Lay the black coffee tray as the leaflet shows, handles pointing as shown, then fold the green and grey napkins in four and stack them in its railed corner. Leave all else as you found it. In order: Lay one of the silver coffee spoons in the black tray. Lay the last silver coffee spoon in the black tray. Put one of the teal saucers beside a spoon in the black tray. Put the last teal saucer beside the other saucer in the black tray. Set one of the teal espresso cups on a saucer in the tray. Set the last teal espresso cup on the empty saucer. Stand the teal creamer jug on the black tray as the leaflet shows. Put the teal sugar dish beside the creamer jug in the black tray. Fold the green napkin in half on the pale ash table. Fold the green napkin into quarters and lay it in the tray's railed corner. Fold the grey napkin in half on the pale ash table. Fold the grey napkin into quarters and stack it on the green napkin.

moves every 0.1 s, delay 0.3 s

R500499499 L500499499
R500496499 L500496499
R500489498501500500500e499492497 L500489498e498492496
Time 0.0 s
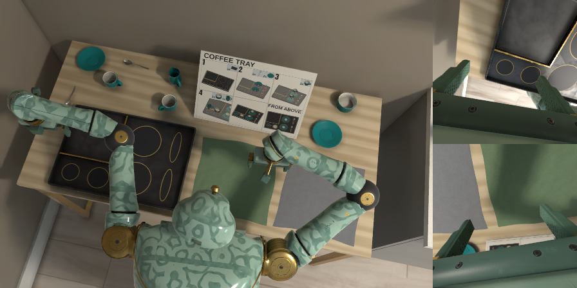C570 R543833346500600499401500512110e605789312 L356825374500600500599500489110e422797358

R500481498e498483495 L500481497501500500500e497485493
R499474497e496476493 L499474496e496479490
R499472498e495473493 L499472498e495476490
R500473500e496474493 L500473501e495476490
R501476500e496476493 L501476501e496479491
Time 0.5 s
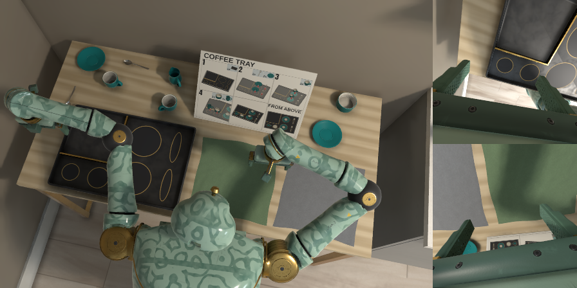C570 R543825345500600500401500512110e604782310 L356817373500600501599500489110e421790356

R500478500e496477494 L500478500e496481492
R500483501e496480496 L500483500e497485493
R500491501e498485497 L500491501e498491495
R500498501499500500500 L500498501e499498498
R500500500 L500500501
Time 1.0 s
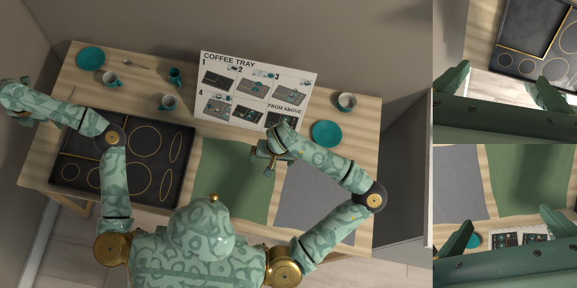C570 R543812346500600500401500512110e602769307 L356805374500600501599500489110e419779351

R500500500500500500500 L500500501499500500500
hold
hold
R500498499 L500499498
L498500496499500501500
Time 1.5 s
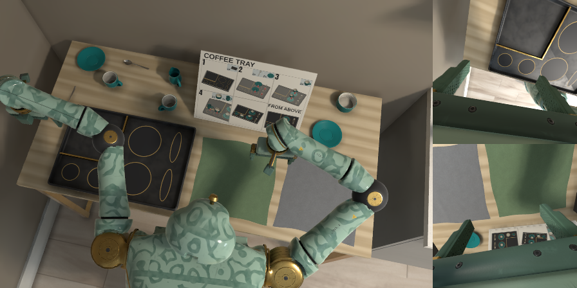C570 R543812346500600499401500512110e602768307 L356805375500600500599500489110e419779350

L493502492495499504500
L488503486491498507500
L483503479487497510500
L479502473483497513500
L475499468479496515500
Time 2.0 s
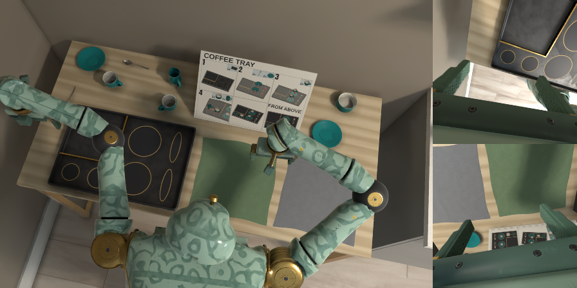C570 R543812346500600499401500512110e602768306 L353805371494600493599505490110e418781351

L473493464474495518500e495524501
L472485461470495522500e495528501
L474475462467496525500e494534500
L478464465463496527500e492538498
L485453473459496529500e490540495
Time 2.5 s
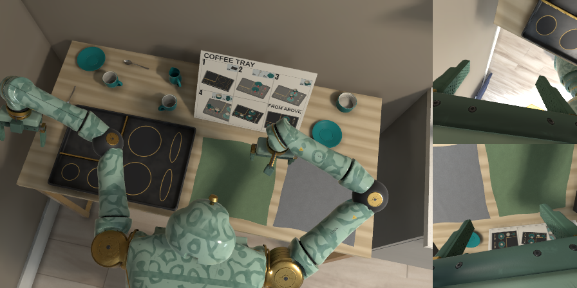C570 R543812346500600499401500512110e602768307 L340803353468581451595531490110e415793352

L494444485456497532500e489544492
L505437500452498534500e488547488
L518434518449498534500
L531437536446497534500
L542447553443495534500
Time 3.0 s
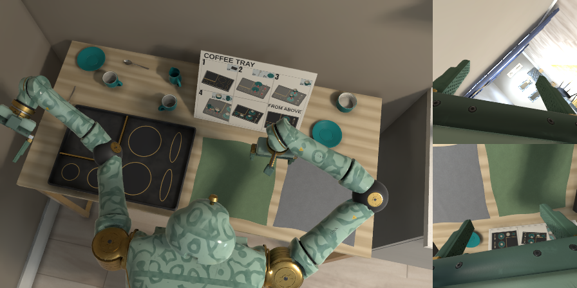C570 R543812346500600499401500512110e602768307 L335777343448500415570558458110e410815349

L552463566440490533500e463544464
L561483577440484533500e453537456
L566510583441477536500e446527450
L567542584444472540500e443515445
L563575579448471544500e442502444
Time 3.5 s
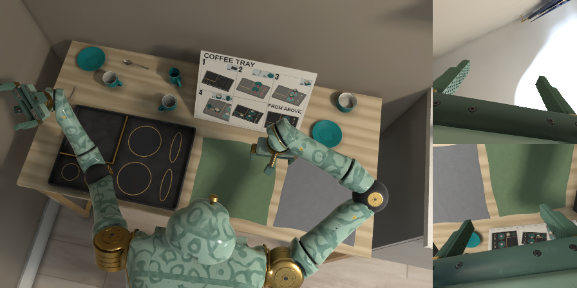C570 R543812346500600499401500512110e602768306 L359753373488406467553523418110e394837333

L556605567453472549500e445488446
L547625546460475556500e449475451
L538625520471481563500e455461461
L531602496485491568500
L524564481498502568500
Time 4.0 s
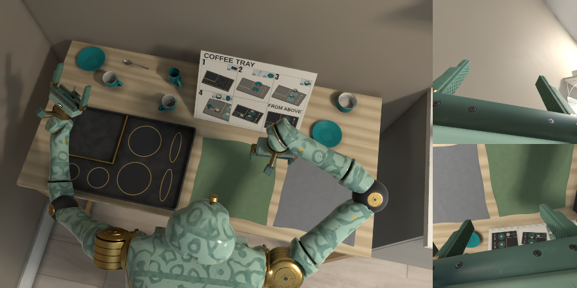C570 R543812346500600499401500512110e602768306 L390797411554441560580515442110e366836306

L515529476507509561500
L504507476511512553500
L494498478511512548500
L484496480510510544500
L474497482509508541500
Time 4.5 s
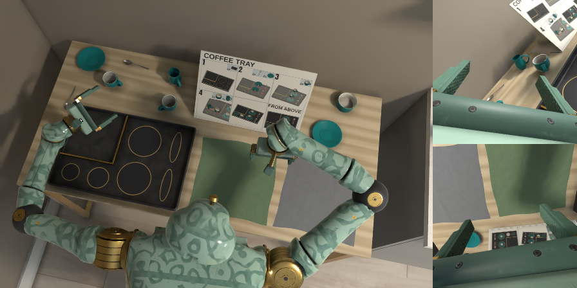C570 R543812346500600499401500512110e602768306 L401828404575522563522581446110e352811297

L466499484508506540500
L460501485507504539500
L457503485507503537500e496480481
L456507484506504535500e497488481
L457511484504505533500e497495482
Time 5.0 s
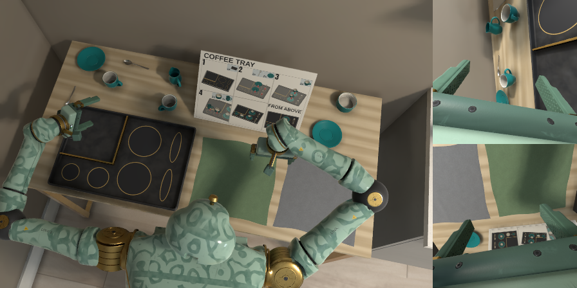C570 R543812346500600499401500512110e602768307 L385827394549563560450577461110e348794289

L459515483502506531500e498497484
L465518483500507528500e499497487
L472520485499508525500e499501489
L477518487498508521500e499503490
L481515488498507517500e499504492
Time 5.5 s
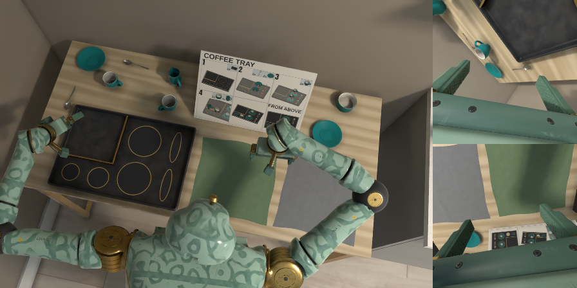C570 R543812346500600499401500512110e602768307 L363834384512578562411536472110e347790280

L485514489498506514500e500502496
L489512492498505511500e500501497
L492510493498504508500e500502498
L494505495499503506500e500501498
L496503496499502504500e500500499
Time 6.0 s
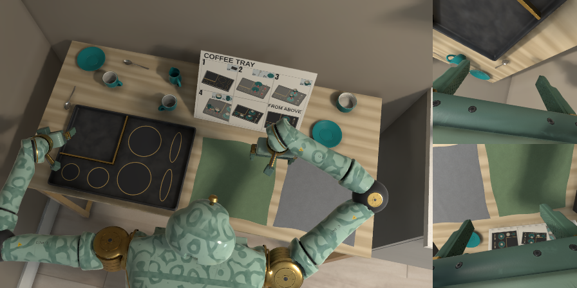C570 R543812346500600499401500512110e602768307 L353843378496581558402506484110e347791276

Le500501500
hold
hold
hold
hold
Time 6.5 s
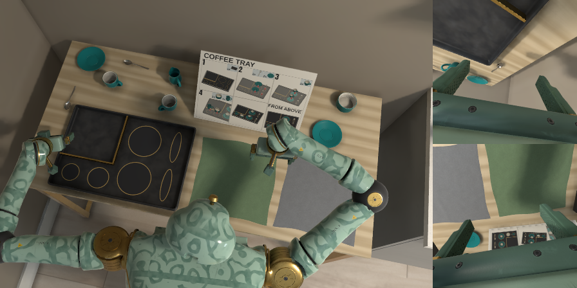C570 R543812346500600499401500512110e602768307 L351845377492582557401500487110e347792275

hold
R516512513501508506491 L501516498500500500460
R533523527503516512483 L501533497500500500460
R541529533504519514500 L502538498500500500460
R540528533505519514491 L501535498501500500460
R539527533506519514500 L500522498
R540527534507519513491 L500507498
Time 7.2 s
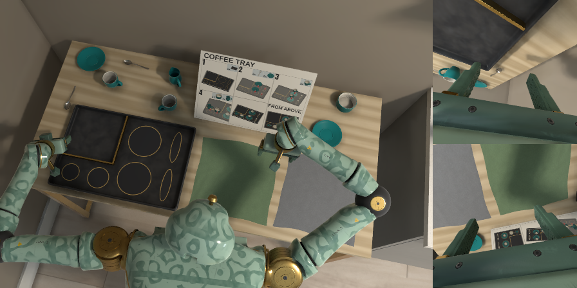C570 R551818354489599503404489527093e609778301 L352854376492582557401500487070e347792276

R542527534508519512500
R542527535509519512491
R542527535510519511500
R542527535511520510492
R543527535512520510500e503516493
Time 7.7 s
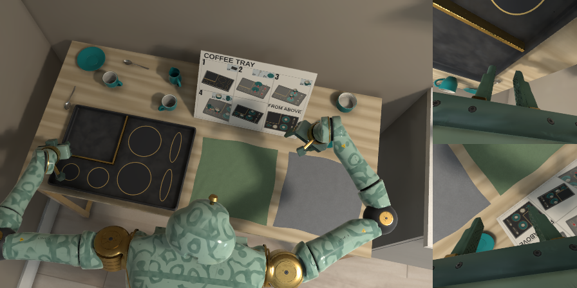C570 R573833372469593521425463554066e616791293 L352862376492582557401500487030e347793277

R544526536513520509491
R545526536513520508500
R544525535514519508491
R545525535514519506500
R543524533513519505500
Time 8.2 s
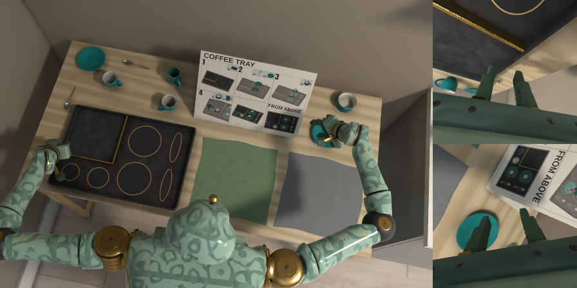C570 R595848391465579550456439566049e617801292 L352862376492582557401500487030e347793277

R527515521509512503500
R510505507
R502500500
hold
B500501499
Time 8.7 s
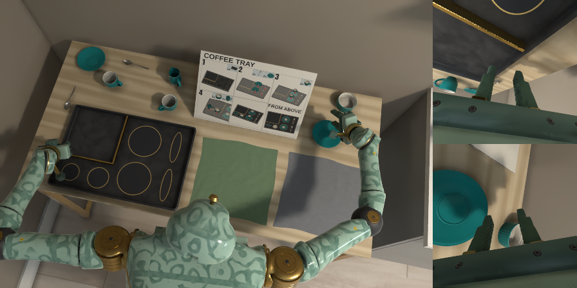C570 R614859406475565572480424562040e613810296 L352862376492582557401500487030e347793277

R500500500500501500500 L500500500 B501507495
B504518486
B507530476
B509541467
B511550460
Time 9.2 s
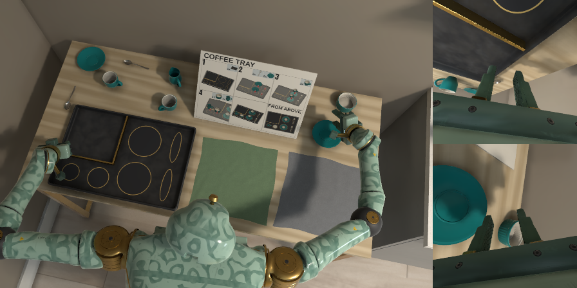C570 R614859405477564573481424562040e611810295 L351861378493582557401500488030e344793281

B513556454
B514560451
B514561451
B514559452
R500499500 B513554456
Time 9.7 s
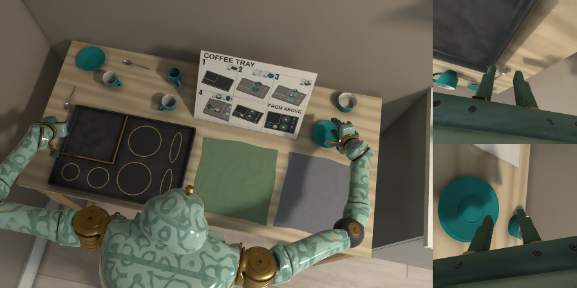C570 R611859394488564575490424564040e591810285 L347862405501582558400500502030e326793312

B510546463
B507536471
B505525480
B503512491
hold
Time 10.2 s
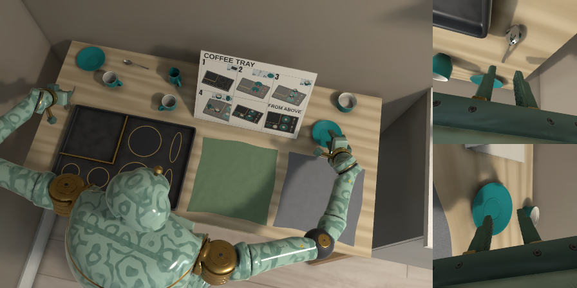C570 R606859383500565576500424565040e571810278 L348862436511582557402500518030e312793345

hold
hold
hold
hold
hold
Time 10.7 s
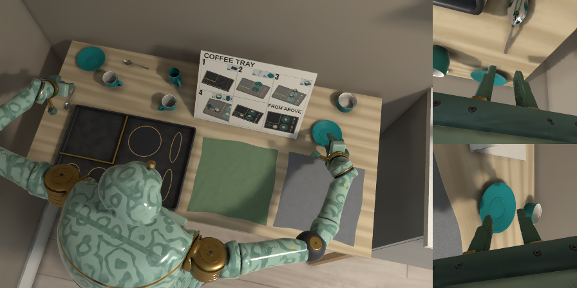C570 R606859381502564576502424564040e568810278 L348861440512582557402500521030e311793349

hold
hold
L503513499500503500500
L507524498499505500500
L505519498
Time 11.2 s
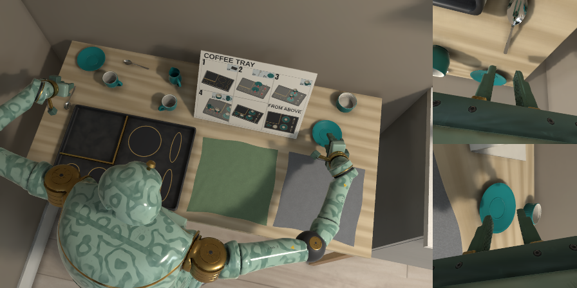C570 R606859381502565576502424564040e569810278 L348862440512582557402500521030e311793349

L502506499500501500500
L500500499
hold
hold
L499501500500499500500
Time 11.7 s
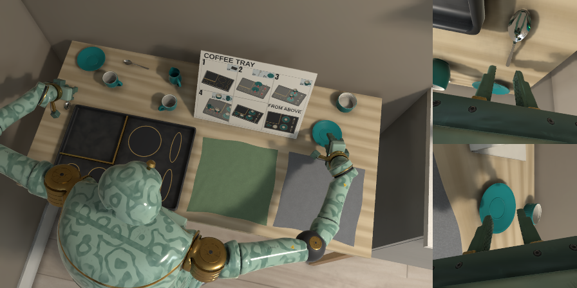C570 R606859381502565576502424565040e569810278 L350869440514582555403500525030e312794351

L498503500500497500500
L498504500500496500500
L498504500500496499500
L499504500500497499500
L499504500500497500500
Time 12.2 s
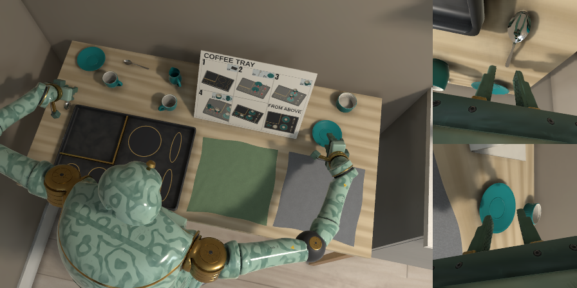C570 R606859381502565576502424564040e569810278 L350870440513582556403500522030e312795352

L499505500
L499506500
L499505500
L500505499
L500505499
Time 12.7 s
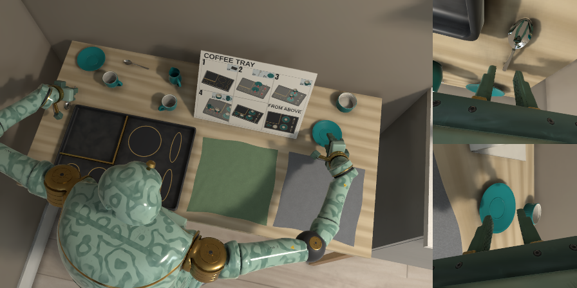C570 R606859381502565576502424565040e569810278 L349872440510582556402500518030e313795353

L500505500
L500505500
L500500500
hold
hold
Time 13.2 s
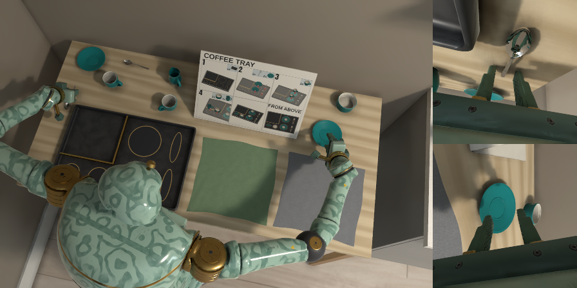C570 R606859381502564576502424564040e569810278 L349875440510582557402500518030e313796354

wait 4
L500499500
L500499500500500500470
hold
hold
hold
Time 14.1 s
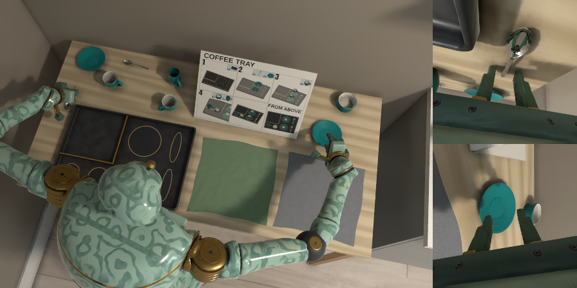C570 R606859381502565576502424565040e569810278 L349875440510582556402500518030e313796354

hold
hold
L502483498500501500500
L505468494501504500500
L516473483500514500500
L529487472500524500500
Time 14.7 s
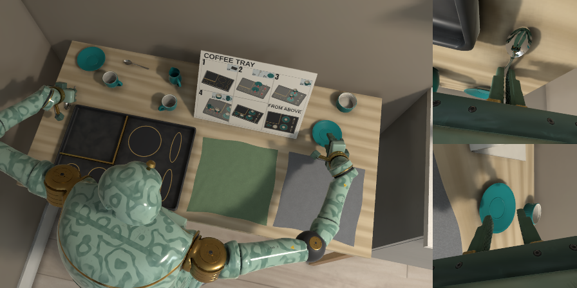C570 R606859381502565576502424565040e569810278 L349872440511582556402500518005e313795353

L537495465500530500500
L541498461500534500500
L542500458500535500500
L542500458500535499500
L541500458500535499500e500504501
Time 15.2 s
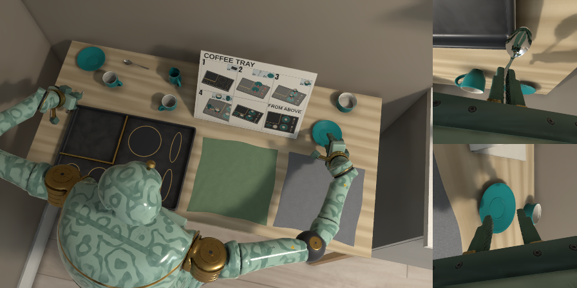C570 R606859381502565576502424564040e569810278 L365864425533582547419499558005e310790346

L541500457500535500500
L540500456499534500500
L539501456499534500500
L539501457500535500500
L538500457500535500500
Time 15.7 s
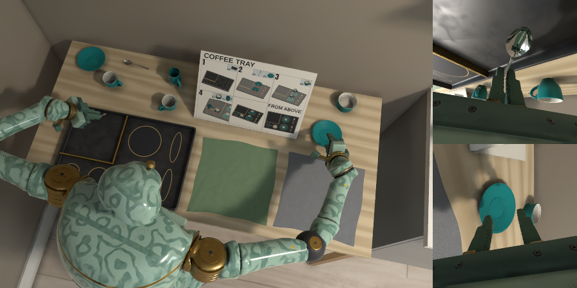C570 R606859381502564576502424564040e568810278 L387864403554582518469499595005e310791347

L537499456499535500500
L537500456499535500500
L536500457500534500500
L535500457500534500500
L534499458500534500500e536523540
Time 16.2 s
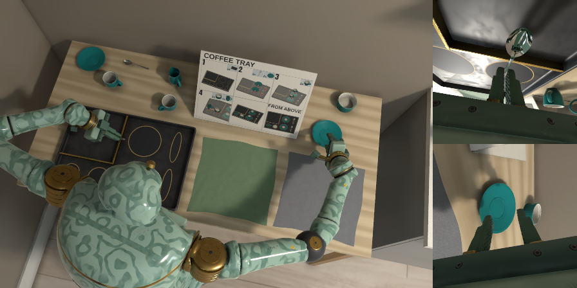C570 R606859381502565576502424565040e568810278 L408864380554582481533500594005e317798360

L534499459500534500500e545521542
L533499460500534500500e553520541
L533500460500534500500e561519539
L533500460500534500500
L532499461500533500500
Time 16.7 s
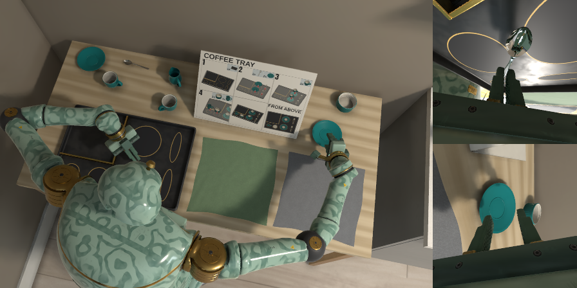C570 R606859381502565576502424565040e568810278 L427865358532582452583500556005e338811382

L532499461500533499500
L530500463500532499500
L523505472501525500500
L515509482501516500500
L507507491500508499500
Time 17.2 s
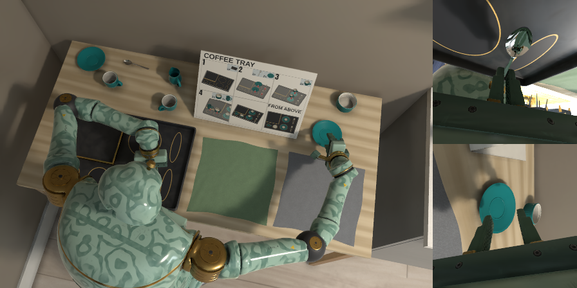C570 R606859381502565576502424565040e569810278 L445865338497581442600500496005e380816396

hold
hold
hold
L501508501500499500500
L501516501
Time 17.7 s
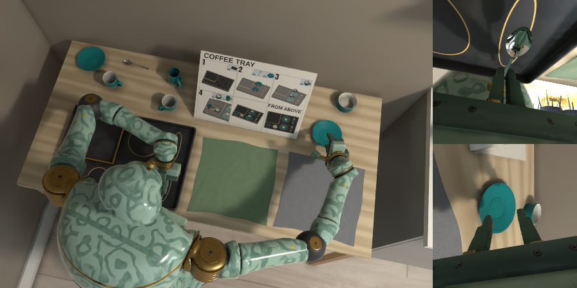C570 R606859381502565576502424565040e569810278 L449868333489582444598500480005e391817395

L500514501
L500507500
hold
L500500500500500500517
hold
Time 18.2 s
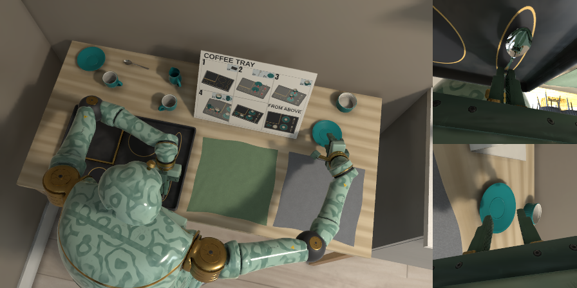C570 R606859381502565576502424565040e569810278 L449873334489582443598500481005e391820394

hold
hold
hold
hold
L499481501
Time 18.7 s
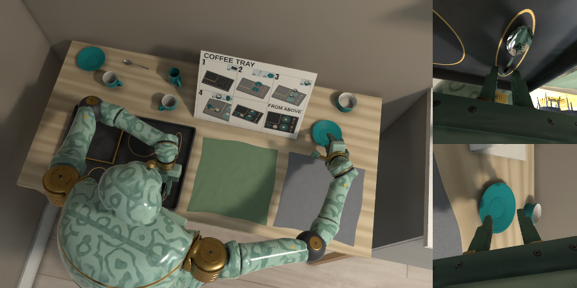C570 R606859381502565576502424564040e569810278 L449873334489582443598500481022e391820394

L498465505501498500500
L496469519503493499500
L493481535504487498500
L491491550506483497500
L489498559507480497503
L489501562508479498500
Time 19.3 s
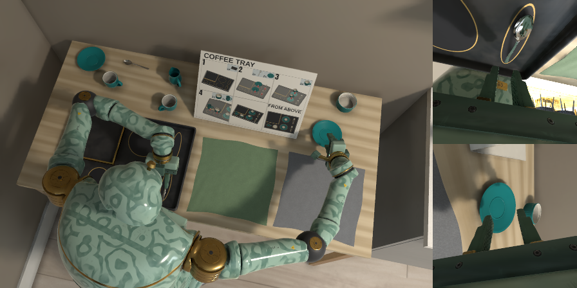C570 R606859381502564576502424564040e569810278 L448861342496584446600499491022e383812397

L488501563509479498500
L488500563509479499500
L488500564509479499500
L488501564510479500500
L487501564510479501500
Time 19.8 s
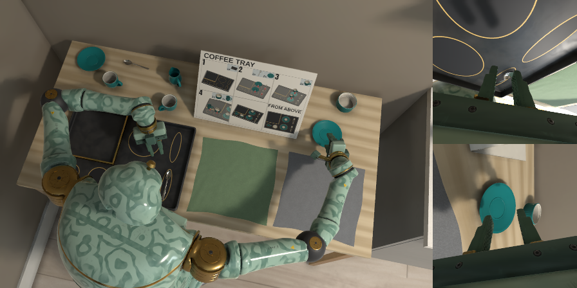C570 R606859381502564576502424564040e569810278 L441861375518591462595493529025e360806394

L486500564509480501500
L486500565509480502503
L486500565509479503500
L486500564509479503500
L485500564509479503500
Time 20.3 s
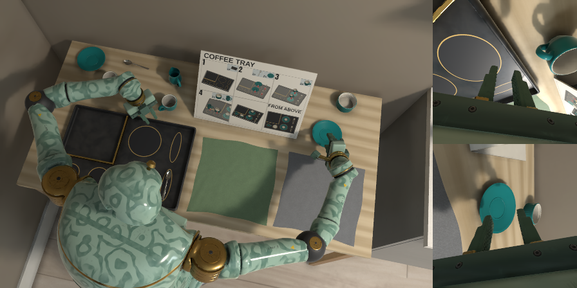C570 R606859381502565576502424564040e569810278 L433861410527595486578487561028e352804391

L485500564509480504500
L485500564509480505500
L485500564508480506500
L485500563508480506500
L485503559507481506500
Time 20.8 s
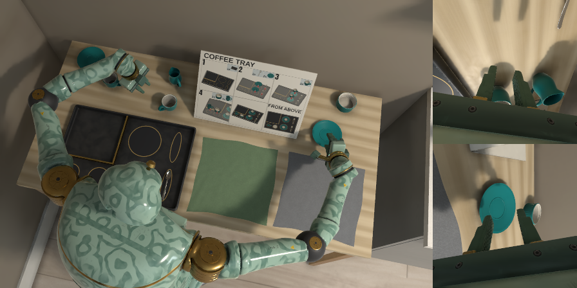C570 R606859381502565576502424565040e569810278 L424862444521597509551481584028e358802394

L489514542506487505500
L495524522504493503500
L498519509
hold
L502500500501499500500
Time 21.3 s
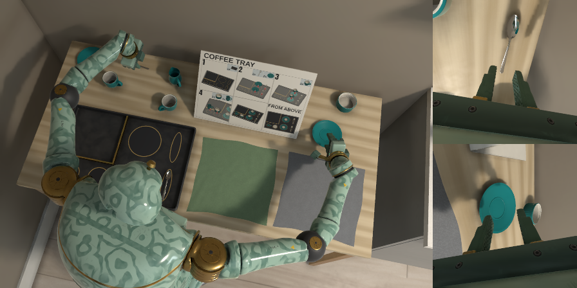C570 R606859381502565576502424565040e569810278 L417867469507597522528477593028e374804397

L501500499
hold
hold
hold
L500501500500501500500
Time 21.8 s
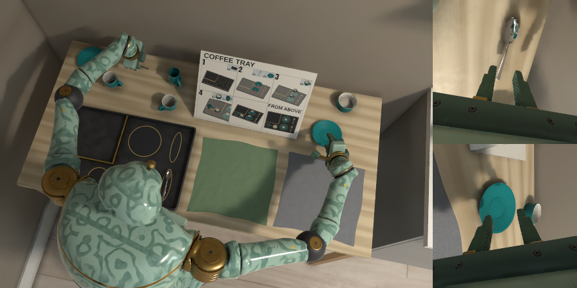C570 R606859381502565576502424565040e569810278 L417869470507597523527476593028e375806397

L499503500
L499504500500501500500
L498504501500501500500
L498504501500501500500
L498504500500501500500
L499504500
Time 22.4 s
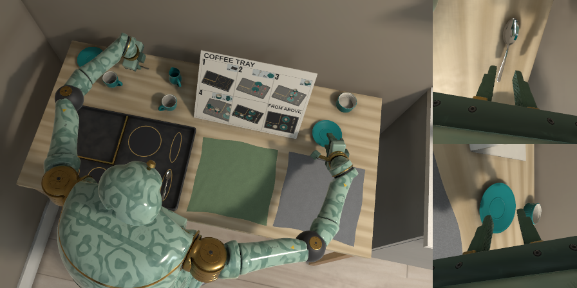C570 R606859381502565576502424565040e569810278 L417871470507597523529476593028e376806397

L499504500
L500504499
L500505499
L500505500
L500504500
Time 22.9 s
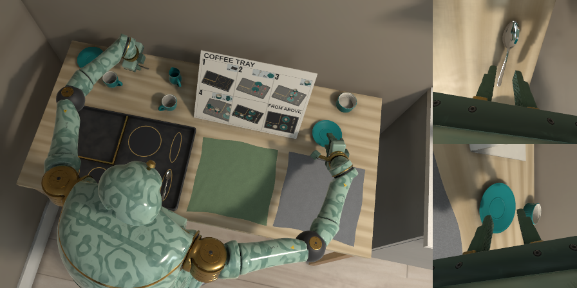C570 R606859381502565576502424565040e569810278 L416873471507597523530476592028e376808397

L500504499
L500499499
L500499499500500500503
hold
hold
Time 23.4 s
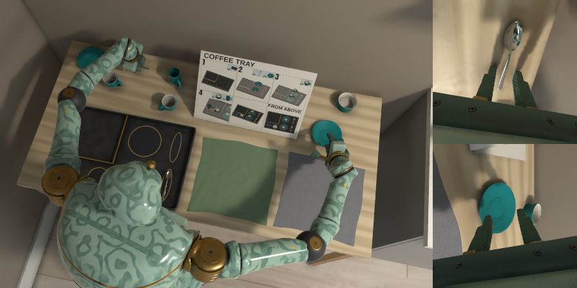C570 R606859381502564576502424564040e569810278 L416875471507597523530476592028e377809397

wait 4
L499500500500500500483
hold
L499501500
L500502499
L500501499500500500486
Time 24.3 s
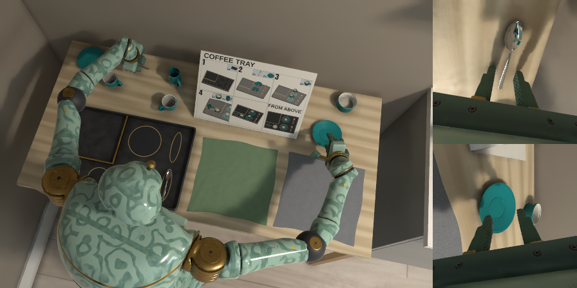C570 R606859381502565576502424564040e569810278 L416875471507597523530476592014e377809397

hold
hold
hold
hold
hold
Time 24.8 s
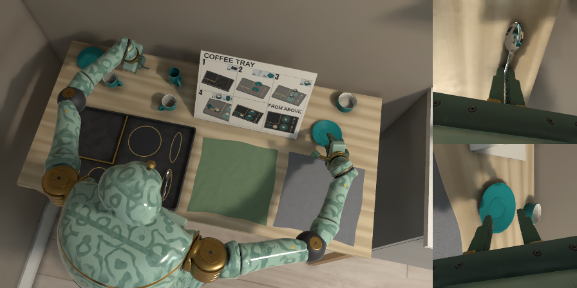C570 R606859381502565576502424564040e569810278 L416876471507597523530476592005e377809397

L500482500
L501463498500501500500
L503459491499504500500
L507467482499508501500
L513479468498514501500
L518490455497519502500
L522496447496522502500
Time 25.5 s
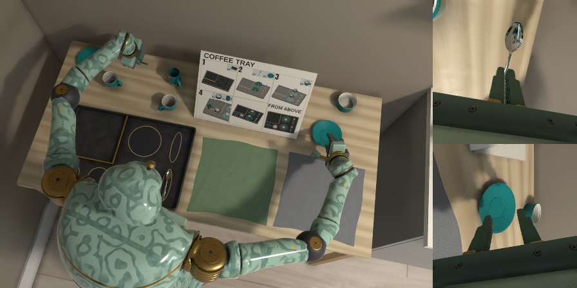C570 R606859381502564576502424564040e569810278 L418861467508597522535476591005e371801397

L523499443495524502500
L524500441496525503500
L524500441496525504500
L524500441496526504500
L524501441497526503500
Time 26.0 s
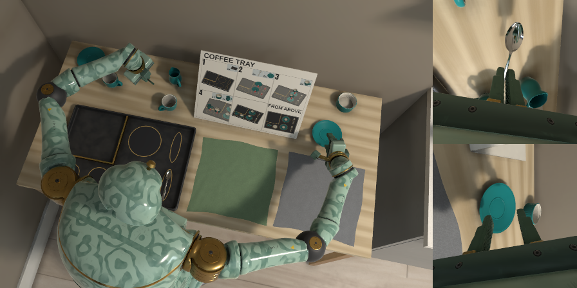C570 R606859381502565576502424564040e569810278 L430858440511599513569483570005e363798396

L523500442497525503500
L523500442498525504500
L523500442498525505500
L523500442498525505500
L523500442499525504500
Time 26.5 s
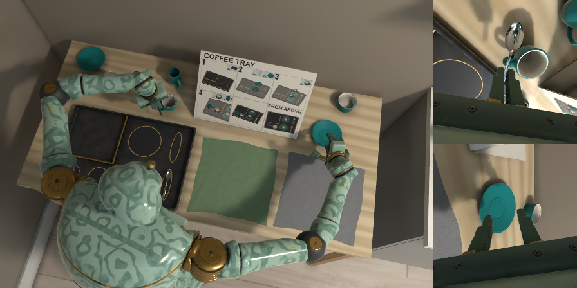C570 R606859381502565576502424565040e569810278 L443858409508600504594491532005e368796397

L522501445500524504500
L519508453500520503500
L514516464499516502500
L508527480499509501500
L503534493
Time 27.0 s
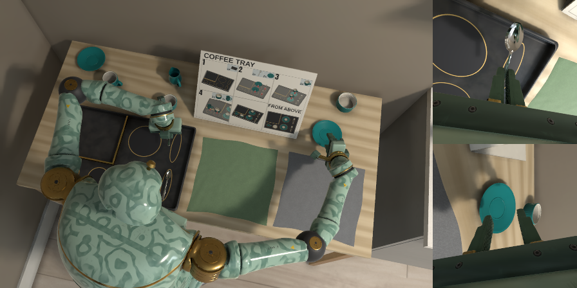C570 R606859381502565576502424564040e569810278 L456860381501600501599499489005e387794398

L501527498
L500515499
L499507499
L499504500
hold
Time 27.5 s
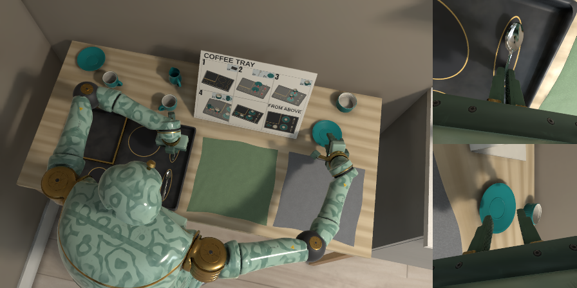C570 R606859381502565576502424565040e569810278 L458873376500600500598500481005e392802398

L500501500500501500517
hold
L500500500
hold
hold
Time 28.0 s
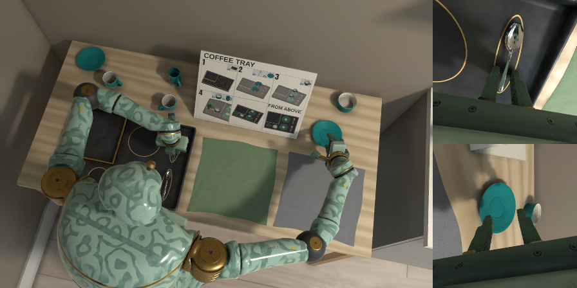C570 R606859381502565576502424565040e569810278 L458875375500600500598500480022e392803398

hold
R504510500 L499480500e497492501
R507519500 L498462501500498500500
R505515499 L494461504501494501500
L489470508501488503500
L481482514500480505500
R500499500 L474492520499473506503
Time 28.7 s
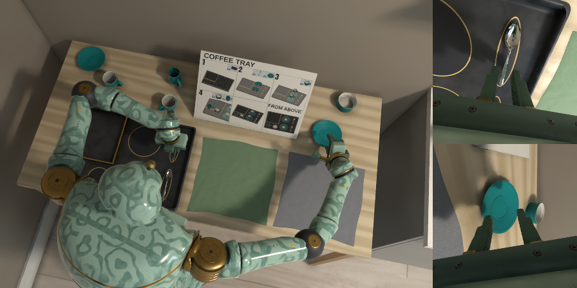C570 R607864381501565576502424565040e568813280 L457864376500600500598500482022e390796398

L471497522499469506500
L470498523499468507500
L470499522498467507500
L470500522497467506500
L471500522496468506500
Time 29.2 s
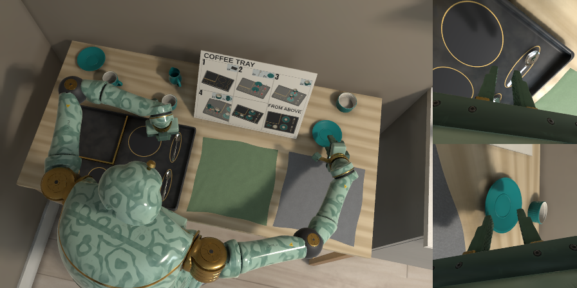C570 R608865381502565576502424565040e568813280 L445858385491600497596510527025e379793398

L472499522496468505503
L472499521495468505500
L472499521494467504500
L472499521494467503500
L473499521494468503500
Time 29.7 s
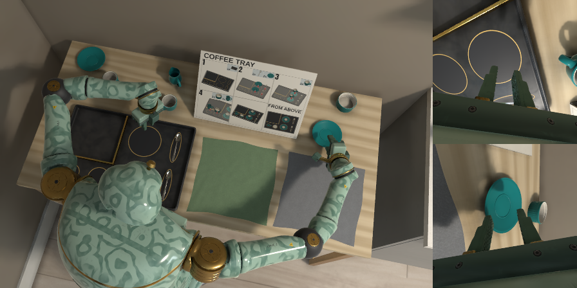C570 R608865381502565576502424564040e568813280 L429857397486597482561522576028e365795396

L474500521494468502500
L475500521493468501503
L474499522493468500500
L475499523494468499500
L475499523494468498500
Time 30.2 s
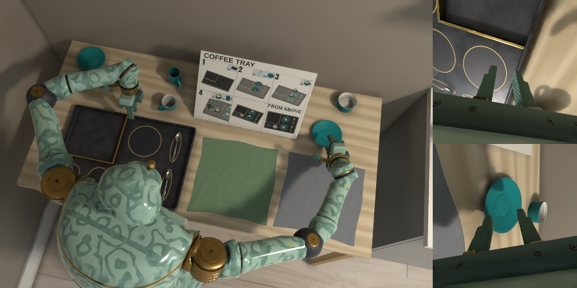C570 R608865381502565576502424564040e568813280 L415857409498594465505535594029e353798392

L476499523494468497500
L476499524494467497500
L476499525494467496503
L476499525495468495500
L476499525496468495500
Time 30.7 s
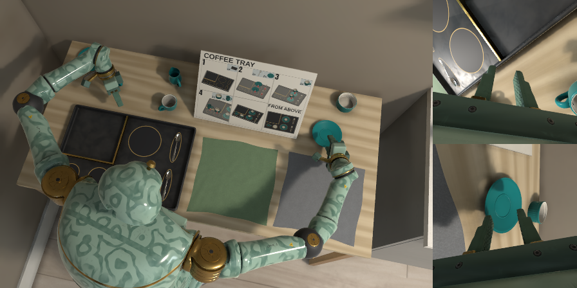C570 R608865381502565576502424564040e568813280 L401857421525588460453547575031e342801386

L475498526497467494500
L475498527497467494500
L475499528498468494500
L475499529499468493503
L474498529500467493500
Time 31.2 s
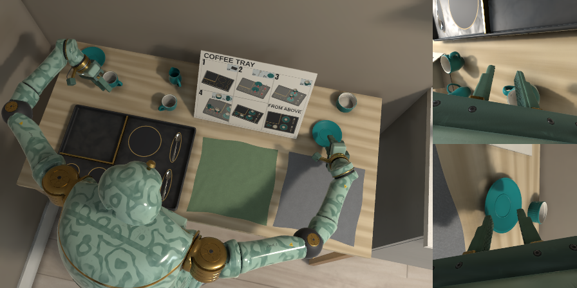C570 R608865381502565576502424564040e568813280 L388856435553582478424558531034e334803380

L472498529501467493500
L472498529502467493500
L472499529502467493503
L471499529503467493500
L471500529504468494500
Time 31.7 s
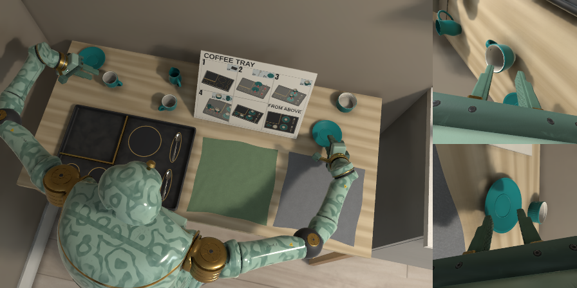C570 R608865381502564576502424564040e568813280 L373856451566574514428567483037e326804372

L475506524504473496500
L480511518504479497500
L489509510502488498500
L497504503501496500500
hold
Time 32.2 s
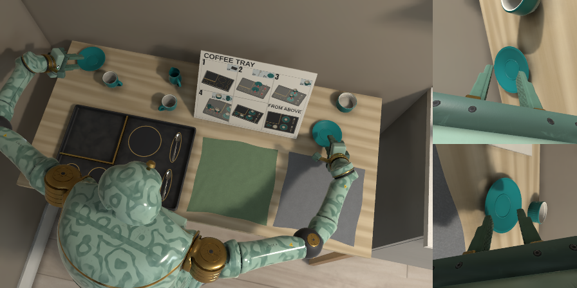C570 R608865381502565576502424564040e568813280 L358857465554566553454575453040e322803367

hold
hold
hold
hold
R500499499
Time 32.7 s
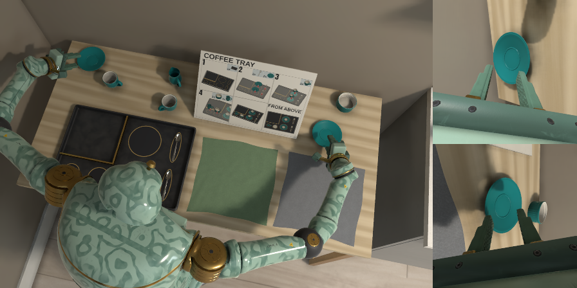C570 R608865381502565576502424565040e568813280 L356859467551564557458576451040e321803367

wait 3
R500500499
R501502498
R502503497
R502504497501499500500
R503503496
R503503496
R502504497
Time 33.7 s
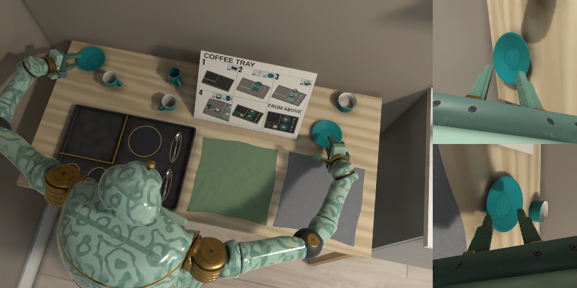C570 R608866380501564576502424564040e567814280 L356859467551564557458576451040e321803367

R501505498
R500505499
R500504500
R500504500
R500505500
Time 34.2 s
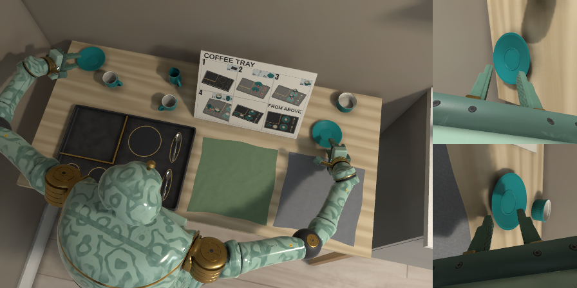C570 R609868379501564577501423564040e567816280 L356859467551564557458576451040e321803367

R500505500
R500505499
R500505499
R500499500
hold
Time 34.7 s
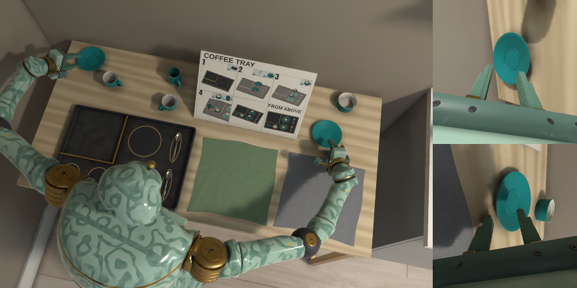C570 R609871379501564577501423564040e566817281 L356859467551564557458576451040e322803367

hold
hold
hold
hold
R499500501
R499499507
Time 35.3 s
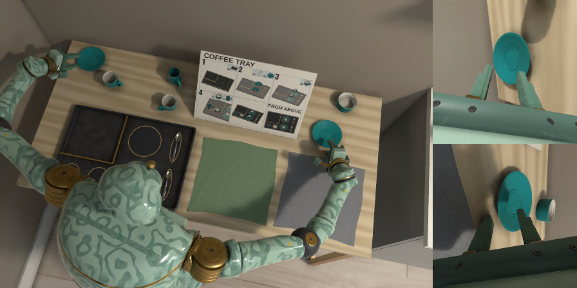C570 R610871379501564577501423564040e566817281 L356859467551564557458576451040e321803367

R500499514
R500499514
R500499510
hold
R500499501500500499460
hold
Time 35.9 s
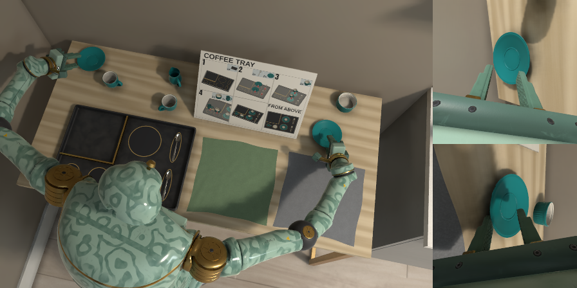C570 R609871384501564577501423564040e565818288 L356859467551564557458576451040e321803367

hold
hold
hold
hold
R500484499
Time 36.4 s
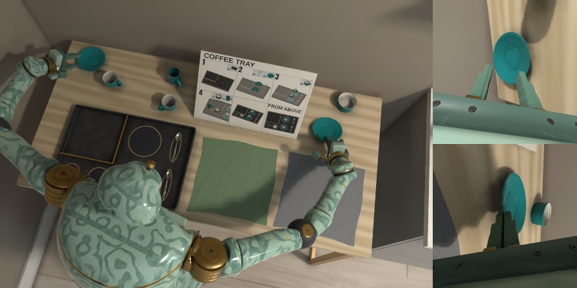C570 R609870385502563578500422563001e565818288 L356859467551564557458577451040e321803367

R499466498
R495459493
R489465486499499500500
R481476476500497500500
R472486467500495501500
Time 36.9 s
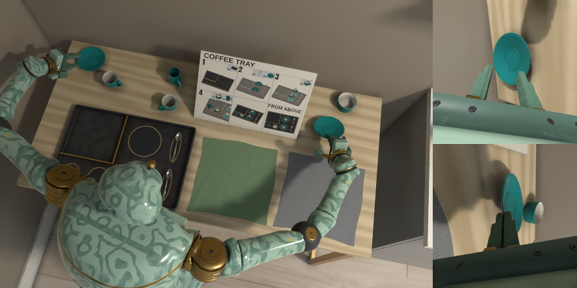C570 R609859384502564577501423564001e567812283 L356859467551564557458576451040e322803367

R465494461500495501500
R460498461500494500500
R455500467500492500500
R451500476500492501500
R446500487500491501500
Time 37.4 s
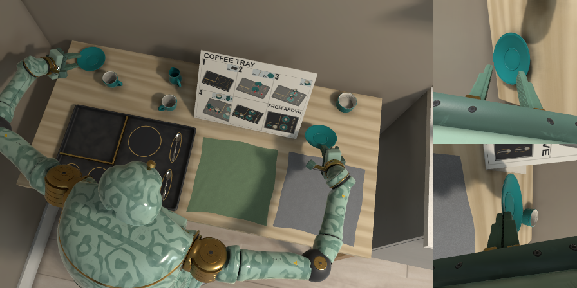C570 R594852367497564576496424564001e570805258 L356859467551564557458577452040e322803367

R443500497500489501500
R440500504500489501500
R438500508500489500500
R438499509500488500500
R438499509500488501500e503503518
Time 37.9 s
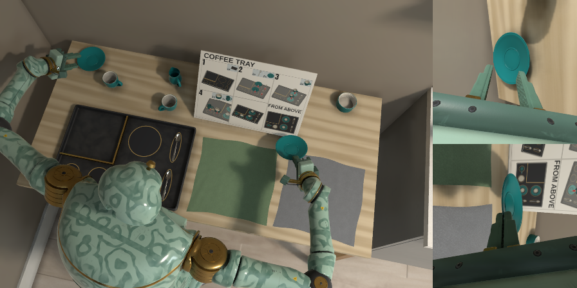C570 R565852361483565574486424563001e568803249 L356859467551564557458576451040e321803367

R438499509500488501500
R439499509500489500500
R439500509500489500500
R439499509500489500500
R439499508500489501500
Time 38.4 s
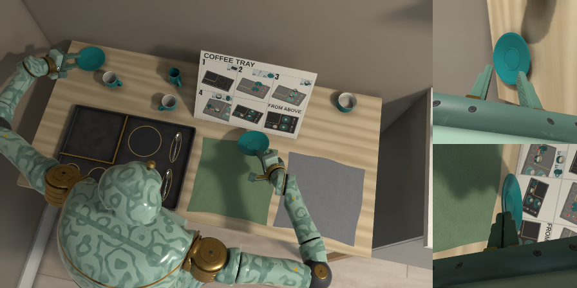C570 R532852366468565569473424559001e570805260 L356859467551564557458576451040e322803367

R439499508500489501500
R440499508500489500500e493509544
R439499508501488500500e490508546
R440499508501489500500
R440499508500489500500
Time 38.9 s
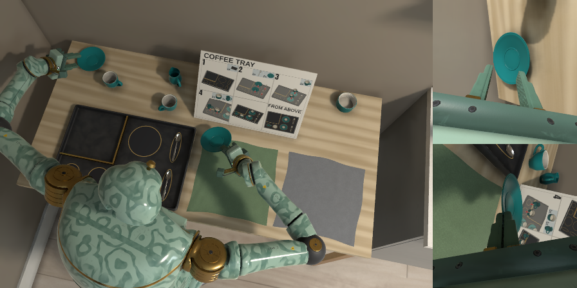C570 R499852371455565561461424553001e568812281 L356859467551565557458576451040e321803367

R440499508500489500500
R440499508500489501500
R441499508500489501500
R441499507500489500500
R444502507500490500500
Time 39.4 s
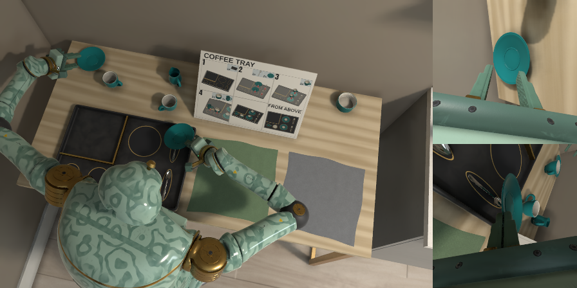C570 R466853376443565550451424544001e556817307 L356859467551565557458576451040e321803367

R450505506501491500500
R468513504501494501500
R486519502500497501500
R497514500
hold
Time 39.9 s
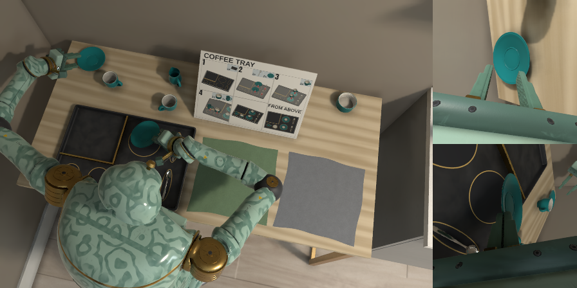C570 R438856379436565540444424535001e539820325 L356859467551564557458576451040e321803367

hold
hold
R502514500501500500500
R503527500502500501500
R502523499
R501511499501500500515
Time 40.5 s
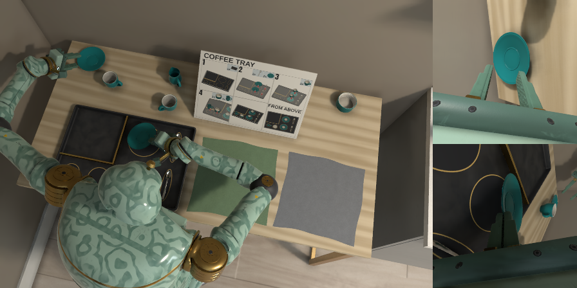C570 R438860380435565539445424534001e538823325 L356859467551564557458576451040e321803367

R500506500
R498504501500500499527
R498500501500500500500
R498499500500500500512
hold
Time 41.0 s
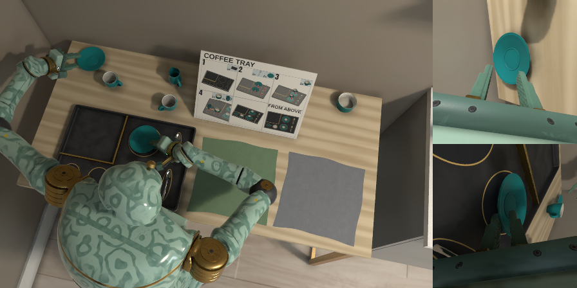C570 R438869380435564540445423533029e537828323 L356859467551564557458576451040e321803367

hold
hold
R504498497 L501511499
R508493495 L501522499
R509478496499501500500 L501517500
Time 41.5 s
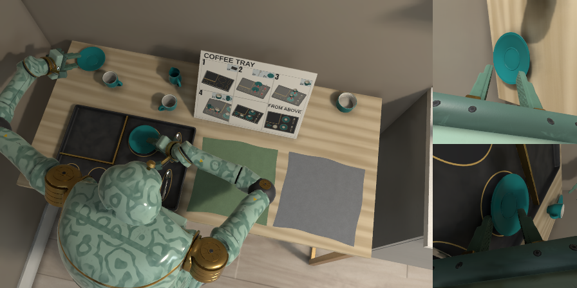C570 R437869380435564540445423533042e537828323 L356859467551564557458576451040e321803367

R511466497499504500503 L500505500
R527472495497513499500
R547486492494523498504
R560496490493529498500
R566500488492532499504
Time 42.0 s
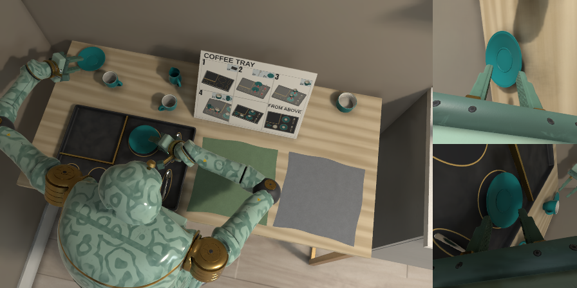C570 R443859378437565543446424536045e543822320 L356865467551564557458577452040e323806368

R568501487491533500500
R568502487491532501503
R568502487491532501500
R569502485491533502504
R569501485492533503500
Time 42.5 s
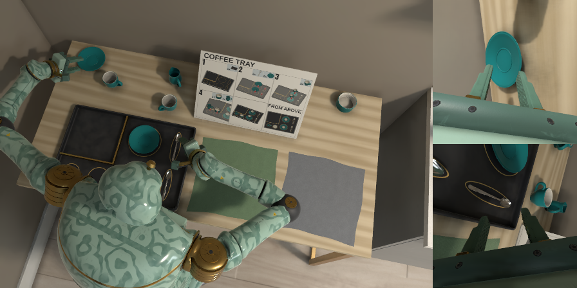C570 R476857372467573559475433570056e558819302 L356865467551564557458577452040e323806368

R568502484493532504504
R567502484494532505500
R567501484494532506503e510486463
R567501483495532507500
R567501482496532507504
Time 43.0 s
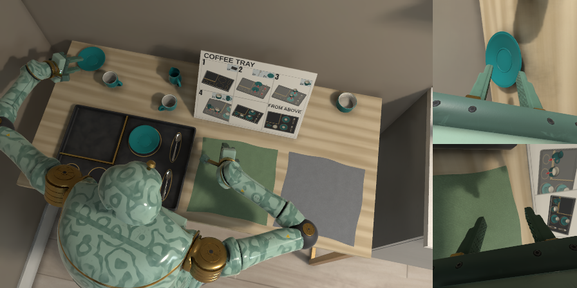C570 R513857365498581558525444579064e567814281 L356865467551564557458577452040e323806368

R565501479496531507500
R562500476497530508503
R559501471499529508500
R557500468500529507503
R554500463501528507500
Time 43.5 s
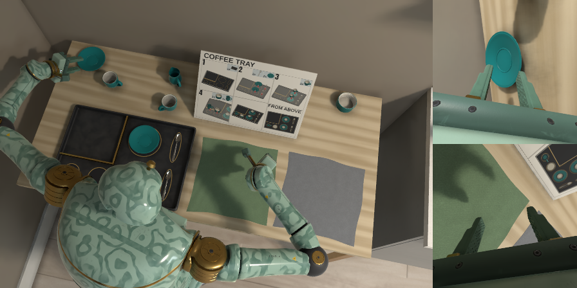C570 R548858355517587546573457554074e570808262 L356865467551564557458576452040e323806368

R552500460502527507504
R551500459502527506500
R551499458503527506503
R551500458504527506500
R551500458504526505503
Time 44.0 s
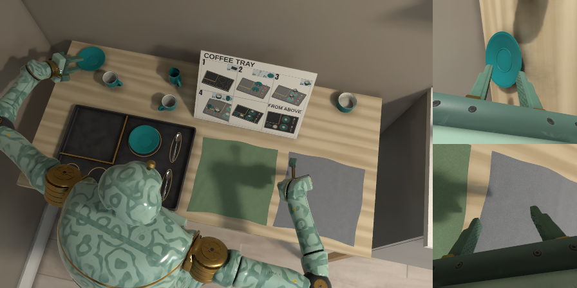C570 R578858336527590536595469507081e567800243 L356865467551564557458577452040e323806368

R551499458505526505500
R551499458505526504503
R551500459506526503500e495496490
R551500459506526503503e496501492
R552499458506526502500
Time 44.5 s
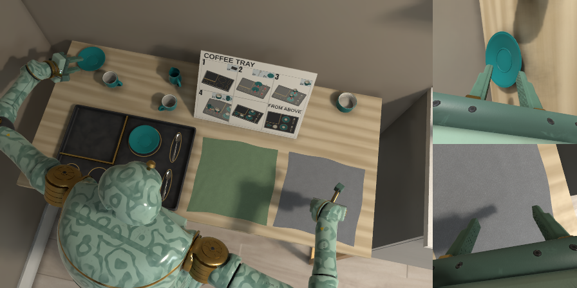C570 R606858313533590528589481458090e562792231 L356865467551564557458576452040e323806368

R552499458507526501504
R551499458507527500500
R551499458506526499503
R552499459506526499500
R548500462506524498500
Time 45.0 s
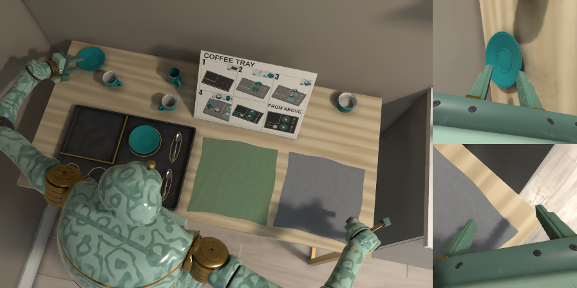C570 R634858291541589521558493419097e562793230 L356865467551564557458576452040e323806368

R529500476504515498500
R510500492
hold
hold
hold
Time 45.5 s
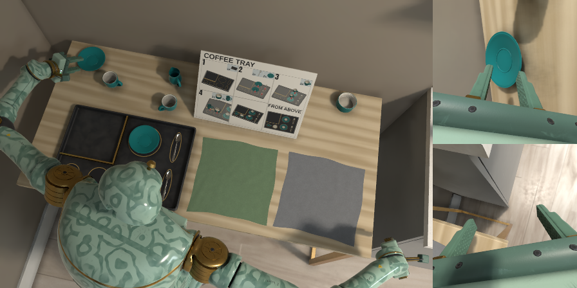C570 R656858273548587513524501403100e565797236 L357865467551564557457576452040e323806368

hold
hold
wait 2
L499500500
L499502500
L499504499
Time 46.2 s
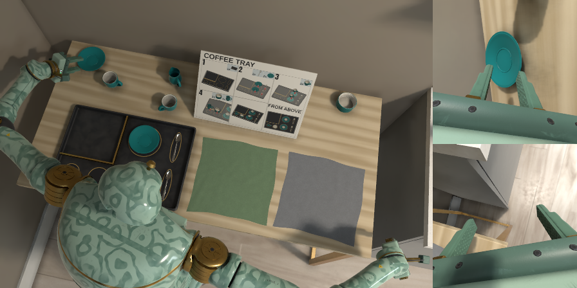C570 R656858273549586512524500403100e565797236 L356865467551564557458576452040e323806368

R500500500 L498504499501499500500
L498504500
L498504500
L499504499
L499504499
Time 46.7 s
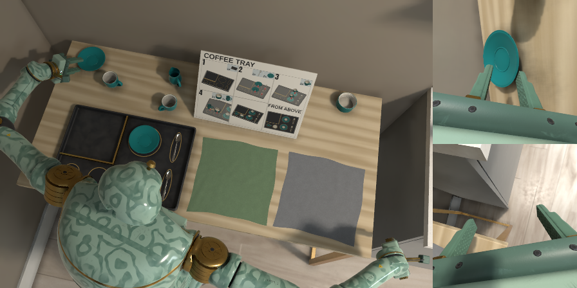C570 R656858273549586512524500403100e565797237 L356867467550564558458577452040e323806368

L500505500
L500506500
L500506500
L499505499
L500499500
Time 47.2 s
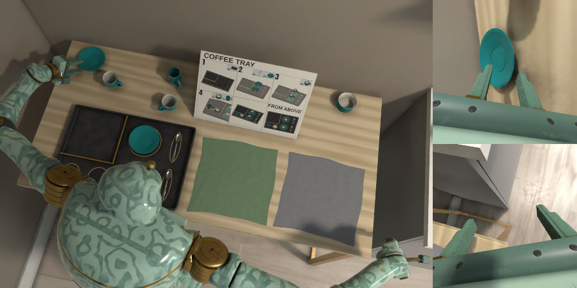C570 R656858273549586512524500403100e565797237 L356870467550564558458577452040e323808368

L500499500
hold
hold
hold
hold
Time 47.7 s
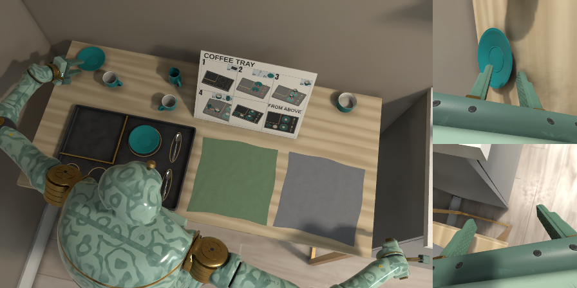C570 R656858273549586512524500403100e565797237 L355870467550564558458577452040e323808369

L505499505
L510499511
L510499511
L506499507
L503499503
L501499501500500500460
hold
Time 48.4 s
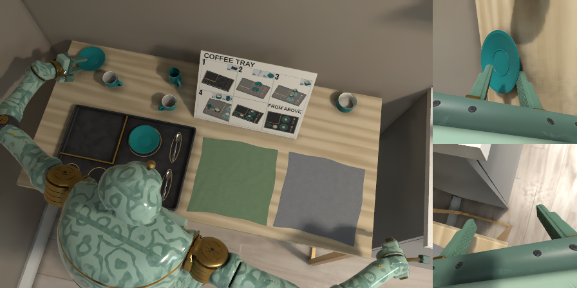C570 R656858273549586512524500403100e565797237 L359870471550564558458577452040e327810372

hold
hold
hold
hold
L498485492
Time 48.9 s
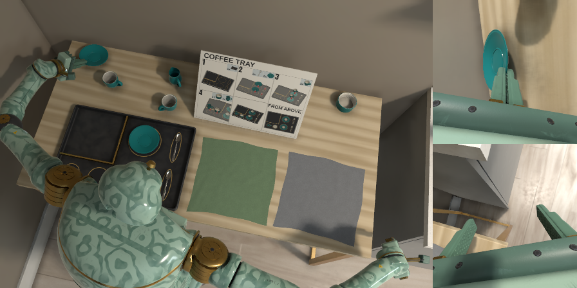C570 R656858273549586512524500403100e565797237 L359869471551563558458577452001e327810372

L497468486
L497457487
L500458489500502501500
L507466483500508500500
L516476472500515500500
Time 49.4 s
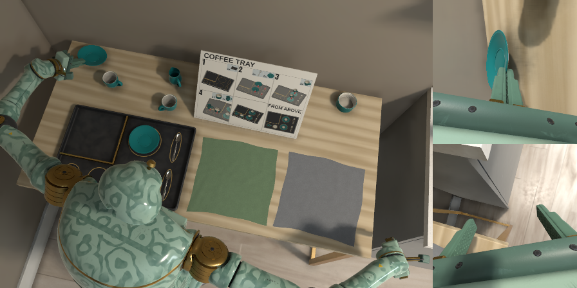C570 R656858273549586512524500403100e565797237 L359861468550564558458577452001e322803367

L524487459500522500500
L530494449500528500500
L532499444500531499500
L532500443500532499500
L532499442500532500500
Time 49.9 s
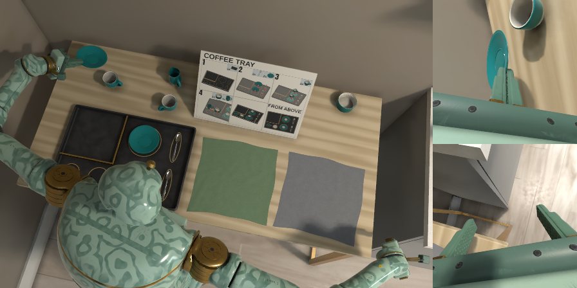C570 R656858273549586512524500403100e565797237 L367848453562565544446576464001e317797360

L531499442500532500500
L530499442500531500500
L529499443500531500500
L528499443500532499500
L528499442499532499500
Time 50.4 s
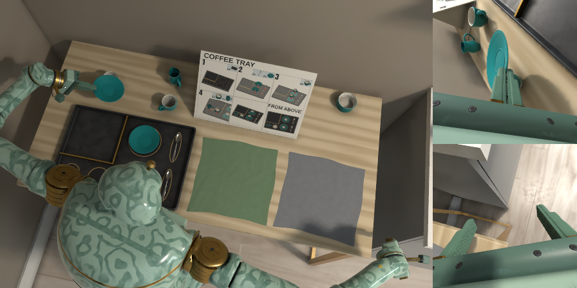C570 R656858273549586512524500403100e565797237 L384848423576565502435576499001e315795358

L527499443499532500500
L526499443500532500500
L526499444500531500500
L526499444500531500500
L525499445500531499500e522515526
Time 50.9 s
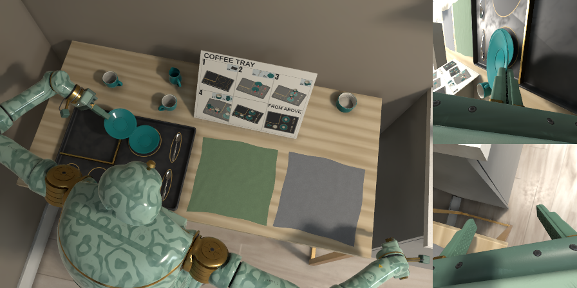C570 R656858273549586512524500403100e565797237 L400848393564565460444576534001e318799363

L523501448500530499500
L519507457500525500500
L514516468499518500500
L508527483499510499500
L503534494
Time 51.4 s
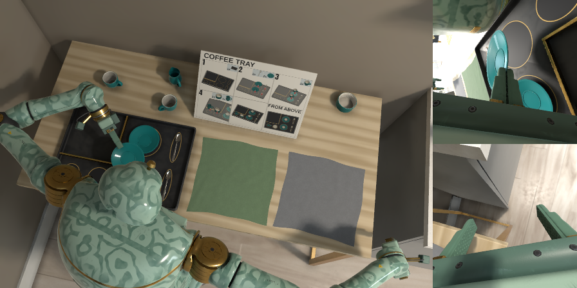C570 R656858273549586512524500403100e565797237 L413849364533566432471575559001e330808376

L500532498500501500500
L500526499
L500518500
L500511500500499500515
L500506499
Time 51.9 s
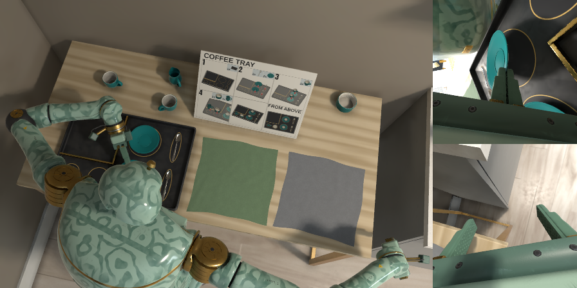C570 R656858273549586512524500403100e565797237 L416864358524565428479576562001e336815379

L501503498501500500515
L501500498
L500500497500500500512
hold
hold
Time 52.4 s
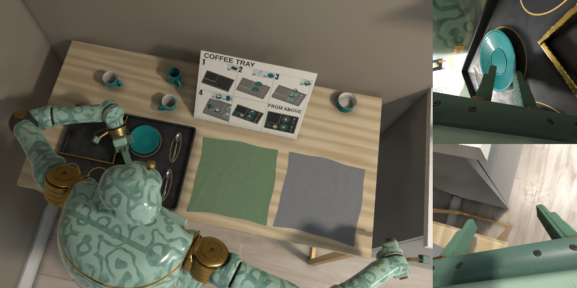C570 R656858273549586512524500403100e565797237 L417869358524565428479576562030e336817379

L500499500
hold
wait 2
L498498504
L497493508
L497478507
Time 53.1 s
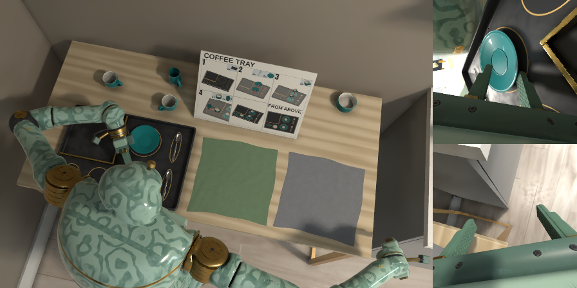C570 R656858273549586512524500403100e565797237 L417869357524565428479576562042e336817379

L497464507501501501504
L495466517504502504500
L492477532507503508507
L489490549511506512500
L486499561514508515508
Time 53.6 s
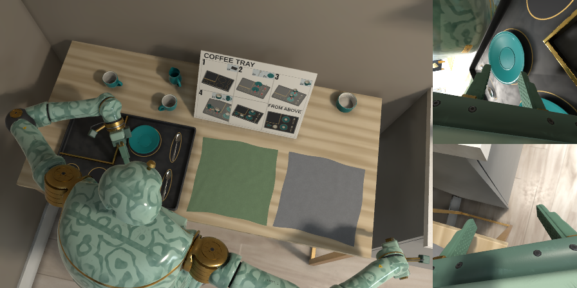C570 R656858273549586512524500403100e565797237 L415857363522568430478574564046e335812379

L484502566515509516500
L484502567516509515507
L484501568516510515500
L483501568517511515507
L483500568517512515500
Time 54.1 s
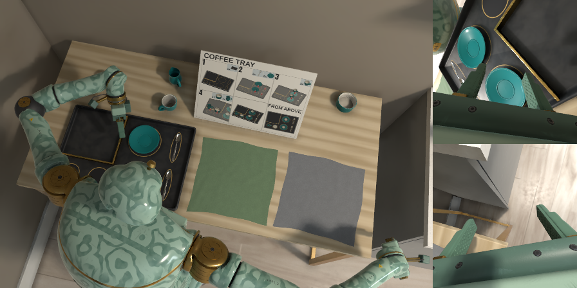C570 R656858273549586512524500403100e565797237 L407855394495584447472550582068e347804389

L484500569517513515507
L484499570518514514500
L485500568518514513504
L487506559515512511500
L490511546512510508500
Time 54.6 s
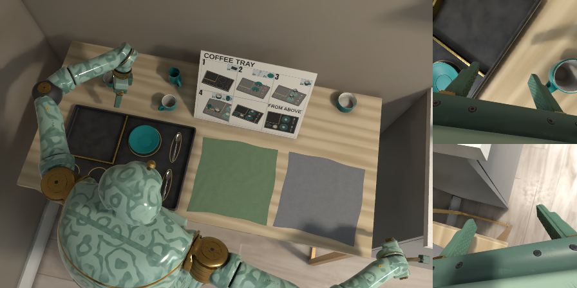C570 R656858273549586512524500403100e565797236 L398855430463590477483518597082e365793396

L494509526507507505500
L497503510
hold
hold
L494509498501500500500
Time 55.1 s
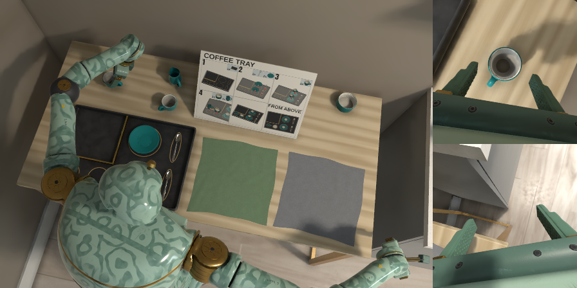C570 R656858273549586512524500403100e565797237 L393859450450587497496501600086e376794398

L488518497
L485521497501500500500
L486520497
L490515498501500500500
L493510499
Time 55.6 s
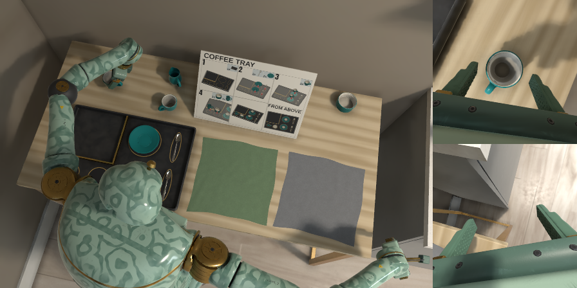C570 R656858273549586512524500403100e565797237 L389865449450587498496500600086e372798397

hold
L499501499
L500500499500500500460
L500500500500500500460
L500499500500500500460
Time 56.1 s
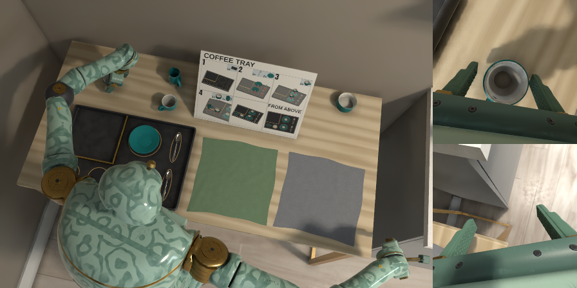C570 R656858273549586512524500403100e565797237 L386870448450587499496499600086e369800397

L500499500500500500460
L499499500500500500490
L499499499500500500490
L500499499500500500490
hold
hold
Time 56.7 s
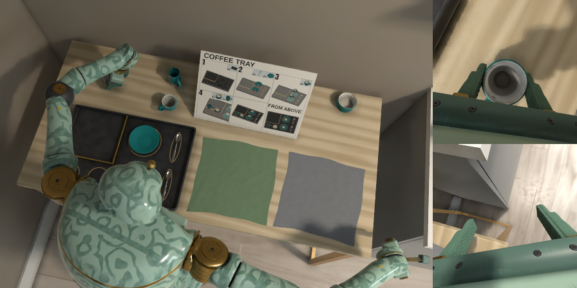C570 R656858273549586512524500403100e565797237 L386870448450587499496499600060e369800397

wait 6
L500481497
L501466493
L505469478500499500500
L510483462500497500500
L514493451500496500500
L516497445499496500500
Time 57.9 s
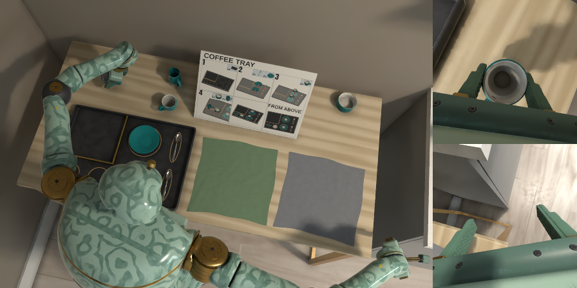C570 R656858273549586512524500403100e565797237 L387861446450587499496499600060e365794396

L516499441499496500500
L517499441499496500500
L517500441499496500500
L517500441498496500500e503503501
L516500441498496499500
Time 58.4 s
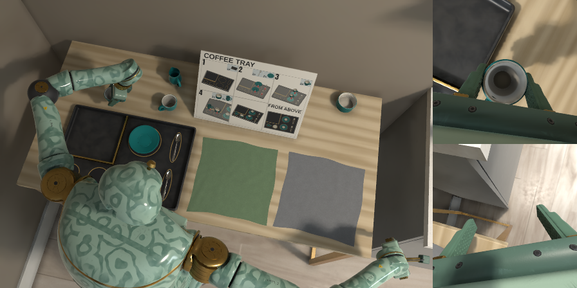C570 R656858273549586512524500403100e565797237 L396858419450587497490498600060e359792394

L517500441499496499500
L517500441499497500500
L517500441499497500500
L517500441499496500500e527515506
L517500441499496499500e532518505
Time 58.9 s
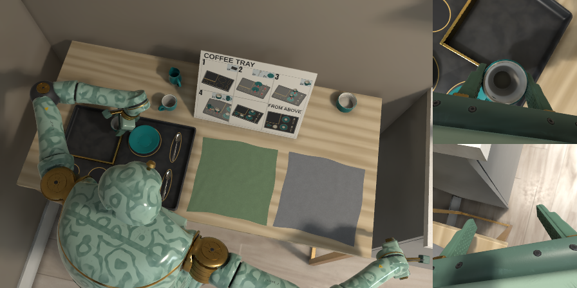C570 R656858273549586512524500403100e565797237 L405858388451587493484499599060e363796396

L517500441499496499500
L516500443498496500500
L513505455498497500500
L509510470499498499500
L504507485
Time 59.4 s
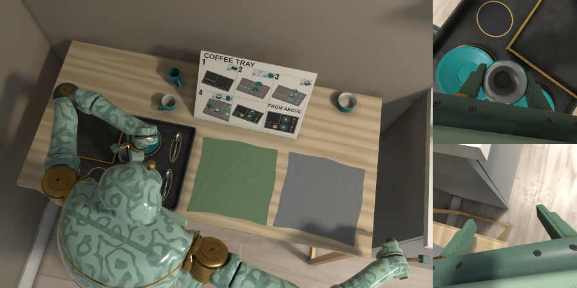C570 R656858273549586512524500403100e565797237 L415858357451587491479499598060e382808398

L501502494
hold
hold
hold
hold
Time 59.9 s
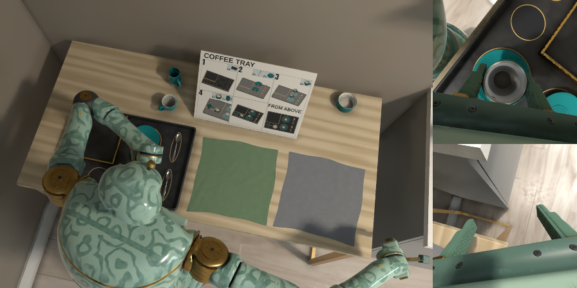C570 R656858273549586512524500403100e565797237 L418861346452587489476500597060e388814396

L499500500
hold
L500500500
hold
L500500500
hold
L500504500
L501512501499499501500
L501515501
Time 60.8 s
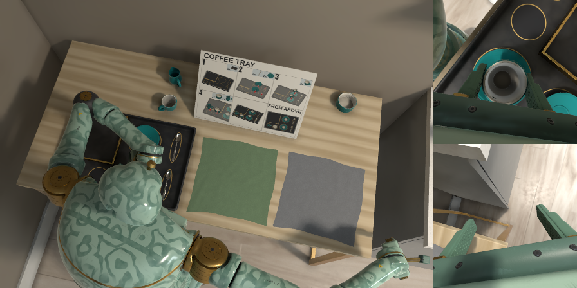C570 R656858273549586512524500403100e565797237 L418861346452587489476500597060e388814396

L500510501
L500504500
hold
L500500499500500500518
hold
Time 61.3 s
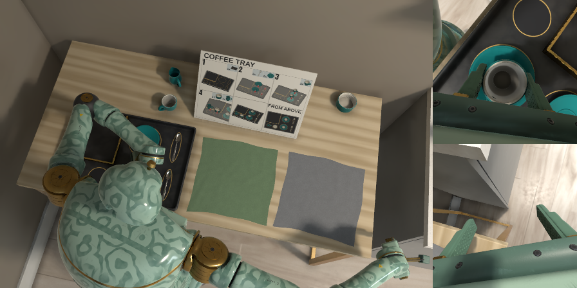C570 R656858273549586512524500403100e565797237 L418867347451586487476500597060e387817396

L499500500
hold
hold
hold
L505491501
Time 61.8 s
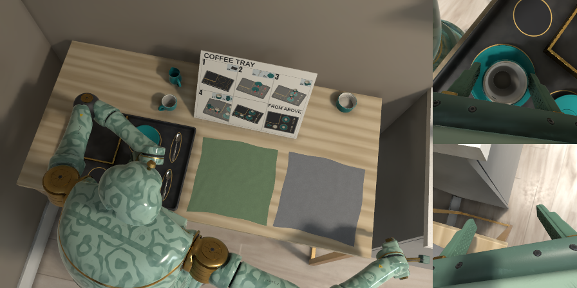C570 R656858273549586512524500403100e565797237 L418867347451586487476500597078e387817396

L510482502
L513476502
L513475504500502500500
L510478512501509499500
L508482522501518499500e508470503
L509490531500526498500e505466502
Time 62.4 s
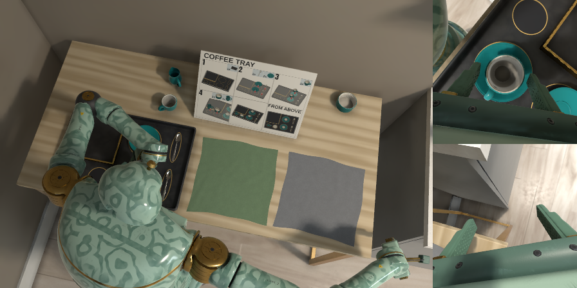C570 R656858273549586512524500403100e565797237 L423859348451586487476500597078e392811397

L511497536500531497503
L512500539500533496500
L513500539500533496500
L513499539499533496500
L514499538499533496500
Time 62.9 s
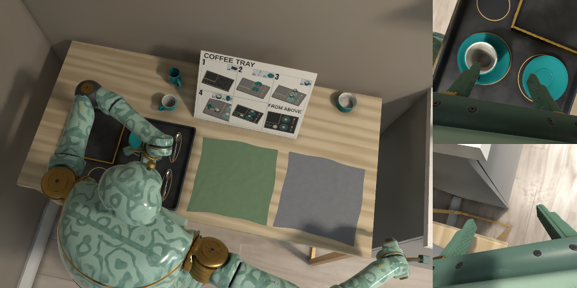C570 R656858273549586512524500403100e565797237 L428853363454589508518501598081e394793398

L514500538499533497500
L514500537498533497503e481492500
L514499536497533497500e479496500
L514499536497533498500e479498500
L515500536497533498500
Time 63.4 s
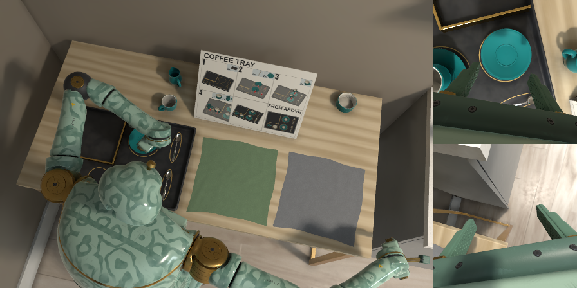C570 R656858273549586512524500403100e565797237 L436853384472592528572500569081e387783397

L515500535497534498500
L514500534497534499500
L513499534497533499500
L514500534496533500500
L513501533496532500503
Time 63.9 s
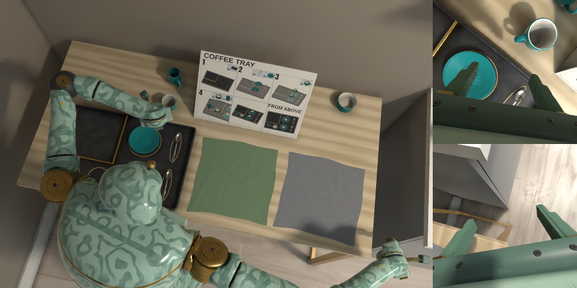C570 R656858273549586512524500403100e565797237 L443854404495595532599500514084e377783397

L511508527497527500500
L508514520498520500500
L504510511499511500500
L501504503
hold
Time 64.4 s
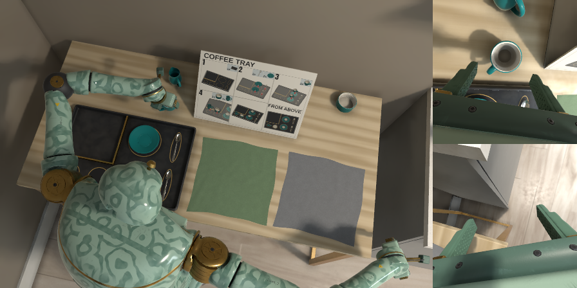C570 R656858273549586512524500403100e565797237 L450856421511597524591499459087e375786397

hold
hold
hold
L501509502
L502519504501500501500
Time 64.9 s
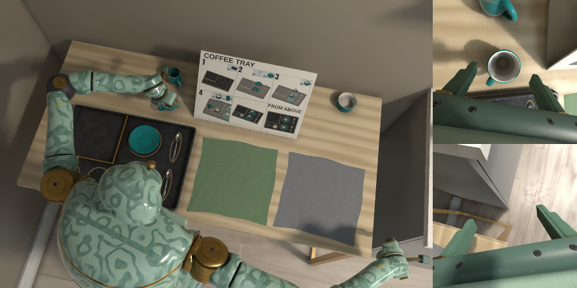C570 R656858273549586512524500403100e565797237 L450858423513597522589499453087e375787397

L502524505
L502521505
L502516503
L501510502
L500505501
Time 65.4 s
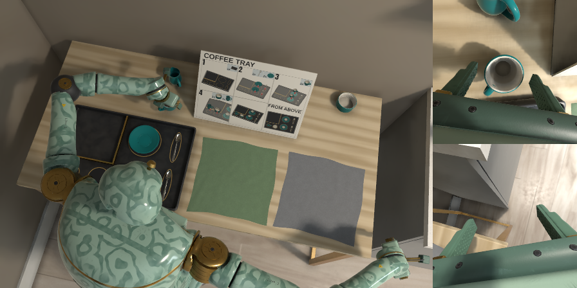C570 R656858273549586512524500403100e565797237 L451867425511597523589501453087e378792398

hold
hold
L500499500500500500460
L500499500500500500460
L500499500500500500460
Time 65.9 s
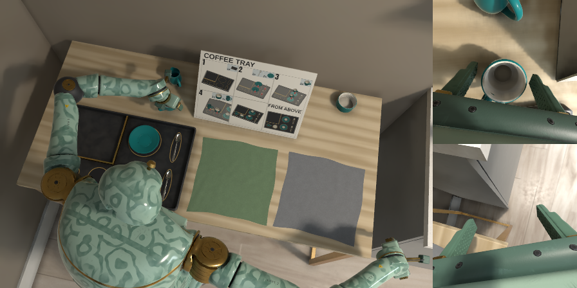C570 R656858273549586512524500403100e565797237 L452870425512597523589501453087e379794398

L500500500500500500490
L500499500500500500490
L499499499500500500490
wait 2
L500499500
hold
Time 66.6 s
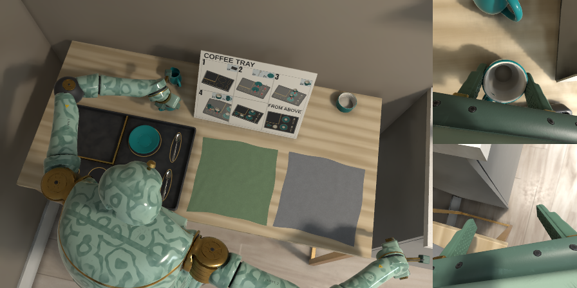C570 R656858273549586512524500403100e565797237 L452870425512597523589501453060e379794398

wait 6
L499482499500499500500
L498467497500497500500
L494470493500488500500
L490484489500479500500
L488493485500473500500
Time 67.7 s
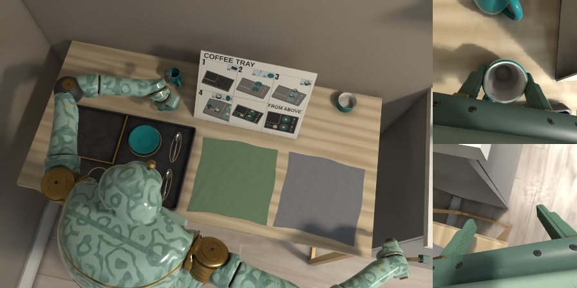C570 R656858273549586512524500403100e565797237 L452865425511597523589500455060e378790398

L487498483500469500500
L486499481500467500500
L486499481499467500500
L486499481499467500500
L486500481500467500500
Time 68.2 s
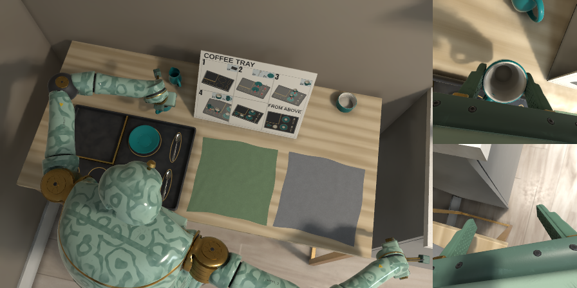C570 R656858273549586512524500403100e565797237 L446859418500596526600500499060e377786397

L487500480500467500500
L487500480500467500500
L486500480500467499500
L486500480500467499500
L486500480499467500500
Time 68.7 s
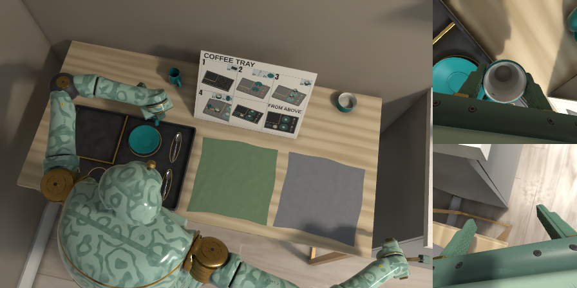C570 R656858273549586512524500403100e565797237 L439859407485597521582500557060e378787398

L488499479499467500500
L488499479500467500500e493513500
L487499479500467500500e490514500
L487500479499467500500
L489501480499468500500
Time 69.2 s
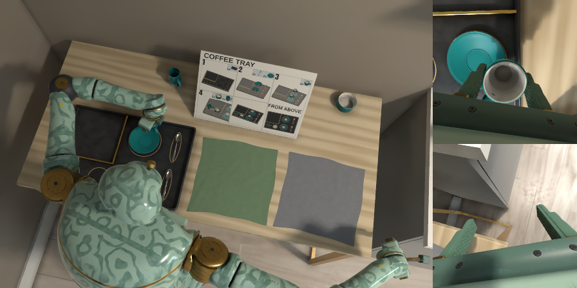C570 R656858273549586512524500403100e565797237 L432859396476597509533500594060e375792398

L492505485500476500500
L494510490500485500500
L497507495500493500500
hold
hold
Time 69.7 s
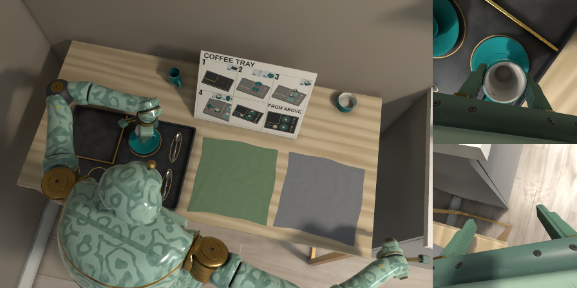C570 R656858273549586512524500403100e565797236 L427860387474597495480500598060e370798397

L500509499
L500517499499500499500
L499514499
L499507500
hold
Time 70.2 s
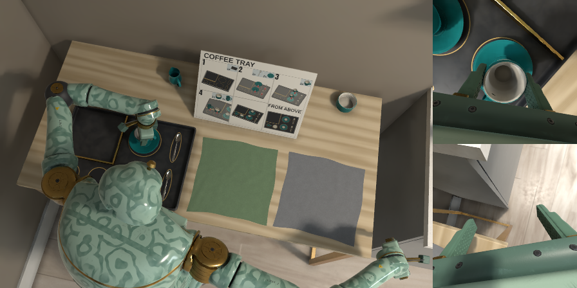C570 R656858273549586512524500403100e565797236 L426864386474596494476500597060e370801397

L500502499500500500518
hold
hold
hold
hold
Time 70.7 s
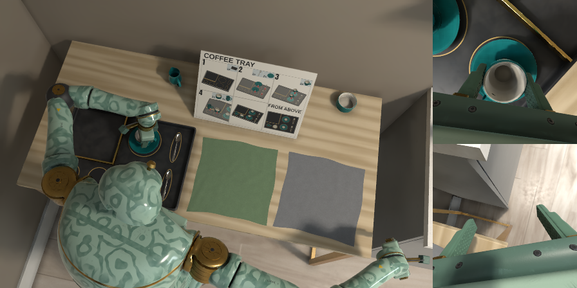C570 R656858273549586512524500403100e565797237 L426867386475597494476500597078e370803397

L500499500
hold
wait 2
R500478500 L502490500
R500456500 L504480501
R499446498 L506473501
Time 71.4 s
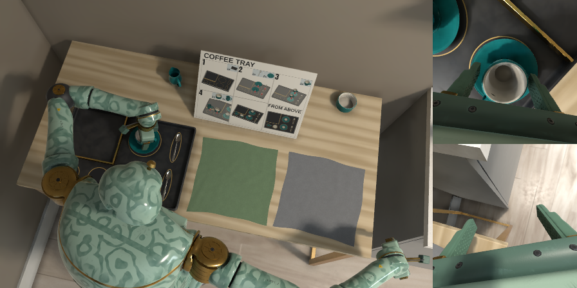C570 R656858273549586512524500403100e565797237 L426867386475597493476501597078e370803397

R499451498 L507472503500501500500
R500470500 L507473510501507500500
L508477519500514501500
R500499500 L511486529500523501500
L514495537500530500500
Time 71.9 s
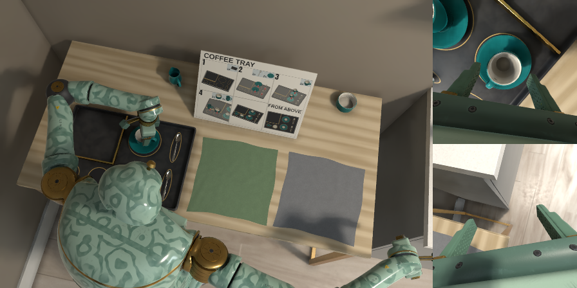C570 R656836273549586512524500403100e564794235 L430854388475597495480500598078e372794398

L516499541501533500500
L516500542501533500500
L517500542501533500500
L518499542501533500500
L518499542501533500500
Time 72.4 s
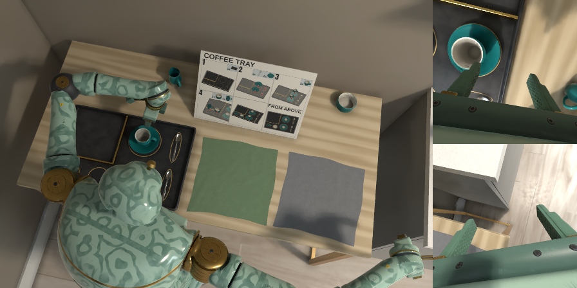C570 R656836273549586512524500403100e564794235 L437851408475597508533501594078e380786398

L517500542501533499500
L518500542501533499500
L518500541501534500503
L518500540501534500500
L518501540501532499500
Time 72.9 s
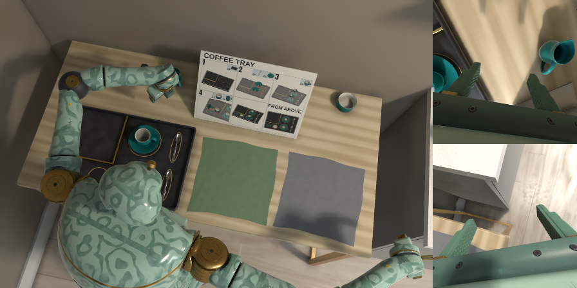C570 R656836273549586512524500403100e564794235 L446851431485597520582500558078e388784397

L515507534501527499500
L512513526501522499500
L507511514501512499500
hold
hold
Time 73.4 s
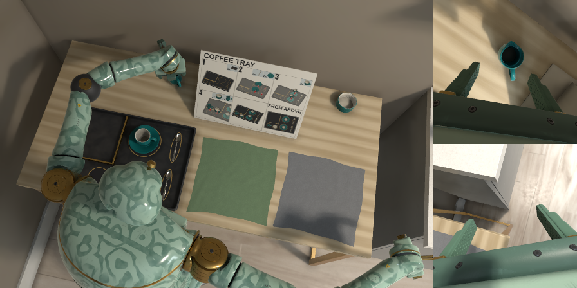C570 R656836273549586512524500403100e564794235 L455853450498597525600500508081e396789397

L499500500500500500500
hold
L500500499
hold
hold
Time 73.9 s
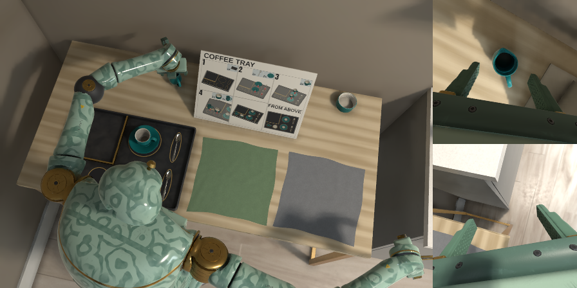C570 R656836273549586512524500403100e564794235 L455855451499597526600500504081e397790397

hold
R499499499
hold
hold
R500499500
hold
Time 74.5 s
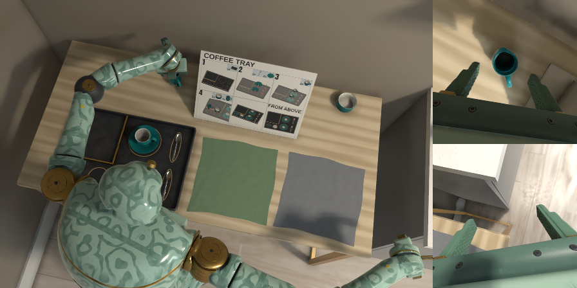C570 R656836273549586512524500403100e564794235 L455855451499597526600500504081e397790397

L499507502
L499521505
L500532507
L500534507
L499528506501501500500
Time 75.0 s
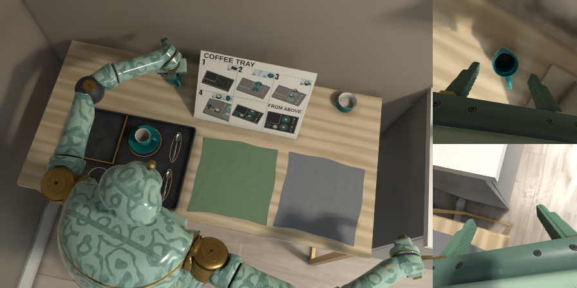C570 R656836273549586512524500403100e564794235 L455859452499597525600500505081e398793397

L499517504
L499508502
hold
L500500500
hold
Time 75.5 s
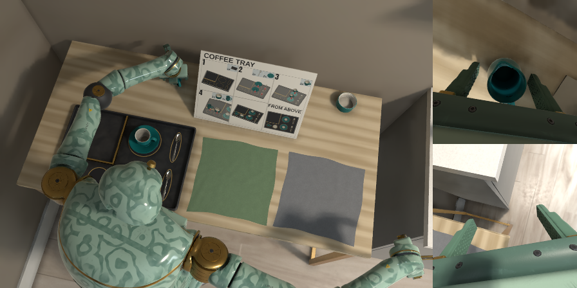C570 R656836273549586512524500403100e564794235 L455872455499597526600500504081e401801397

L500499500500500500460
L500499500500500500460
L500499499500500500460
L500499499500500500490
L499499500500500500490
L499499500500500500490
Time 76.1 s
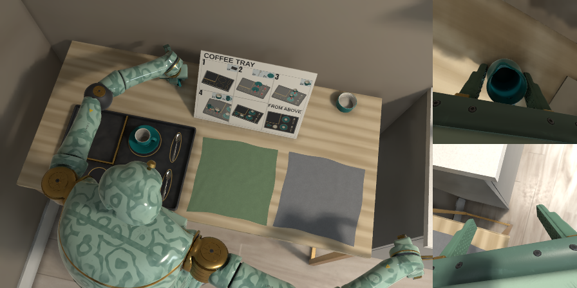C570 R656836273549586512524500403100e564794235 L455872455499597526600500504053e401801396

hold
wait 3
L496486496
L489475490500499500500
L477477479500498500500e461483505
L467486470500497500500
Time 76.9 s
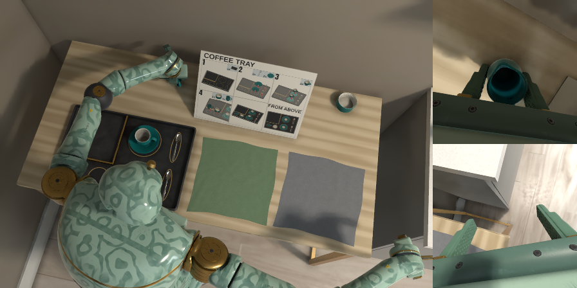C570 R656836273549586512524500403100e564794235 L454870454499597526600500504053e400799397

L462490466499497500500
L461492464499497500500
L461492464499497500500
L461492464499496500500
L461491465499496500500
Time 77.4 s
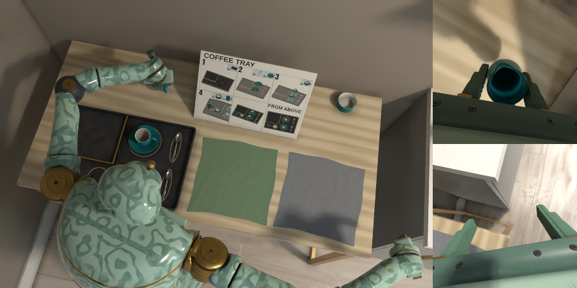C570 R656836273549586512524500403100e564794235 L438862439499596527600499508053e375791398

L461492464499497501500
L461492464499497501500
L464492467499497501500
L477495479
L491499492
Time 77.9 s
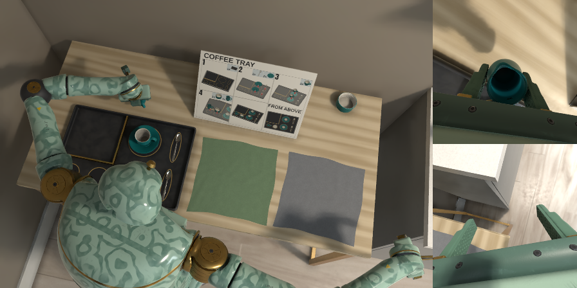C570 R656836273549586512524500403100e564794235 L418857420497596526599499514053e351788391

L499500498
L500499499500499500500
hold
L500499500
hold
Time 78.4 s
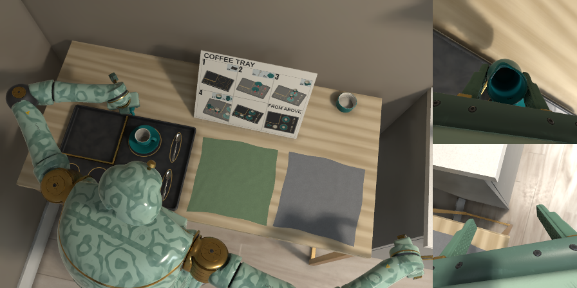C570 R656836273549586512524500403100e564794235 L413856414496597525599500516053e346788388

B500498506
B499494517
B499489528
B498485539
B498481549
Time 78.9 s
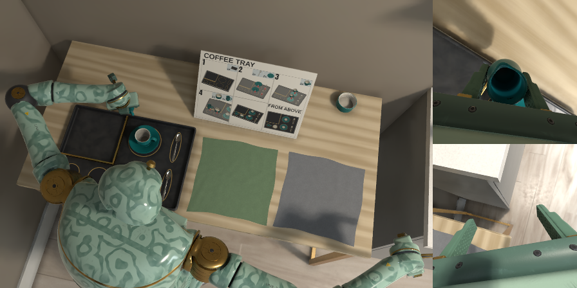C570 R657835278549586513526500404100e566794238 L410856413496597525598500518053e344788385

B498477559
B498474566
B498472572
B498471575
B498470578
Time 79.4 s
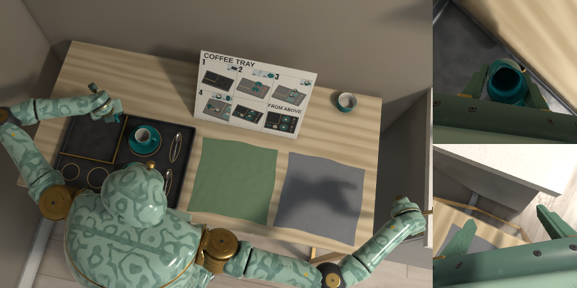C570 R661836317545586523545500410100e579794260 L393856402491597524593500537053e333788362

B498470578
B498471576
B498472573
B498474567
B498477560
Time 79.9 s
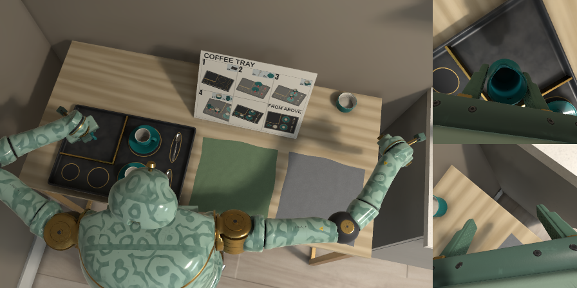C570 R653836375537586534568500427100e591794297 L372856380484597520578500562053e326788324

B498480551
B498484541
B499488530
B499493519
hold
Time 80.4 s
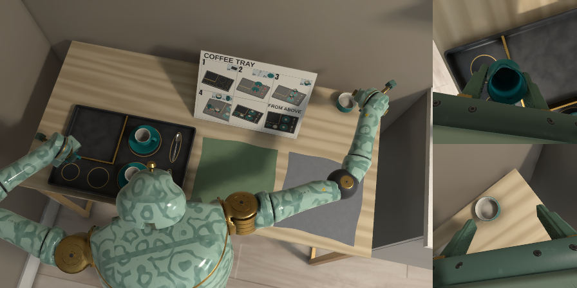C570 R636836414529586541582500443100e592794325 L361856360480597517564500577053e328788296

hold
hold
hold
L498508493500499500500
L496517488500498500500
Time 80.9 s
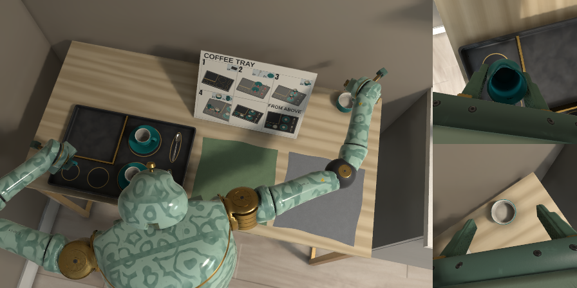C570 R633835420527586542584500446100e592794330 L359856356480597516561500579053e328788291

L497524491500498500500
L499526496
L500521499
L501513500
L500507500
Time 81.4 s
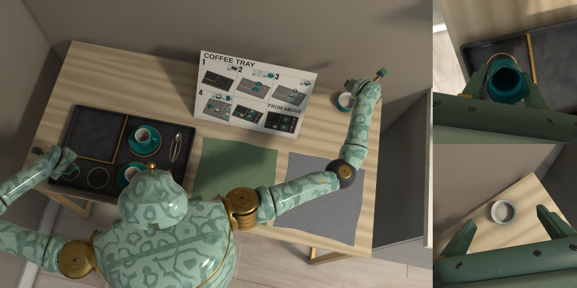C570 R633836420527586542584500446100e592794329 L358866353479597515559500581053e328792290

L500504499
hold
L500500500500500500519
L500499500
hold
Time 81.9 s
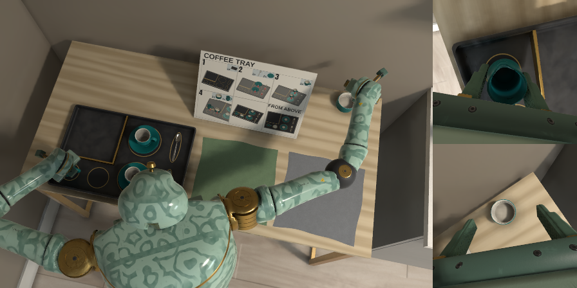C570 R633836420527586542584500446100e592794329 L358870353479597515559500581053e328794291

hold
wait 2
R497526507500509500500 L503486497
R493553515500518500500 L506471495
R491566518499521500500 L508463494
R491561516499519500500 L508461494
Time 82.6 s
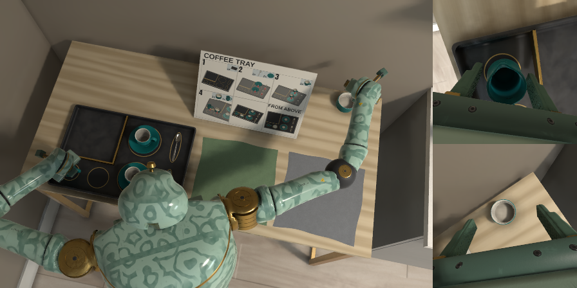C570 R633839421529586541581500441100e592795331 L358868353479597515559500581072e328793291

R494537509500512500500 L507462498499497500500
R498513503 L508465505499492498491
L515478517498482495500
L523492527496474493493
L528500533496469492500
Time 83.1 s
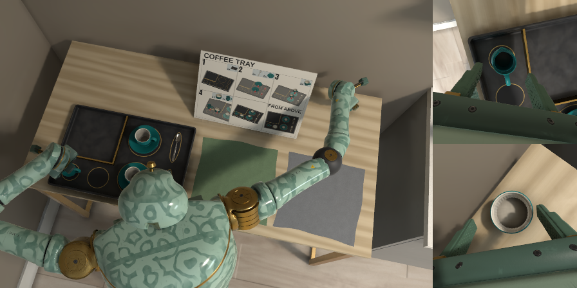C570 R630863427539587531563500422100e586804342 L363848352480597514555499584063e328785290

L530501534498468491493
L529500533500468490500
L528501533501469491495
L524507530501473492500
L519513523502479494500
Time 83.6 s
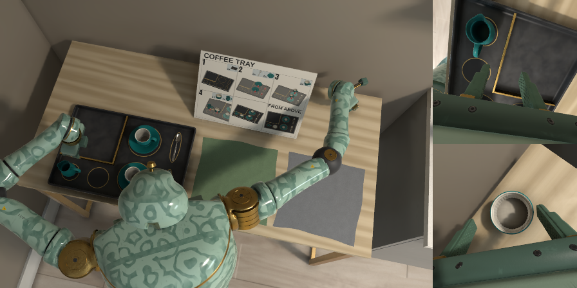C570 R629864428539587531563500423100e586804342 L377846369491600500502500600049e339786312

L510510512502489496500
L503503504
L500500500501500500500
R500499499
hold
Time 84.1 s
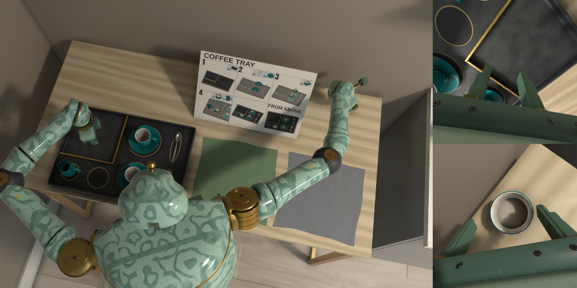C570 R629864428539587531563500423100e586804342 L385850380500600500471500596044e345791321

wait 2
R500500500 L499499500
hold
R499499500
hold
R500499500 L500500499
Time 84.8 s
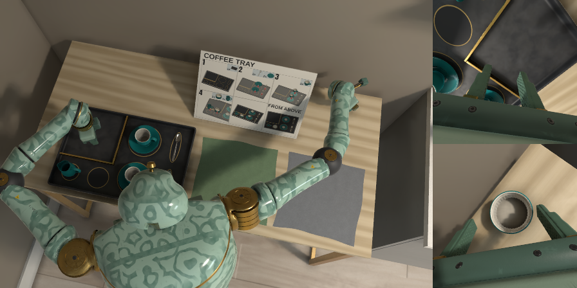C570 R629864428539587531563500423100e586804342 L385850380500600500471500596044e345791321

hold
R504506499
R511518497500501500500
R513522498
R508516500
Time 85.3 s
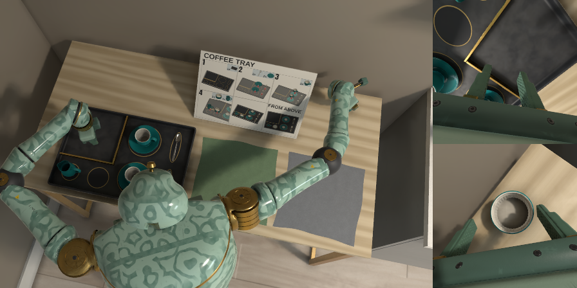C570 R630864428539587531563500423100e585804343 L385850380500600500471500596044e345791320

R503507501
R501502500
hold
hold
R500499499500500500460
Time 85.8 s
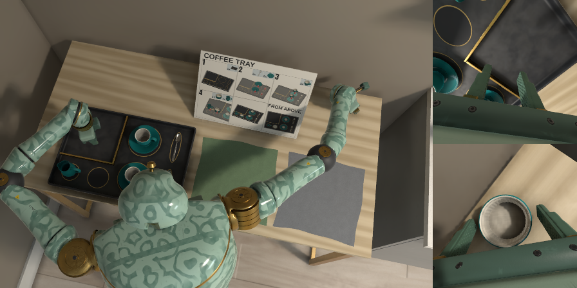C570 R633872428539587531563500422100e583808346 L385850380500600500471500596044e345791320

R500499499501500500460
R500499500501500500460
R500500500500500500490
R500500500500500500490
R500499500500500500490
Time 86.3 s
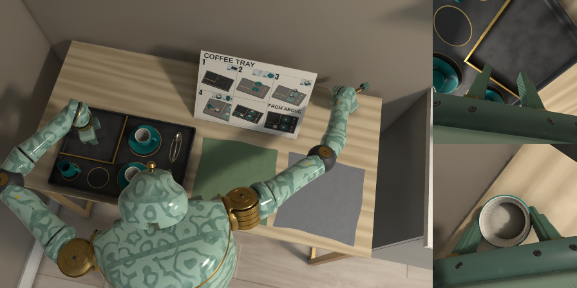C570 R634872428539587532563501422074e583808346 L385850380500600500471500596044e345791320

hold
hold
R500499499
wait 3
R500481500
R500462500
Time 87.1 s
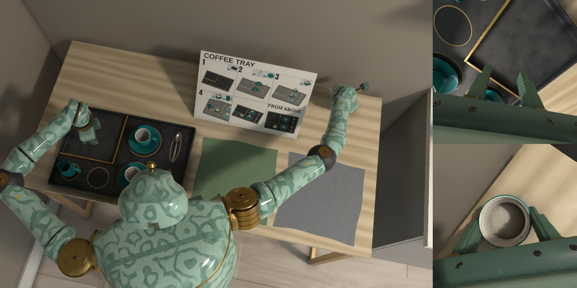C570 R634872428539587531563500422074e583808346 L385850380500600500471500596044e345791320

R500454499
R500455499
R500456499
R500456499
R500455500
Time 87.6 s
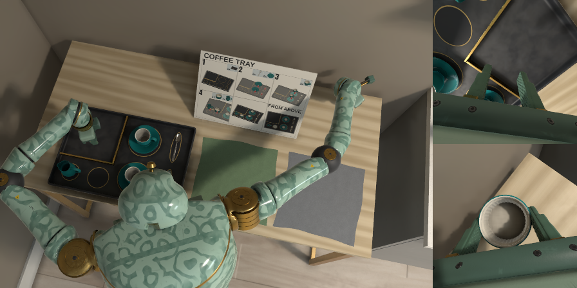C570 R634854428539587531563500422074e585802343 L385850380500600500471500596044e345791320

R500456500
R499457499
R497458498500499499500
R491464494500496499500
R483471489500494500500
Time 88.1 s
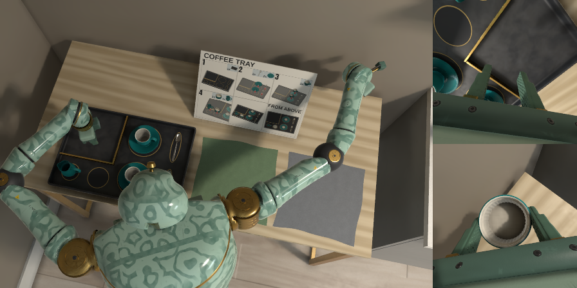C570 R633831428538587531563501422074e585796344 L385850380500600500471500596044e345791320

R473480482500490500500 L500499499
R463488476500486500500
R454495472500483500500
R448500472500481501500e514498458
R445502475499480501500
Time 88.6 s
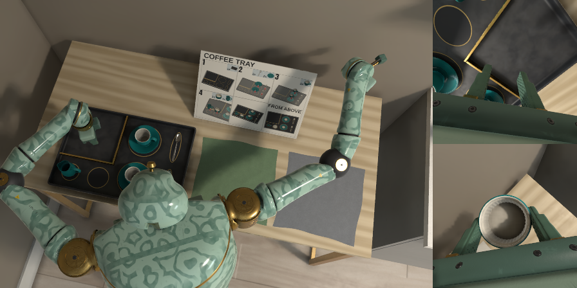C570 R622817420535586537573500432074e591793332 L385850380500600500471500596044e345791320

R443501478499479501500
R442501480499478501500
R441500481499477501500
R440500482499476501500e501502490
R440501483499476501500e501504494
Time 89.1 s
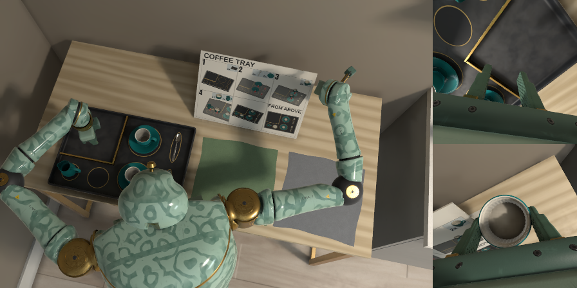C570 R593817408519586547593499463074e596793314 L385850380500600500471500596044e344791320

R440501483500477501500e500503498
R440500482500477501500e500502501
R439500481499477501500e499501507
R439500481499476501500e499500510
R440501481500476501500e497500515
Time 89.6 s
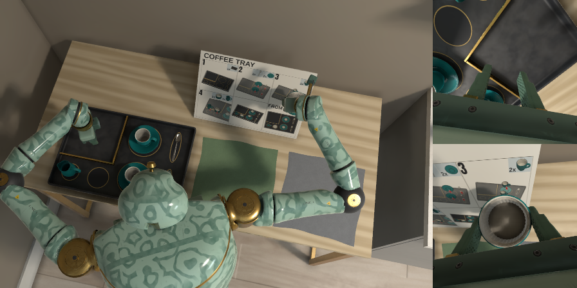C570 R561817398498586551600499505074e596794311 L385850380500600500471500596044e345791320

R440500481500477501500e496500521
R440500481500477501500
R439500480499476501500
R440500480499476500500
R440500480500477500500
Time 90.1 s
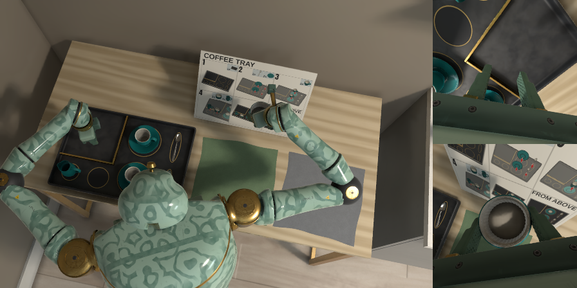C570 R530817388478586545589499546074e595794320 L385850380500600500471500596044e345791320

R440500479500477501500
R440500479499477501500
R441500479499477501500e471495548
R441500478499476501500e466494547
R441499478500476501500e461494546
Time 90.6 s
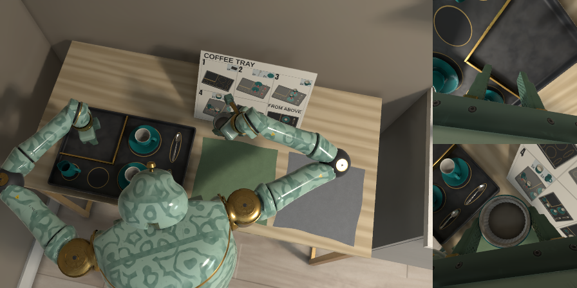C570 R498817378462587532562499578074e586792343 L385850380500600500471500596044e345791320

R442500478499477501500
R442500478499477501500
R442500478499477501500
R442499478500477501500
R443499478500477501500
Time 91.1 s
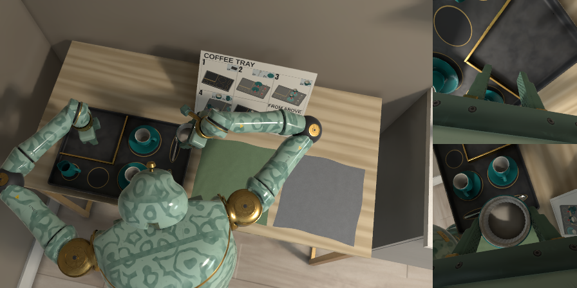C570 R467817367452587512524499597074e563789368 L385850380500600500471500596044e345791320

R443499478499477501500
R443500478499477501500
R443500477499477501500
R444500478499478501500
R448501479500479501500
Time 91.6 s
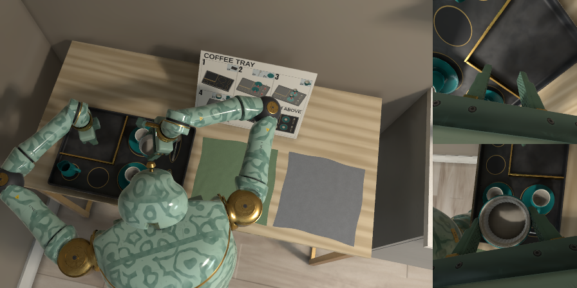C570 R437817356451587491481500598074e531788380 L385850380500600500471500596044e345791320

R452505481500481501500
R461512484499484501500
R470519488499488501500
R481526492500492501500
R489533494500496501500
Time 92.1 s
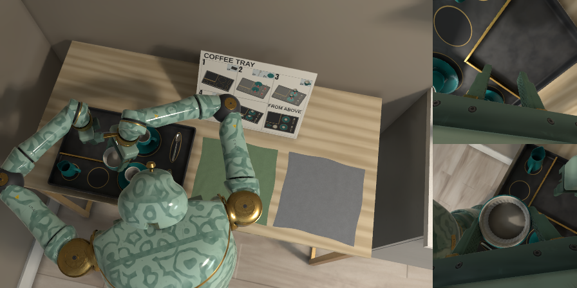C570 R411820346458587474447500585074e502788380 L384850380500600500471500596044e345791320

R495537497499498501500
R499540499
R500540500
R500537499
R500523499
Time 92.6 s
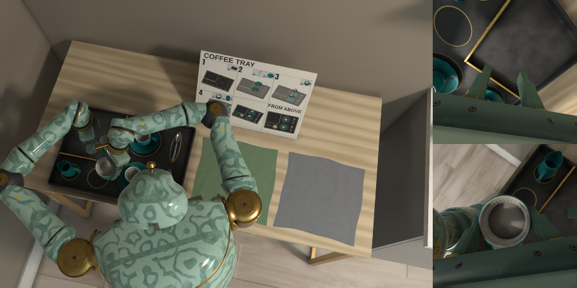C570 R405838344460586470440500580074e497799379 L385850380500600500471500596044e344791320

hold
hold
hold
hold
hold
R501499499
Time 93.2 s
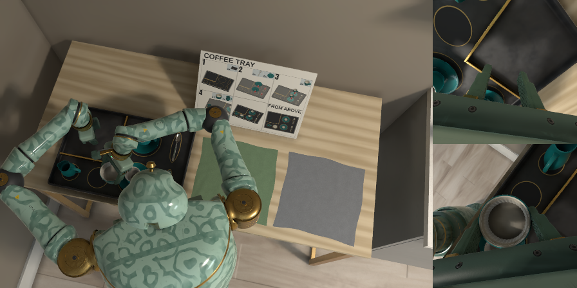C570 R405848344460586470440500580074e497805378 L385850380500600500471500596044e344791320

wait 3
B501502501
B505507503
B510515506
B514521508
B516524509
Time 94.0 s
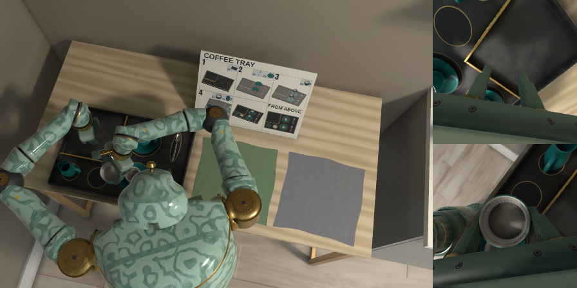C570 R405848344460586470440500580074e495805379 L384850380499600500471500596044e343791320

B515523509
B513520507
B510515505
R501499499
hold
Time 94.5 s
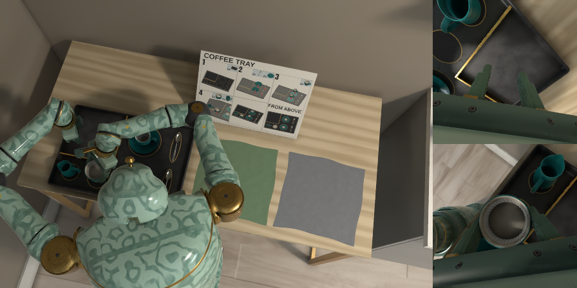C570 R389849346461586468437500578074e478805384 L367850381500600500468500595044e328791320

hold
hold
hold
hold
hold
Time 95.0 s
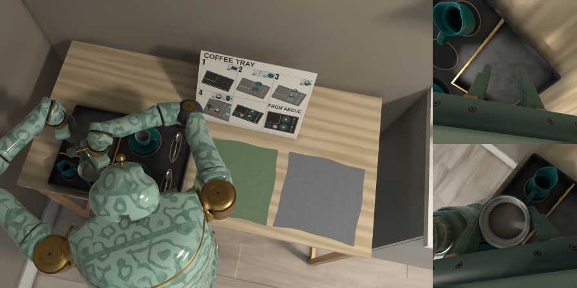C570 R386848346461586468437500578074e476805384 L364850381500600500467500595044e326791320

hold
hold
R500511501
R501522502
R501528502
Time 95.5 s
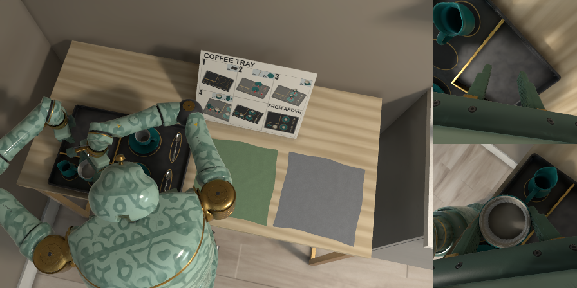C570 R385848346461586468437500578074e476805384 L363850381500600500467500595044e326791320

R500528501
R500528499
R500527499
R501521500
R501512500
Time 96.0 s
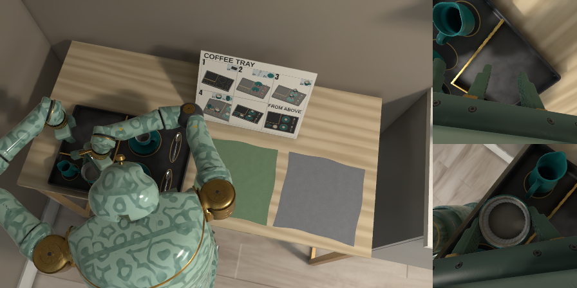C570 R385861347461586468437500577074e477813383 L363850381500600500467500595044e326791320

R501506499
R500503499
R500501500
R500500500500500500518
hold
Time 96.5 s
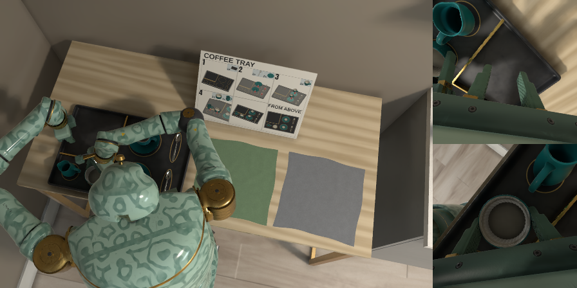C570 R385870347461586468437500577074e477817382 L363850381500600500467500595044e326791320

hold
hold
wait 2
R504493502
R507486504
R508482506
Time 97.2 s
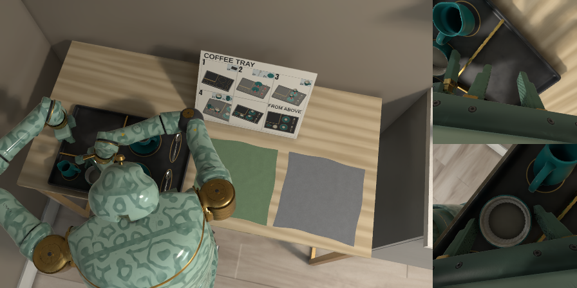C570 R385870347461586468437500577092e477817382 L363850381500600500467500595044e326791320

R508479506
R506470504
R505463502501501499496
R510465507502502498500
R519474515503503496493
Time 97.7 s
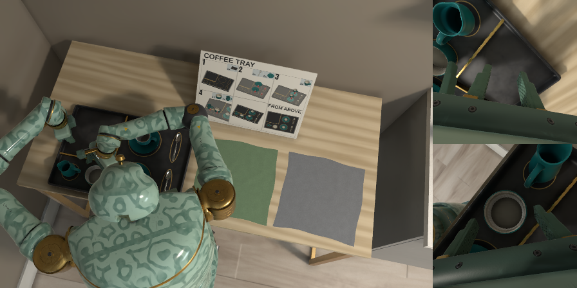C570 R389859350461586468437500578092e481811385 L363850381500600500467500595044e326791320

R532486525504505494500
R542495532506506491492
R548500536506507490500
R549501537506508490492
R550501538506508489500
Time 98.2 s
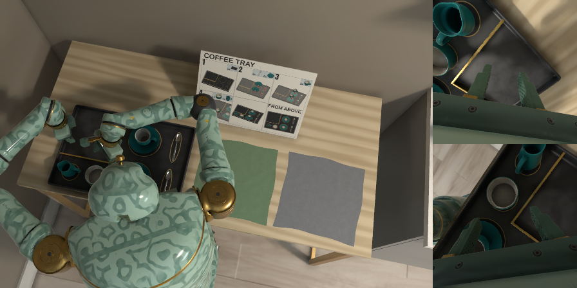C570 R402848360467591477443500582073e491799388 L363850381500600500467500595044e326791320

R549501538506507489492
R549501538506507489500
R550501537506508489492 L505500499
R550500537505508488500 L527501496
R549501536504508488495 L552503492
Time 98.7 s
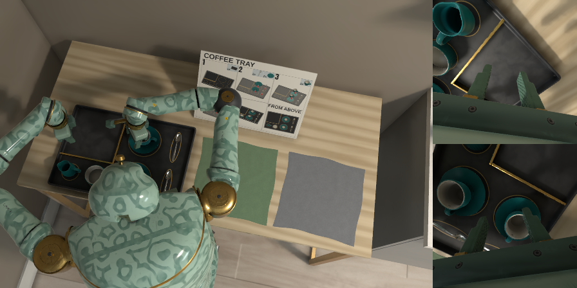C570 R428848381482598491455500589057e511790387 L363850381500600500467500595044e326791320

R542508531504507490500 L563505491
R532513524503505492500 L560505491500500499500
R518510514 L537502494
L513500497
R500500499501500499500
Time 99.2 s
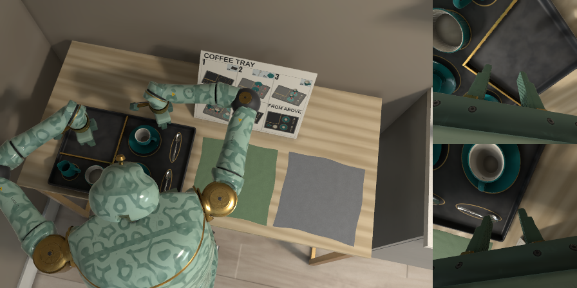C570 R451851398499600500467500594044e522786384 L388852378499600500467500595044e335793330

hold
hold
hold
hold
B498499497
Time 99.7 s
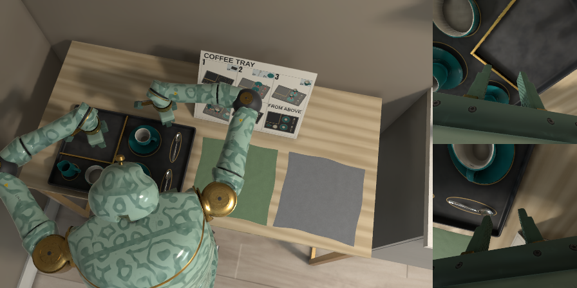C570 R453852399500600500467500595044e523786384 L391852378500600500467500595044e337794332

B493495487
B486490472
R503499499 B478486459
B471482447
B466478437
B462476431
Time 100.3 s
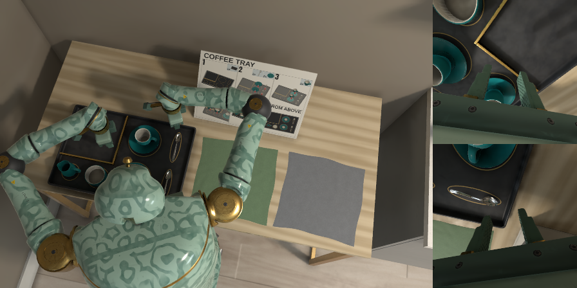C570 R468853394501600500475500597044e537786374 L405852378500600500475500597044e347794336

B460476427
B460476426
B462476430
B465478436
B470481444
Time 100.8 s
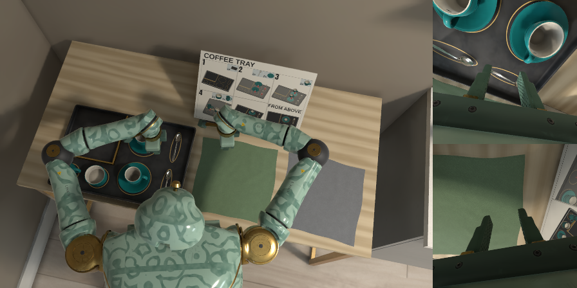C570 R518852369501600500500500600044e579786332 L453852369500600500500500600044e386794344

L498500500 B476484456
B484489470
B492494484
hold
hold
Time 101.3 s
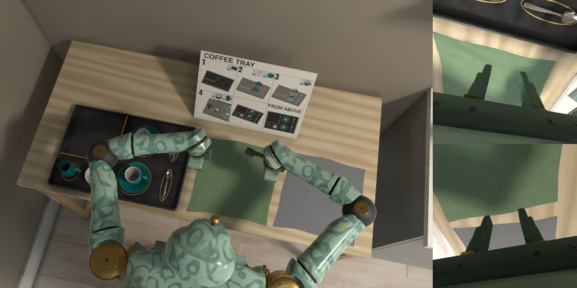C570 R549852343500600501519499598044e602786296 L485852355500600500519500598044e414794343

hold
hold
R499519497 L498518497
R498539496 L495537494
R498547496500499501500 L494545493500499500500
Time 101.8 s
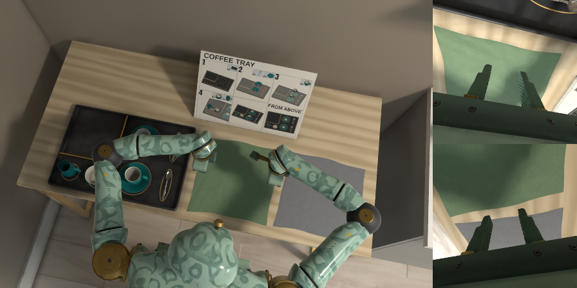C570 R550852342501600500520500598044e603786294 L486852355500600500520500598044e415794343

R498543496 L495542494
R499532497 L496532495
R499520498 L498519498
R500509499 L499509499
hold
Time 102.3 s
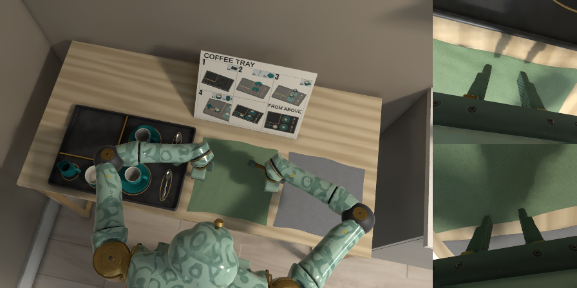C570 R549874341500600500519500598044e602798296 L483873352500600500519500598044e414806342

R500499500
L500499500
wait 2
L501499500
L502499500
hold
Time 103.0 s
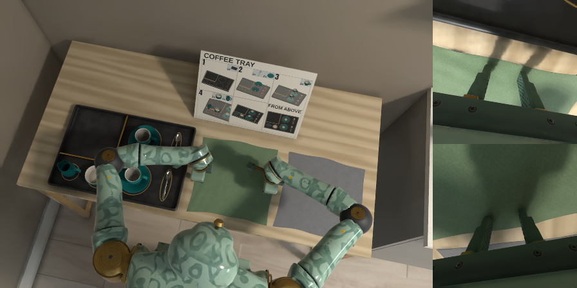C570 R549876341500600500519500598044e602799296 L483875352500600500519500598044e414807342

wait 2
R500500499 L500500499
R500502500 L500502499
R500503500 L500503499
R500503499 L500503499
L500503500
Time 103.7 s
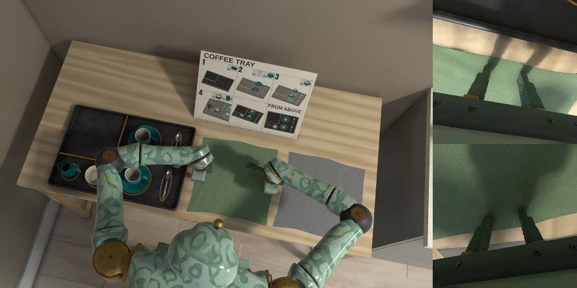C570 R549876340500600500519500598044e602799296 L484875352500600500519500598044e414807342

L500503500
R499503500500500500490 L500503500500500500490
R499504500500500500490 L499503500
R499503500500500500490 L499503500500500500490
R500503500500500500490 L500503500500500500490
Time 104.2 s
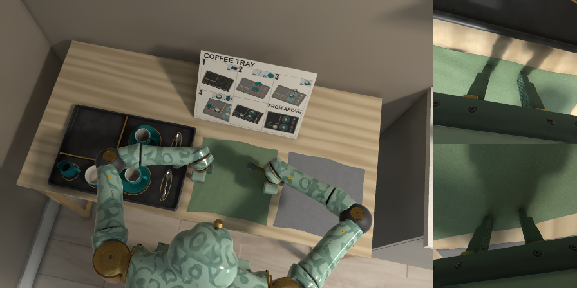C570 R549876341500600500519500598044e602799296 L484876352500600500519500598041e414808342

R501503500501500500493 L501503500500500500492
R502503500
R502503500500500500491 L500503500500500500492
R501503500
R500503500500500500495 L499503500500500500495
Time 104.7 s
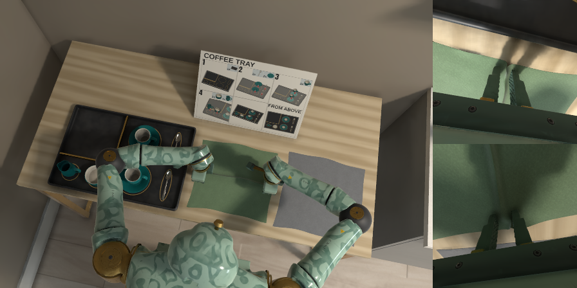C570 R549876340500600500519500598017e602799296 L484876352500600500519500598017e415808342

R499503500 L498503500
hold
R500503499
L499503499
hold
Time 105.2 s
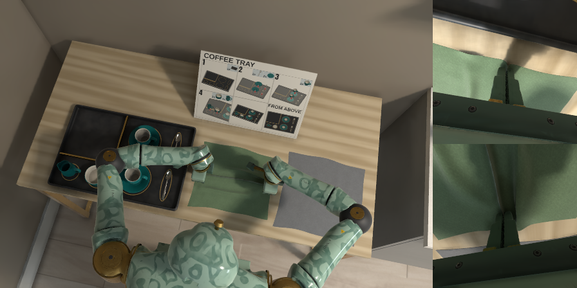C570 R549876341500600500519500598002e602799296 L484876352500600500519500598002e414808342

hold
R501485503 L499484503
R502467508501500500500 L500466508501500500500
R503457515504501499500 L502456516505500500500
R505458521508500498500 L503457522508500499500
R507460530512500497500 L506459530512500498500
R508461537516500496500 L507460536516500497500
R508461539518500496500 L508460539519500497500
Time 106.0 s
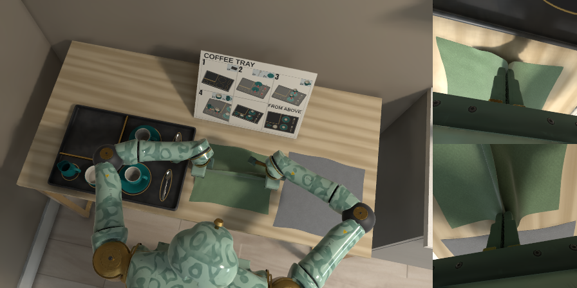C570 R550863346501600505520495598002e602791296 L484862357501600505519495598002e414797343

R508460538518500496500 L508461539519500497500
R507462536518500496500 L507463536518500496500
R506468530516500497500 L506468530516500496500
R502488511511500498500 L502487511511500498500
R499508491506501499500 L498508491
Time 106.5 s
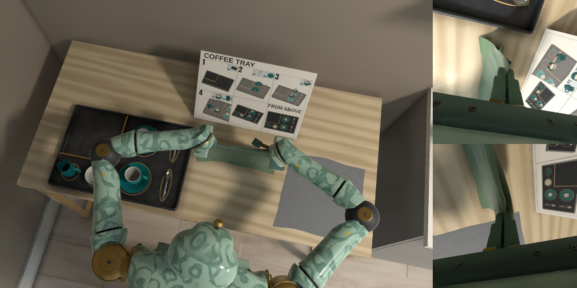C570 R554842365506594534518466592002e601782296 L488841377506594534518466592002e415786342

R496520479 L495520479502500500500
R495523475500500500500 L494524476
R495526472 L494525473
R495527471 L494526470
R494527469 L493527469
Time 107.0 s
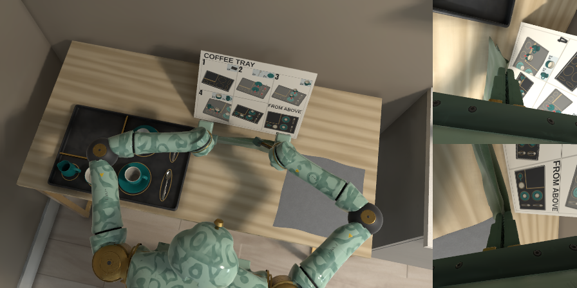C570 R553842365509588547518453586002e604785293 L488841377509588547517453586002e412787342

R494528467 L493528468
R494528467 L493528467e498518501
R494528468 L493528467499500500500e502513500
R494528468 L493528467e505504501
R494527467 L493527467e510498502
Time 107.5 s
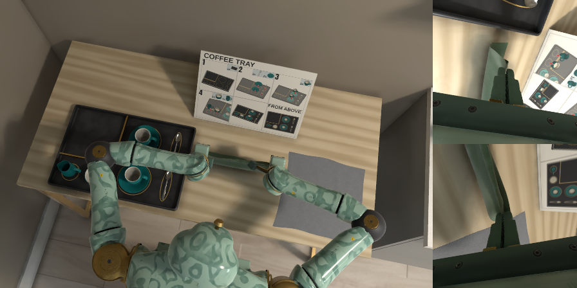C570 R550856349508588546517453587002e608792289 L485856361509588547517453586002e410795342

R495525470 L493524471e510502502
R494522475e491490511 L494521475e512502502
R495518479499500500510e481466522 L495518479498500500510e511500501
R499510487496500500507e486470515 L497510487496500501507
R500504494493500501507 L499504494494500501503
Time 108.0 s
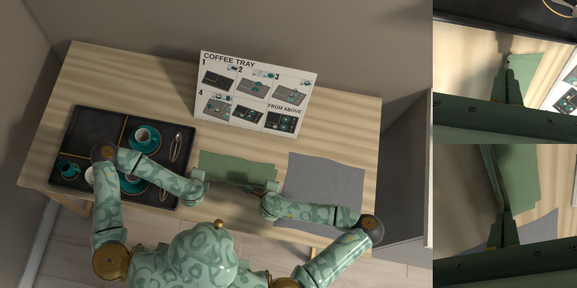C570 R547871332508588546518453587002e607796290 L482870344509588546517453587002e415797343

R500502498492500501500 L500502497493500502500
R499502494492500501500 L499501495493500502500
R497502486491500502500 L497501488492500502500
R496497481492500502505 L496496483492500502504
R496486482495500501500 L496485484
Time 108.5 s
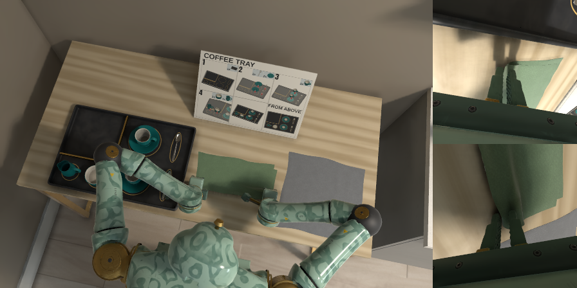C570 R546875328507592538518461590014e604788293 L481874339507592538518461590008e415797343

R497475490499502500507 L498475488499502500507
R499470500501506500500 L500470493501506500500
R500473510500513500506 L503473496501513501505
R500482520497522501500 L506483498498522502500
R499490529495529502505 L508491498496529504506
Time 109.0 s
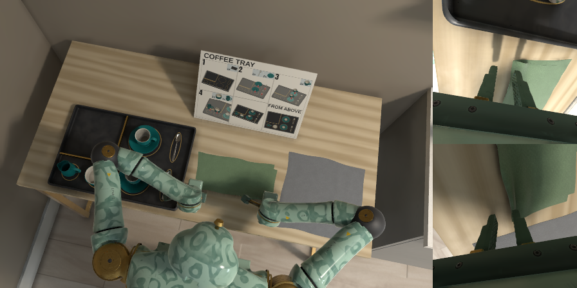C570 R545868321506595531521469593026e605783291 L480867332506595530520469593026e414792343

R498494532494532504500 L508495499495532505500
R496495532494533505506e482502518 L509495499495533506506
R491495531495533505500 L512495498496533507500
R485495530496532505506 L517495500497533507505
R479495529497532506500 L527496502497533507500
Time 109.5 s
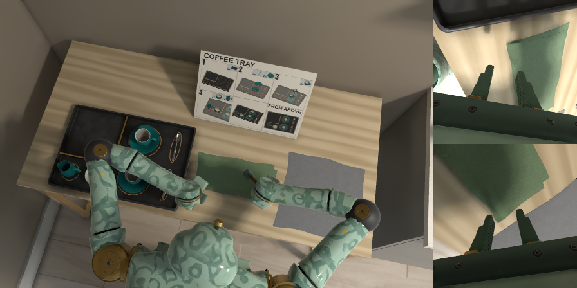C570 R545861334515597518563477574043e598781298 L483860331513597520563476574043e412785342

R474495529498533507505 L536495504498533507506
R469495528499533508500 L540495505500532507500
R466495527499532508506 L541495506501532507506
R464494528500532507500 L540495506501533507500
R469495524501527506500 L534495505502528506500
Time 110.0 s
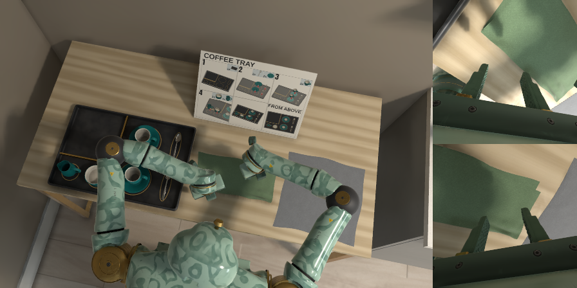C570 R534858350510600502597490524054e584786309 L497857332508599508597490524054e429779342

R483497513502515504500 L519497502502515503500
R495499503 L505499500
R500500500501500500500
hold
L499500500500500500500
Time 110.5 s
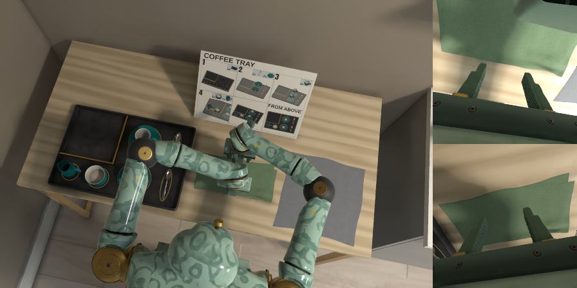C570 R520856361500600500598500480060e574790315 L514856335501600507598500481060e446777339

R500499499
L500499499
hold
hold
R501499499
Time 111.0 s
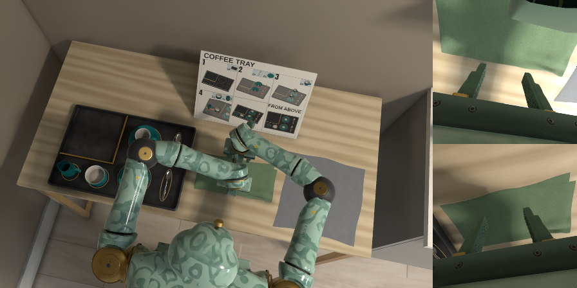C570 R520856361500600500598500480060e574790315 L513856335501600507598500481060e445777339

hold
hold
hold
R500515500 L501515500
R500531500500499500500 L502530500500499500500
R500538501500498500500 L502536500
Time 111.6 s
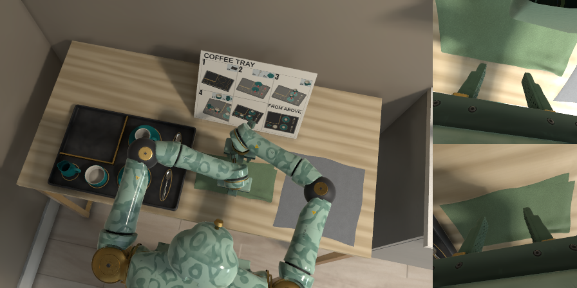C570 R520856361500600500598500480060e574790314 L513856335501600507598500481060e446777339

R501534501 L502534501500499499500
R500526500 L501527499
R500518500 L501518499
R500509500 L500508500500500500500
hold
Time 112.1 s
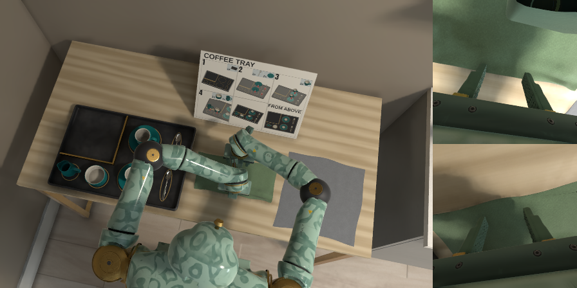C570 R520873362500600500598500482060e573800315 L514873335501600507598500482060e449788340

hold
hold
R500500499
L500500499
hold
hold
R500500499
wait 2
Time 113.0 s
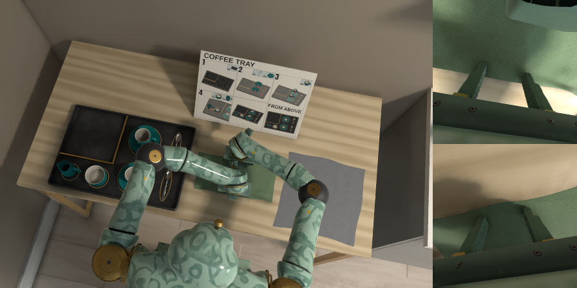C570 R520876362500600500598500482060e573802315 L514875335501600507598500482060e449789340

R499500499 L500500500
R499502499 L500501500
R500503500 L500503499
R500503500 L500503499
R500504500 L500503500
L500504500
R500504499500500500490 L499504500500500500490
L499504499
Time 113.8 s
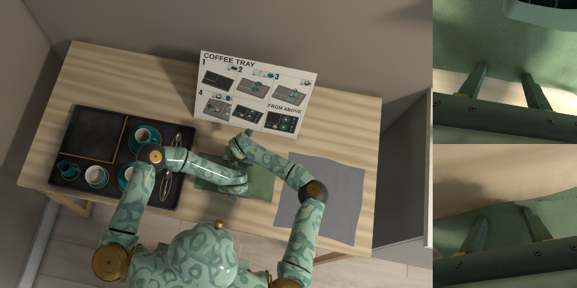C570 R520876362500600500598500482060e572802315 L514876335501600507598500482060e450790340

R500503499500500500490 L500504499500500500490
L500503500
R501503500499500500490 L500503501499500499490
R501504501 L500503502
R500503501500500500490 L500503501500500500490
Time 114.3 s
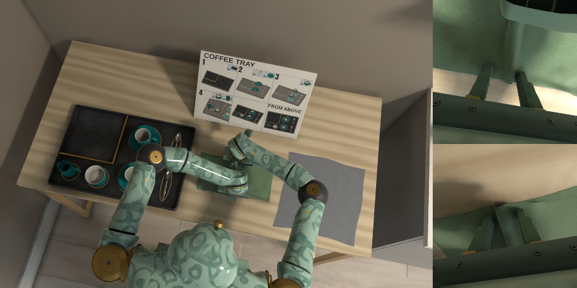C570 R520876361501600501598500482040e572802315 L514876335501600507598501482041e450790340

hold
R501504499500500500490 L500503499500500500490
R500504498
R500503498499500500494 L499503499500500500494
R501503499499500500494 L500503499500500500494
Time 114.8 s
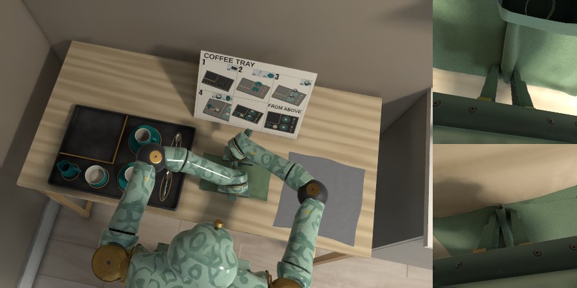C570 R520876362500600501598500482012e572802315 L514876335501600507598500482012e450790340

R501503501500500500495 L500503500
R501504501500500500495 L500503501
R501504501
hold
hold
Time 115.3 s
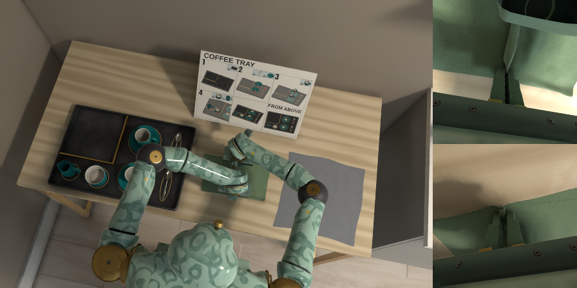C570 R520876361500600501598500482009e572802315 L514876335501600507598500482003e450790340

R501484501 L500484501
R501464501 L500464501
R500452500 L499452500
R500452498499499500500 L499452498
R500453499 L499453499
R500454500 L499454501
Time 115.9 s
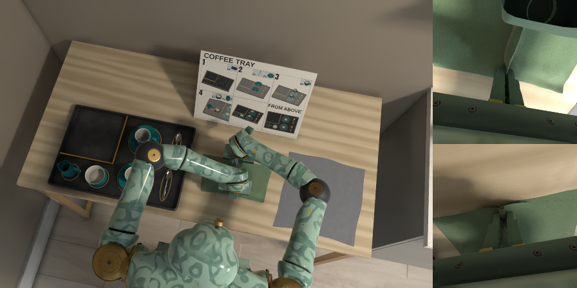C570 R520867362500600501598500482009e574795315 L514866336501600507598500482003e447782340

R499454501500501501500 L498455501500500501500
R495457501 L495458501501500502500
R488465505500503503500 L485465506501502504500
R479473509500505506500 L475473511501504506500
R470481513501506509500 L465481516501506509500
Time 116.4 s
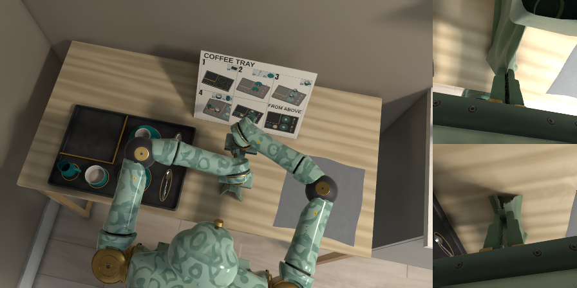C570 R520841362499600500598501482009e573780313 L514841336501600507598500482003e443767336

R465486515502508510500 L459486519502507511500
R463488516503509511500 L456488520503508512500
R463488517504509512500 L455489520503508512500
R463488517504509512500 L455488521503508512500
R463488517504509511500 L455488521504508512500
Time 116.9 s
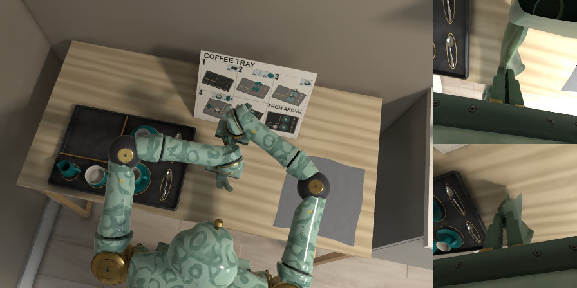C570 R506829368486599502595514471008e563779316 L497829343488599510595514473003e433756333

R462488517504509511500 L455488521505508512500
R462487518505509511500 L455487521505508512500
R463487518506509511500 L455487521505508511500
R466488517506508510500 L459488520505507510500
R479493510504505506500 L475492512503504507500
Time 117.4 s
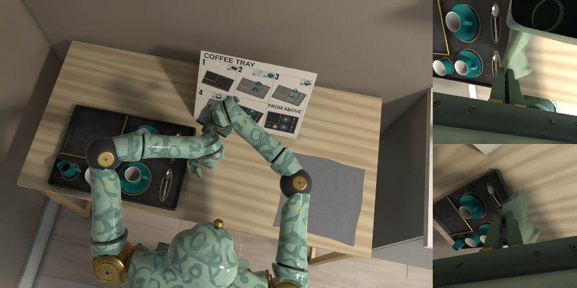C570 R486823378467594512584535458008e551782319 L473822354470594519585535460003e422748327

R493498504 L491497504
R500499501
hold
R499499499500500501500
hold
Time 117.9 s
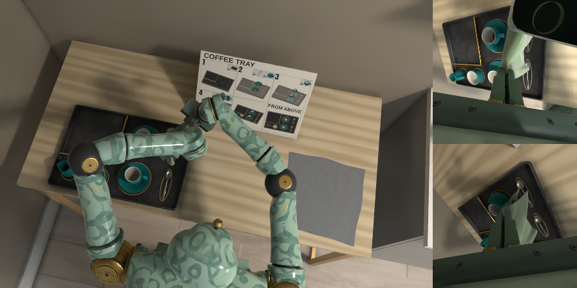C570 R474819384458588521575546453002e545783319 L459818361462589526577546456003e416745324

hold
L500500499
hold
hold
hold
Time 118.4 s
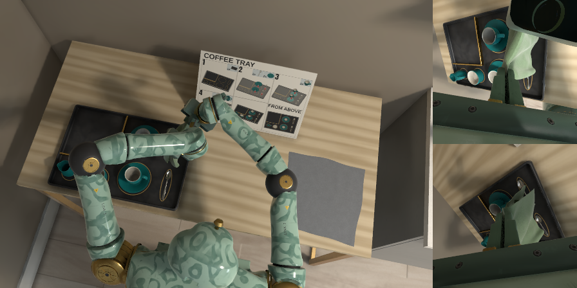C570 R474819384458588521575547453002e545784319 L459818361462588527577546456003e416745324

hold
B501503502
B504508505
R499500500 B507513509
B509518514
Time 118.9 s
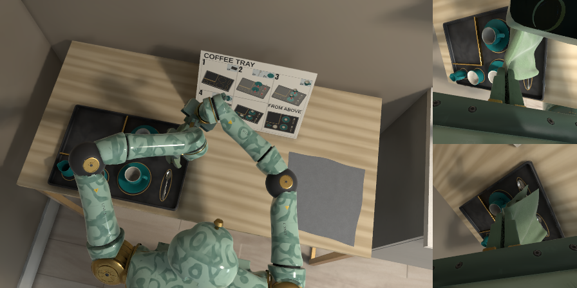C570 R474819384458588521575547453002e545784320 L459818361462588527577547456003e416745324

B512522518
B514527520
B515531523
B517534526
B519537528
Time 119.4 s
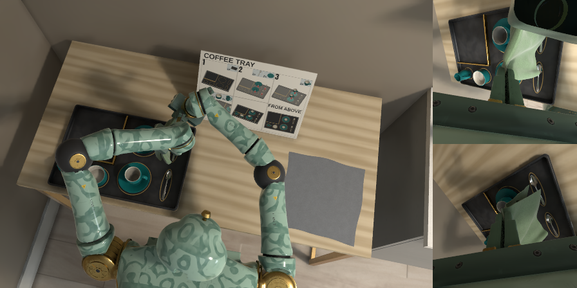C570 R459819389457588519577547457002e530784330 L445818366460588525579547460003e401745328

L499500500 B520539529
B520540530
B520541531
B520541531
B520540531
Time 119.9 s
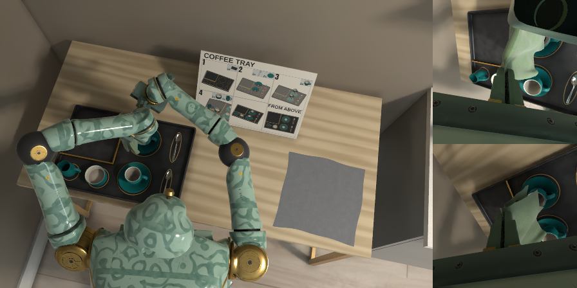C570 R425819400455588514581547465002e502784348 L413818375458588520582546468003e373745332

B520539530
B519537527
B517534525
B515530523
B514527520
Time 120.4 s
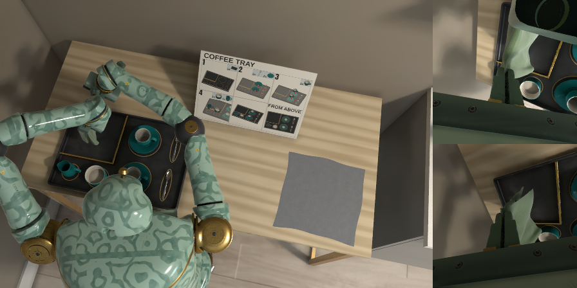C570 R386819406454588509584547474002e469784364 L378818380456589516586546477003e343745333

B512522517
B509517513
B506513510
B504507506
hold
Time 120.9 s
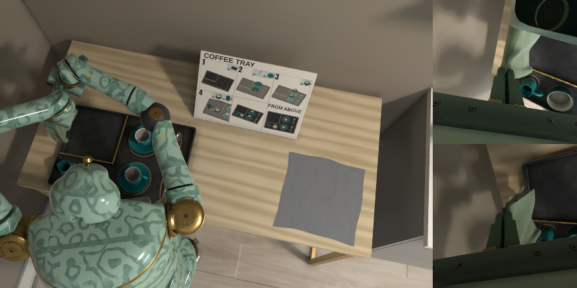C570 R360819408453588506586547481002e448784372 L353819382455589512587546484003e325745333

hold
hold
hold
hold
hold
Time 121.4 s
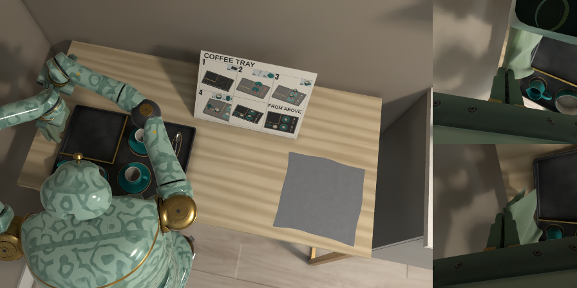C570 R356819409453588505586547482002e445784373 L349818382455588511587547485003e322745332

hold
hold
hold
R500502499 L500502499
R500517499 L501517499
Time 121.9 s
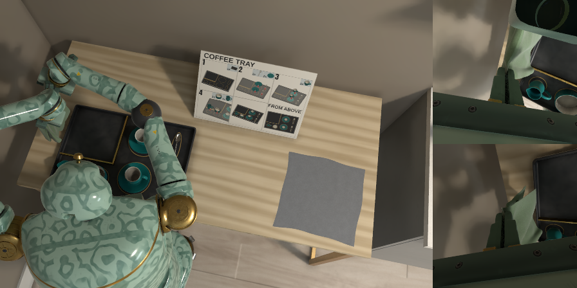C570 R356819409453588505586547482002e445784373 L349818382455588512587546485003e322745332

R501533499 L501532500
R503539498 L503538500
R506536498501501500500 L506536499
R512531496 L512530496501501500500
R517526495 L517526495
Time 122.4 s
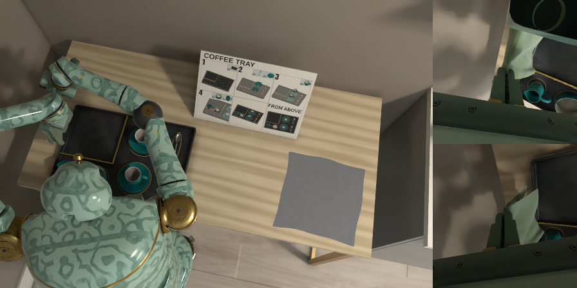C570 R356829408453588505586547482002e447790375 L350828382455588511587547485003e322751337

R521523495 L521524495
R523523496 L523523495
R524523495 L524522495
R525522495 L525522494500500499500
R526523494 L526522494
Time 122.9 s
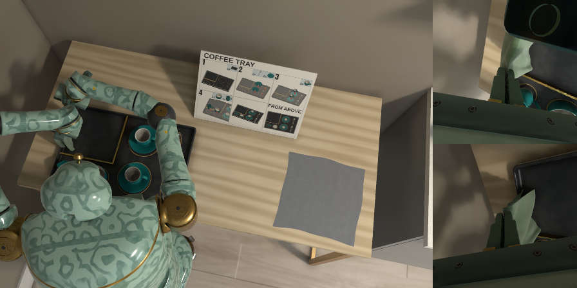C570 R364844406453588506586547482002e459799378 L358844380454588512587547485003e329759346

R526523494 L527523494
R527523495 L527523494
R527523495 L526523494
R526523494 L526523494
R526523494 L526523494
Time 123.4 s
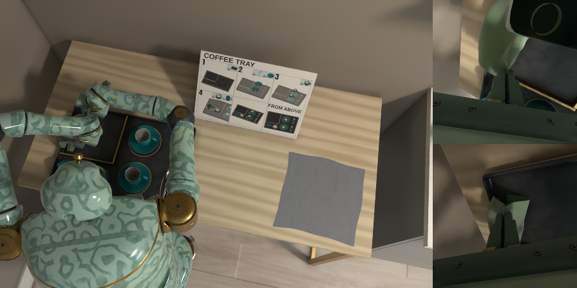C570 R378857404453588506586547482002e474807378 L371856377454588512587547485003e342768354

R526523494 L527522494
R524521495499500499506 L525521494500500499506
R516513497499500497500 L516513496499500496500
R507505498499500494508 L506505498499500494508
R502501499499500493500 L502501499499501493500
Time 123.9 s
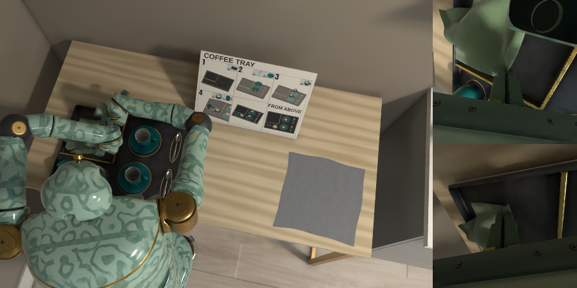C570 R392870401453588506586547482002e487814375 L386869375454588512587547485003e355779358

R503500498499499492500 L504500499499501492500
R511500498498499491500 L511500497498501491500
R518498496498500491505 L517498495498500491505e491507501
R516486496 L517486496e498500500
R512473497500500499510 L511473497500500500510e504485497
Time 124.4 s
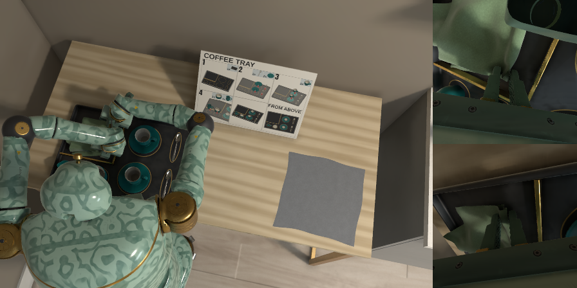C570 R396872400463593504591537482015e485810376 L390872374465593511592537484015e350781358

R507461500500500502500 L506462496500500503500
R505453503500500503514 L503453494501500503514
R503450507 L499450491501500502500
R501453509500500501500 L497454489
R500470505 L498471493
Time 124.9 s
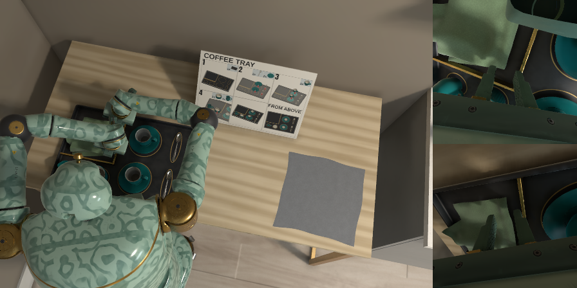C570 R403859400467594503592533481043e490801376 L396859372468594510593533483043e351772356

L499490497
hold
R500500500
hold
hold
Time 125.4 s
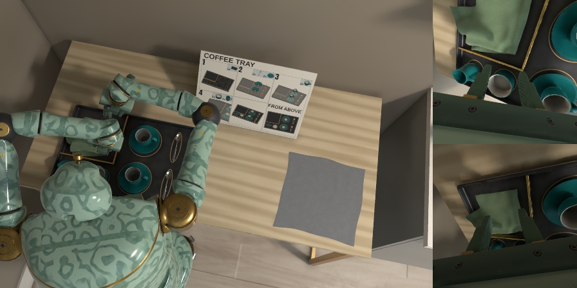C570 R404844402466594503592534481044e490794376 L396843369468594510593534483044e349763352

R500499500
R499499501
hold
hold
hold
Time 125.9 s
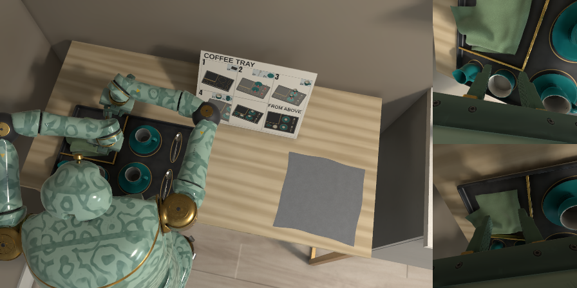C570 R403844403466594503592534481044e490794377 L396843369467594510593534484044e349763352

L478498508500489495496
L457497516501478491493
L449499518501473489500
L454501518502473490500
L462504518502472491500
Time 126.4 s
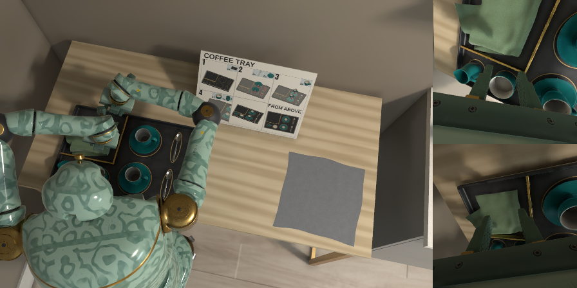C570 R403844403466594503592534481044e490794377 L387843372473596506596528499037e337764351

L469507518502471493497
L476510517502470495500
L481513517501470495500
L483514516501470495500
L483514517502470496500
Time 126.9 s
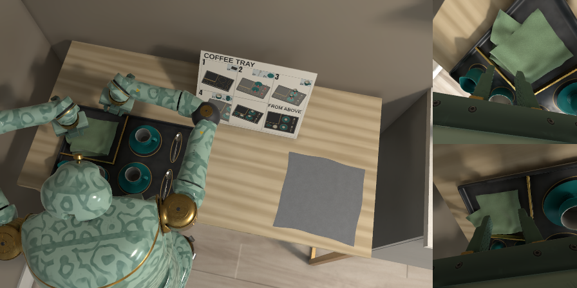C570 R403844403466594503592534481044e490794377 L367846382487599498586512550034e316771346

L483514517503470496500
L483514517503469496497
L483514518504469496500
L484513517504472496500
L490507510502483498500
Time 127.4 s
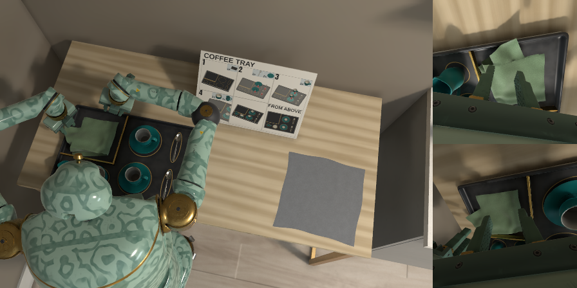C570 R403844403466594503592534481044e490794377 L357854391497600496545505589031e309781345

L496502503501494500500
hold
hold
hold
hold
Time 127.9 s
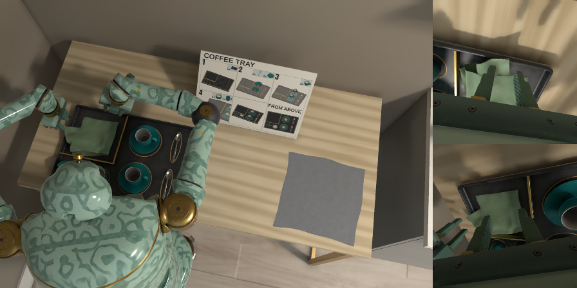C570 R403844403466594503592534481044e490794377 L353858396500600499519501598031e306785344

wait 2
L501506499
L501512499500500500503
L501515499
L501516498
L502516498501500499500
L502514499
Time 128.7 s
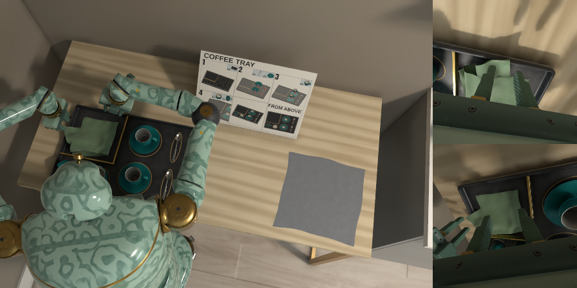C570 R403844403466594503592534481044e490794377 L353862396500600500519501598034e307787345

L500508499
L500502499
hold
hold
hold
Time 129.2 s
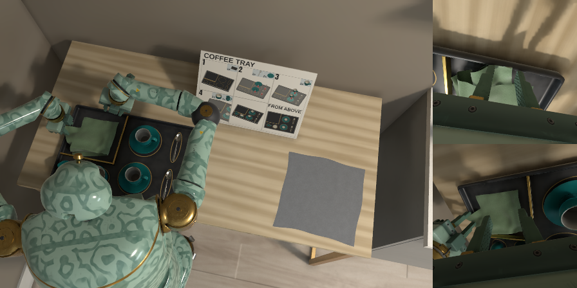C570 R403844403466594503592534481044e490794377 L353868395501600500519500598034e307791345

L500500499
L500501499
L500502500
L500502500
L500502499
L500501499500500500493
hold
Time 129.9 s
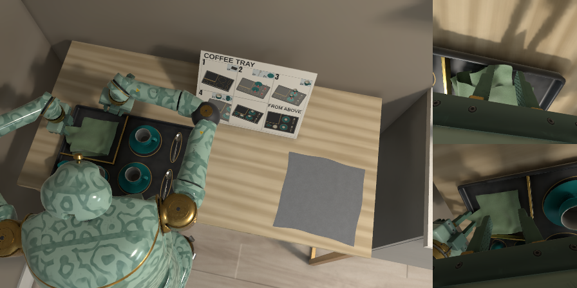C570 R403844403466594503592534481044e490794377 L353869395501600500519500598034e307792345

L499500500500500500492
L500501500
L501501500500500500494
L501502499
L501502500500500500495
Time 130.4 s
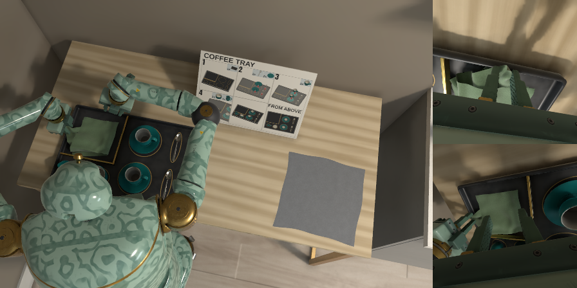C570 R403844403466594503592534481044e490794377 L353870395501600500519500598019e307792345

hold
L500501500500500500495
L499501499
L498501499
L499501499
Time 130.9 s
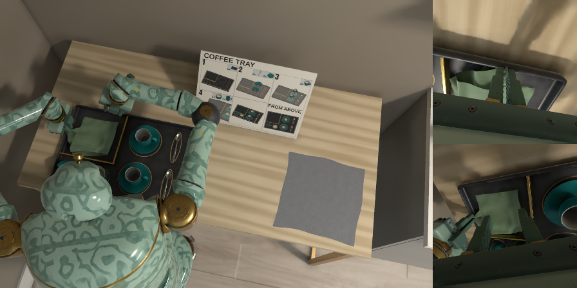C570 R403844403466594503592534481044e490794377 L353870395500600500519500598002e307792345

L500502500
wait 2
L501485500501500500500
L502471501502500500500
L503463500503500500500
L504462500503500500500
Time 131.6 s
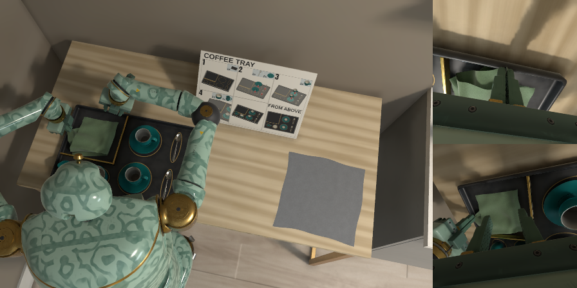C570 R403844403466594503592534481044e490794377 L353868395500600500519500598002e307791345

L504462501503499500500
L504461501502499499500
L506459500503498498500
L507457500504497498500
L508456500505496498500
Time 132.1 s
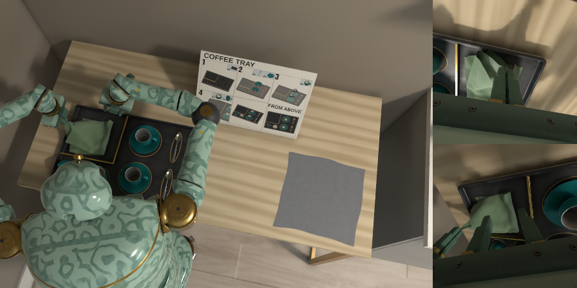C570 R403844403466594503592534481044e490794377 L355847396501600506518494598002e305780342

L508455500506495498500
L508454500506495498500
L508454500505495498500
L509454500506495497500
L509455500506495497500
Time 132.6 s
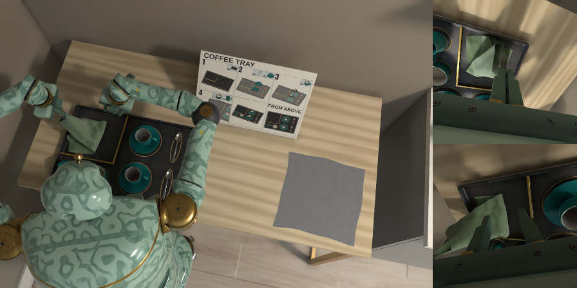C570 R403844403466594503592534481044e490794377 L359823396504599516510484598002e305769338

L508455500506494498500
L508454500506494498500
L508454500506495498500
L508454500506495498500
L508454500506495499500
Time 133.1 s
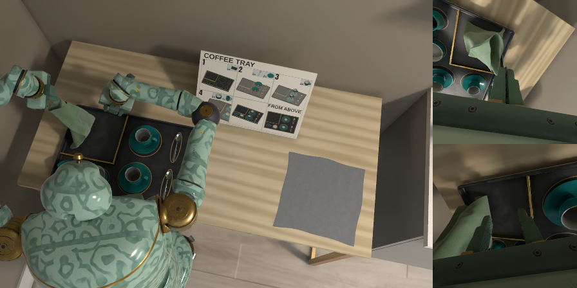C570 R403844403466594503592534481044e490794377 L364798397507596527499473596002e309758334

L508458500506495499500
L505473500504496499500
hold
L500499500500500500500
hold
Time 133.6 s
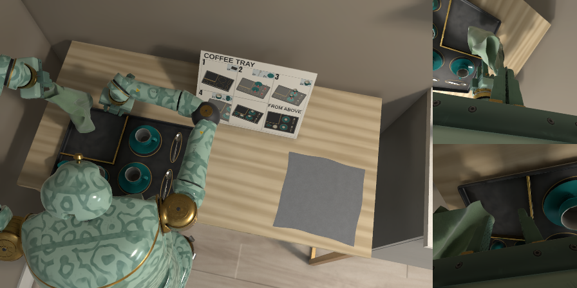C570 R403844403466594503592534481044e490794377 L368777397506593537490464593002e315748331

hold
hold
L500500499
hold
hold
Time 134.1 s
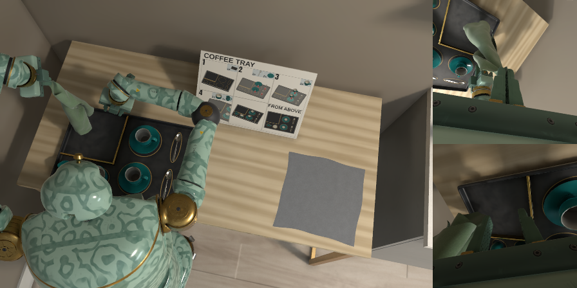C570 R403844403466594503592534481044e490794377 L368776397506593537490464593002e315748331

hold
hold
hold
hold
hold
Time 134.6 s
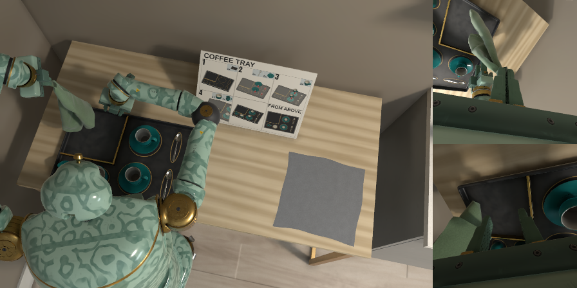C570 R403844403466594503592534481044e490794377 L368777397506593537490464593002e315748331

hold
hold
hold
hold
hold
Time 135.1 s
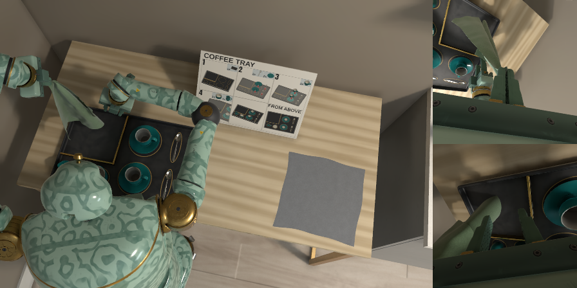C570 R403844403466594503592534481044e490794377 L368777397506593537490464593002e315748331

hold
hold
hold
hold
hold
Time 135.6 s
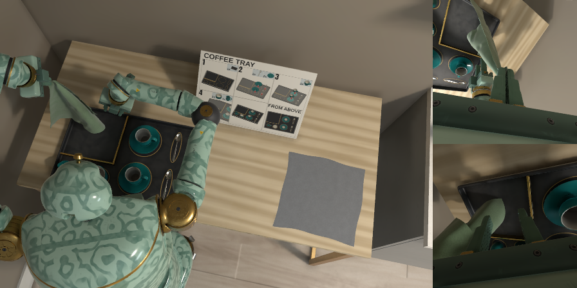C570 R403844403466594503592534481044e490794377 L368777397506593537490464593002e315748331

hold
hold
hold
hold
hold
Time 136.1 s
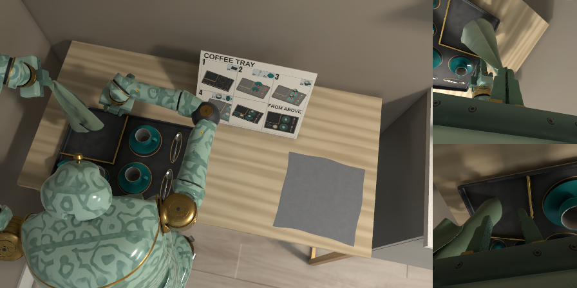C570 R403844403466594503592534481044e490794377 L368777397506593537490464593002e315748331

hold
hold
hold
hold
hold
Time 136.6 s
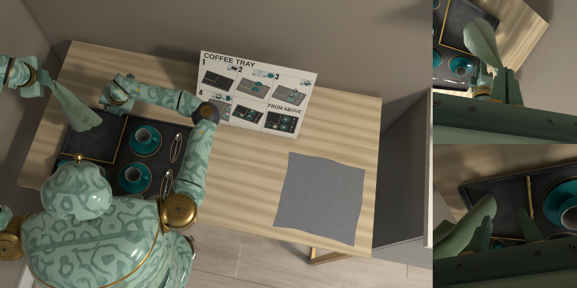C570 R403844403466594503592534481044e490794377 L368777397506593537490464593002e315748331

hold
hold
hold
hold
hold
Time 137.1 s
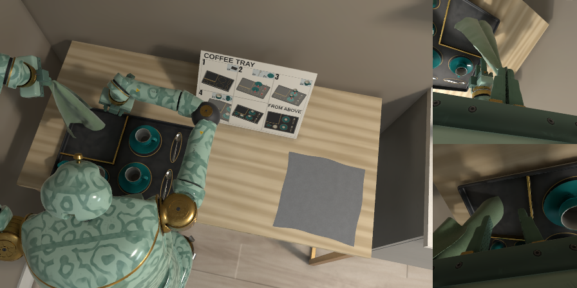C570 R403844403466594503592534481044e490794377 L368777397506593537490464593002e315748331

hold
hold
hold
hold
hold
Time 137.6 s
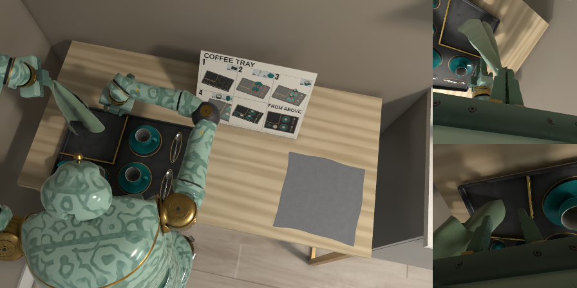C570 R403844403466594503592534481044e490794377 L368777397506593537490464593002e315748331

hold
hold
hold
hold
hold
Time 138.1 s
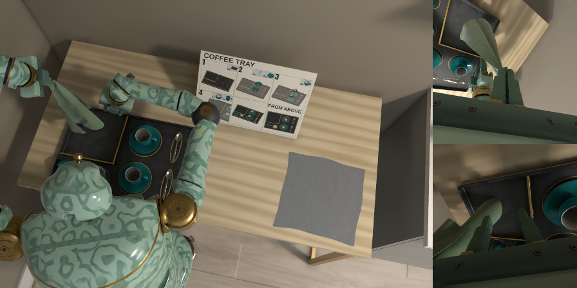C570 R403844403466594503592534481044e490794377 L368777397506593537490464593002e315748331

hold
hold
hold
hold
hold
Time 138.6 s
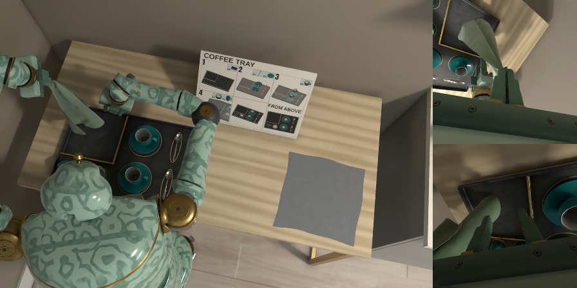C570 R403844403466594503592534481044e490794377 L368777397506593537490464593002e315748331

hold
hold
hold
hold
hold
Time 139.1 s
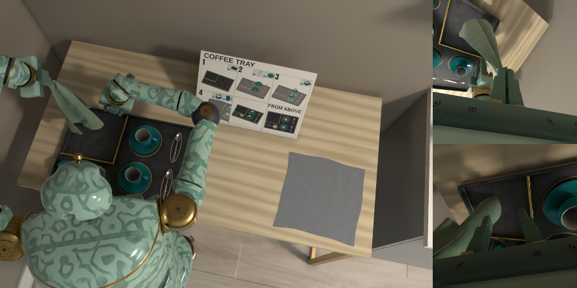C570 R403844403466594503592534481044e490794377 L368777397506593537490464593002e315748331

hold
hold
hold
R504492489508488501500
R507485479515475503500
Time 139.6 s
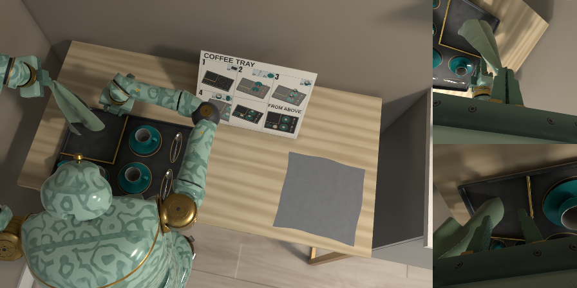C570 R403844403466594503592534481044e490794377 L368777397506593537490464593002e315748331

R508482476517471505500
R506484476516471505500
R501486478517472505500
R496488480517473504500
R490491482518476503500
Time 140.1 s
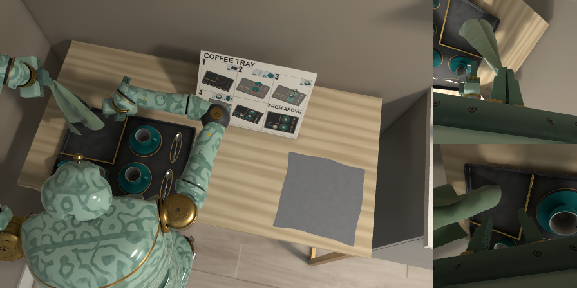C570 R406837393457590510588539526044e500792373 L368777397506593537490464593002e315748331

R484494484520478502500
R479496486521481502500
R475498487521483503500
R473498488521485506500
R472498488521486508500
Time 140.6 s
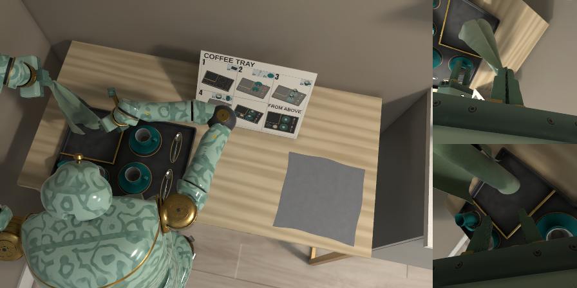C570 R400833384447582520564524573044e501791373 L368777397506593537490464593002e315748331

R472497488519487510500
R474496488517488511500
R485498492510492508500
R495499496e500502500
hold
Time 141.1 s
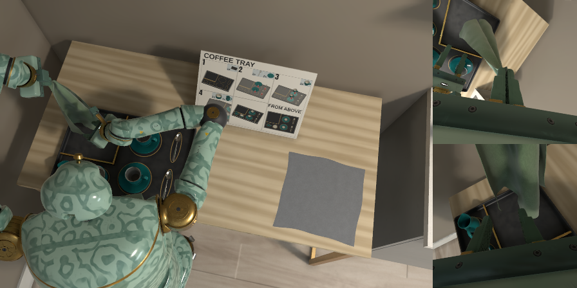C570 R385832378429563531541501591044e495796375 L368777397506593537490464593002e315748331

hold
hold
hold
R492505502500501500496
R484510504500501500494
R480513504
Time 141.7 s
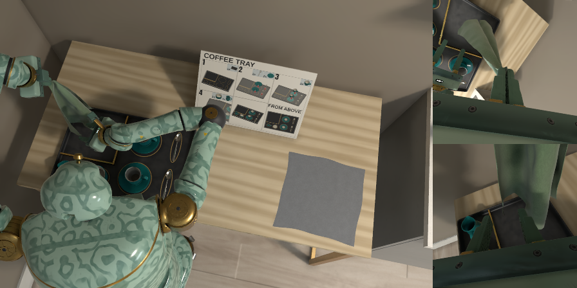C570 R383832377426560531538500592044e495796375 L368777397506593537490464593002e315748331

R481513504
R482512504
R483511504
R489507502
hold
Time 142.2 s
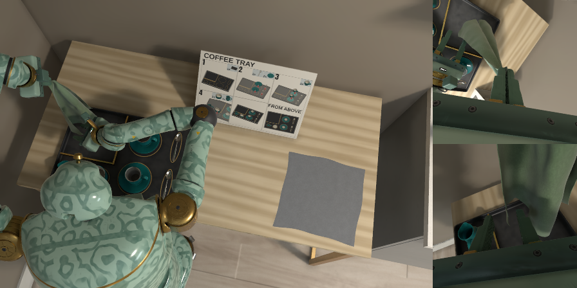C570 R375837380427560531539500592038e485801378 L368777397506593537490464593002e315748331

hold
R501499500500500500462
hold
hold
hold
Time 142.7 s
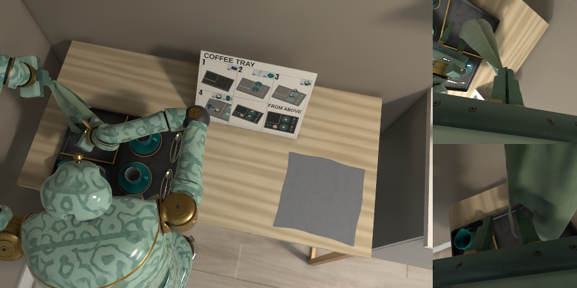C570 R371840380426560531539500592038e482803378 L368777397506593537490464593002e315748331

hold
hold
hold
R506498501500500498500 L498499499500498500500
R513496502499499495500 L496498499500497499500
R518495503499498493500 L494498498501496499500
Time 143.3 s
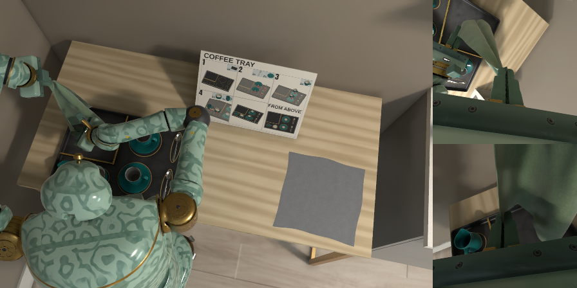C570 R371840381427560531539500592002e482803378 L368777397506593537490464593002e315748331

R520493503499498492500e513477498 L493498498501495499500
R521491505500498492500e513474497 L492498498500494499500
R523489506500497491500 L492497498500494499500
R524487506500497490500 L492497498500493499500
R525484507500497489500 L491497498500493499500
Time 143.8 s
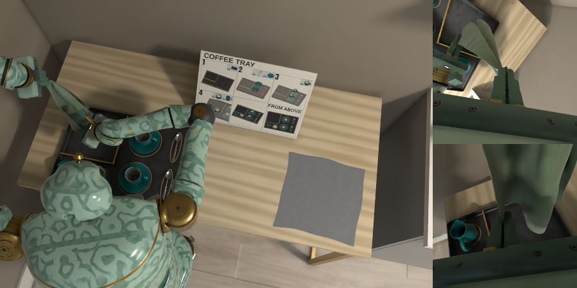C570 R379837382432568529537497593002e488793377 L365776397505592538483464592002e313748329

R525481508501497488500 L490497498500493498500
R524478509501496487500 L490498498500492498500
R523475510502496487500 L490498498501492499500
R523472511503496487500 L490497498501492499500
R522470510503496487500 L489497497500491498500
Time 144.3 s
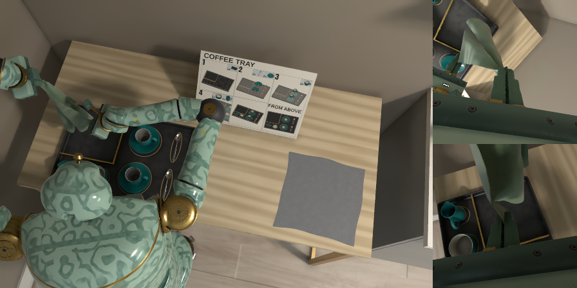C570 R392829387445579526530489595002e495779373 L360775396503592538470465589002e311748327

R520468510503495487500 L489497497500491498500
R517466511504495487500 L489497498501492499500
R515464511504495487500 L489497498501492499500
R512462511504495487500 L489497497501492499500
R509462510505495488500 L490497498501492499500
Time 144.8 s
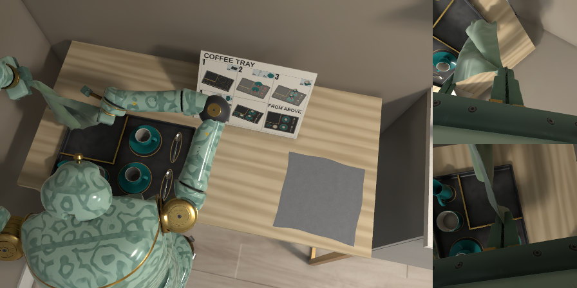C570 R404814393463589526518479596002e496764368 L354774395499592539455465582002e308748325

R507463510506495489500 L490497498500492498500
R506464510506495490500 L491497498500493498500
R503465509505495490500 L491497498501493499500
R502467508505495491500 L492498498501493500500
R500469507505495492500 L492498498501494500500
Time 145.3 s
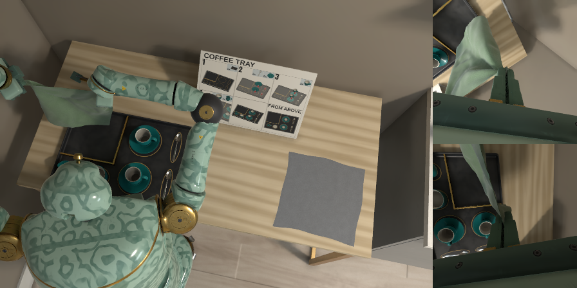C570 R409794399480593532503468595002e489750361 L349773394496592539443466575002e306748322

R499471506505496493500 L493497499501495499500
R498474506504497494500 L493498499501496499500
R498478505504497495500 L494499498500496500500
R499487503503498497500 L496499499
R501495501
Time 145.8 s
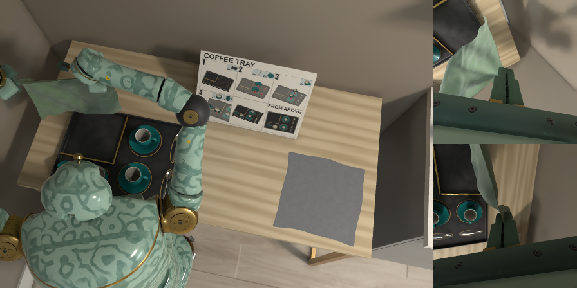C570 R409777403491592538489461592002e479741355 L345772393494591540435466568002e305748321

hold
R502500500500500500500
hold
hold
hold
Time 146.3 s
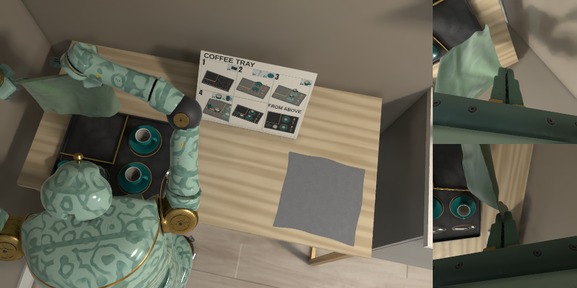C570 R409772404493591540486459590002e477739354 L344771393493591540433466566002e305747320

hold
hold
hold
hold
hold
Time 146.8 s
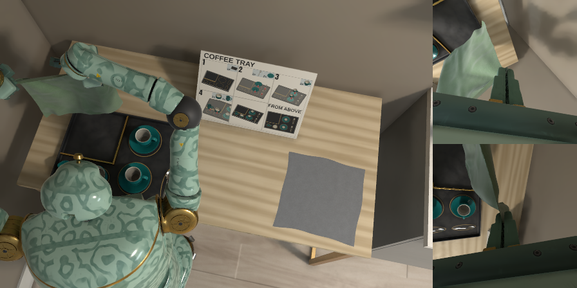C570 R409772404494591540485459590002e477739354 L344771393493591540433466566002e305747320

hold
B499499499
B497495496
B493489492
B488483488
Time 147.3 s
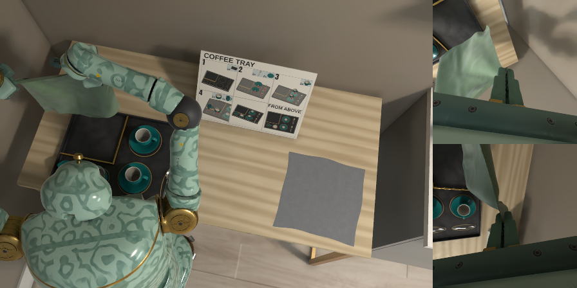C570 R409772404494591540485459590002e477739353 L344771393493591540433466566002e305747320

B484477484
R503499499 B481472480
B477467476
B474463473
B472460471
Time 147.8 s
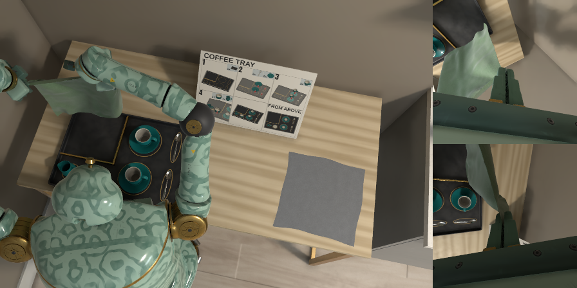C570 R424772399495591540489459591002e492739345 L359771392495591540436466569002e319747321

B470457469
B469455468
B468455467
B468455467
B468456468
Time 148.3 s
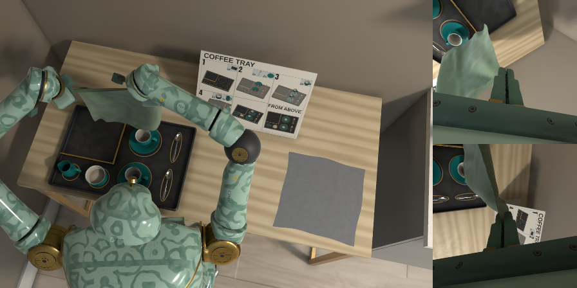C570 R461772386500591541499459591002e524739324 L395771385499591541443466575002e349747319

B470457469
B472460471
B474463474
B477467476
B481472479
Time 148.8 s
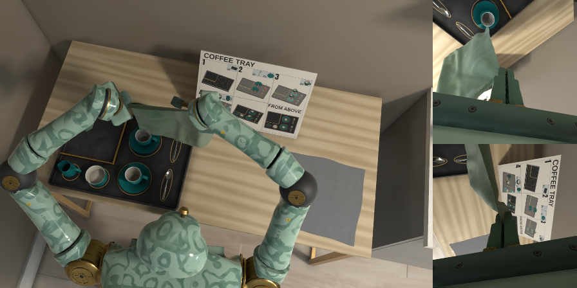C570 R501772366504591540510459591002e556739297 L436771373504591540453466581002e381747313

B484477484
B488483488
B493489492
hold
hold
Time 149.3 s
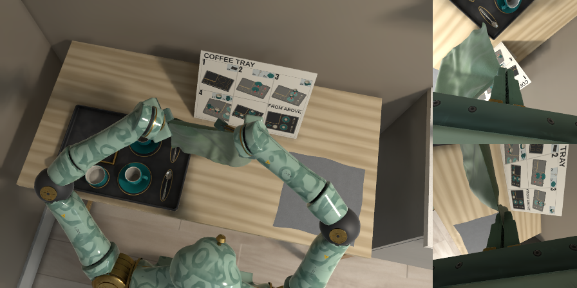C570 R525772350507591540517459590002e573739279 L461771362507591540459466585002e400747307

hold
hold
hold
hold
hold
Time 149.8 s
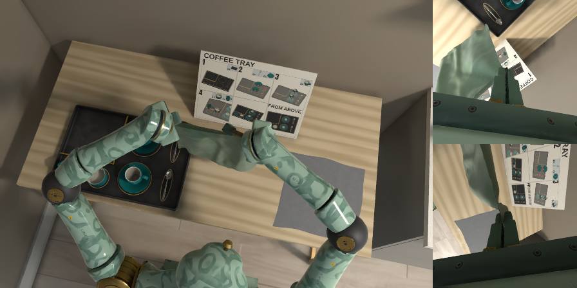C570 R528772349508591540518459590002e574739278 L463771362508591540460466585002e401747307

hold
hold
R500499499500500500500 L500499499500500500500
hold
hold
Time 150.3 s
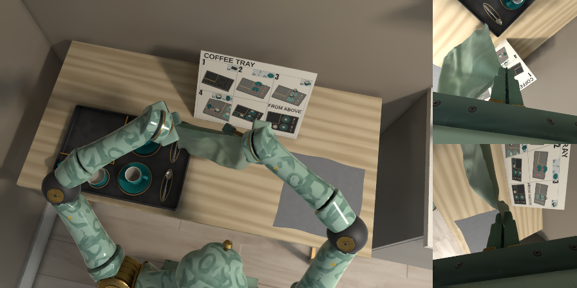C570 R528772349508591540518459590002e574739278 L463771361508591540460466585002e401747307

hold
hold
hold
hold
hold
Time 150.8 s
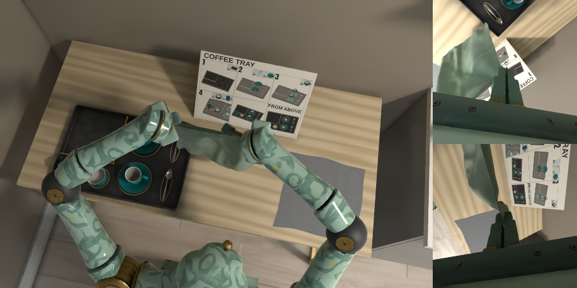C570 R527772349508591540517459590002e573739278 L464771361508591540460466585002e401747307

hold
hold
hold
hold
hold
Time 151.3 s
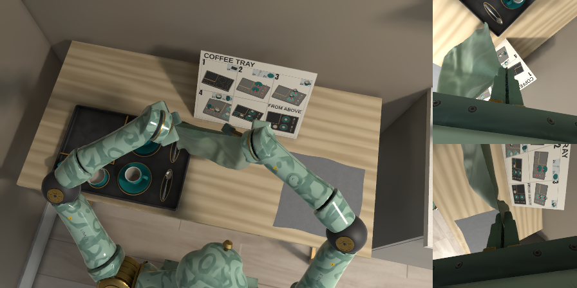C570 R527772349508591540517459590002e573739278 L464771361508591540460466585002e401747307

hold
hold
hold
hold
hold
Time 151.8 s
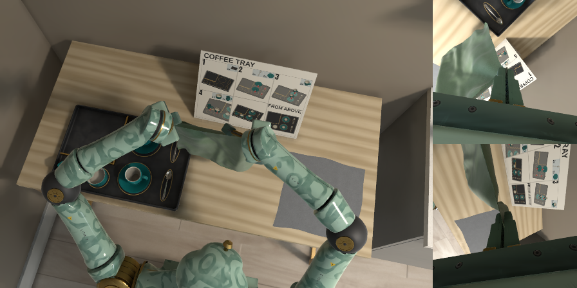C570 R527772349508591540517459590002e573739278 L464771361508591540460466585002e401747307

hold
hold
hold
hold
R511507511501500500500 L509507510501500501500
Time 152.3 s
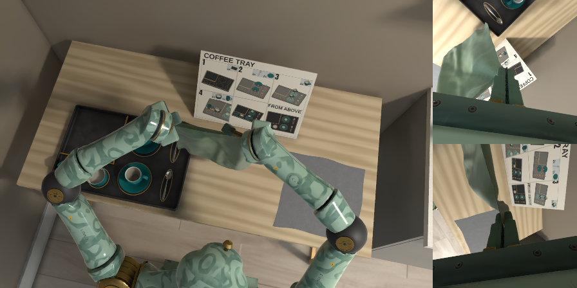C570 R527772349508591540517459590002e573739278 L464771361508591540460466585002e401747307

R520513522502500500500 L519513521
R526516528 L525517527502500500500
R526516528502501500500 L525516526
R523515526503501500500 L523515524502499500500
R523514526503500500500 L522515524502499500500
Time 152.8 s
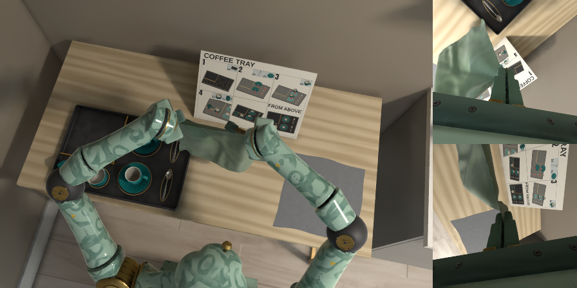C570 R532775355508591541517458589002e576742281 L469775367507591540460466585002e408749311

R525515527 L524515525503500500500
R525516527502500500500 L524515526
R524516527503500500500 L524515526502500500500
R523516526 L523516524
R520518523502501500500 L520518521502500500500
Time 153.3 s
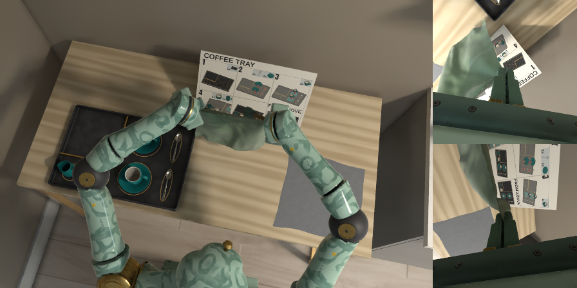C570 R545783369508590543517456588002e579750286 L481783381507590543458463583002e422754319

R516521518502501500500 L516521517502500500500
R509525511 L509525510502500500500
R504529504 L503528504
R501530498501500500500 L500530498
R499530494 L498530493
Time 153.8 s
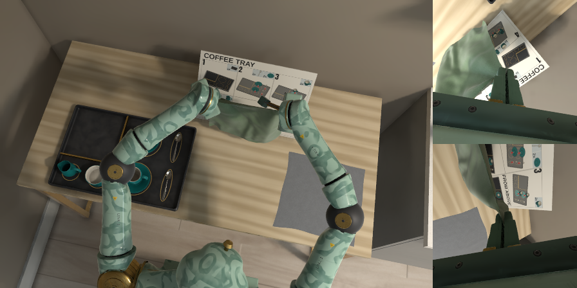C570 R555793381509589545517454587002e580758291 L491793392507589545458461582002e433761323

R498529488 L497529488
R497529483 L496529484
R496528478 L496529478
R495528474 L495528474
R495529472 L494528471
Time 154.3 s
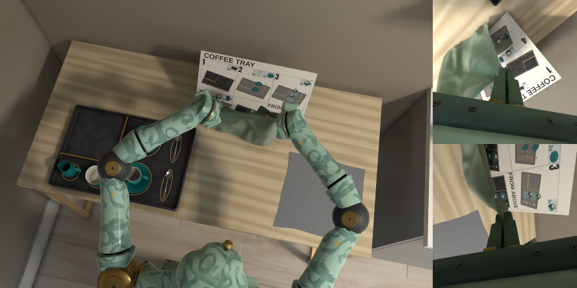C570 R555810378509588546517453587002e588763290 L491809390507588547458460581002e426767326

R495528471 L493528471499500500500
R495528471 L493528472
R495528472 L493528472
R495528472 L494528471500500500500
R495528471 L494528471
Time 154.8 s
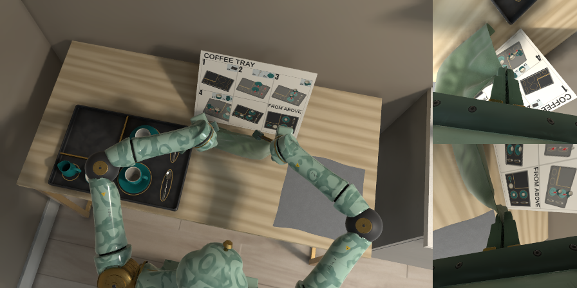C570 R552825364509588547517453586002e597767286 L489824376507588546457461581002e416772327

R495528471 L494528471
R495528471 L493528472
R495528472 L494528472
R495527472 L494529472499500500500
R495528472 L494528472
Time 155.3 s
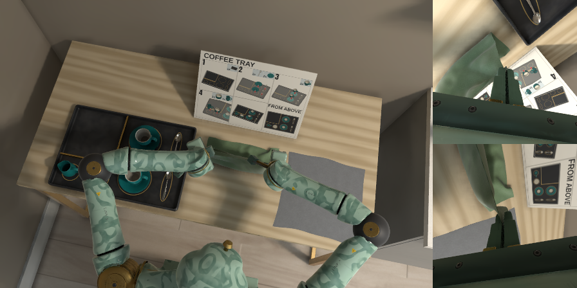C570 R549841349509588547517453587002e602772284 L486840360507588547457460581002e411778327

R495528472 L493528471
R495528471 L493528471
R495527472 L494528472
R495528472 L494528472
R495528472 L494528472
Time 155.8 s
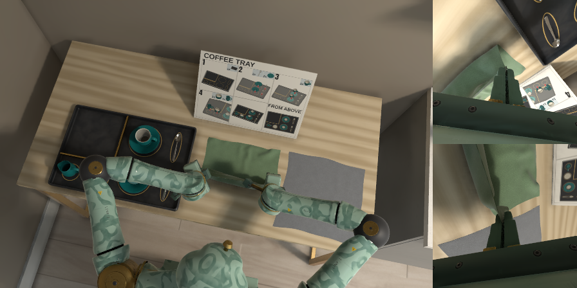C570 R546856334509588546517453587002e604779285 L483855345508588546457461581002e411785328

R495528472e493514509 L494528472
R495526473499500500510e492515509 L494526474499500500510
R497517482497500500507 L495517483497501501507
R499507492495500501503 L498507492495502501507e498500500
R500502497493500501500 L500502497493501502500e498498499
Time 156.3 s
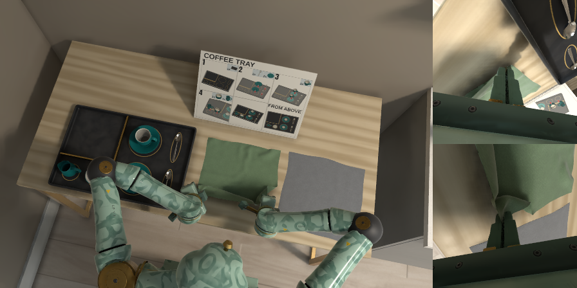C570 R543871319508588546517453587002e601788289 L480870330508588546457461582002e415795330

R499501496493500501500 L500500496493501502500
R497501490492500502500 L498501490492502502500
R496499483491500502504 L496499483492502502505
R497488483 L496488483495501501500
R498477489498500500507 L497477489498501500506
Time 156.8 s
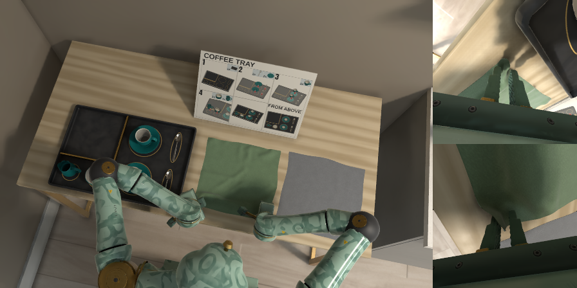C570 R543875314507593537518463591015e602789288 L479874326506593536460469586015e413795330

R500469500500500500500 L500470500500503500500
R503467513499500500506 L503468513499506501506
R507474532494500501500 L506474532495513503500
R510481548489500502506 L510482548490520504506
R511485555487500503500 L511485556488523506500
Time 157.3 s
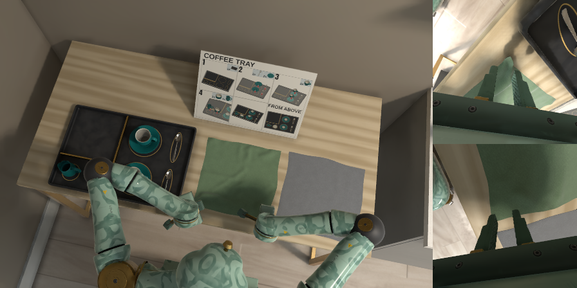C570 R542864310506595530518469593032e604781284 L478864322507595530464474590032e410788328

R512485557487500503506 L511485557488524507506
R512485556487500503500 L510485556489524508500
R511485552488500503500 L509486553490522507500
R506491532493500502500 L505491533494513504500
R502497510 L502496511
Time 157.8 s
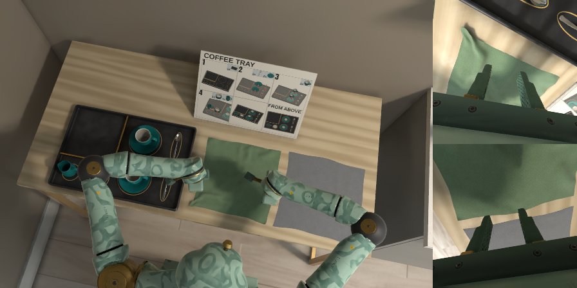C570 R547855337502600509519490598044e598778289 L483854348505600508502492600044e415781329

L499499499501501501500
hold
hold
hold
hold
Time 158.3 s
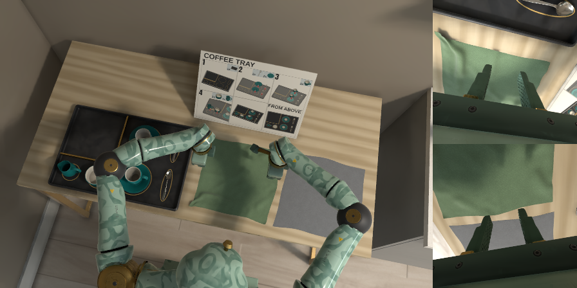C570 R550851348499600500519500598044e593778293 L485851360500600500519500598044e422780330

R503519492500500499500 L502519492
R507540484 L505540485
R508549481 L507549482500501500500
R507545482500501500500 L506544483
R504533487 L503533488
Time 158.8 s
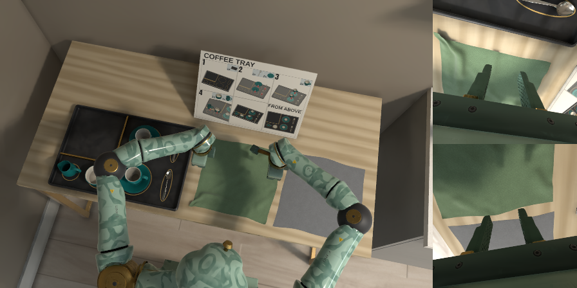C570 R550857346500600500519500598044e595783292 L485857358500600500519500598044e422785331

R501520495500500500500 L501520496500500499500
R500509499 L500509499
R500503500
hold
L500499500
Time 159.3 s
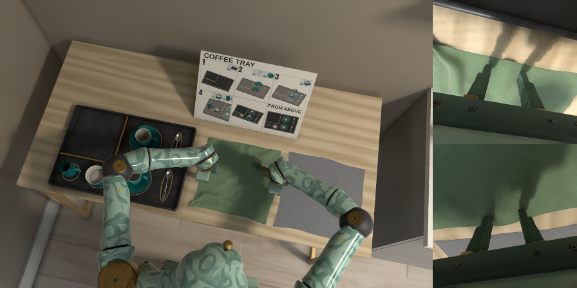C570 R553876340501600500520500598044e598791292 L487875352500600500520500598044e424794332

hold
R500500499 L500501500
R500502499 L500502499
R500503499 L500503499
R500504499 L500503500
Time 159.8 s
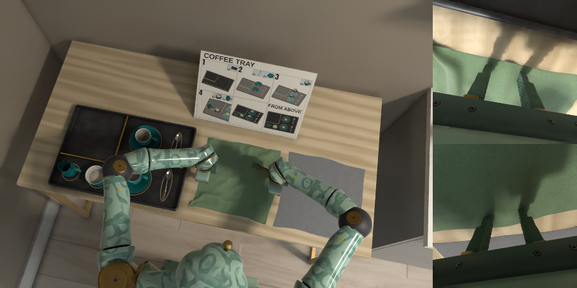C570 R553876340501600500520500598044e598791292 L487876352500600500520500598044e424794332

L500503500
R499503500500500500490 L500504500500500500490
L499504500500500500490
R499503500500500500490 L499503500500500500490
R500503500500500500490 L499503500500500500491
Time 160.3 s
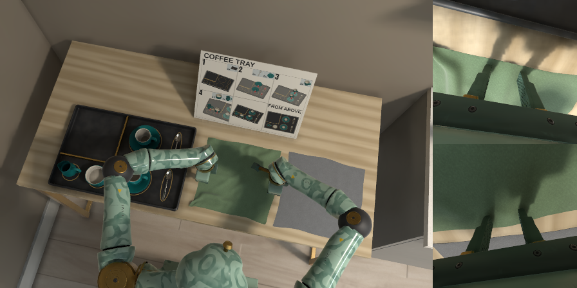C570 R553876340501600500520500598044e598791292 L487876352500600500520500598044e424795332

R501503500500500500490 L500503500501500500490
R502503500500500500492 L501503500501500500491
R502503500500500500490 L501503500500500500490
R501503500500500500492 L501503501500500500493
R500503500500500500494 L500503500500501500494
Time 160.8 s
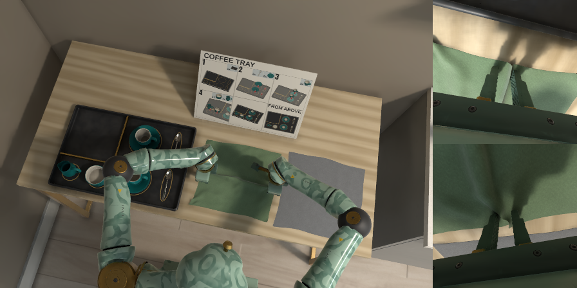C570 R553876340501600500520500598016e598791292 L487876352500600500520500598016e424795332

R499504500 L498503500
R498503499500500500495 L498503500500500500495
R499503499
R500503499
R501503499 L500503499
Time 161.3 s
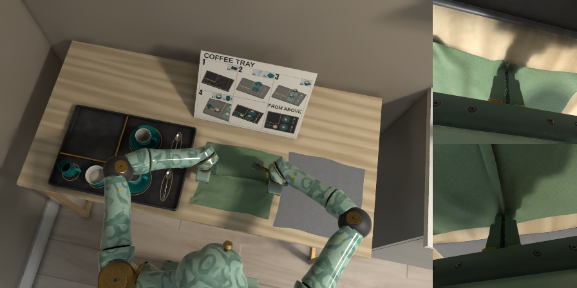C570 R553876340500600500520500598002e598791292 L487876352500600500520500598002e424795332

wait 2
R501486502 L500485502
R501468505501500500500 L501466506501500500500
R501457511505500499500 L503455511505500499500
R503456516509500498500 L504456516509500498500
R505457524513500497500 L505457524513500497500
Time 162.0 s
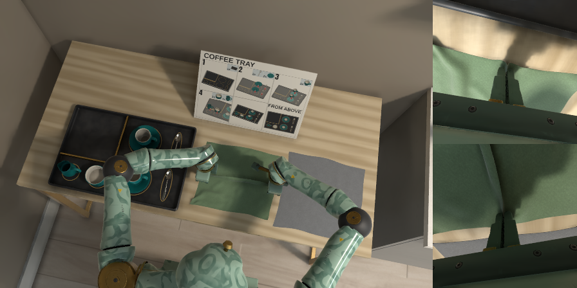C570 R553872341500600500520500598002e598788291 L488872353500600500520500598002e424790331

R506457530517500496500 L506458529517500496500
R506457531519500496500 L507457531520500496500
R506457530520500496500 L507457530520500496500
R505464524518500496500 L505464524517500496500
R503476515514500497500 L503476515514500497500
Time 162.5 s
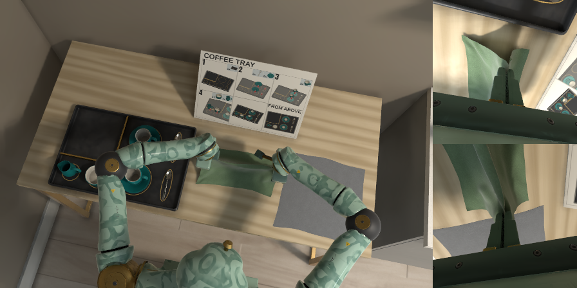C570 R555849353505597523519477595002e599776288 L490848365505597523520477595002e422777329

R500496499509500498500 L500496499509500498500
R497514484 L497513484
R495522477 L495522477
R495523475 L494524475
R494525473 L494525472
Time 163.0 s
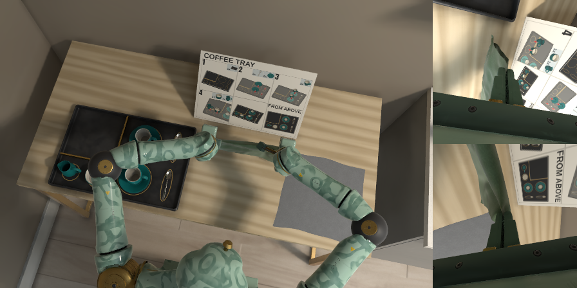C570 R557838360510588546517453587002e602773284 L492837372510588546518453586002e419774328

R494526471 L493526470
R494527469 L493526470
R494527468 L493526469
R493527469 L493527468
R493526469 L493527468
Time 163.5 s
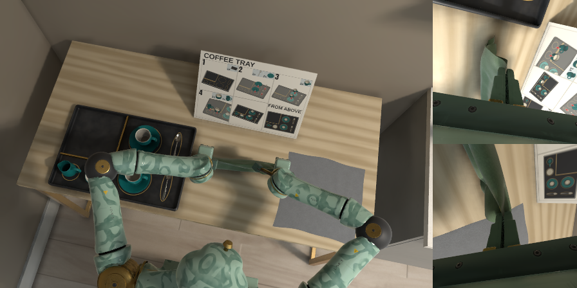C570 R554851346510588546517453586002e606779282 L489851358510588546518453586002e416778328

R493526469e500511503 L493526469
R494527468e499512504 L493526469499500500500
R494527468 L494526468
R494525471499500500510 L494525470499500500510
R496516481497500501507 L496516481498500500507
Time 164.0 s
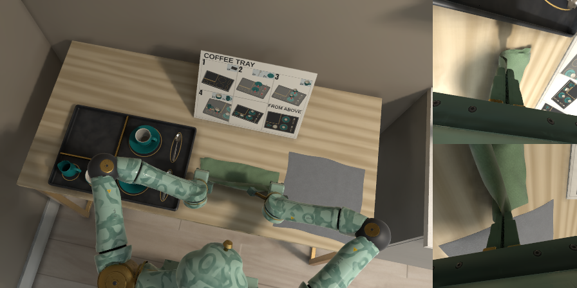C570 R550866329510588546518453586002e606785283 L485865341509588546518453586002e417786330

R498507492494500501510 L498507492495500501507
R499503497493500501500 L498503497493500502500
R499502496493500501500 L499502496493500502500
R497502488492500502500 L498501489492500502500
R496501481491500502505 L496498483491500502504
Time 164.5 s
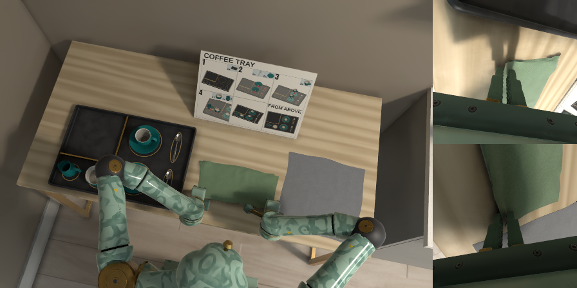C570 R548875319509591541518458589015e606790284 L483874331509591541518458589015e419791331

R496491481494500501500 L496488484
R497479486497500501507 L497478488499501500507
R499471497500504500500 L500472492501505500500
R500471507501511500505 L502471495501510501506
R500479518498520501500 L505479497499519502500
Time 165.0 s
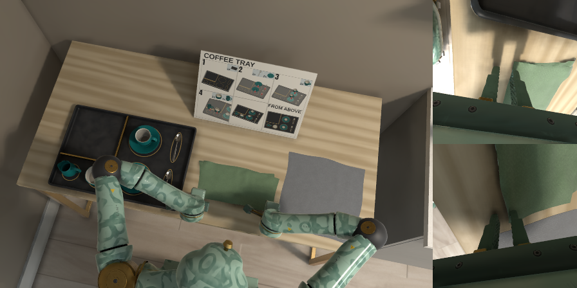C570 R547872312507595530519469593026e608787283 L482871325506595530519469593026e417788330

R500488527495527502506 L507489498496527504505
R499494532494531503500e482499517 L508495498495532505500
R497495533494533504506 L509495498495533505506
R492494531495533505500 L511495498495533506500
R487495530496532506506 L515495500496533507506
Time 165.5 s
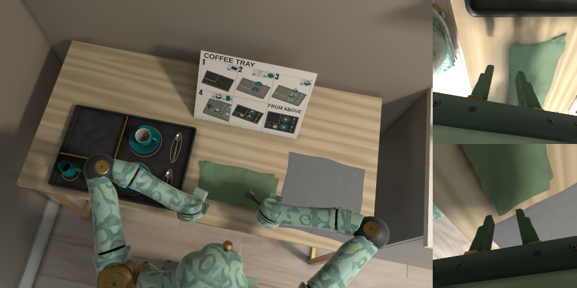C570 R547861321514596523549473583037e602783287 L484861322512596524550473582037e414780328

R482495531497532506500 L525496502498533507500
R476495530497533507505 L534496503498533507505
R470494529498533507500 L539495504499533508500
R467495528499533507506 L540494505500532508506
R465495528501533508500 L540494505502532507500
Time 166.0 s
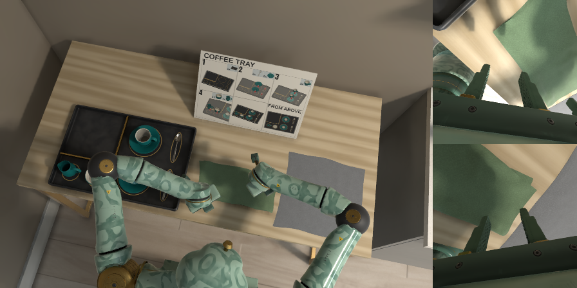C570 R540859338512599505591487539054e590787297 L494858323511599509591486538054e426775329

R467495527502530507500 L538495505502531506500
R479496517501518504500 L523497503501519504500
R492499506501506502500 L507499501501507501500
hold
hold
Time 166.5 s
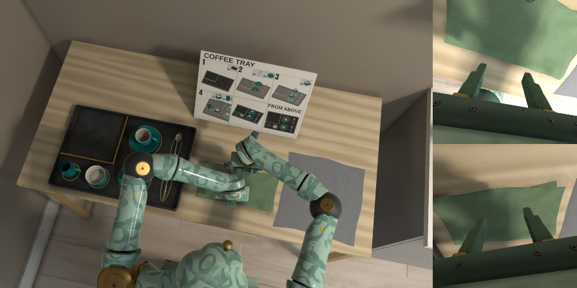C570 R523856353500600499598499482060e574792304 L515856326501600506598500482060e449773327

hold
hold
R500499499
L500499500
hold
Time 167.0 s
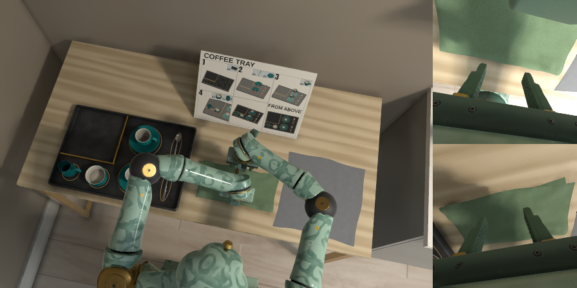C570 R522857353499600500598501480060e575793304 L515856326501600507598500480060e449773327

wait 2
R499514497 L500515501502500499500
R498529494499500499500 L500530502505500499500
R498537493 L501536501506500499500
R498534494 L501534501505500498500
R498526495 L500527500503500499500
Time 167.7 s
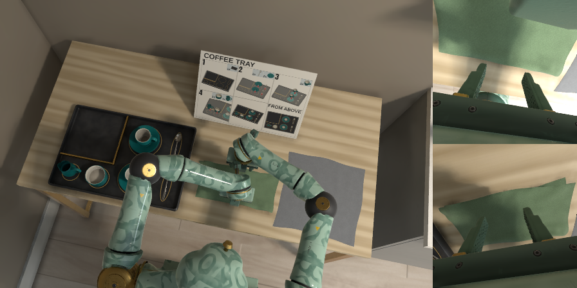C570 R522861352500600499598500480060e575796304 L515860327502600509598500480060e450776327

R499518498 L500517500
R500509499 L500508499
L500502499
R500500499
hold
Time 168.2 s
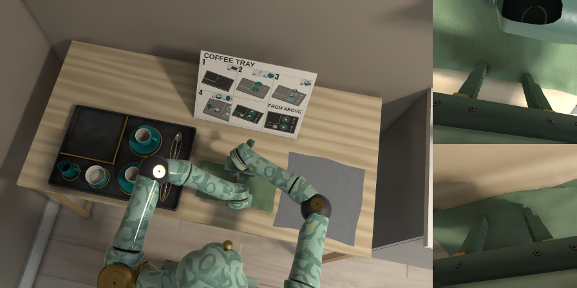C570 R521875350500600499598499480060e574803304 L515875328503599515598500480060e453783328

L500500500
hold
R500500500
R500501500 L500501499
R500503499 L500503499
R500504499 L500504500
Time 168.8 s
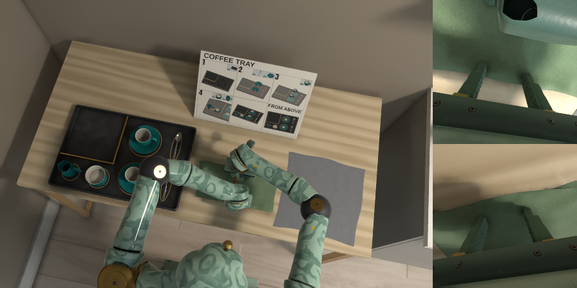C570 R521876350500600499598500480060e574804304 L515875328503599515598500480060e453783328

R500503499 L500503500
R500504499 L500504500
R500504499499500500490 L499504499500500500490
hold
R500504499499500500490 L500503499500500500490
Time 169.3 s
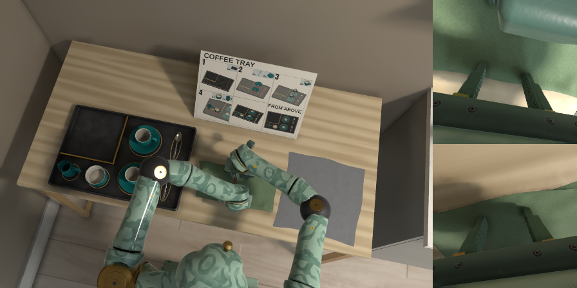C570 R521876350500600499598500480060e574804304 L516876327503599515598500480060e454784328

L500503500
R500504500500500500490 L500503501500500500490
R500503501500500500490 L500503502
R501503501499500500490 L500503501500500500490
R500503500499500500490 L500503500500500500490
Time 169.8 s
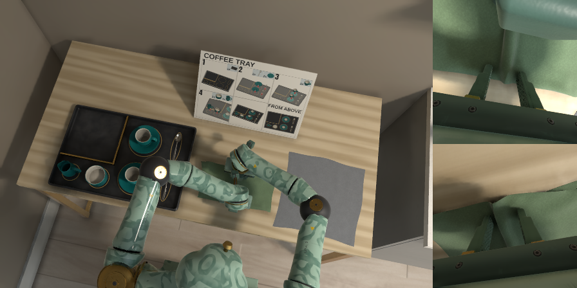C570 R521876350500600499598500480032e574804304 L516876327503599515598500480032e454784328

R500504499500500500490 L499503499500500500490
R500503498500500500490 L499503499500500500490
R501503498500500500494 L499503499500500500494
R501504499499500500494 L499503500500500500494
R501503501 L500503501500500500495
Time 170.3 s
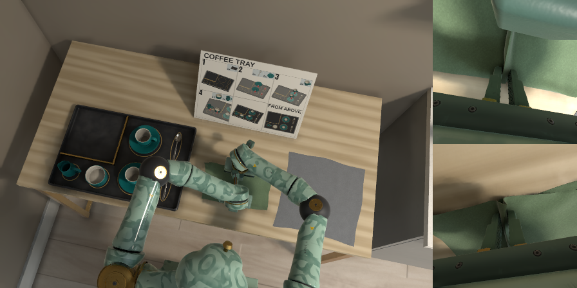C570 R521876350500600499598500480013e574804304 L516876327503599516598500480013e454784328

R501504502500500500495
L500503501
hold
hold
R501493501 L499493501
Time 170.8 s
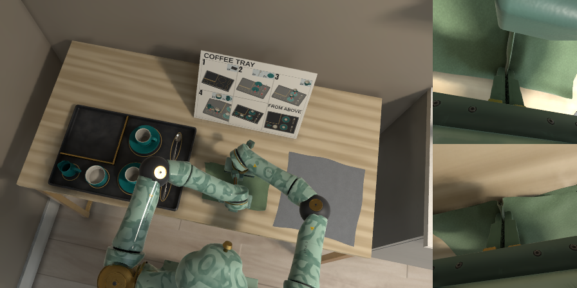C570 R521876350500600499598500480002e573804304 L516876327503599516598500480003e454784328

R502481501 L499482501
R501473500 L500474500
R500472498499501500500 L500472498
R500473499 L499473499
R500475500 L499476500499500500500
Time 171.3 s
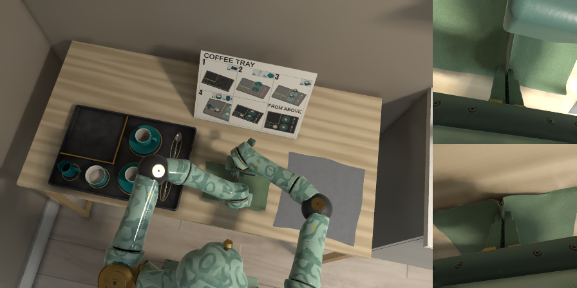C570 R522870351500600499598500480002e575800304 L516869328503599516598500480003e452779328

R500484500 L499486499
L500495499
hold
hold
hold
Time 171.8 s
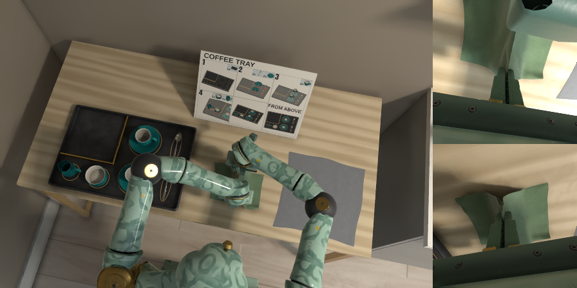C570 R522860350500600498598500479002e575794304 L515859328503599515598500480003e450773326

hold
hold
L500500499
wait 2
R500480499 L500480499
R500460499 L500460499
R499451498501499500500 L499452498
R497453498 L498455498500500501500
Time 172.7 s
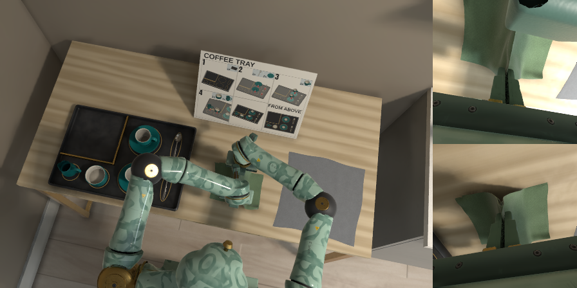C570 R522857351500600498598500479002e575793304 L516857328504599515598500480003e449772326

R493459501500501502500 L492460502501500503500
R487466505500503504500 L485466507501502505500
R477473509501506507500 L473474512501504508500
R468480513502508510500 L464481516501505511500
R464485515502508512500 L458485518502506512500
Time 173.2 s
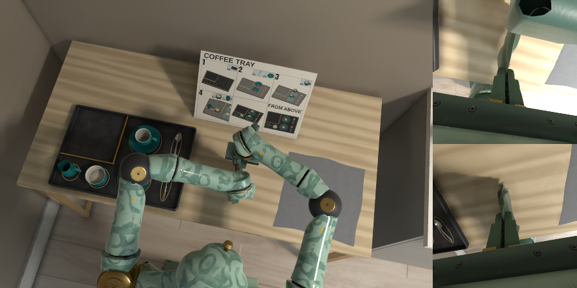C570 R519834351497600499597503478002e573780303 L512834329501599516598503478003e443758321

R463487516502509513500 L456486519502507513500
R462487516503509513500 L456486520503507513500
R462486516504509512500 L456486520504507513500
R462486517504510512500 L455487520504507513500
R462486517504510513500 L456486520504507513500
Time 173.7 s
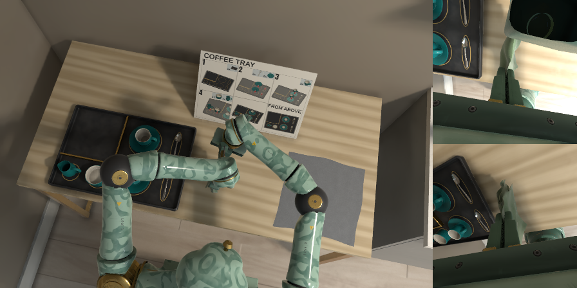C570 R500826359476597503590523464002e563781306 L491825338483597520592523468003e433749317

R463486518505510513500 L456486520504507513500
R466487516505509511500 L459486519505507512500
R478492510504506507500 L474491512
L490497504501501503500
R500499501
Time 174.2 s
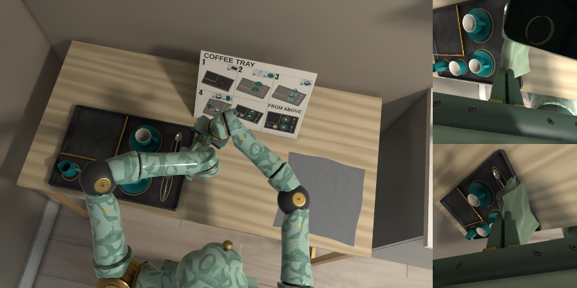C570 R480818368458589516576544451002e551784307 L467818348466589529579544458003e423742310

L501500500501500501500
hold
hold
hold
B501501501
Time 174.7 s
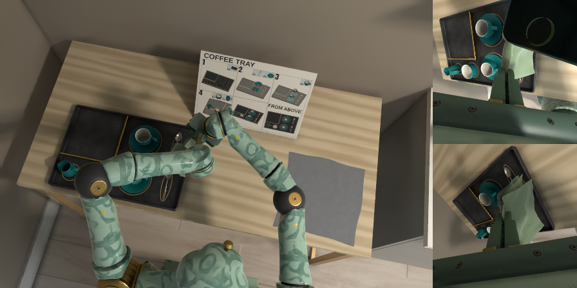C570 R478817369456588518573547451002e550784307 L465817349464588531578547458003e423742309

B502503502
B504507505
B507511508
B509514510
B511517512
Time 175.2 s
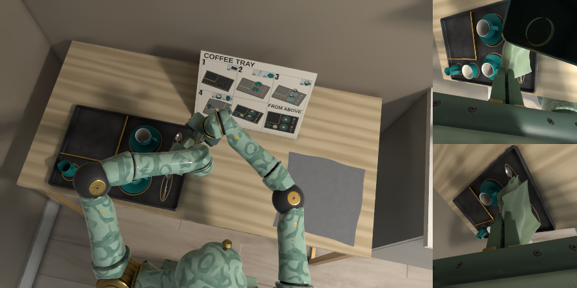C570 R476817370456588518574547451002e548784309 L463817350463588531578547459003e421742310

B513520514
B515523516
B516526518
B518529520
B519531522
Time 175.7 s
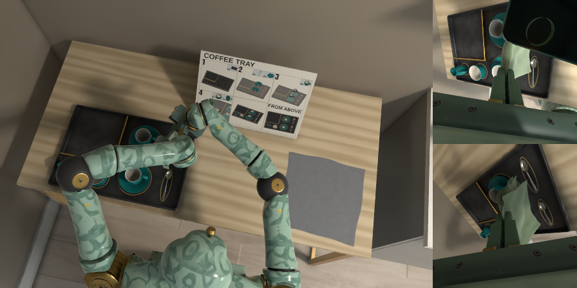C570 R460817378455588516576547455002e535784320 L448817357462588529580547463003e408742315

B520532523
B521534524
B521535524
B522535524
B522535525
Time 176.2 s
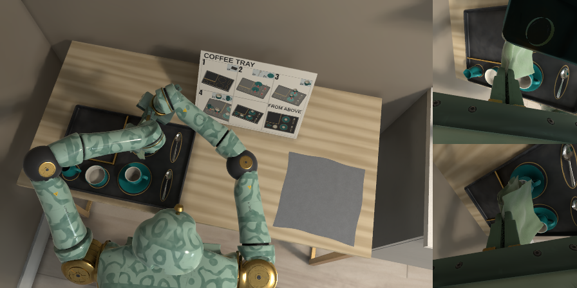C570 R432818388454588512579547461002e512784337 L422817367460588526583547469003e385742321

B522535525
B521535524
B521534524
B520532523
B519531521
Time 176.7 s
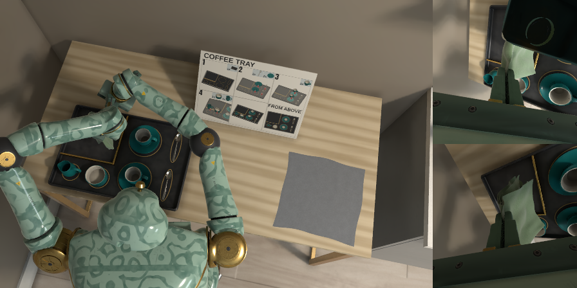C570 R400818398453588508583547469002e484784353 L392817375458588522585547477003e359742326

B518529520
B516527519
B515524517
B513521515
B511518513
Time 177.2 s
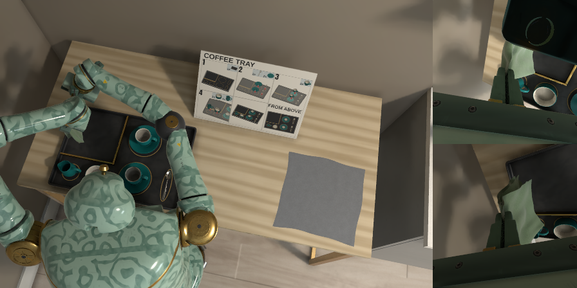C570 R371818403453588504585547475002e459784366 L365817380456588518587547484003e337742328

B510515510
B508511508
B505507505
B502504503
hold
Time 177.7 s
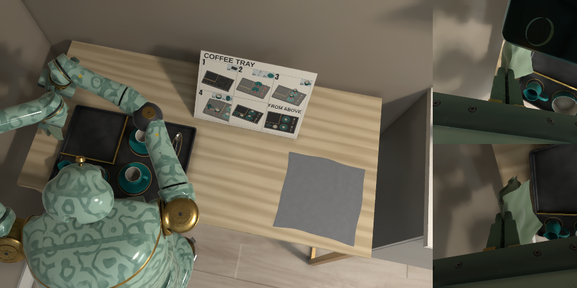C570 R355818405453588502586547479002e444784372 L350817382455588516588547488003e324742329

hold
hold
hold
R502517500 L502517500
R504534500 L503534501
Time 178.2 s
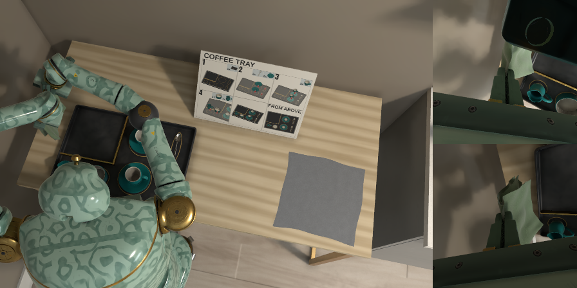C570 R353818405453588502586547480002e443784372 L348817382455588516588547488003e323742329

R506541501 L505541502500501500500
R508538500 L508538501
R512532497 L512532498
R517527496 L517527496
R521525496 L521525495500501499500
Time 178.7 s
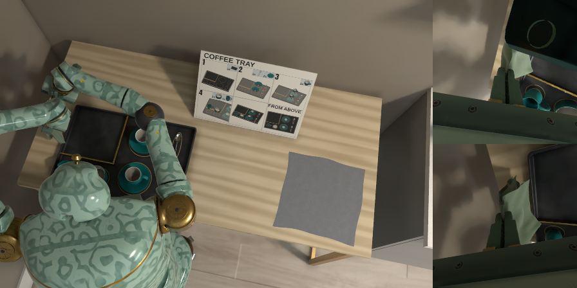C570 R356834405453588502586547480002e448794375 L350833383455588516587547488003e325749337

R523524495499500500500 L523524494
R524523494 L524523494
R525522495 L526523494
R527523495500500500500 L527523494
R527524494 L527523494
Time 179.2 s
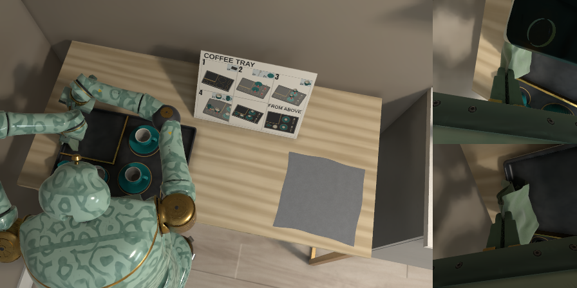C570 R367848403452588501586547479002e461803377 L361847380455588516587547487003e333757346

R527523494 L527523494
R526523495 L527523494
R526523494 L527523494
R527524494 L527523494
R527523494 L527523493500500499500
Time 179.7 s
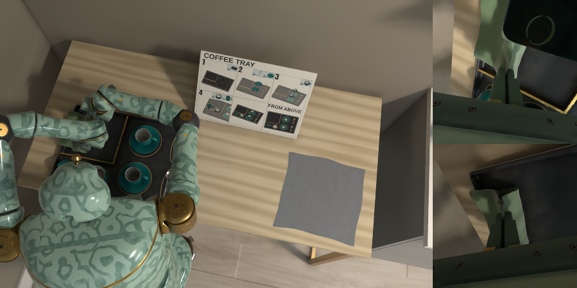C570 R381861400452588501586547479002e476811377 L376860378455588516587547487003e347767353

R525522495500500499510 L525522494500500499510
R516514497499500497506 L516514496500500497506
R507505498499499495500 L507504498499501494504
R502500498499499493500 L502500499499501492500
R503500499499500492508 L503501499499501492500
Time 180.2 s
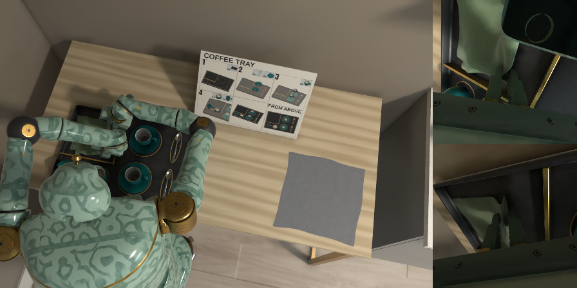C570 R394872398454589501587545479012e487817374 L389871375456588516588546487010e358777356

R511500498498500491500 L510501497498501492500
R517498496498499491511 L517498495498501491505
R516486496 L516486496
R512473497500499499510 L512472497500500499510
R508461500500500502500 L506461496500500503500
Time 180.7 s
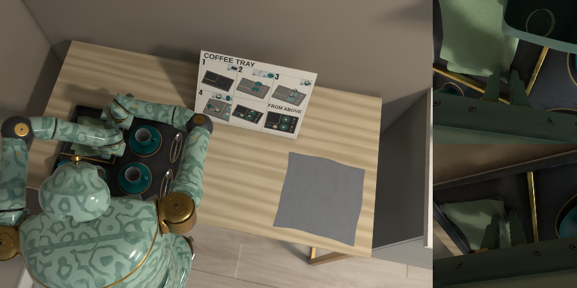C570 R399872397467594498592532479020e485812375 L393872374470594514594532485020e352778357

R504454503500500503514 L502454494500499504514
R502450507 L499451491e495469488
R501452509500500501500 L498453490500500501500e490472488
R501470506 L498471493
L499490497
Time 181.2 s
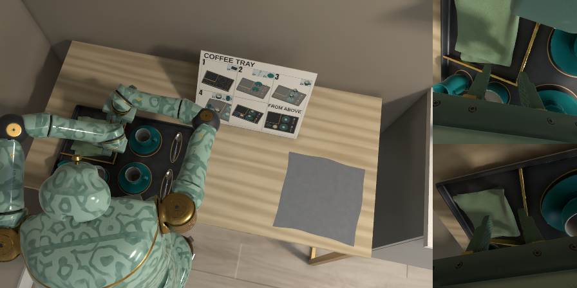C570 R403851398465594498592534479044e490801376 L397851371468594514593534485044e352765352

R500500500
hold
hold
hold
R521503506500512496500 L499502505500486498500
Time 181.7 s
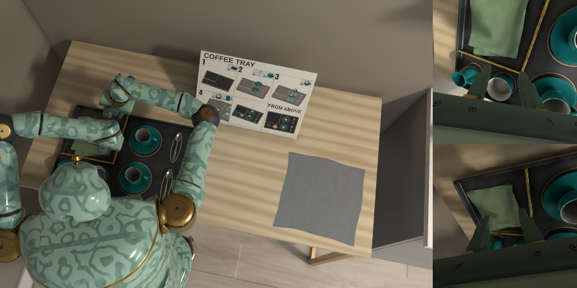C570 R403844400465594498592534479044e490797376 L396843370468594514593534485044e350760350

R541506511500525492500 L498504511499473495500
R549507513499530491500 L499504514499468494500
R548507512497530491500 L498504514499467494500
R549506512496530491500 L498504514500467494500
R549507511496530491500 L499504514501468494500
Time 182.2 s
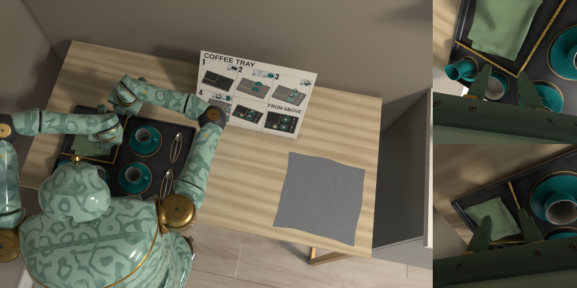C570 R417846404474596506584526453044e498795373 L395845374471596503595529515044e349764352

R549507510494530491500 L499504515502468494500
R549506510493531492500 L499504515503467494500
R548506510493531493500 L499504516503467495500
R545506509493528494500 L500504516504468495500
R528503505495517496500 L500504516505468495500
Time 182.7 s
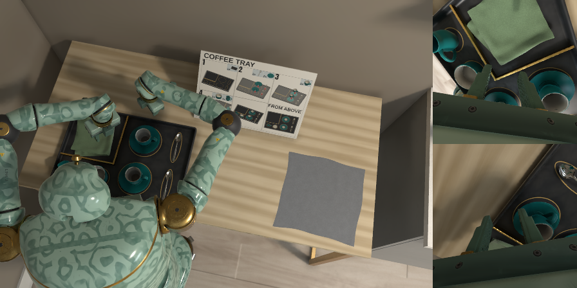C570 R443850410494600506548508413044e508794369 L394847382484598490570518569044e343772354

R510500501498506498500 L498504517505467496500
L498504517505467497500
L498504517506468497500
L498504517507468498500
L498503516506470499500
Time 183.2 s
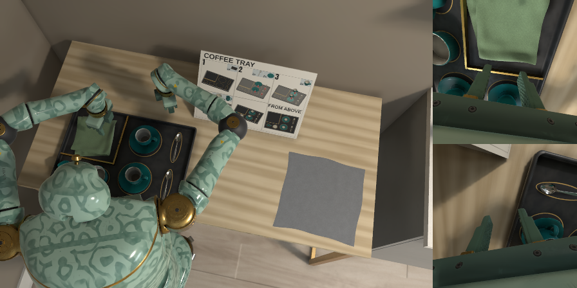C570 R455851413500600500523500403044e511794367 L394850391496600492518508598044e339778355

L499501510503481499500
L500500503
L500499500501499500500
hold
hold
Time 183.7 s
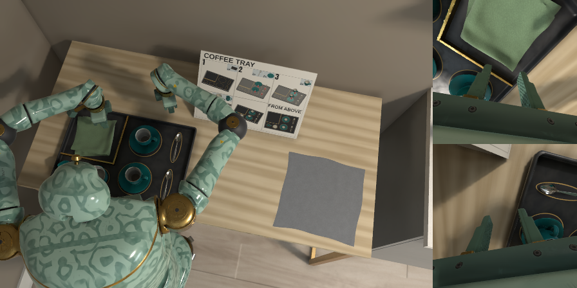C570 R455852413501600500523500403044e511794367 L393851398500600499477501597044e337781356

hold
B499498499
B498493496
B496488492
B494483489
B492479487
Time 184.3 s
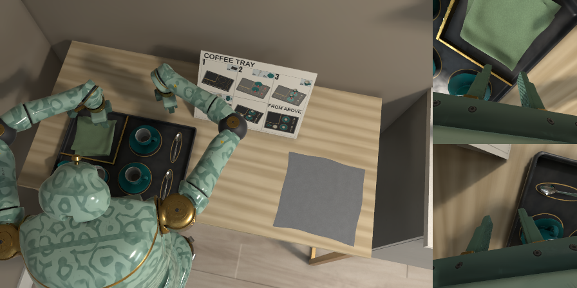C570 R457851412501600500523500403044e513794366 L394851398500600500477500597044e339780356

B491474484
B489470481
B487466479
B486462476
B485458474
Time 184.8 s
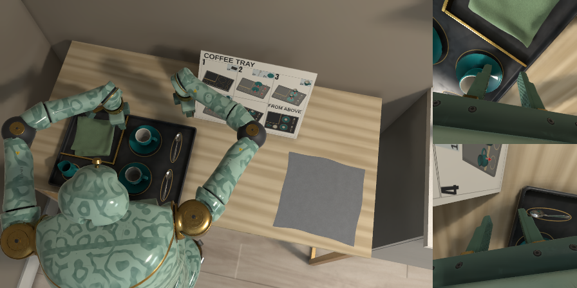C570 R478852407501600500518500402044e531794358 L415851396500600499483501598044e357780357

B484455472
B483453471
B482452470
B481450468
B481449468
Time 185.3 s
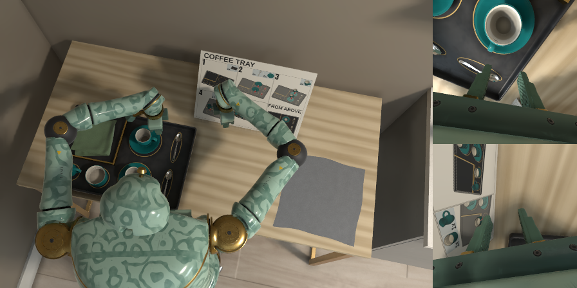C570 R516852395501600500508500400044e564794341 L452851390500600499492501600044e390780357

R500500499 B480448468
B480448467
B481449467
B481450468
B482450469
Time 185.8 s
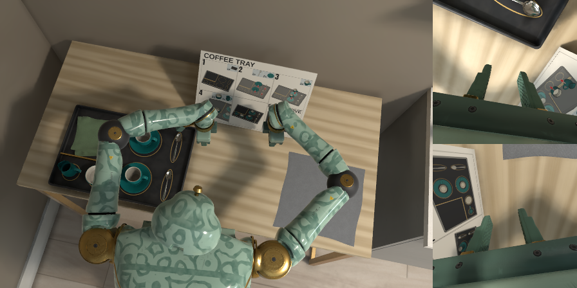C570 R559852375500600500496500400044e600794315 L495851378500600500505500600044e430780353

B483452471
B483455472
B484458473
B485461476
L499500500 B487464478
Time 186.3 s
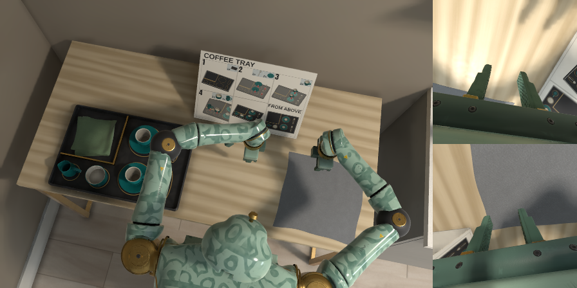C570 R598852351500600500484500401044e632794288 L535851362500600500516501599044e467780344

B489468480
B490472482
B491477485
B493482489
B495486492
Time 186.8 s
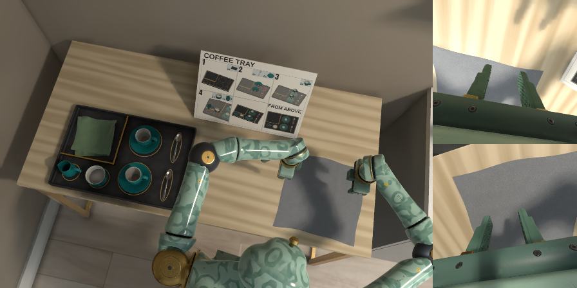C570 R624852332500600500476500403044e652794266 L562851348500600500524500597044e493780336

B497491494
hold
hold
hold
hold
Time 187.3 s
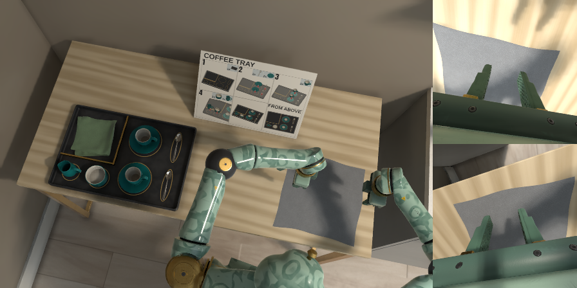C570 R633852325500600500473500404044e659794258 L571851342499600500527500596044e502780332

hold
R497520496 L496519496
R495540493500501500500 L492539493500501500500
R495549491 L491547492
R495545491501501501500 L493543492501501499500
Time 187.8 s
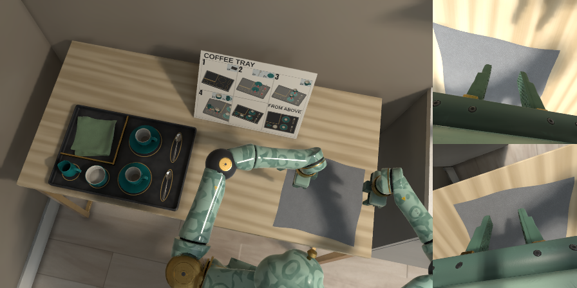C570 R632855324500600500473500404044e659795258 L570854342500600500527500596044e501782333

R496533494501501500500 L495533494
R498520497 L498521497
R499509500500500500500 L499509500
hold
L500499499
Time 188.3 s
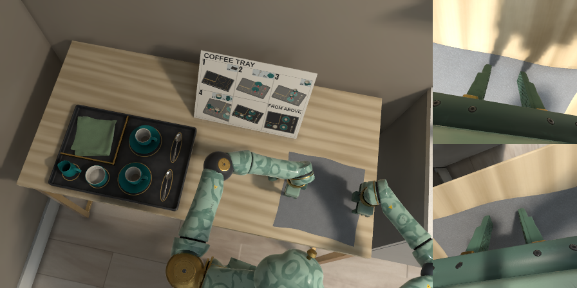C570 R630875321500600500472500404044e659806256 L567875339500600501528500596044e500793334

R500499499
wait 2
L500500499
R500501500 L500501499
R500503500 L500503500
R500503499 L500503500
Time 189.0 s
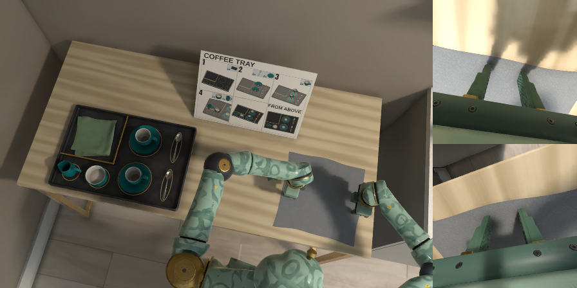C570 R630876321500600500472500404044e659807256 L567875339500600501528499596044e500794334

R500504499 L500503500
L500504500
R499503500500500500490 L499503500500500500490
L498503500
R499503500500500500490 L499503501500500500490
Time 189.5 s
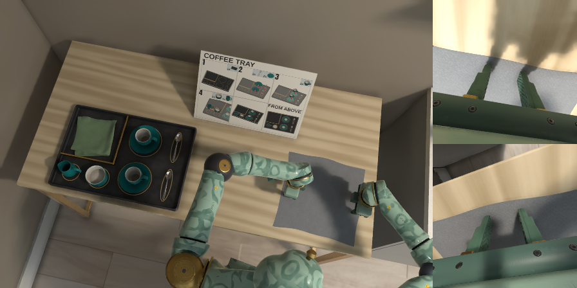C570 R630876321500600500472500404044e659807257 L567876339500600500528500596044e500795334

R500503500500500500490 L500503500500500500490
R501503500501500500493 L501503500500500500492
R502503499
R502503499500500500491 L501503500500500500492
R501503500 L500503501
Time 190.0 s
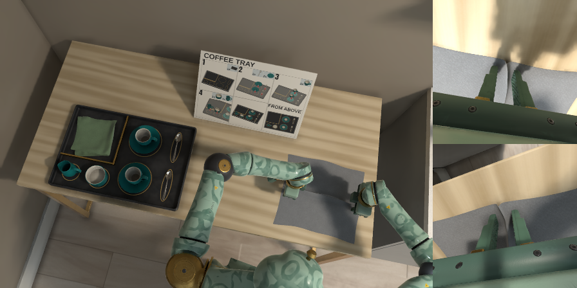C570 R630876321500600500472500404017e659807257 L567876338500600500528500596017e500795334

R499503500500500500495 L499503501500500500495
R499503500
R499503500
R500503500
hold
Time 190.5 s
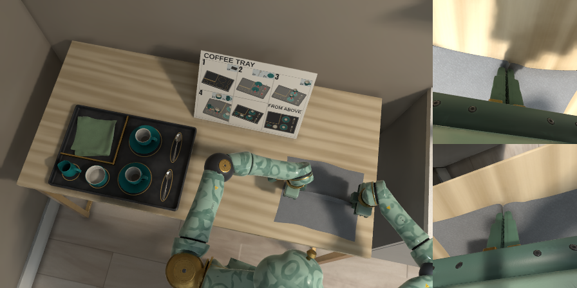C570 R630876321500600500472500404002e659807256 L567876339500600500528500596002e501795334

L500502500
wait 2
R501485502 L500484503501501499500
R502468506501501500500 L501466507
R503457512505501499500 L503456512504500499500
R504457517508500498500 L505457517509500498500
R507457523513500496500 L508457523514500496500
R508457529517500495500 L509457528517500495500
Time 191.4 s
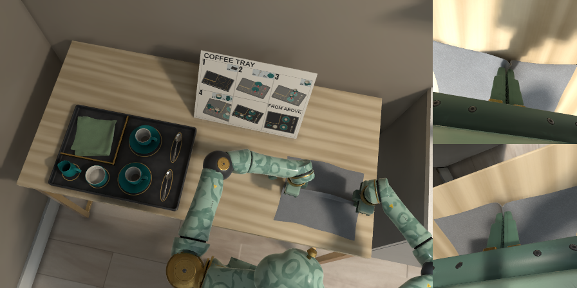C570 R630868323500600502471502404002e659802257 L567867341501600501529498596002e499787334

R509457530519500494500 L509457530519500494500
R509457529519500494500 L509458530519500494500
R507464524518500495500 L507465524517500495500
R505475515514500496500 L505475515514500496500
R500495499508500497500 L500495499509500497500
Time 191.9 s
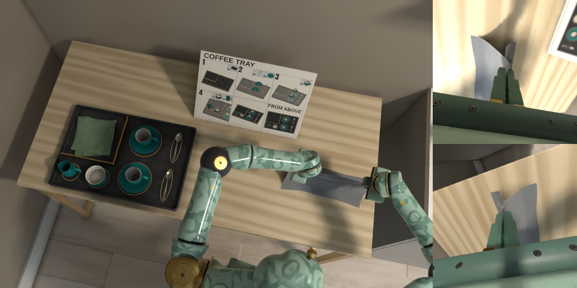C570 R635845337509595529473530409002e660794256 L572844355509595530528469591002e497772332

R495514485503500499500 L495513485
R493523477 L492523477
R493524475 L492524475
R492525473 L492524473
R491526471e507508480 L491526471
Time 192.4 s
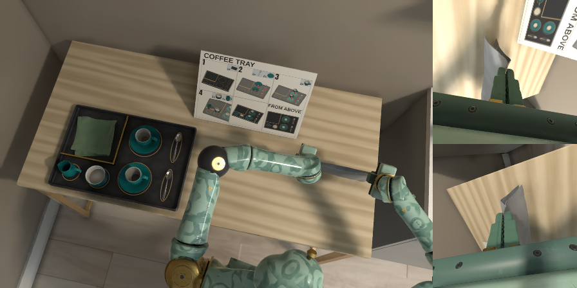C570 R635840339513588545475547415002e663797250 L572840356514588546525452584002e496770331

R491526470e506507481 L490526470
R491526470 L490526469
R490527470 L490527469
R491527470 L491526470499500500500
R491527469 L490527469
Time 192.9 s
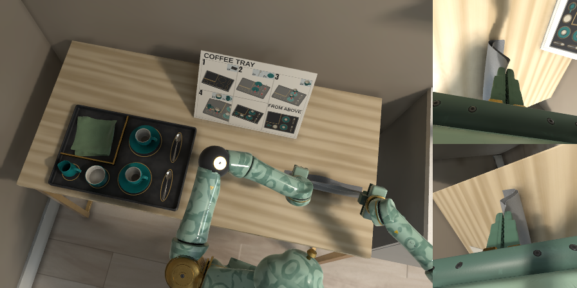C570 R630854323513588545474547415002e666802239 L567853341514588546525452584002e498775332

R491526470 L490526470
R492523473 L491523473
R492521476e501500491 L492521476
R494518480499500500510e502489498 L494517480499500500510
R497510488497500501507e501488503 L496510488497500501507
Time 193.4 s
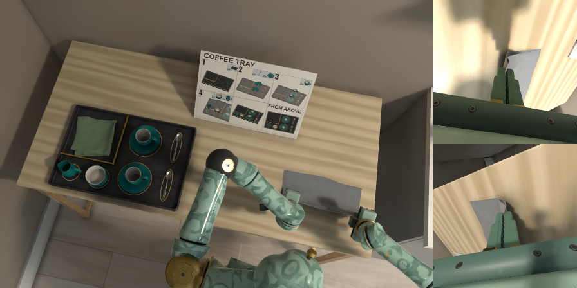C570 R625869307513588545474547415002e668808230 L563868325514588545526453584002e504782332

R498504495494500502503 L498504495494500502507
R499502498493500502500 L499502498493500502500
R498502494492500502500 L498501495493500502500
R495502487491500503500 L496501487492500503500
R494497481492500503505 L495496483492500503505
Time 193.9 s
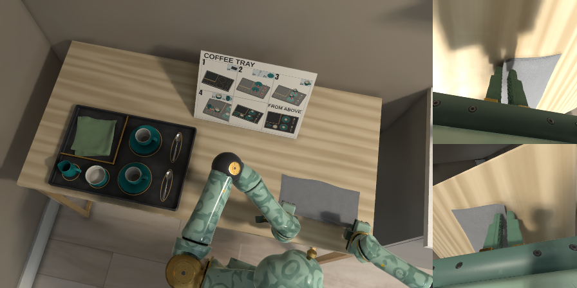C570 R624875300511591540474542413014e668804231 L561874318512591540526458587015e505786332

R495486483495500501500 L495485485
R497475491499498500507 L497475489499502500506
R498470500501494500500 L499471494501506500500
R499473510500487500505 L502473496501513501506
R499482521497478500500 L505482497499522504500
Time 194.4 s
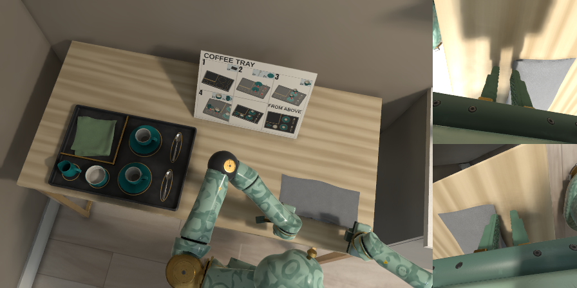C570 R622871294508595529473530409026e668801229 L559870311509595530528469591026e502783333

R499491529495471500506e498490519 L506491498497529506506
R499494532493468500500e495489528 L507495499497532507500
R497494531493467499506 L508495498497532507505
R493494530493467498500 L510495498498532508500
R488495530494467497506 L516496498499533508506
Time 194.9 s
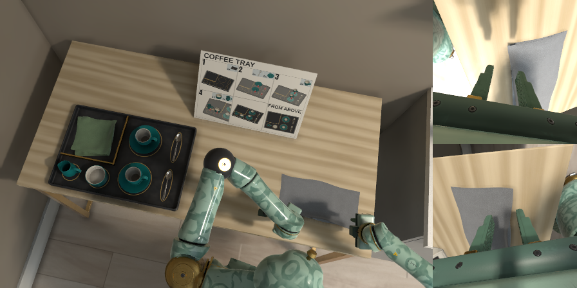C570 R621861303497597526508526404037e667795236 L561860310513596523561474575038e500775332

R482494530494467497500 L527496500500533508500
R477495529494467496505 L537495501501532508506
R474495528495466495500 L541494502502532508500
R471495528496466494506 L541495502503532507505
R469494529497467493500 L541495502504532506500
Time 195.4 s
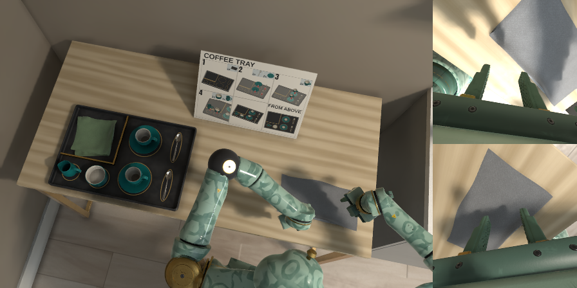C570 R615859320491599508564512424054e658791259 L571858309510599513596487526055e509772327

R473495525498472494500 L535496502504527505500
R486497513499485497500 L519497501502515503500
R497498503 L505499500501505501500
R500499499501500500500
hold
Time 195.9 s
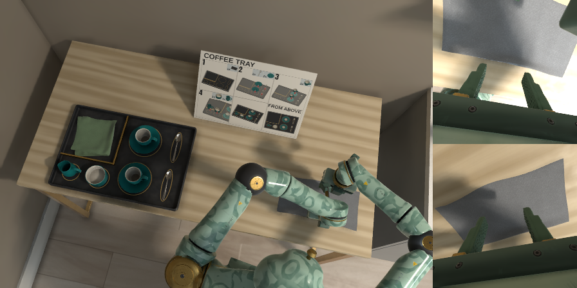C570 R600856334500600497596500471060e641786278 L592856311504599514596500473060e525774318

hold
hold
hold
R501500500
hold
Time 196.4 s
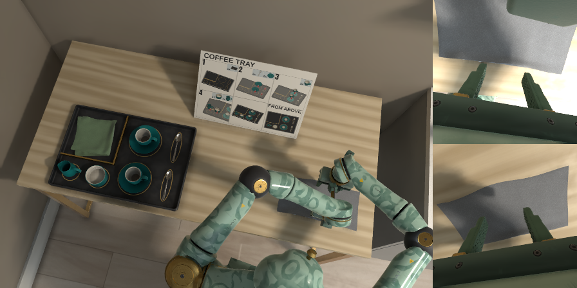C570 R600856334500600498596500471060e641786278 L592856311504599515596500471060e525774318

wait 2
R498514500500498500500 L500514501500498500500
R496529501501497500500 L501529503500497499500
R496536502501497500500 L501536505500496499500
R496534502500497500500 L501534505501496500500
R497526501500498500500 L501526502
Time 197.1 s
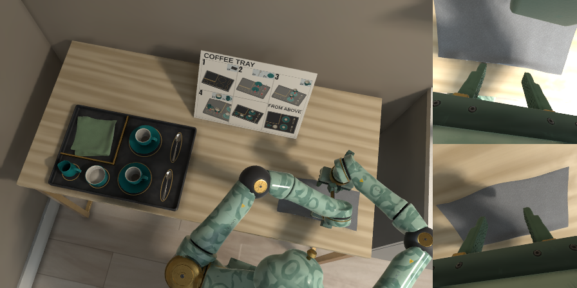C570 R600861335500600498596500473060e641790279 L592860311504599515596500473060e526778318

R499518500 L500517500
R500509500 L499509500
hold
R499499499
hold
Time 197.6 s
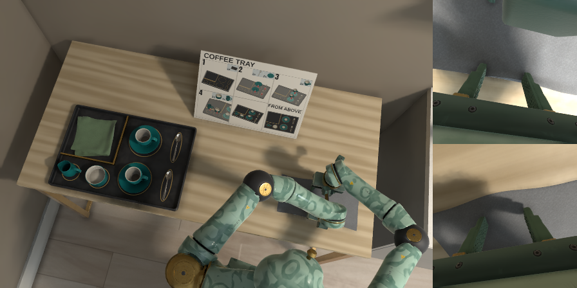C570 R599875336500600498597500476060e639797281 L592874313503599516597500477060e529786318

hold
R500501500 L500501499
R500503500 L500502499
R500504499 L500502500
R500503500 L500502500
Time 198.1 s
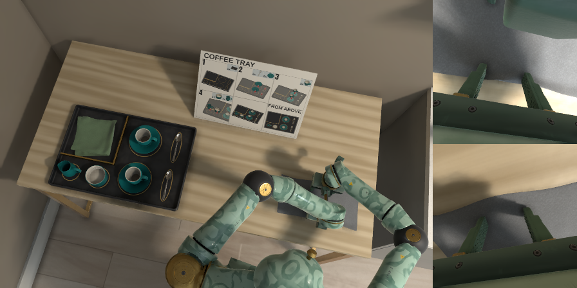C570 R599876335500600498597500476060e639797281 L592875313504599516597500477060e529786318

R500504500 L500502500
R500504499500499500490 L500503500500500500490
L500503499
R499503498500500501490 L499503498499500500490
R500504499500500501490 L499503499
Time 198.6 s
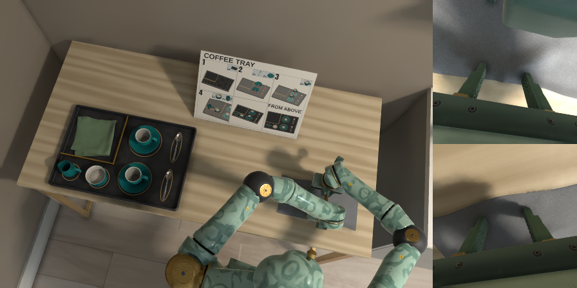C570 R599876335500600499597500477060e639798281 L592876313504599516597500477050e529787318

R500504500499500500490 L500503500500500499490
R500503501499500500490 L500503501
R500503501500500501490 L500503501500500500490
R501504500500500501490
R500504499500500500490 L500503499500500500490
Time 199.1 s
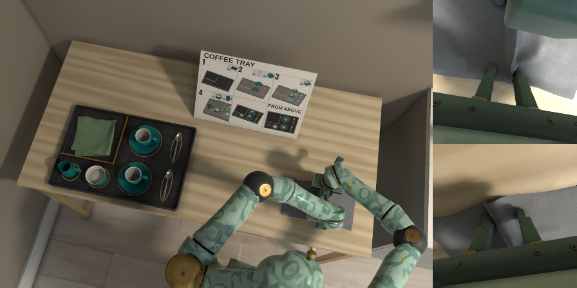C570 R599876335500600498597500477038e639798281 L592875313504599516597500477030e529787318

R500503498500500500490
R499503498499500500490 L500503498499500500495
R500504499499500500491 L500503499499500500495
R500504500500500500494 L500503500
R501503501500500500495 L500503501500500500500
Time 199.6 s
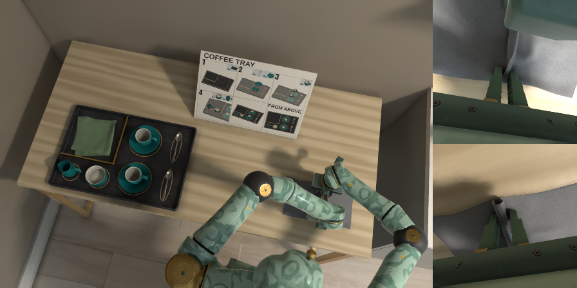C570 R599876335500600499597500476012e639798281 L592876313504599516597500477004e529787318

hold
hold
R501492501 L500492501
R502481501 L500481501
R501474500 L500474500
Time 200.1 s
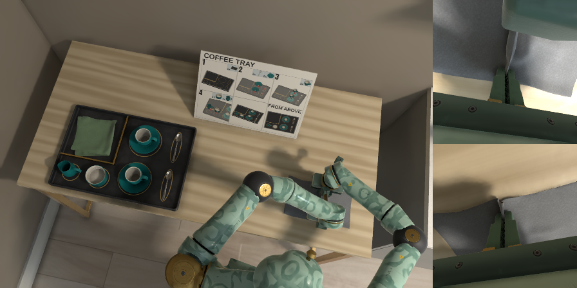C570 R598876335500600499597500476003e639798281 L592876313504599515597500477004e529787318

R500473499 L499473499
R500473499 L499473499
R500475500 L500476500
R500484500499500501500 L500485499
hold
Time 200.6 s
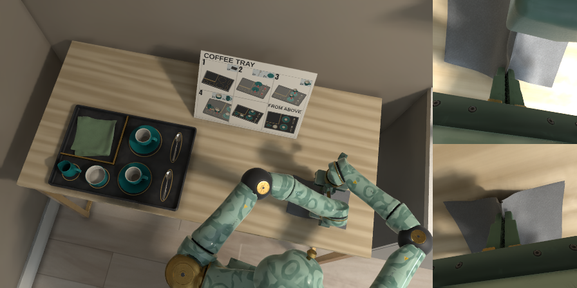C570 R599864336500600499597500476003e640791280 L592863314504599515597500477004e526779318

hold
hold
hold
hold
R500496500 L499496499
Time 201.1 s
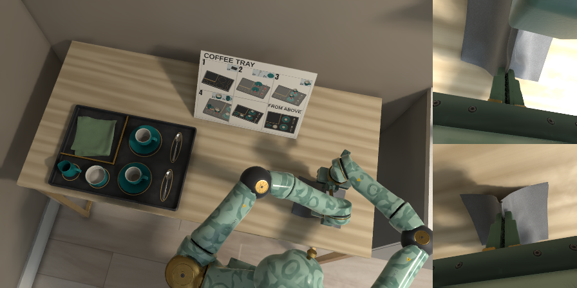C570 R599860336499600498597501476003e640789279 L592859313504599515597500477004e526776318

R499480499 L499480500
R499461499501500499500 L499462500
R498453498 L499453498
R497453499 L497454499500501501500
R492459502500501501500 L492460504500502503500
R485467506500503503500 L484468508501503504500
R476476512500505505500 L472477514501504506500
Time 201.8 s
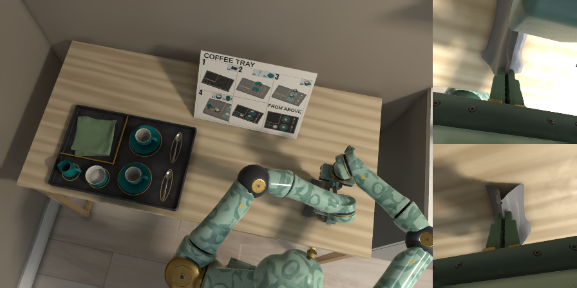C570 R599844336500600499597500476003e640778277 L592843313504599515597499477004e522765316

R467484516501507507500 L463484519501505508500
R463489518502508509500 L458488522502506509500
R463490518502508509500 L457490522502507509500
R462490518502508509500 L457490522502507509500
R462490519503509509500 L456490523502507509500
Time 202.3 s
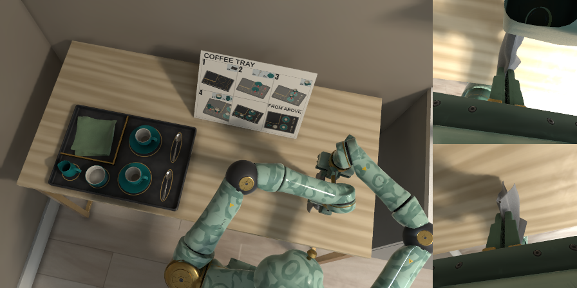C570 R587830342491600500594509468003e632775282 L579829320496599517595509469004e511755318

R462490519503509509500 L456490524503507509500
R462490519503509509500 L456490523504507509500
R462490519504509508500 L456490523504507509500
R463490519504509508500 L456490523504507510500
R463489520505508508500 L457490524504507509500
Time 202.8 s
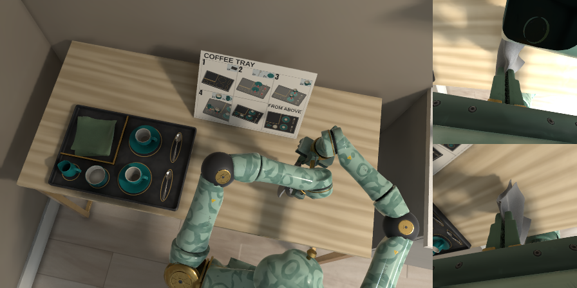C570 R566825352475597507585525454003e620777289 L555824332484596522587525458004e495748319

R463489520505509508500 L457489524504507509500
R463489520505509508500 L456489524505507509500
R465490519505508508500 L460490522505506508500e474494495
R478494512503505505500 L475493513503504505500e483498498
hold
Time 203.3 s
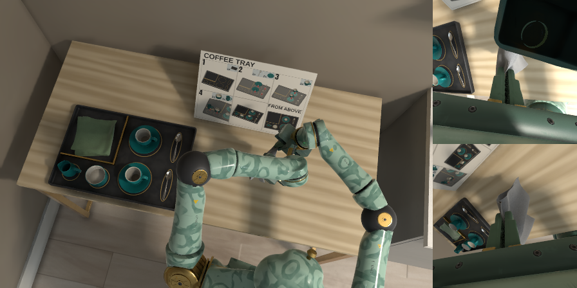C570 R546819363464591518572540443003e606779294 L532818344473591531576541449004e479742316

R501499500501501501500
hold
L499500500
hold
hold
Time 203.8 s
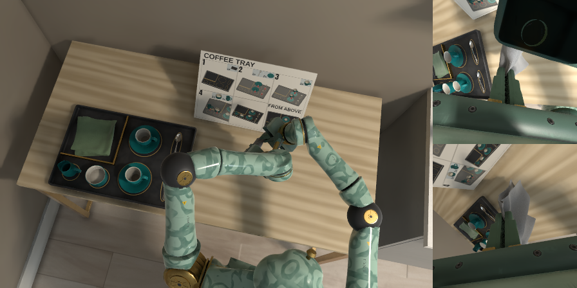C570 R539817367459588524565546440003e602780295 L523816349469588536570547446003e475741316

hold
B501504503
B504511507
B507519512
B509527516
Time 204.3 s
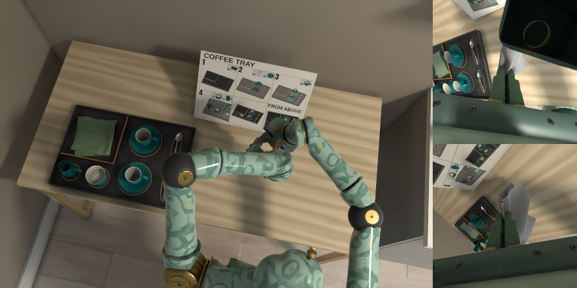C570 R539817367459588524565546440003e601780296 L523816349469588536570547447003e474741316

B511534521
B513540525
B514546528
B516551532
B517556535
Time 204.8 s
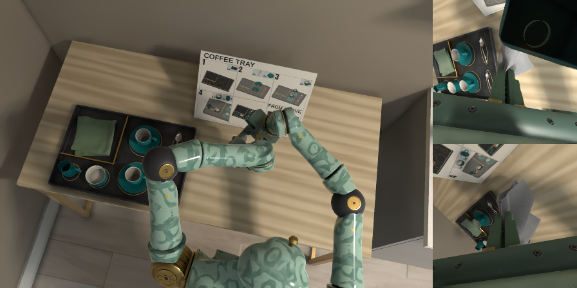C570 R518817376458588521569546444003e582780310 L504816357467588534574547451003e454741322

B518560537
B520563538
B520565540
B520566541
B520565540
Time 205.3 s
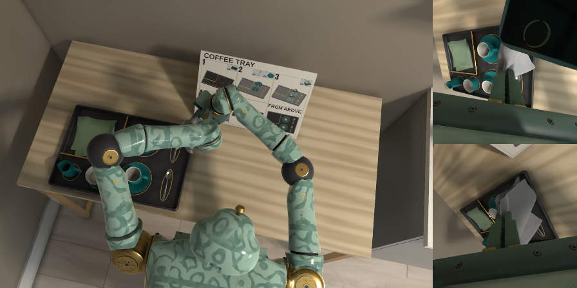C570 R472817391456588516575546454003e543780335 L460816371463588529579547461003e414741330

B520564540
B519563539
B518560536
B517556534
B516550532
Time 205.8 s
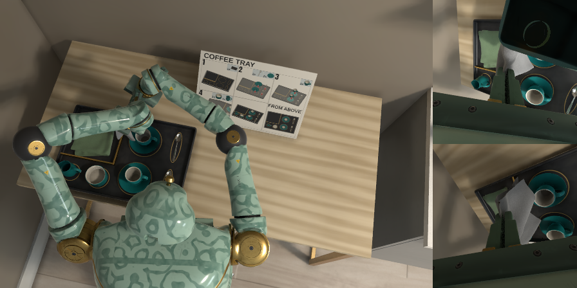C570 R416817402454588509582546466003e495780357 L407816380459588523584547473003e368741333

L502499499 B515545528
B513540524
B510533520
B508526516
B506518512
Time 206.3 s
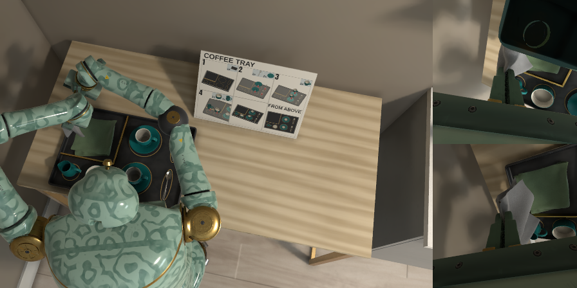C570 R371817405453588503585546475003e457780369 L365817382456588518587546483003e334741330

B504510507
hold
hold
hold
hold
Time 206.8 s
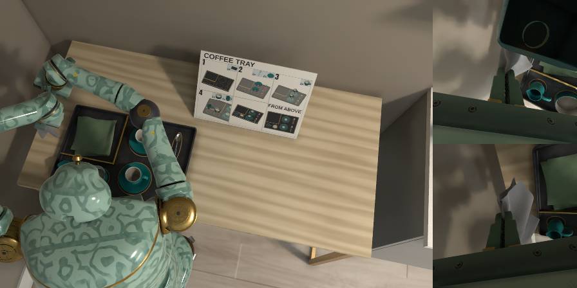C570 R353817404453588501586546479003e444780372 L348817381456588516588546487003e322741329

hold
hold
hold
R500502499 L500503499
R501519499 L501519500
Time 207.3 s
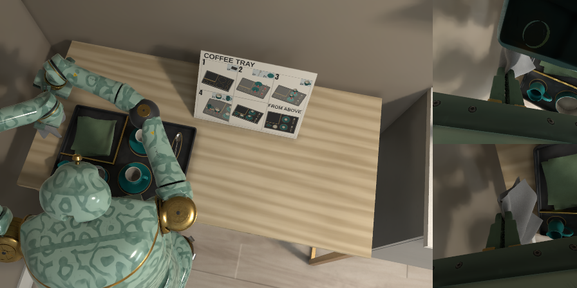C570 R354817404453588501586546479003e444780372 L349817381456588516588547487003e323741329

R504536500 L503536501
R508541500500500501500 L507541501
R512537498 L511537498
R518531495 L517531495
R522527495 L522527494
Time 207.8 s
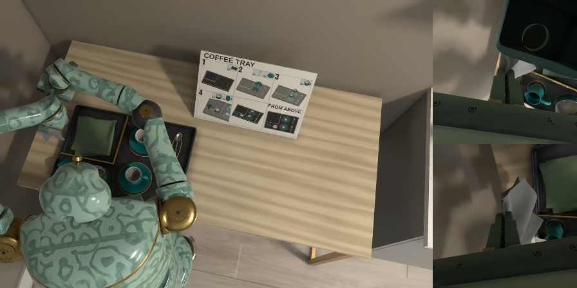C570 R355828404453588501586546480003e448788374 L350827381455588516587547487003e324747335

R525525495 L526525494
R527525495 L527525495
R528525494 L528525494
R529525493 L529525493
R530526494 L530525493500500499500
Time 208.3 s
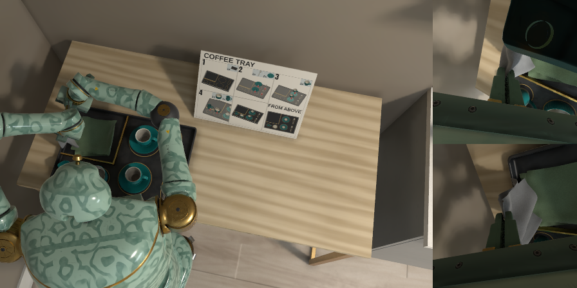C570 R366844402452588502586547479003e462797378 L361843379455588516587547488003e333756345

R530526494 L530525493
R529525494 L529526493
R529525494 L529526493
R529526494 L529525493
R527524494500500499506 L527523494500501499505
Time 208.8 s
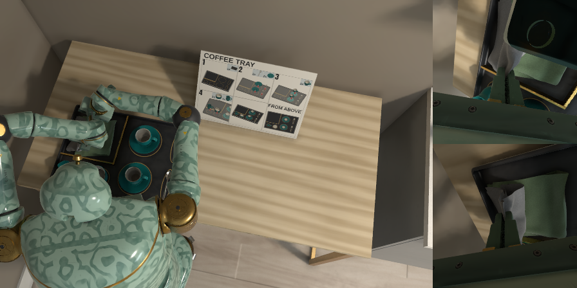C570 R382858399452588502586547480003e479805377 L376858376455588516587547488003e348766353

R518515496499500497500 L518515496500501496500
R507505498499500494512 L507505498499501494509
R501501499499499493500 L502501499499501493500
R503501499498499493500 L503500499499500492500
R511500498498499492500 L511500497498501491500
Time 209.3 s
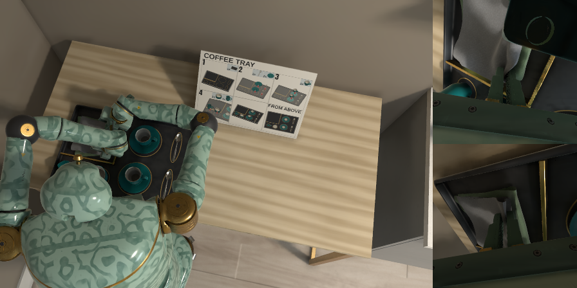C570 R395869396454589501587545479015e487808375 L389869374457589516589545487015e356775356

R517498496498500491505 L517498496498501491505
R517486496499500494500 L516487496
R512472497500500499510 L512473497500500500511
R507461500501500502500 L507461495500500503500
R504454503501500503514 L502454494501500503514
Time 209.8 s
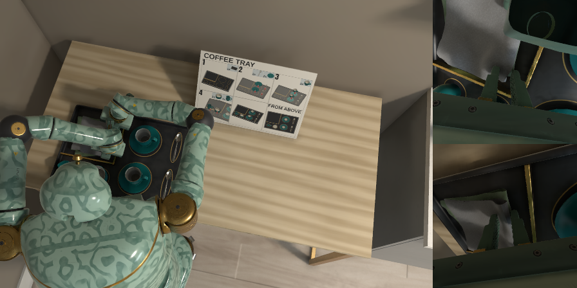C570 R400869395468595498593531479020e487803376 L394868373471595514594531485020e351775356

R503450506 L498451492501500502500e495471488
R502452508 L497453490
R501470506 L498471492
R500490502 L499490497
hold
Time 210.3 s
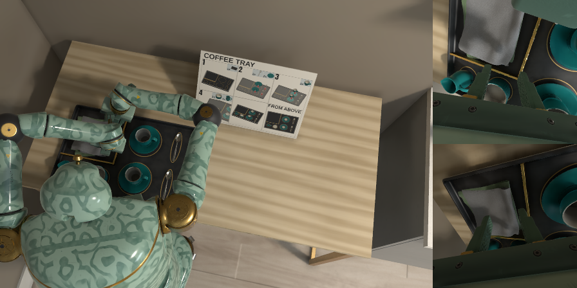C570 R403846397465594499592534479044e491791376 L396845370469594515593534485045e350760350

hold
hold
hold
hold
R499500499
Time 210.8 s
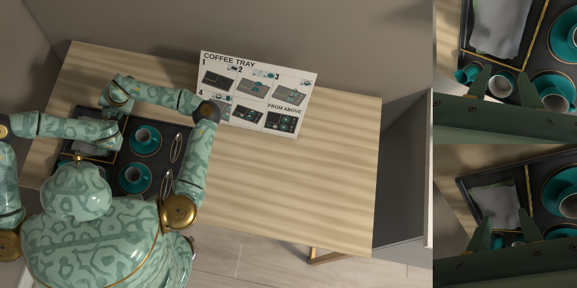C570 R403841399465594499592534479044e491789376 L396841369468594515593534485045e350758349

hold
hold
hold
R521496485500500497509 L485498487498500497508
R542493470500499494517 L469497474497500494517
R550492464500499492500 L463496469497500493500
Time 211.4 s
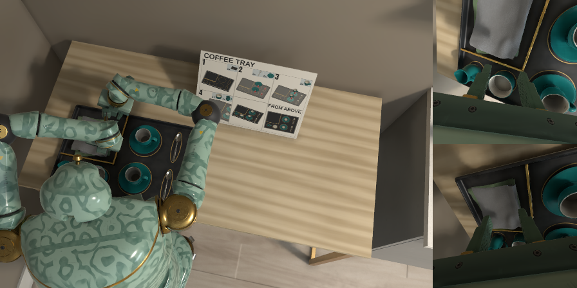C570 R403841398465594499592534479044e490789376 L396841369468594515593534485045e350758349

R551493464500500492509 L463496469496501493508
R552493465500500492500 L463497470496501494500
R548493466500499492500 L466497471496500494500
R530495477499499494500 L479498481
R511498491499500497500 L492499493
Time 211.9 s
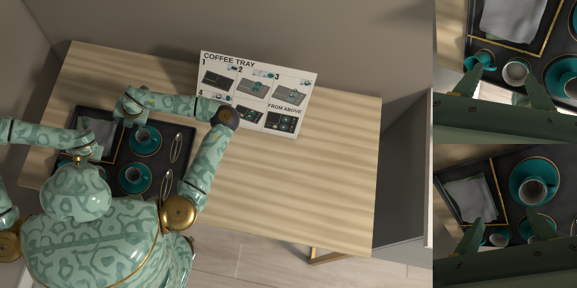C570 R425838383475597500595524480070e511784366 L380839355479597510596522483070e323757342

L499500500499500500500
hold
hold
hold
hold
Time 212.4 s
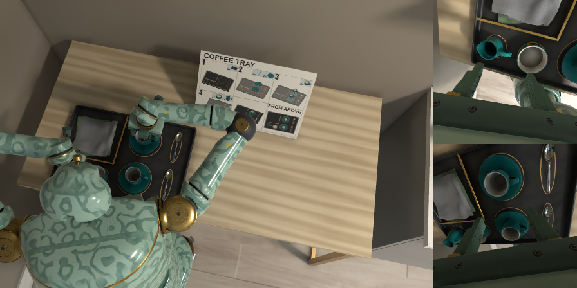C570 R436836376481598499596518480070e517783362 L373839349484598507597517482070e315758339

L499499500
hold
hold
hold
hold
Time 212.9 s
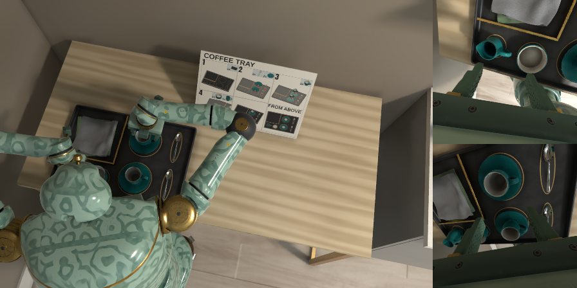C570 R436836376482598499596518480070e517783362 L373839349484598507597517482070e315758338

hold
hold
hold
hold
hold
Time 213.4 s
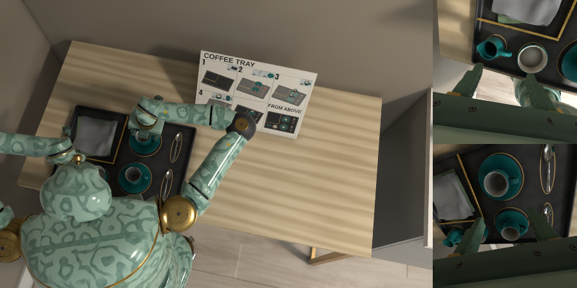C570 R436836376482598499596518480070e517783362 L372839349484598507597517482070e315758338

hold
hold
hold
hold
hold
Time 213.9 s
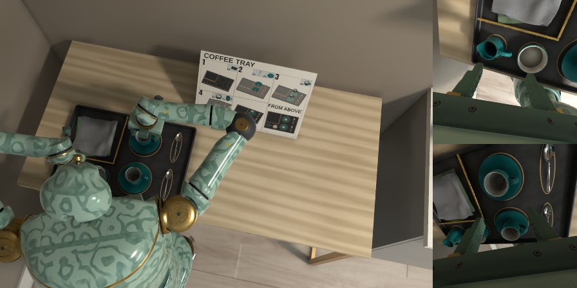C570 R436836376482598499596518480070e517783362 L373839349484598507597517482070e315758338

done
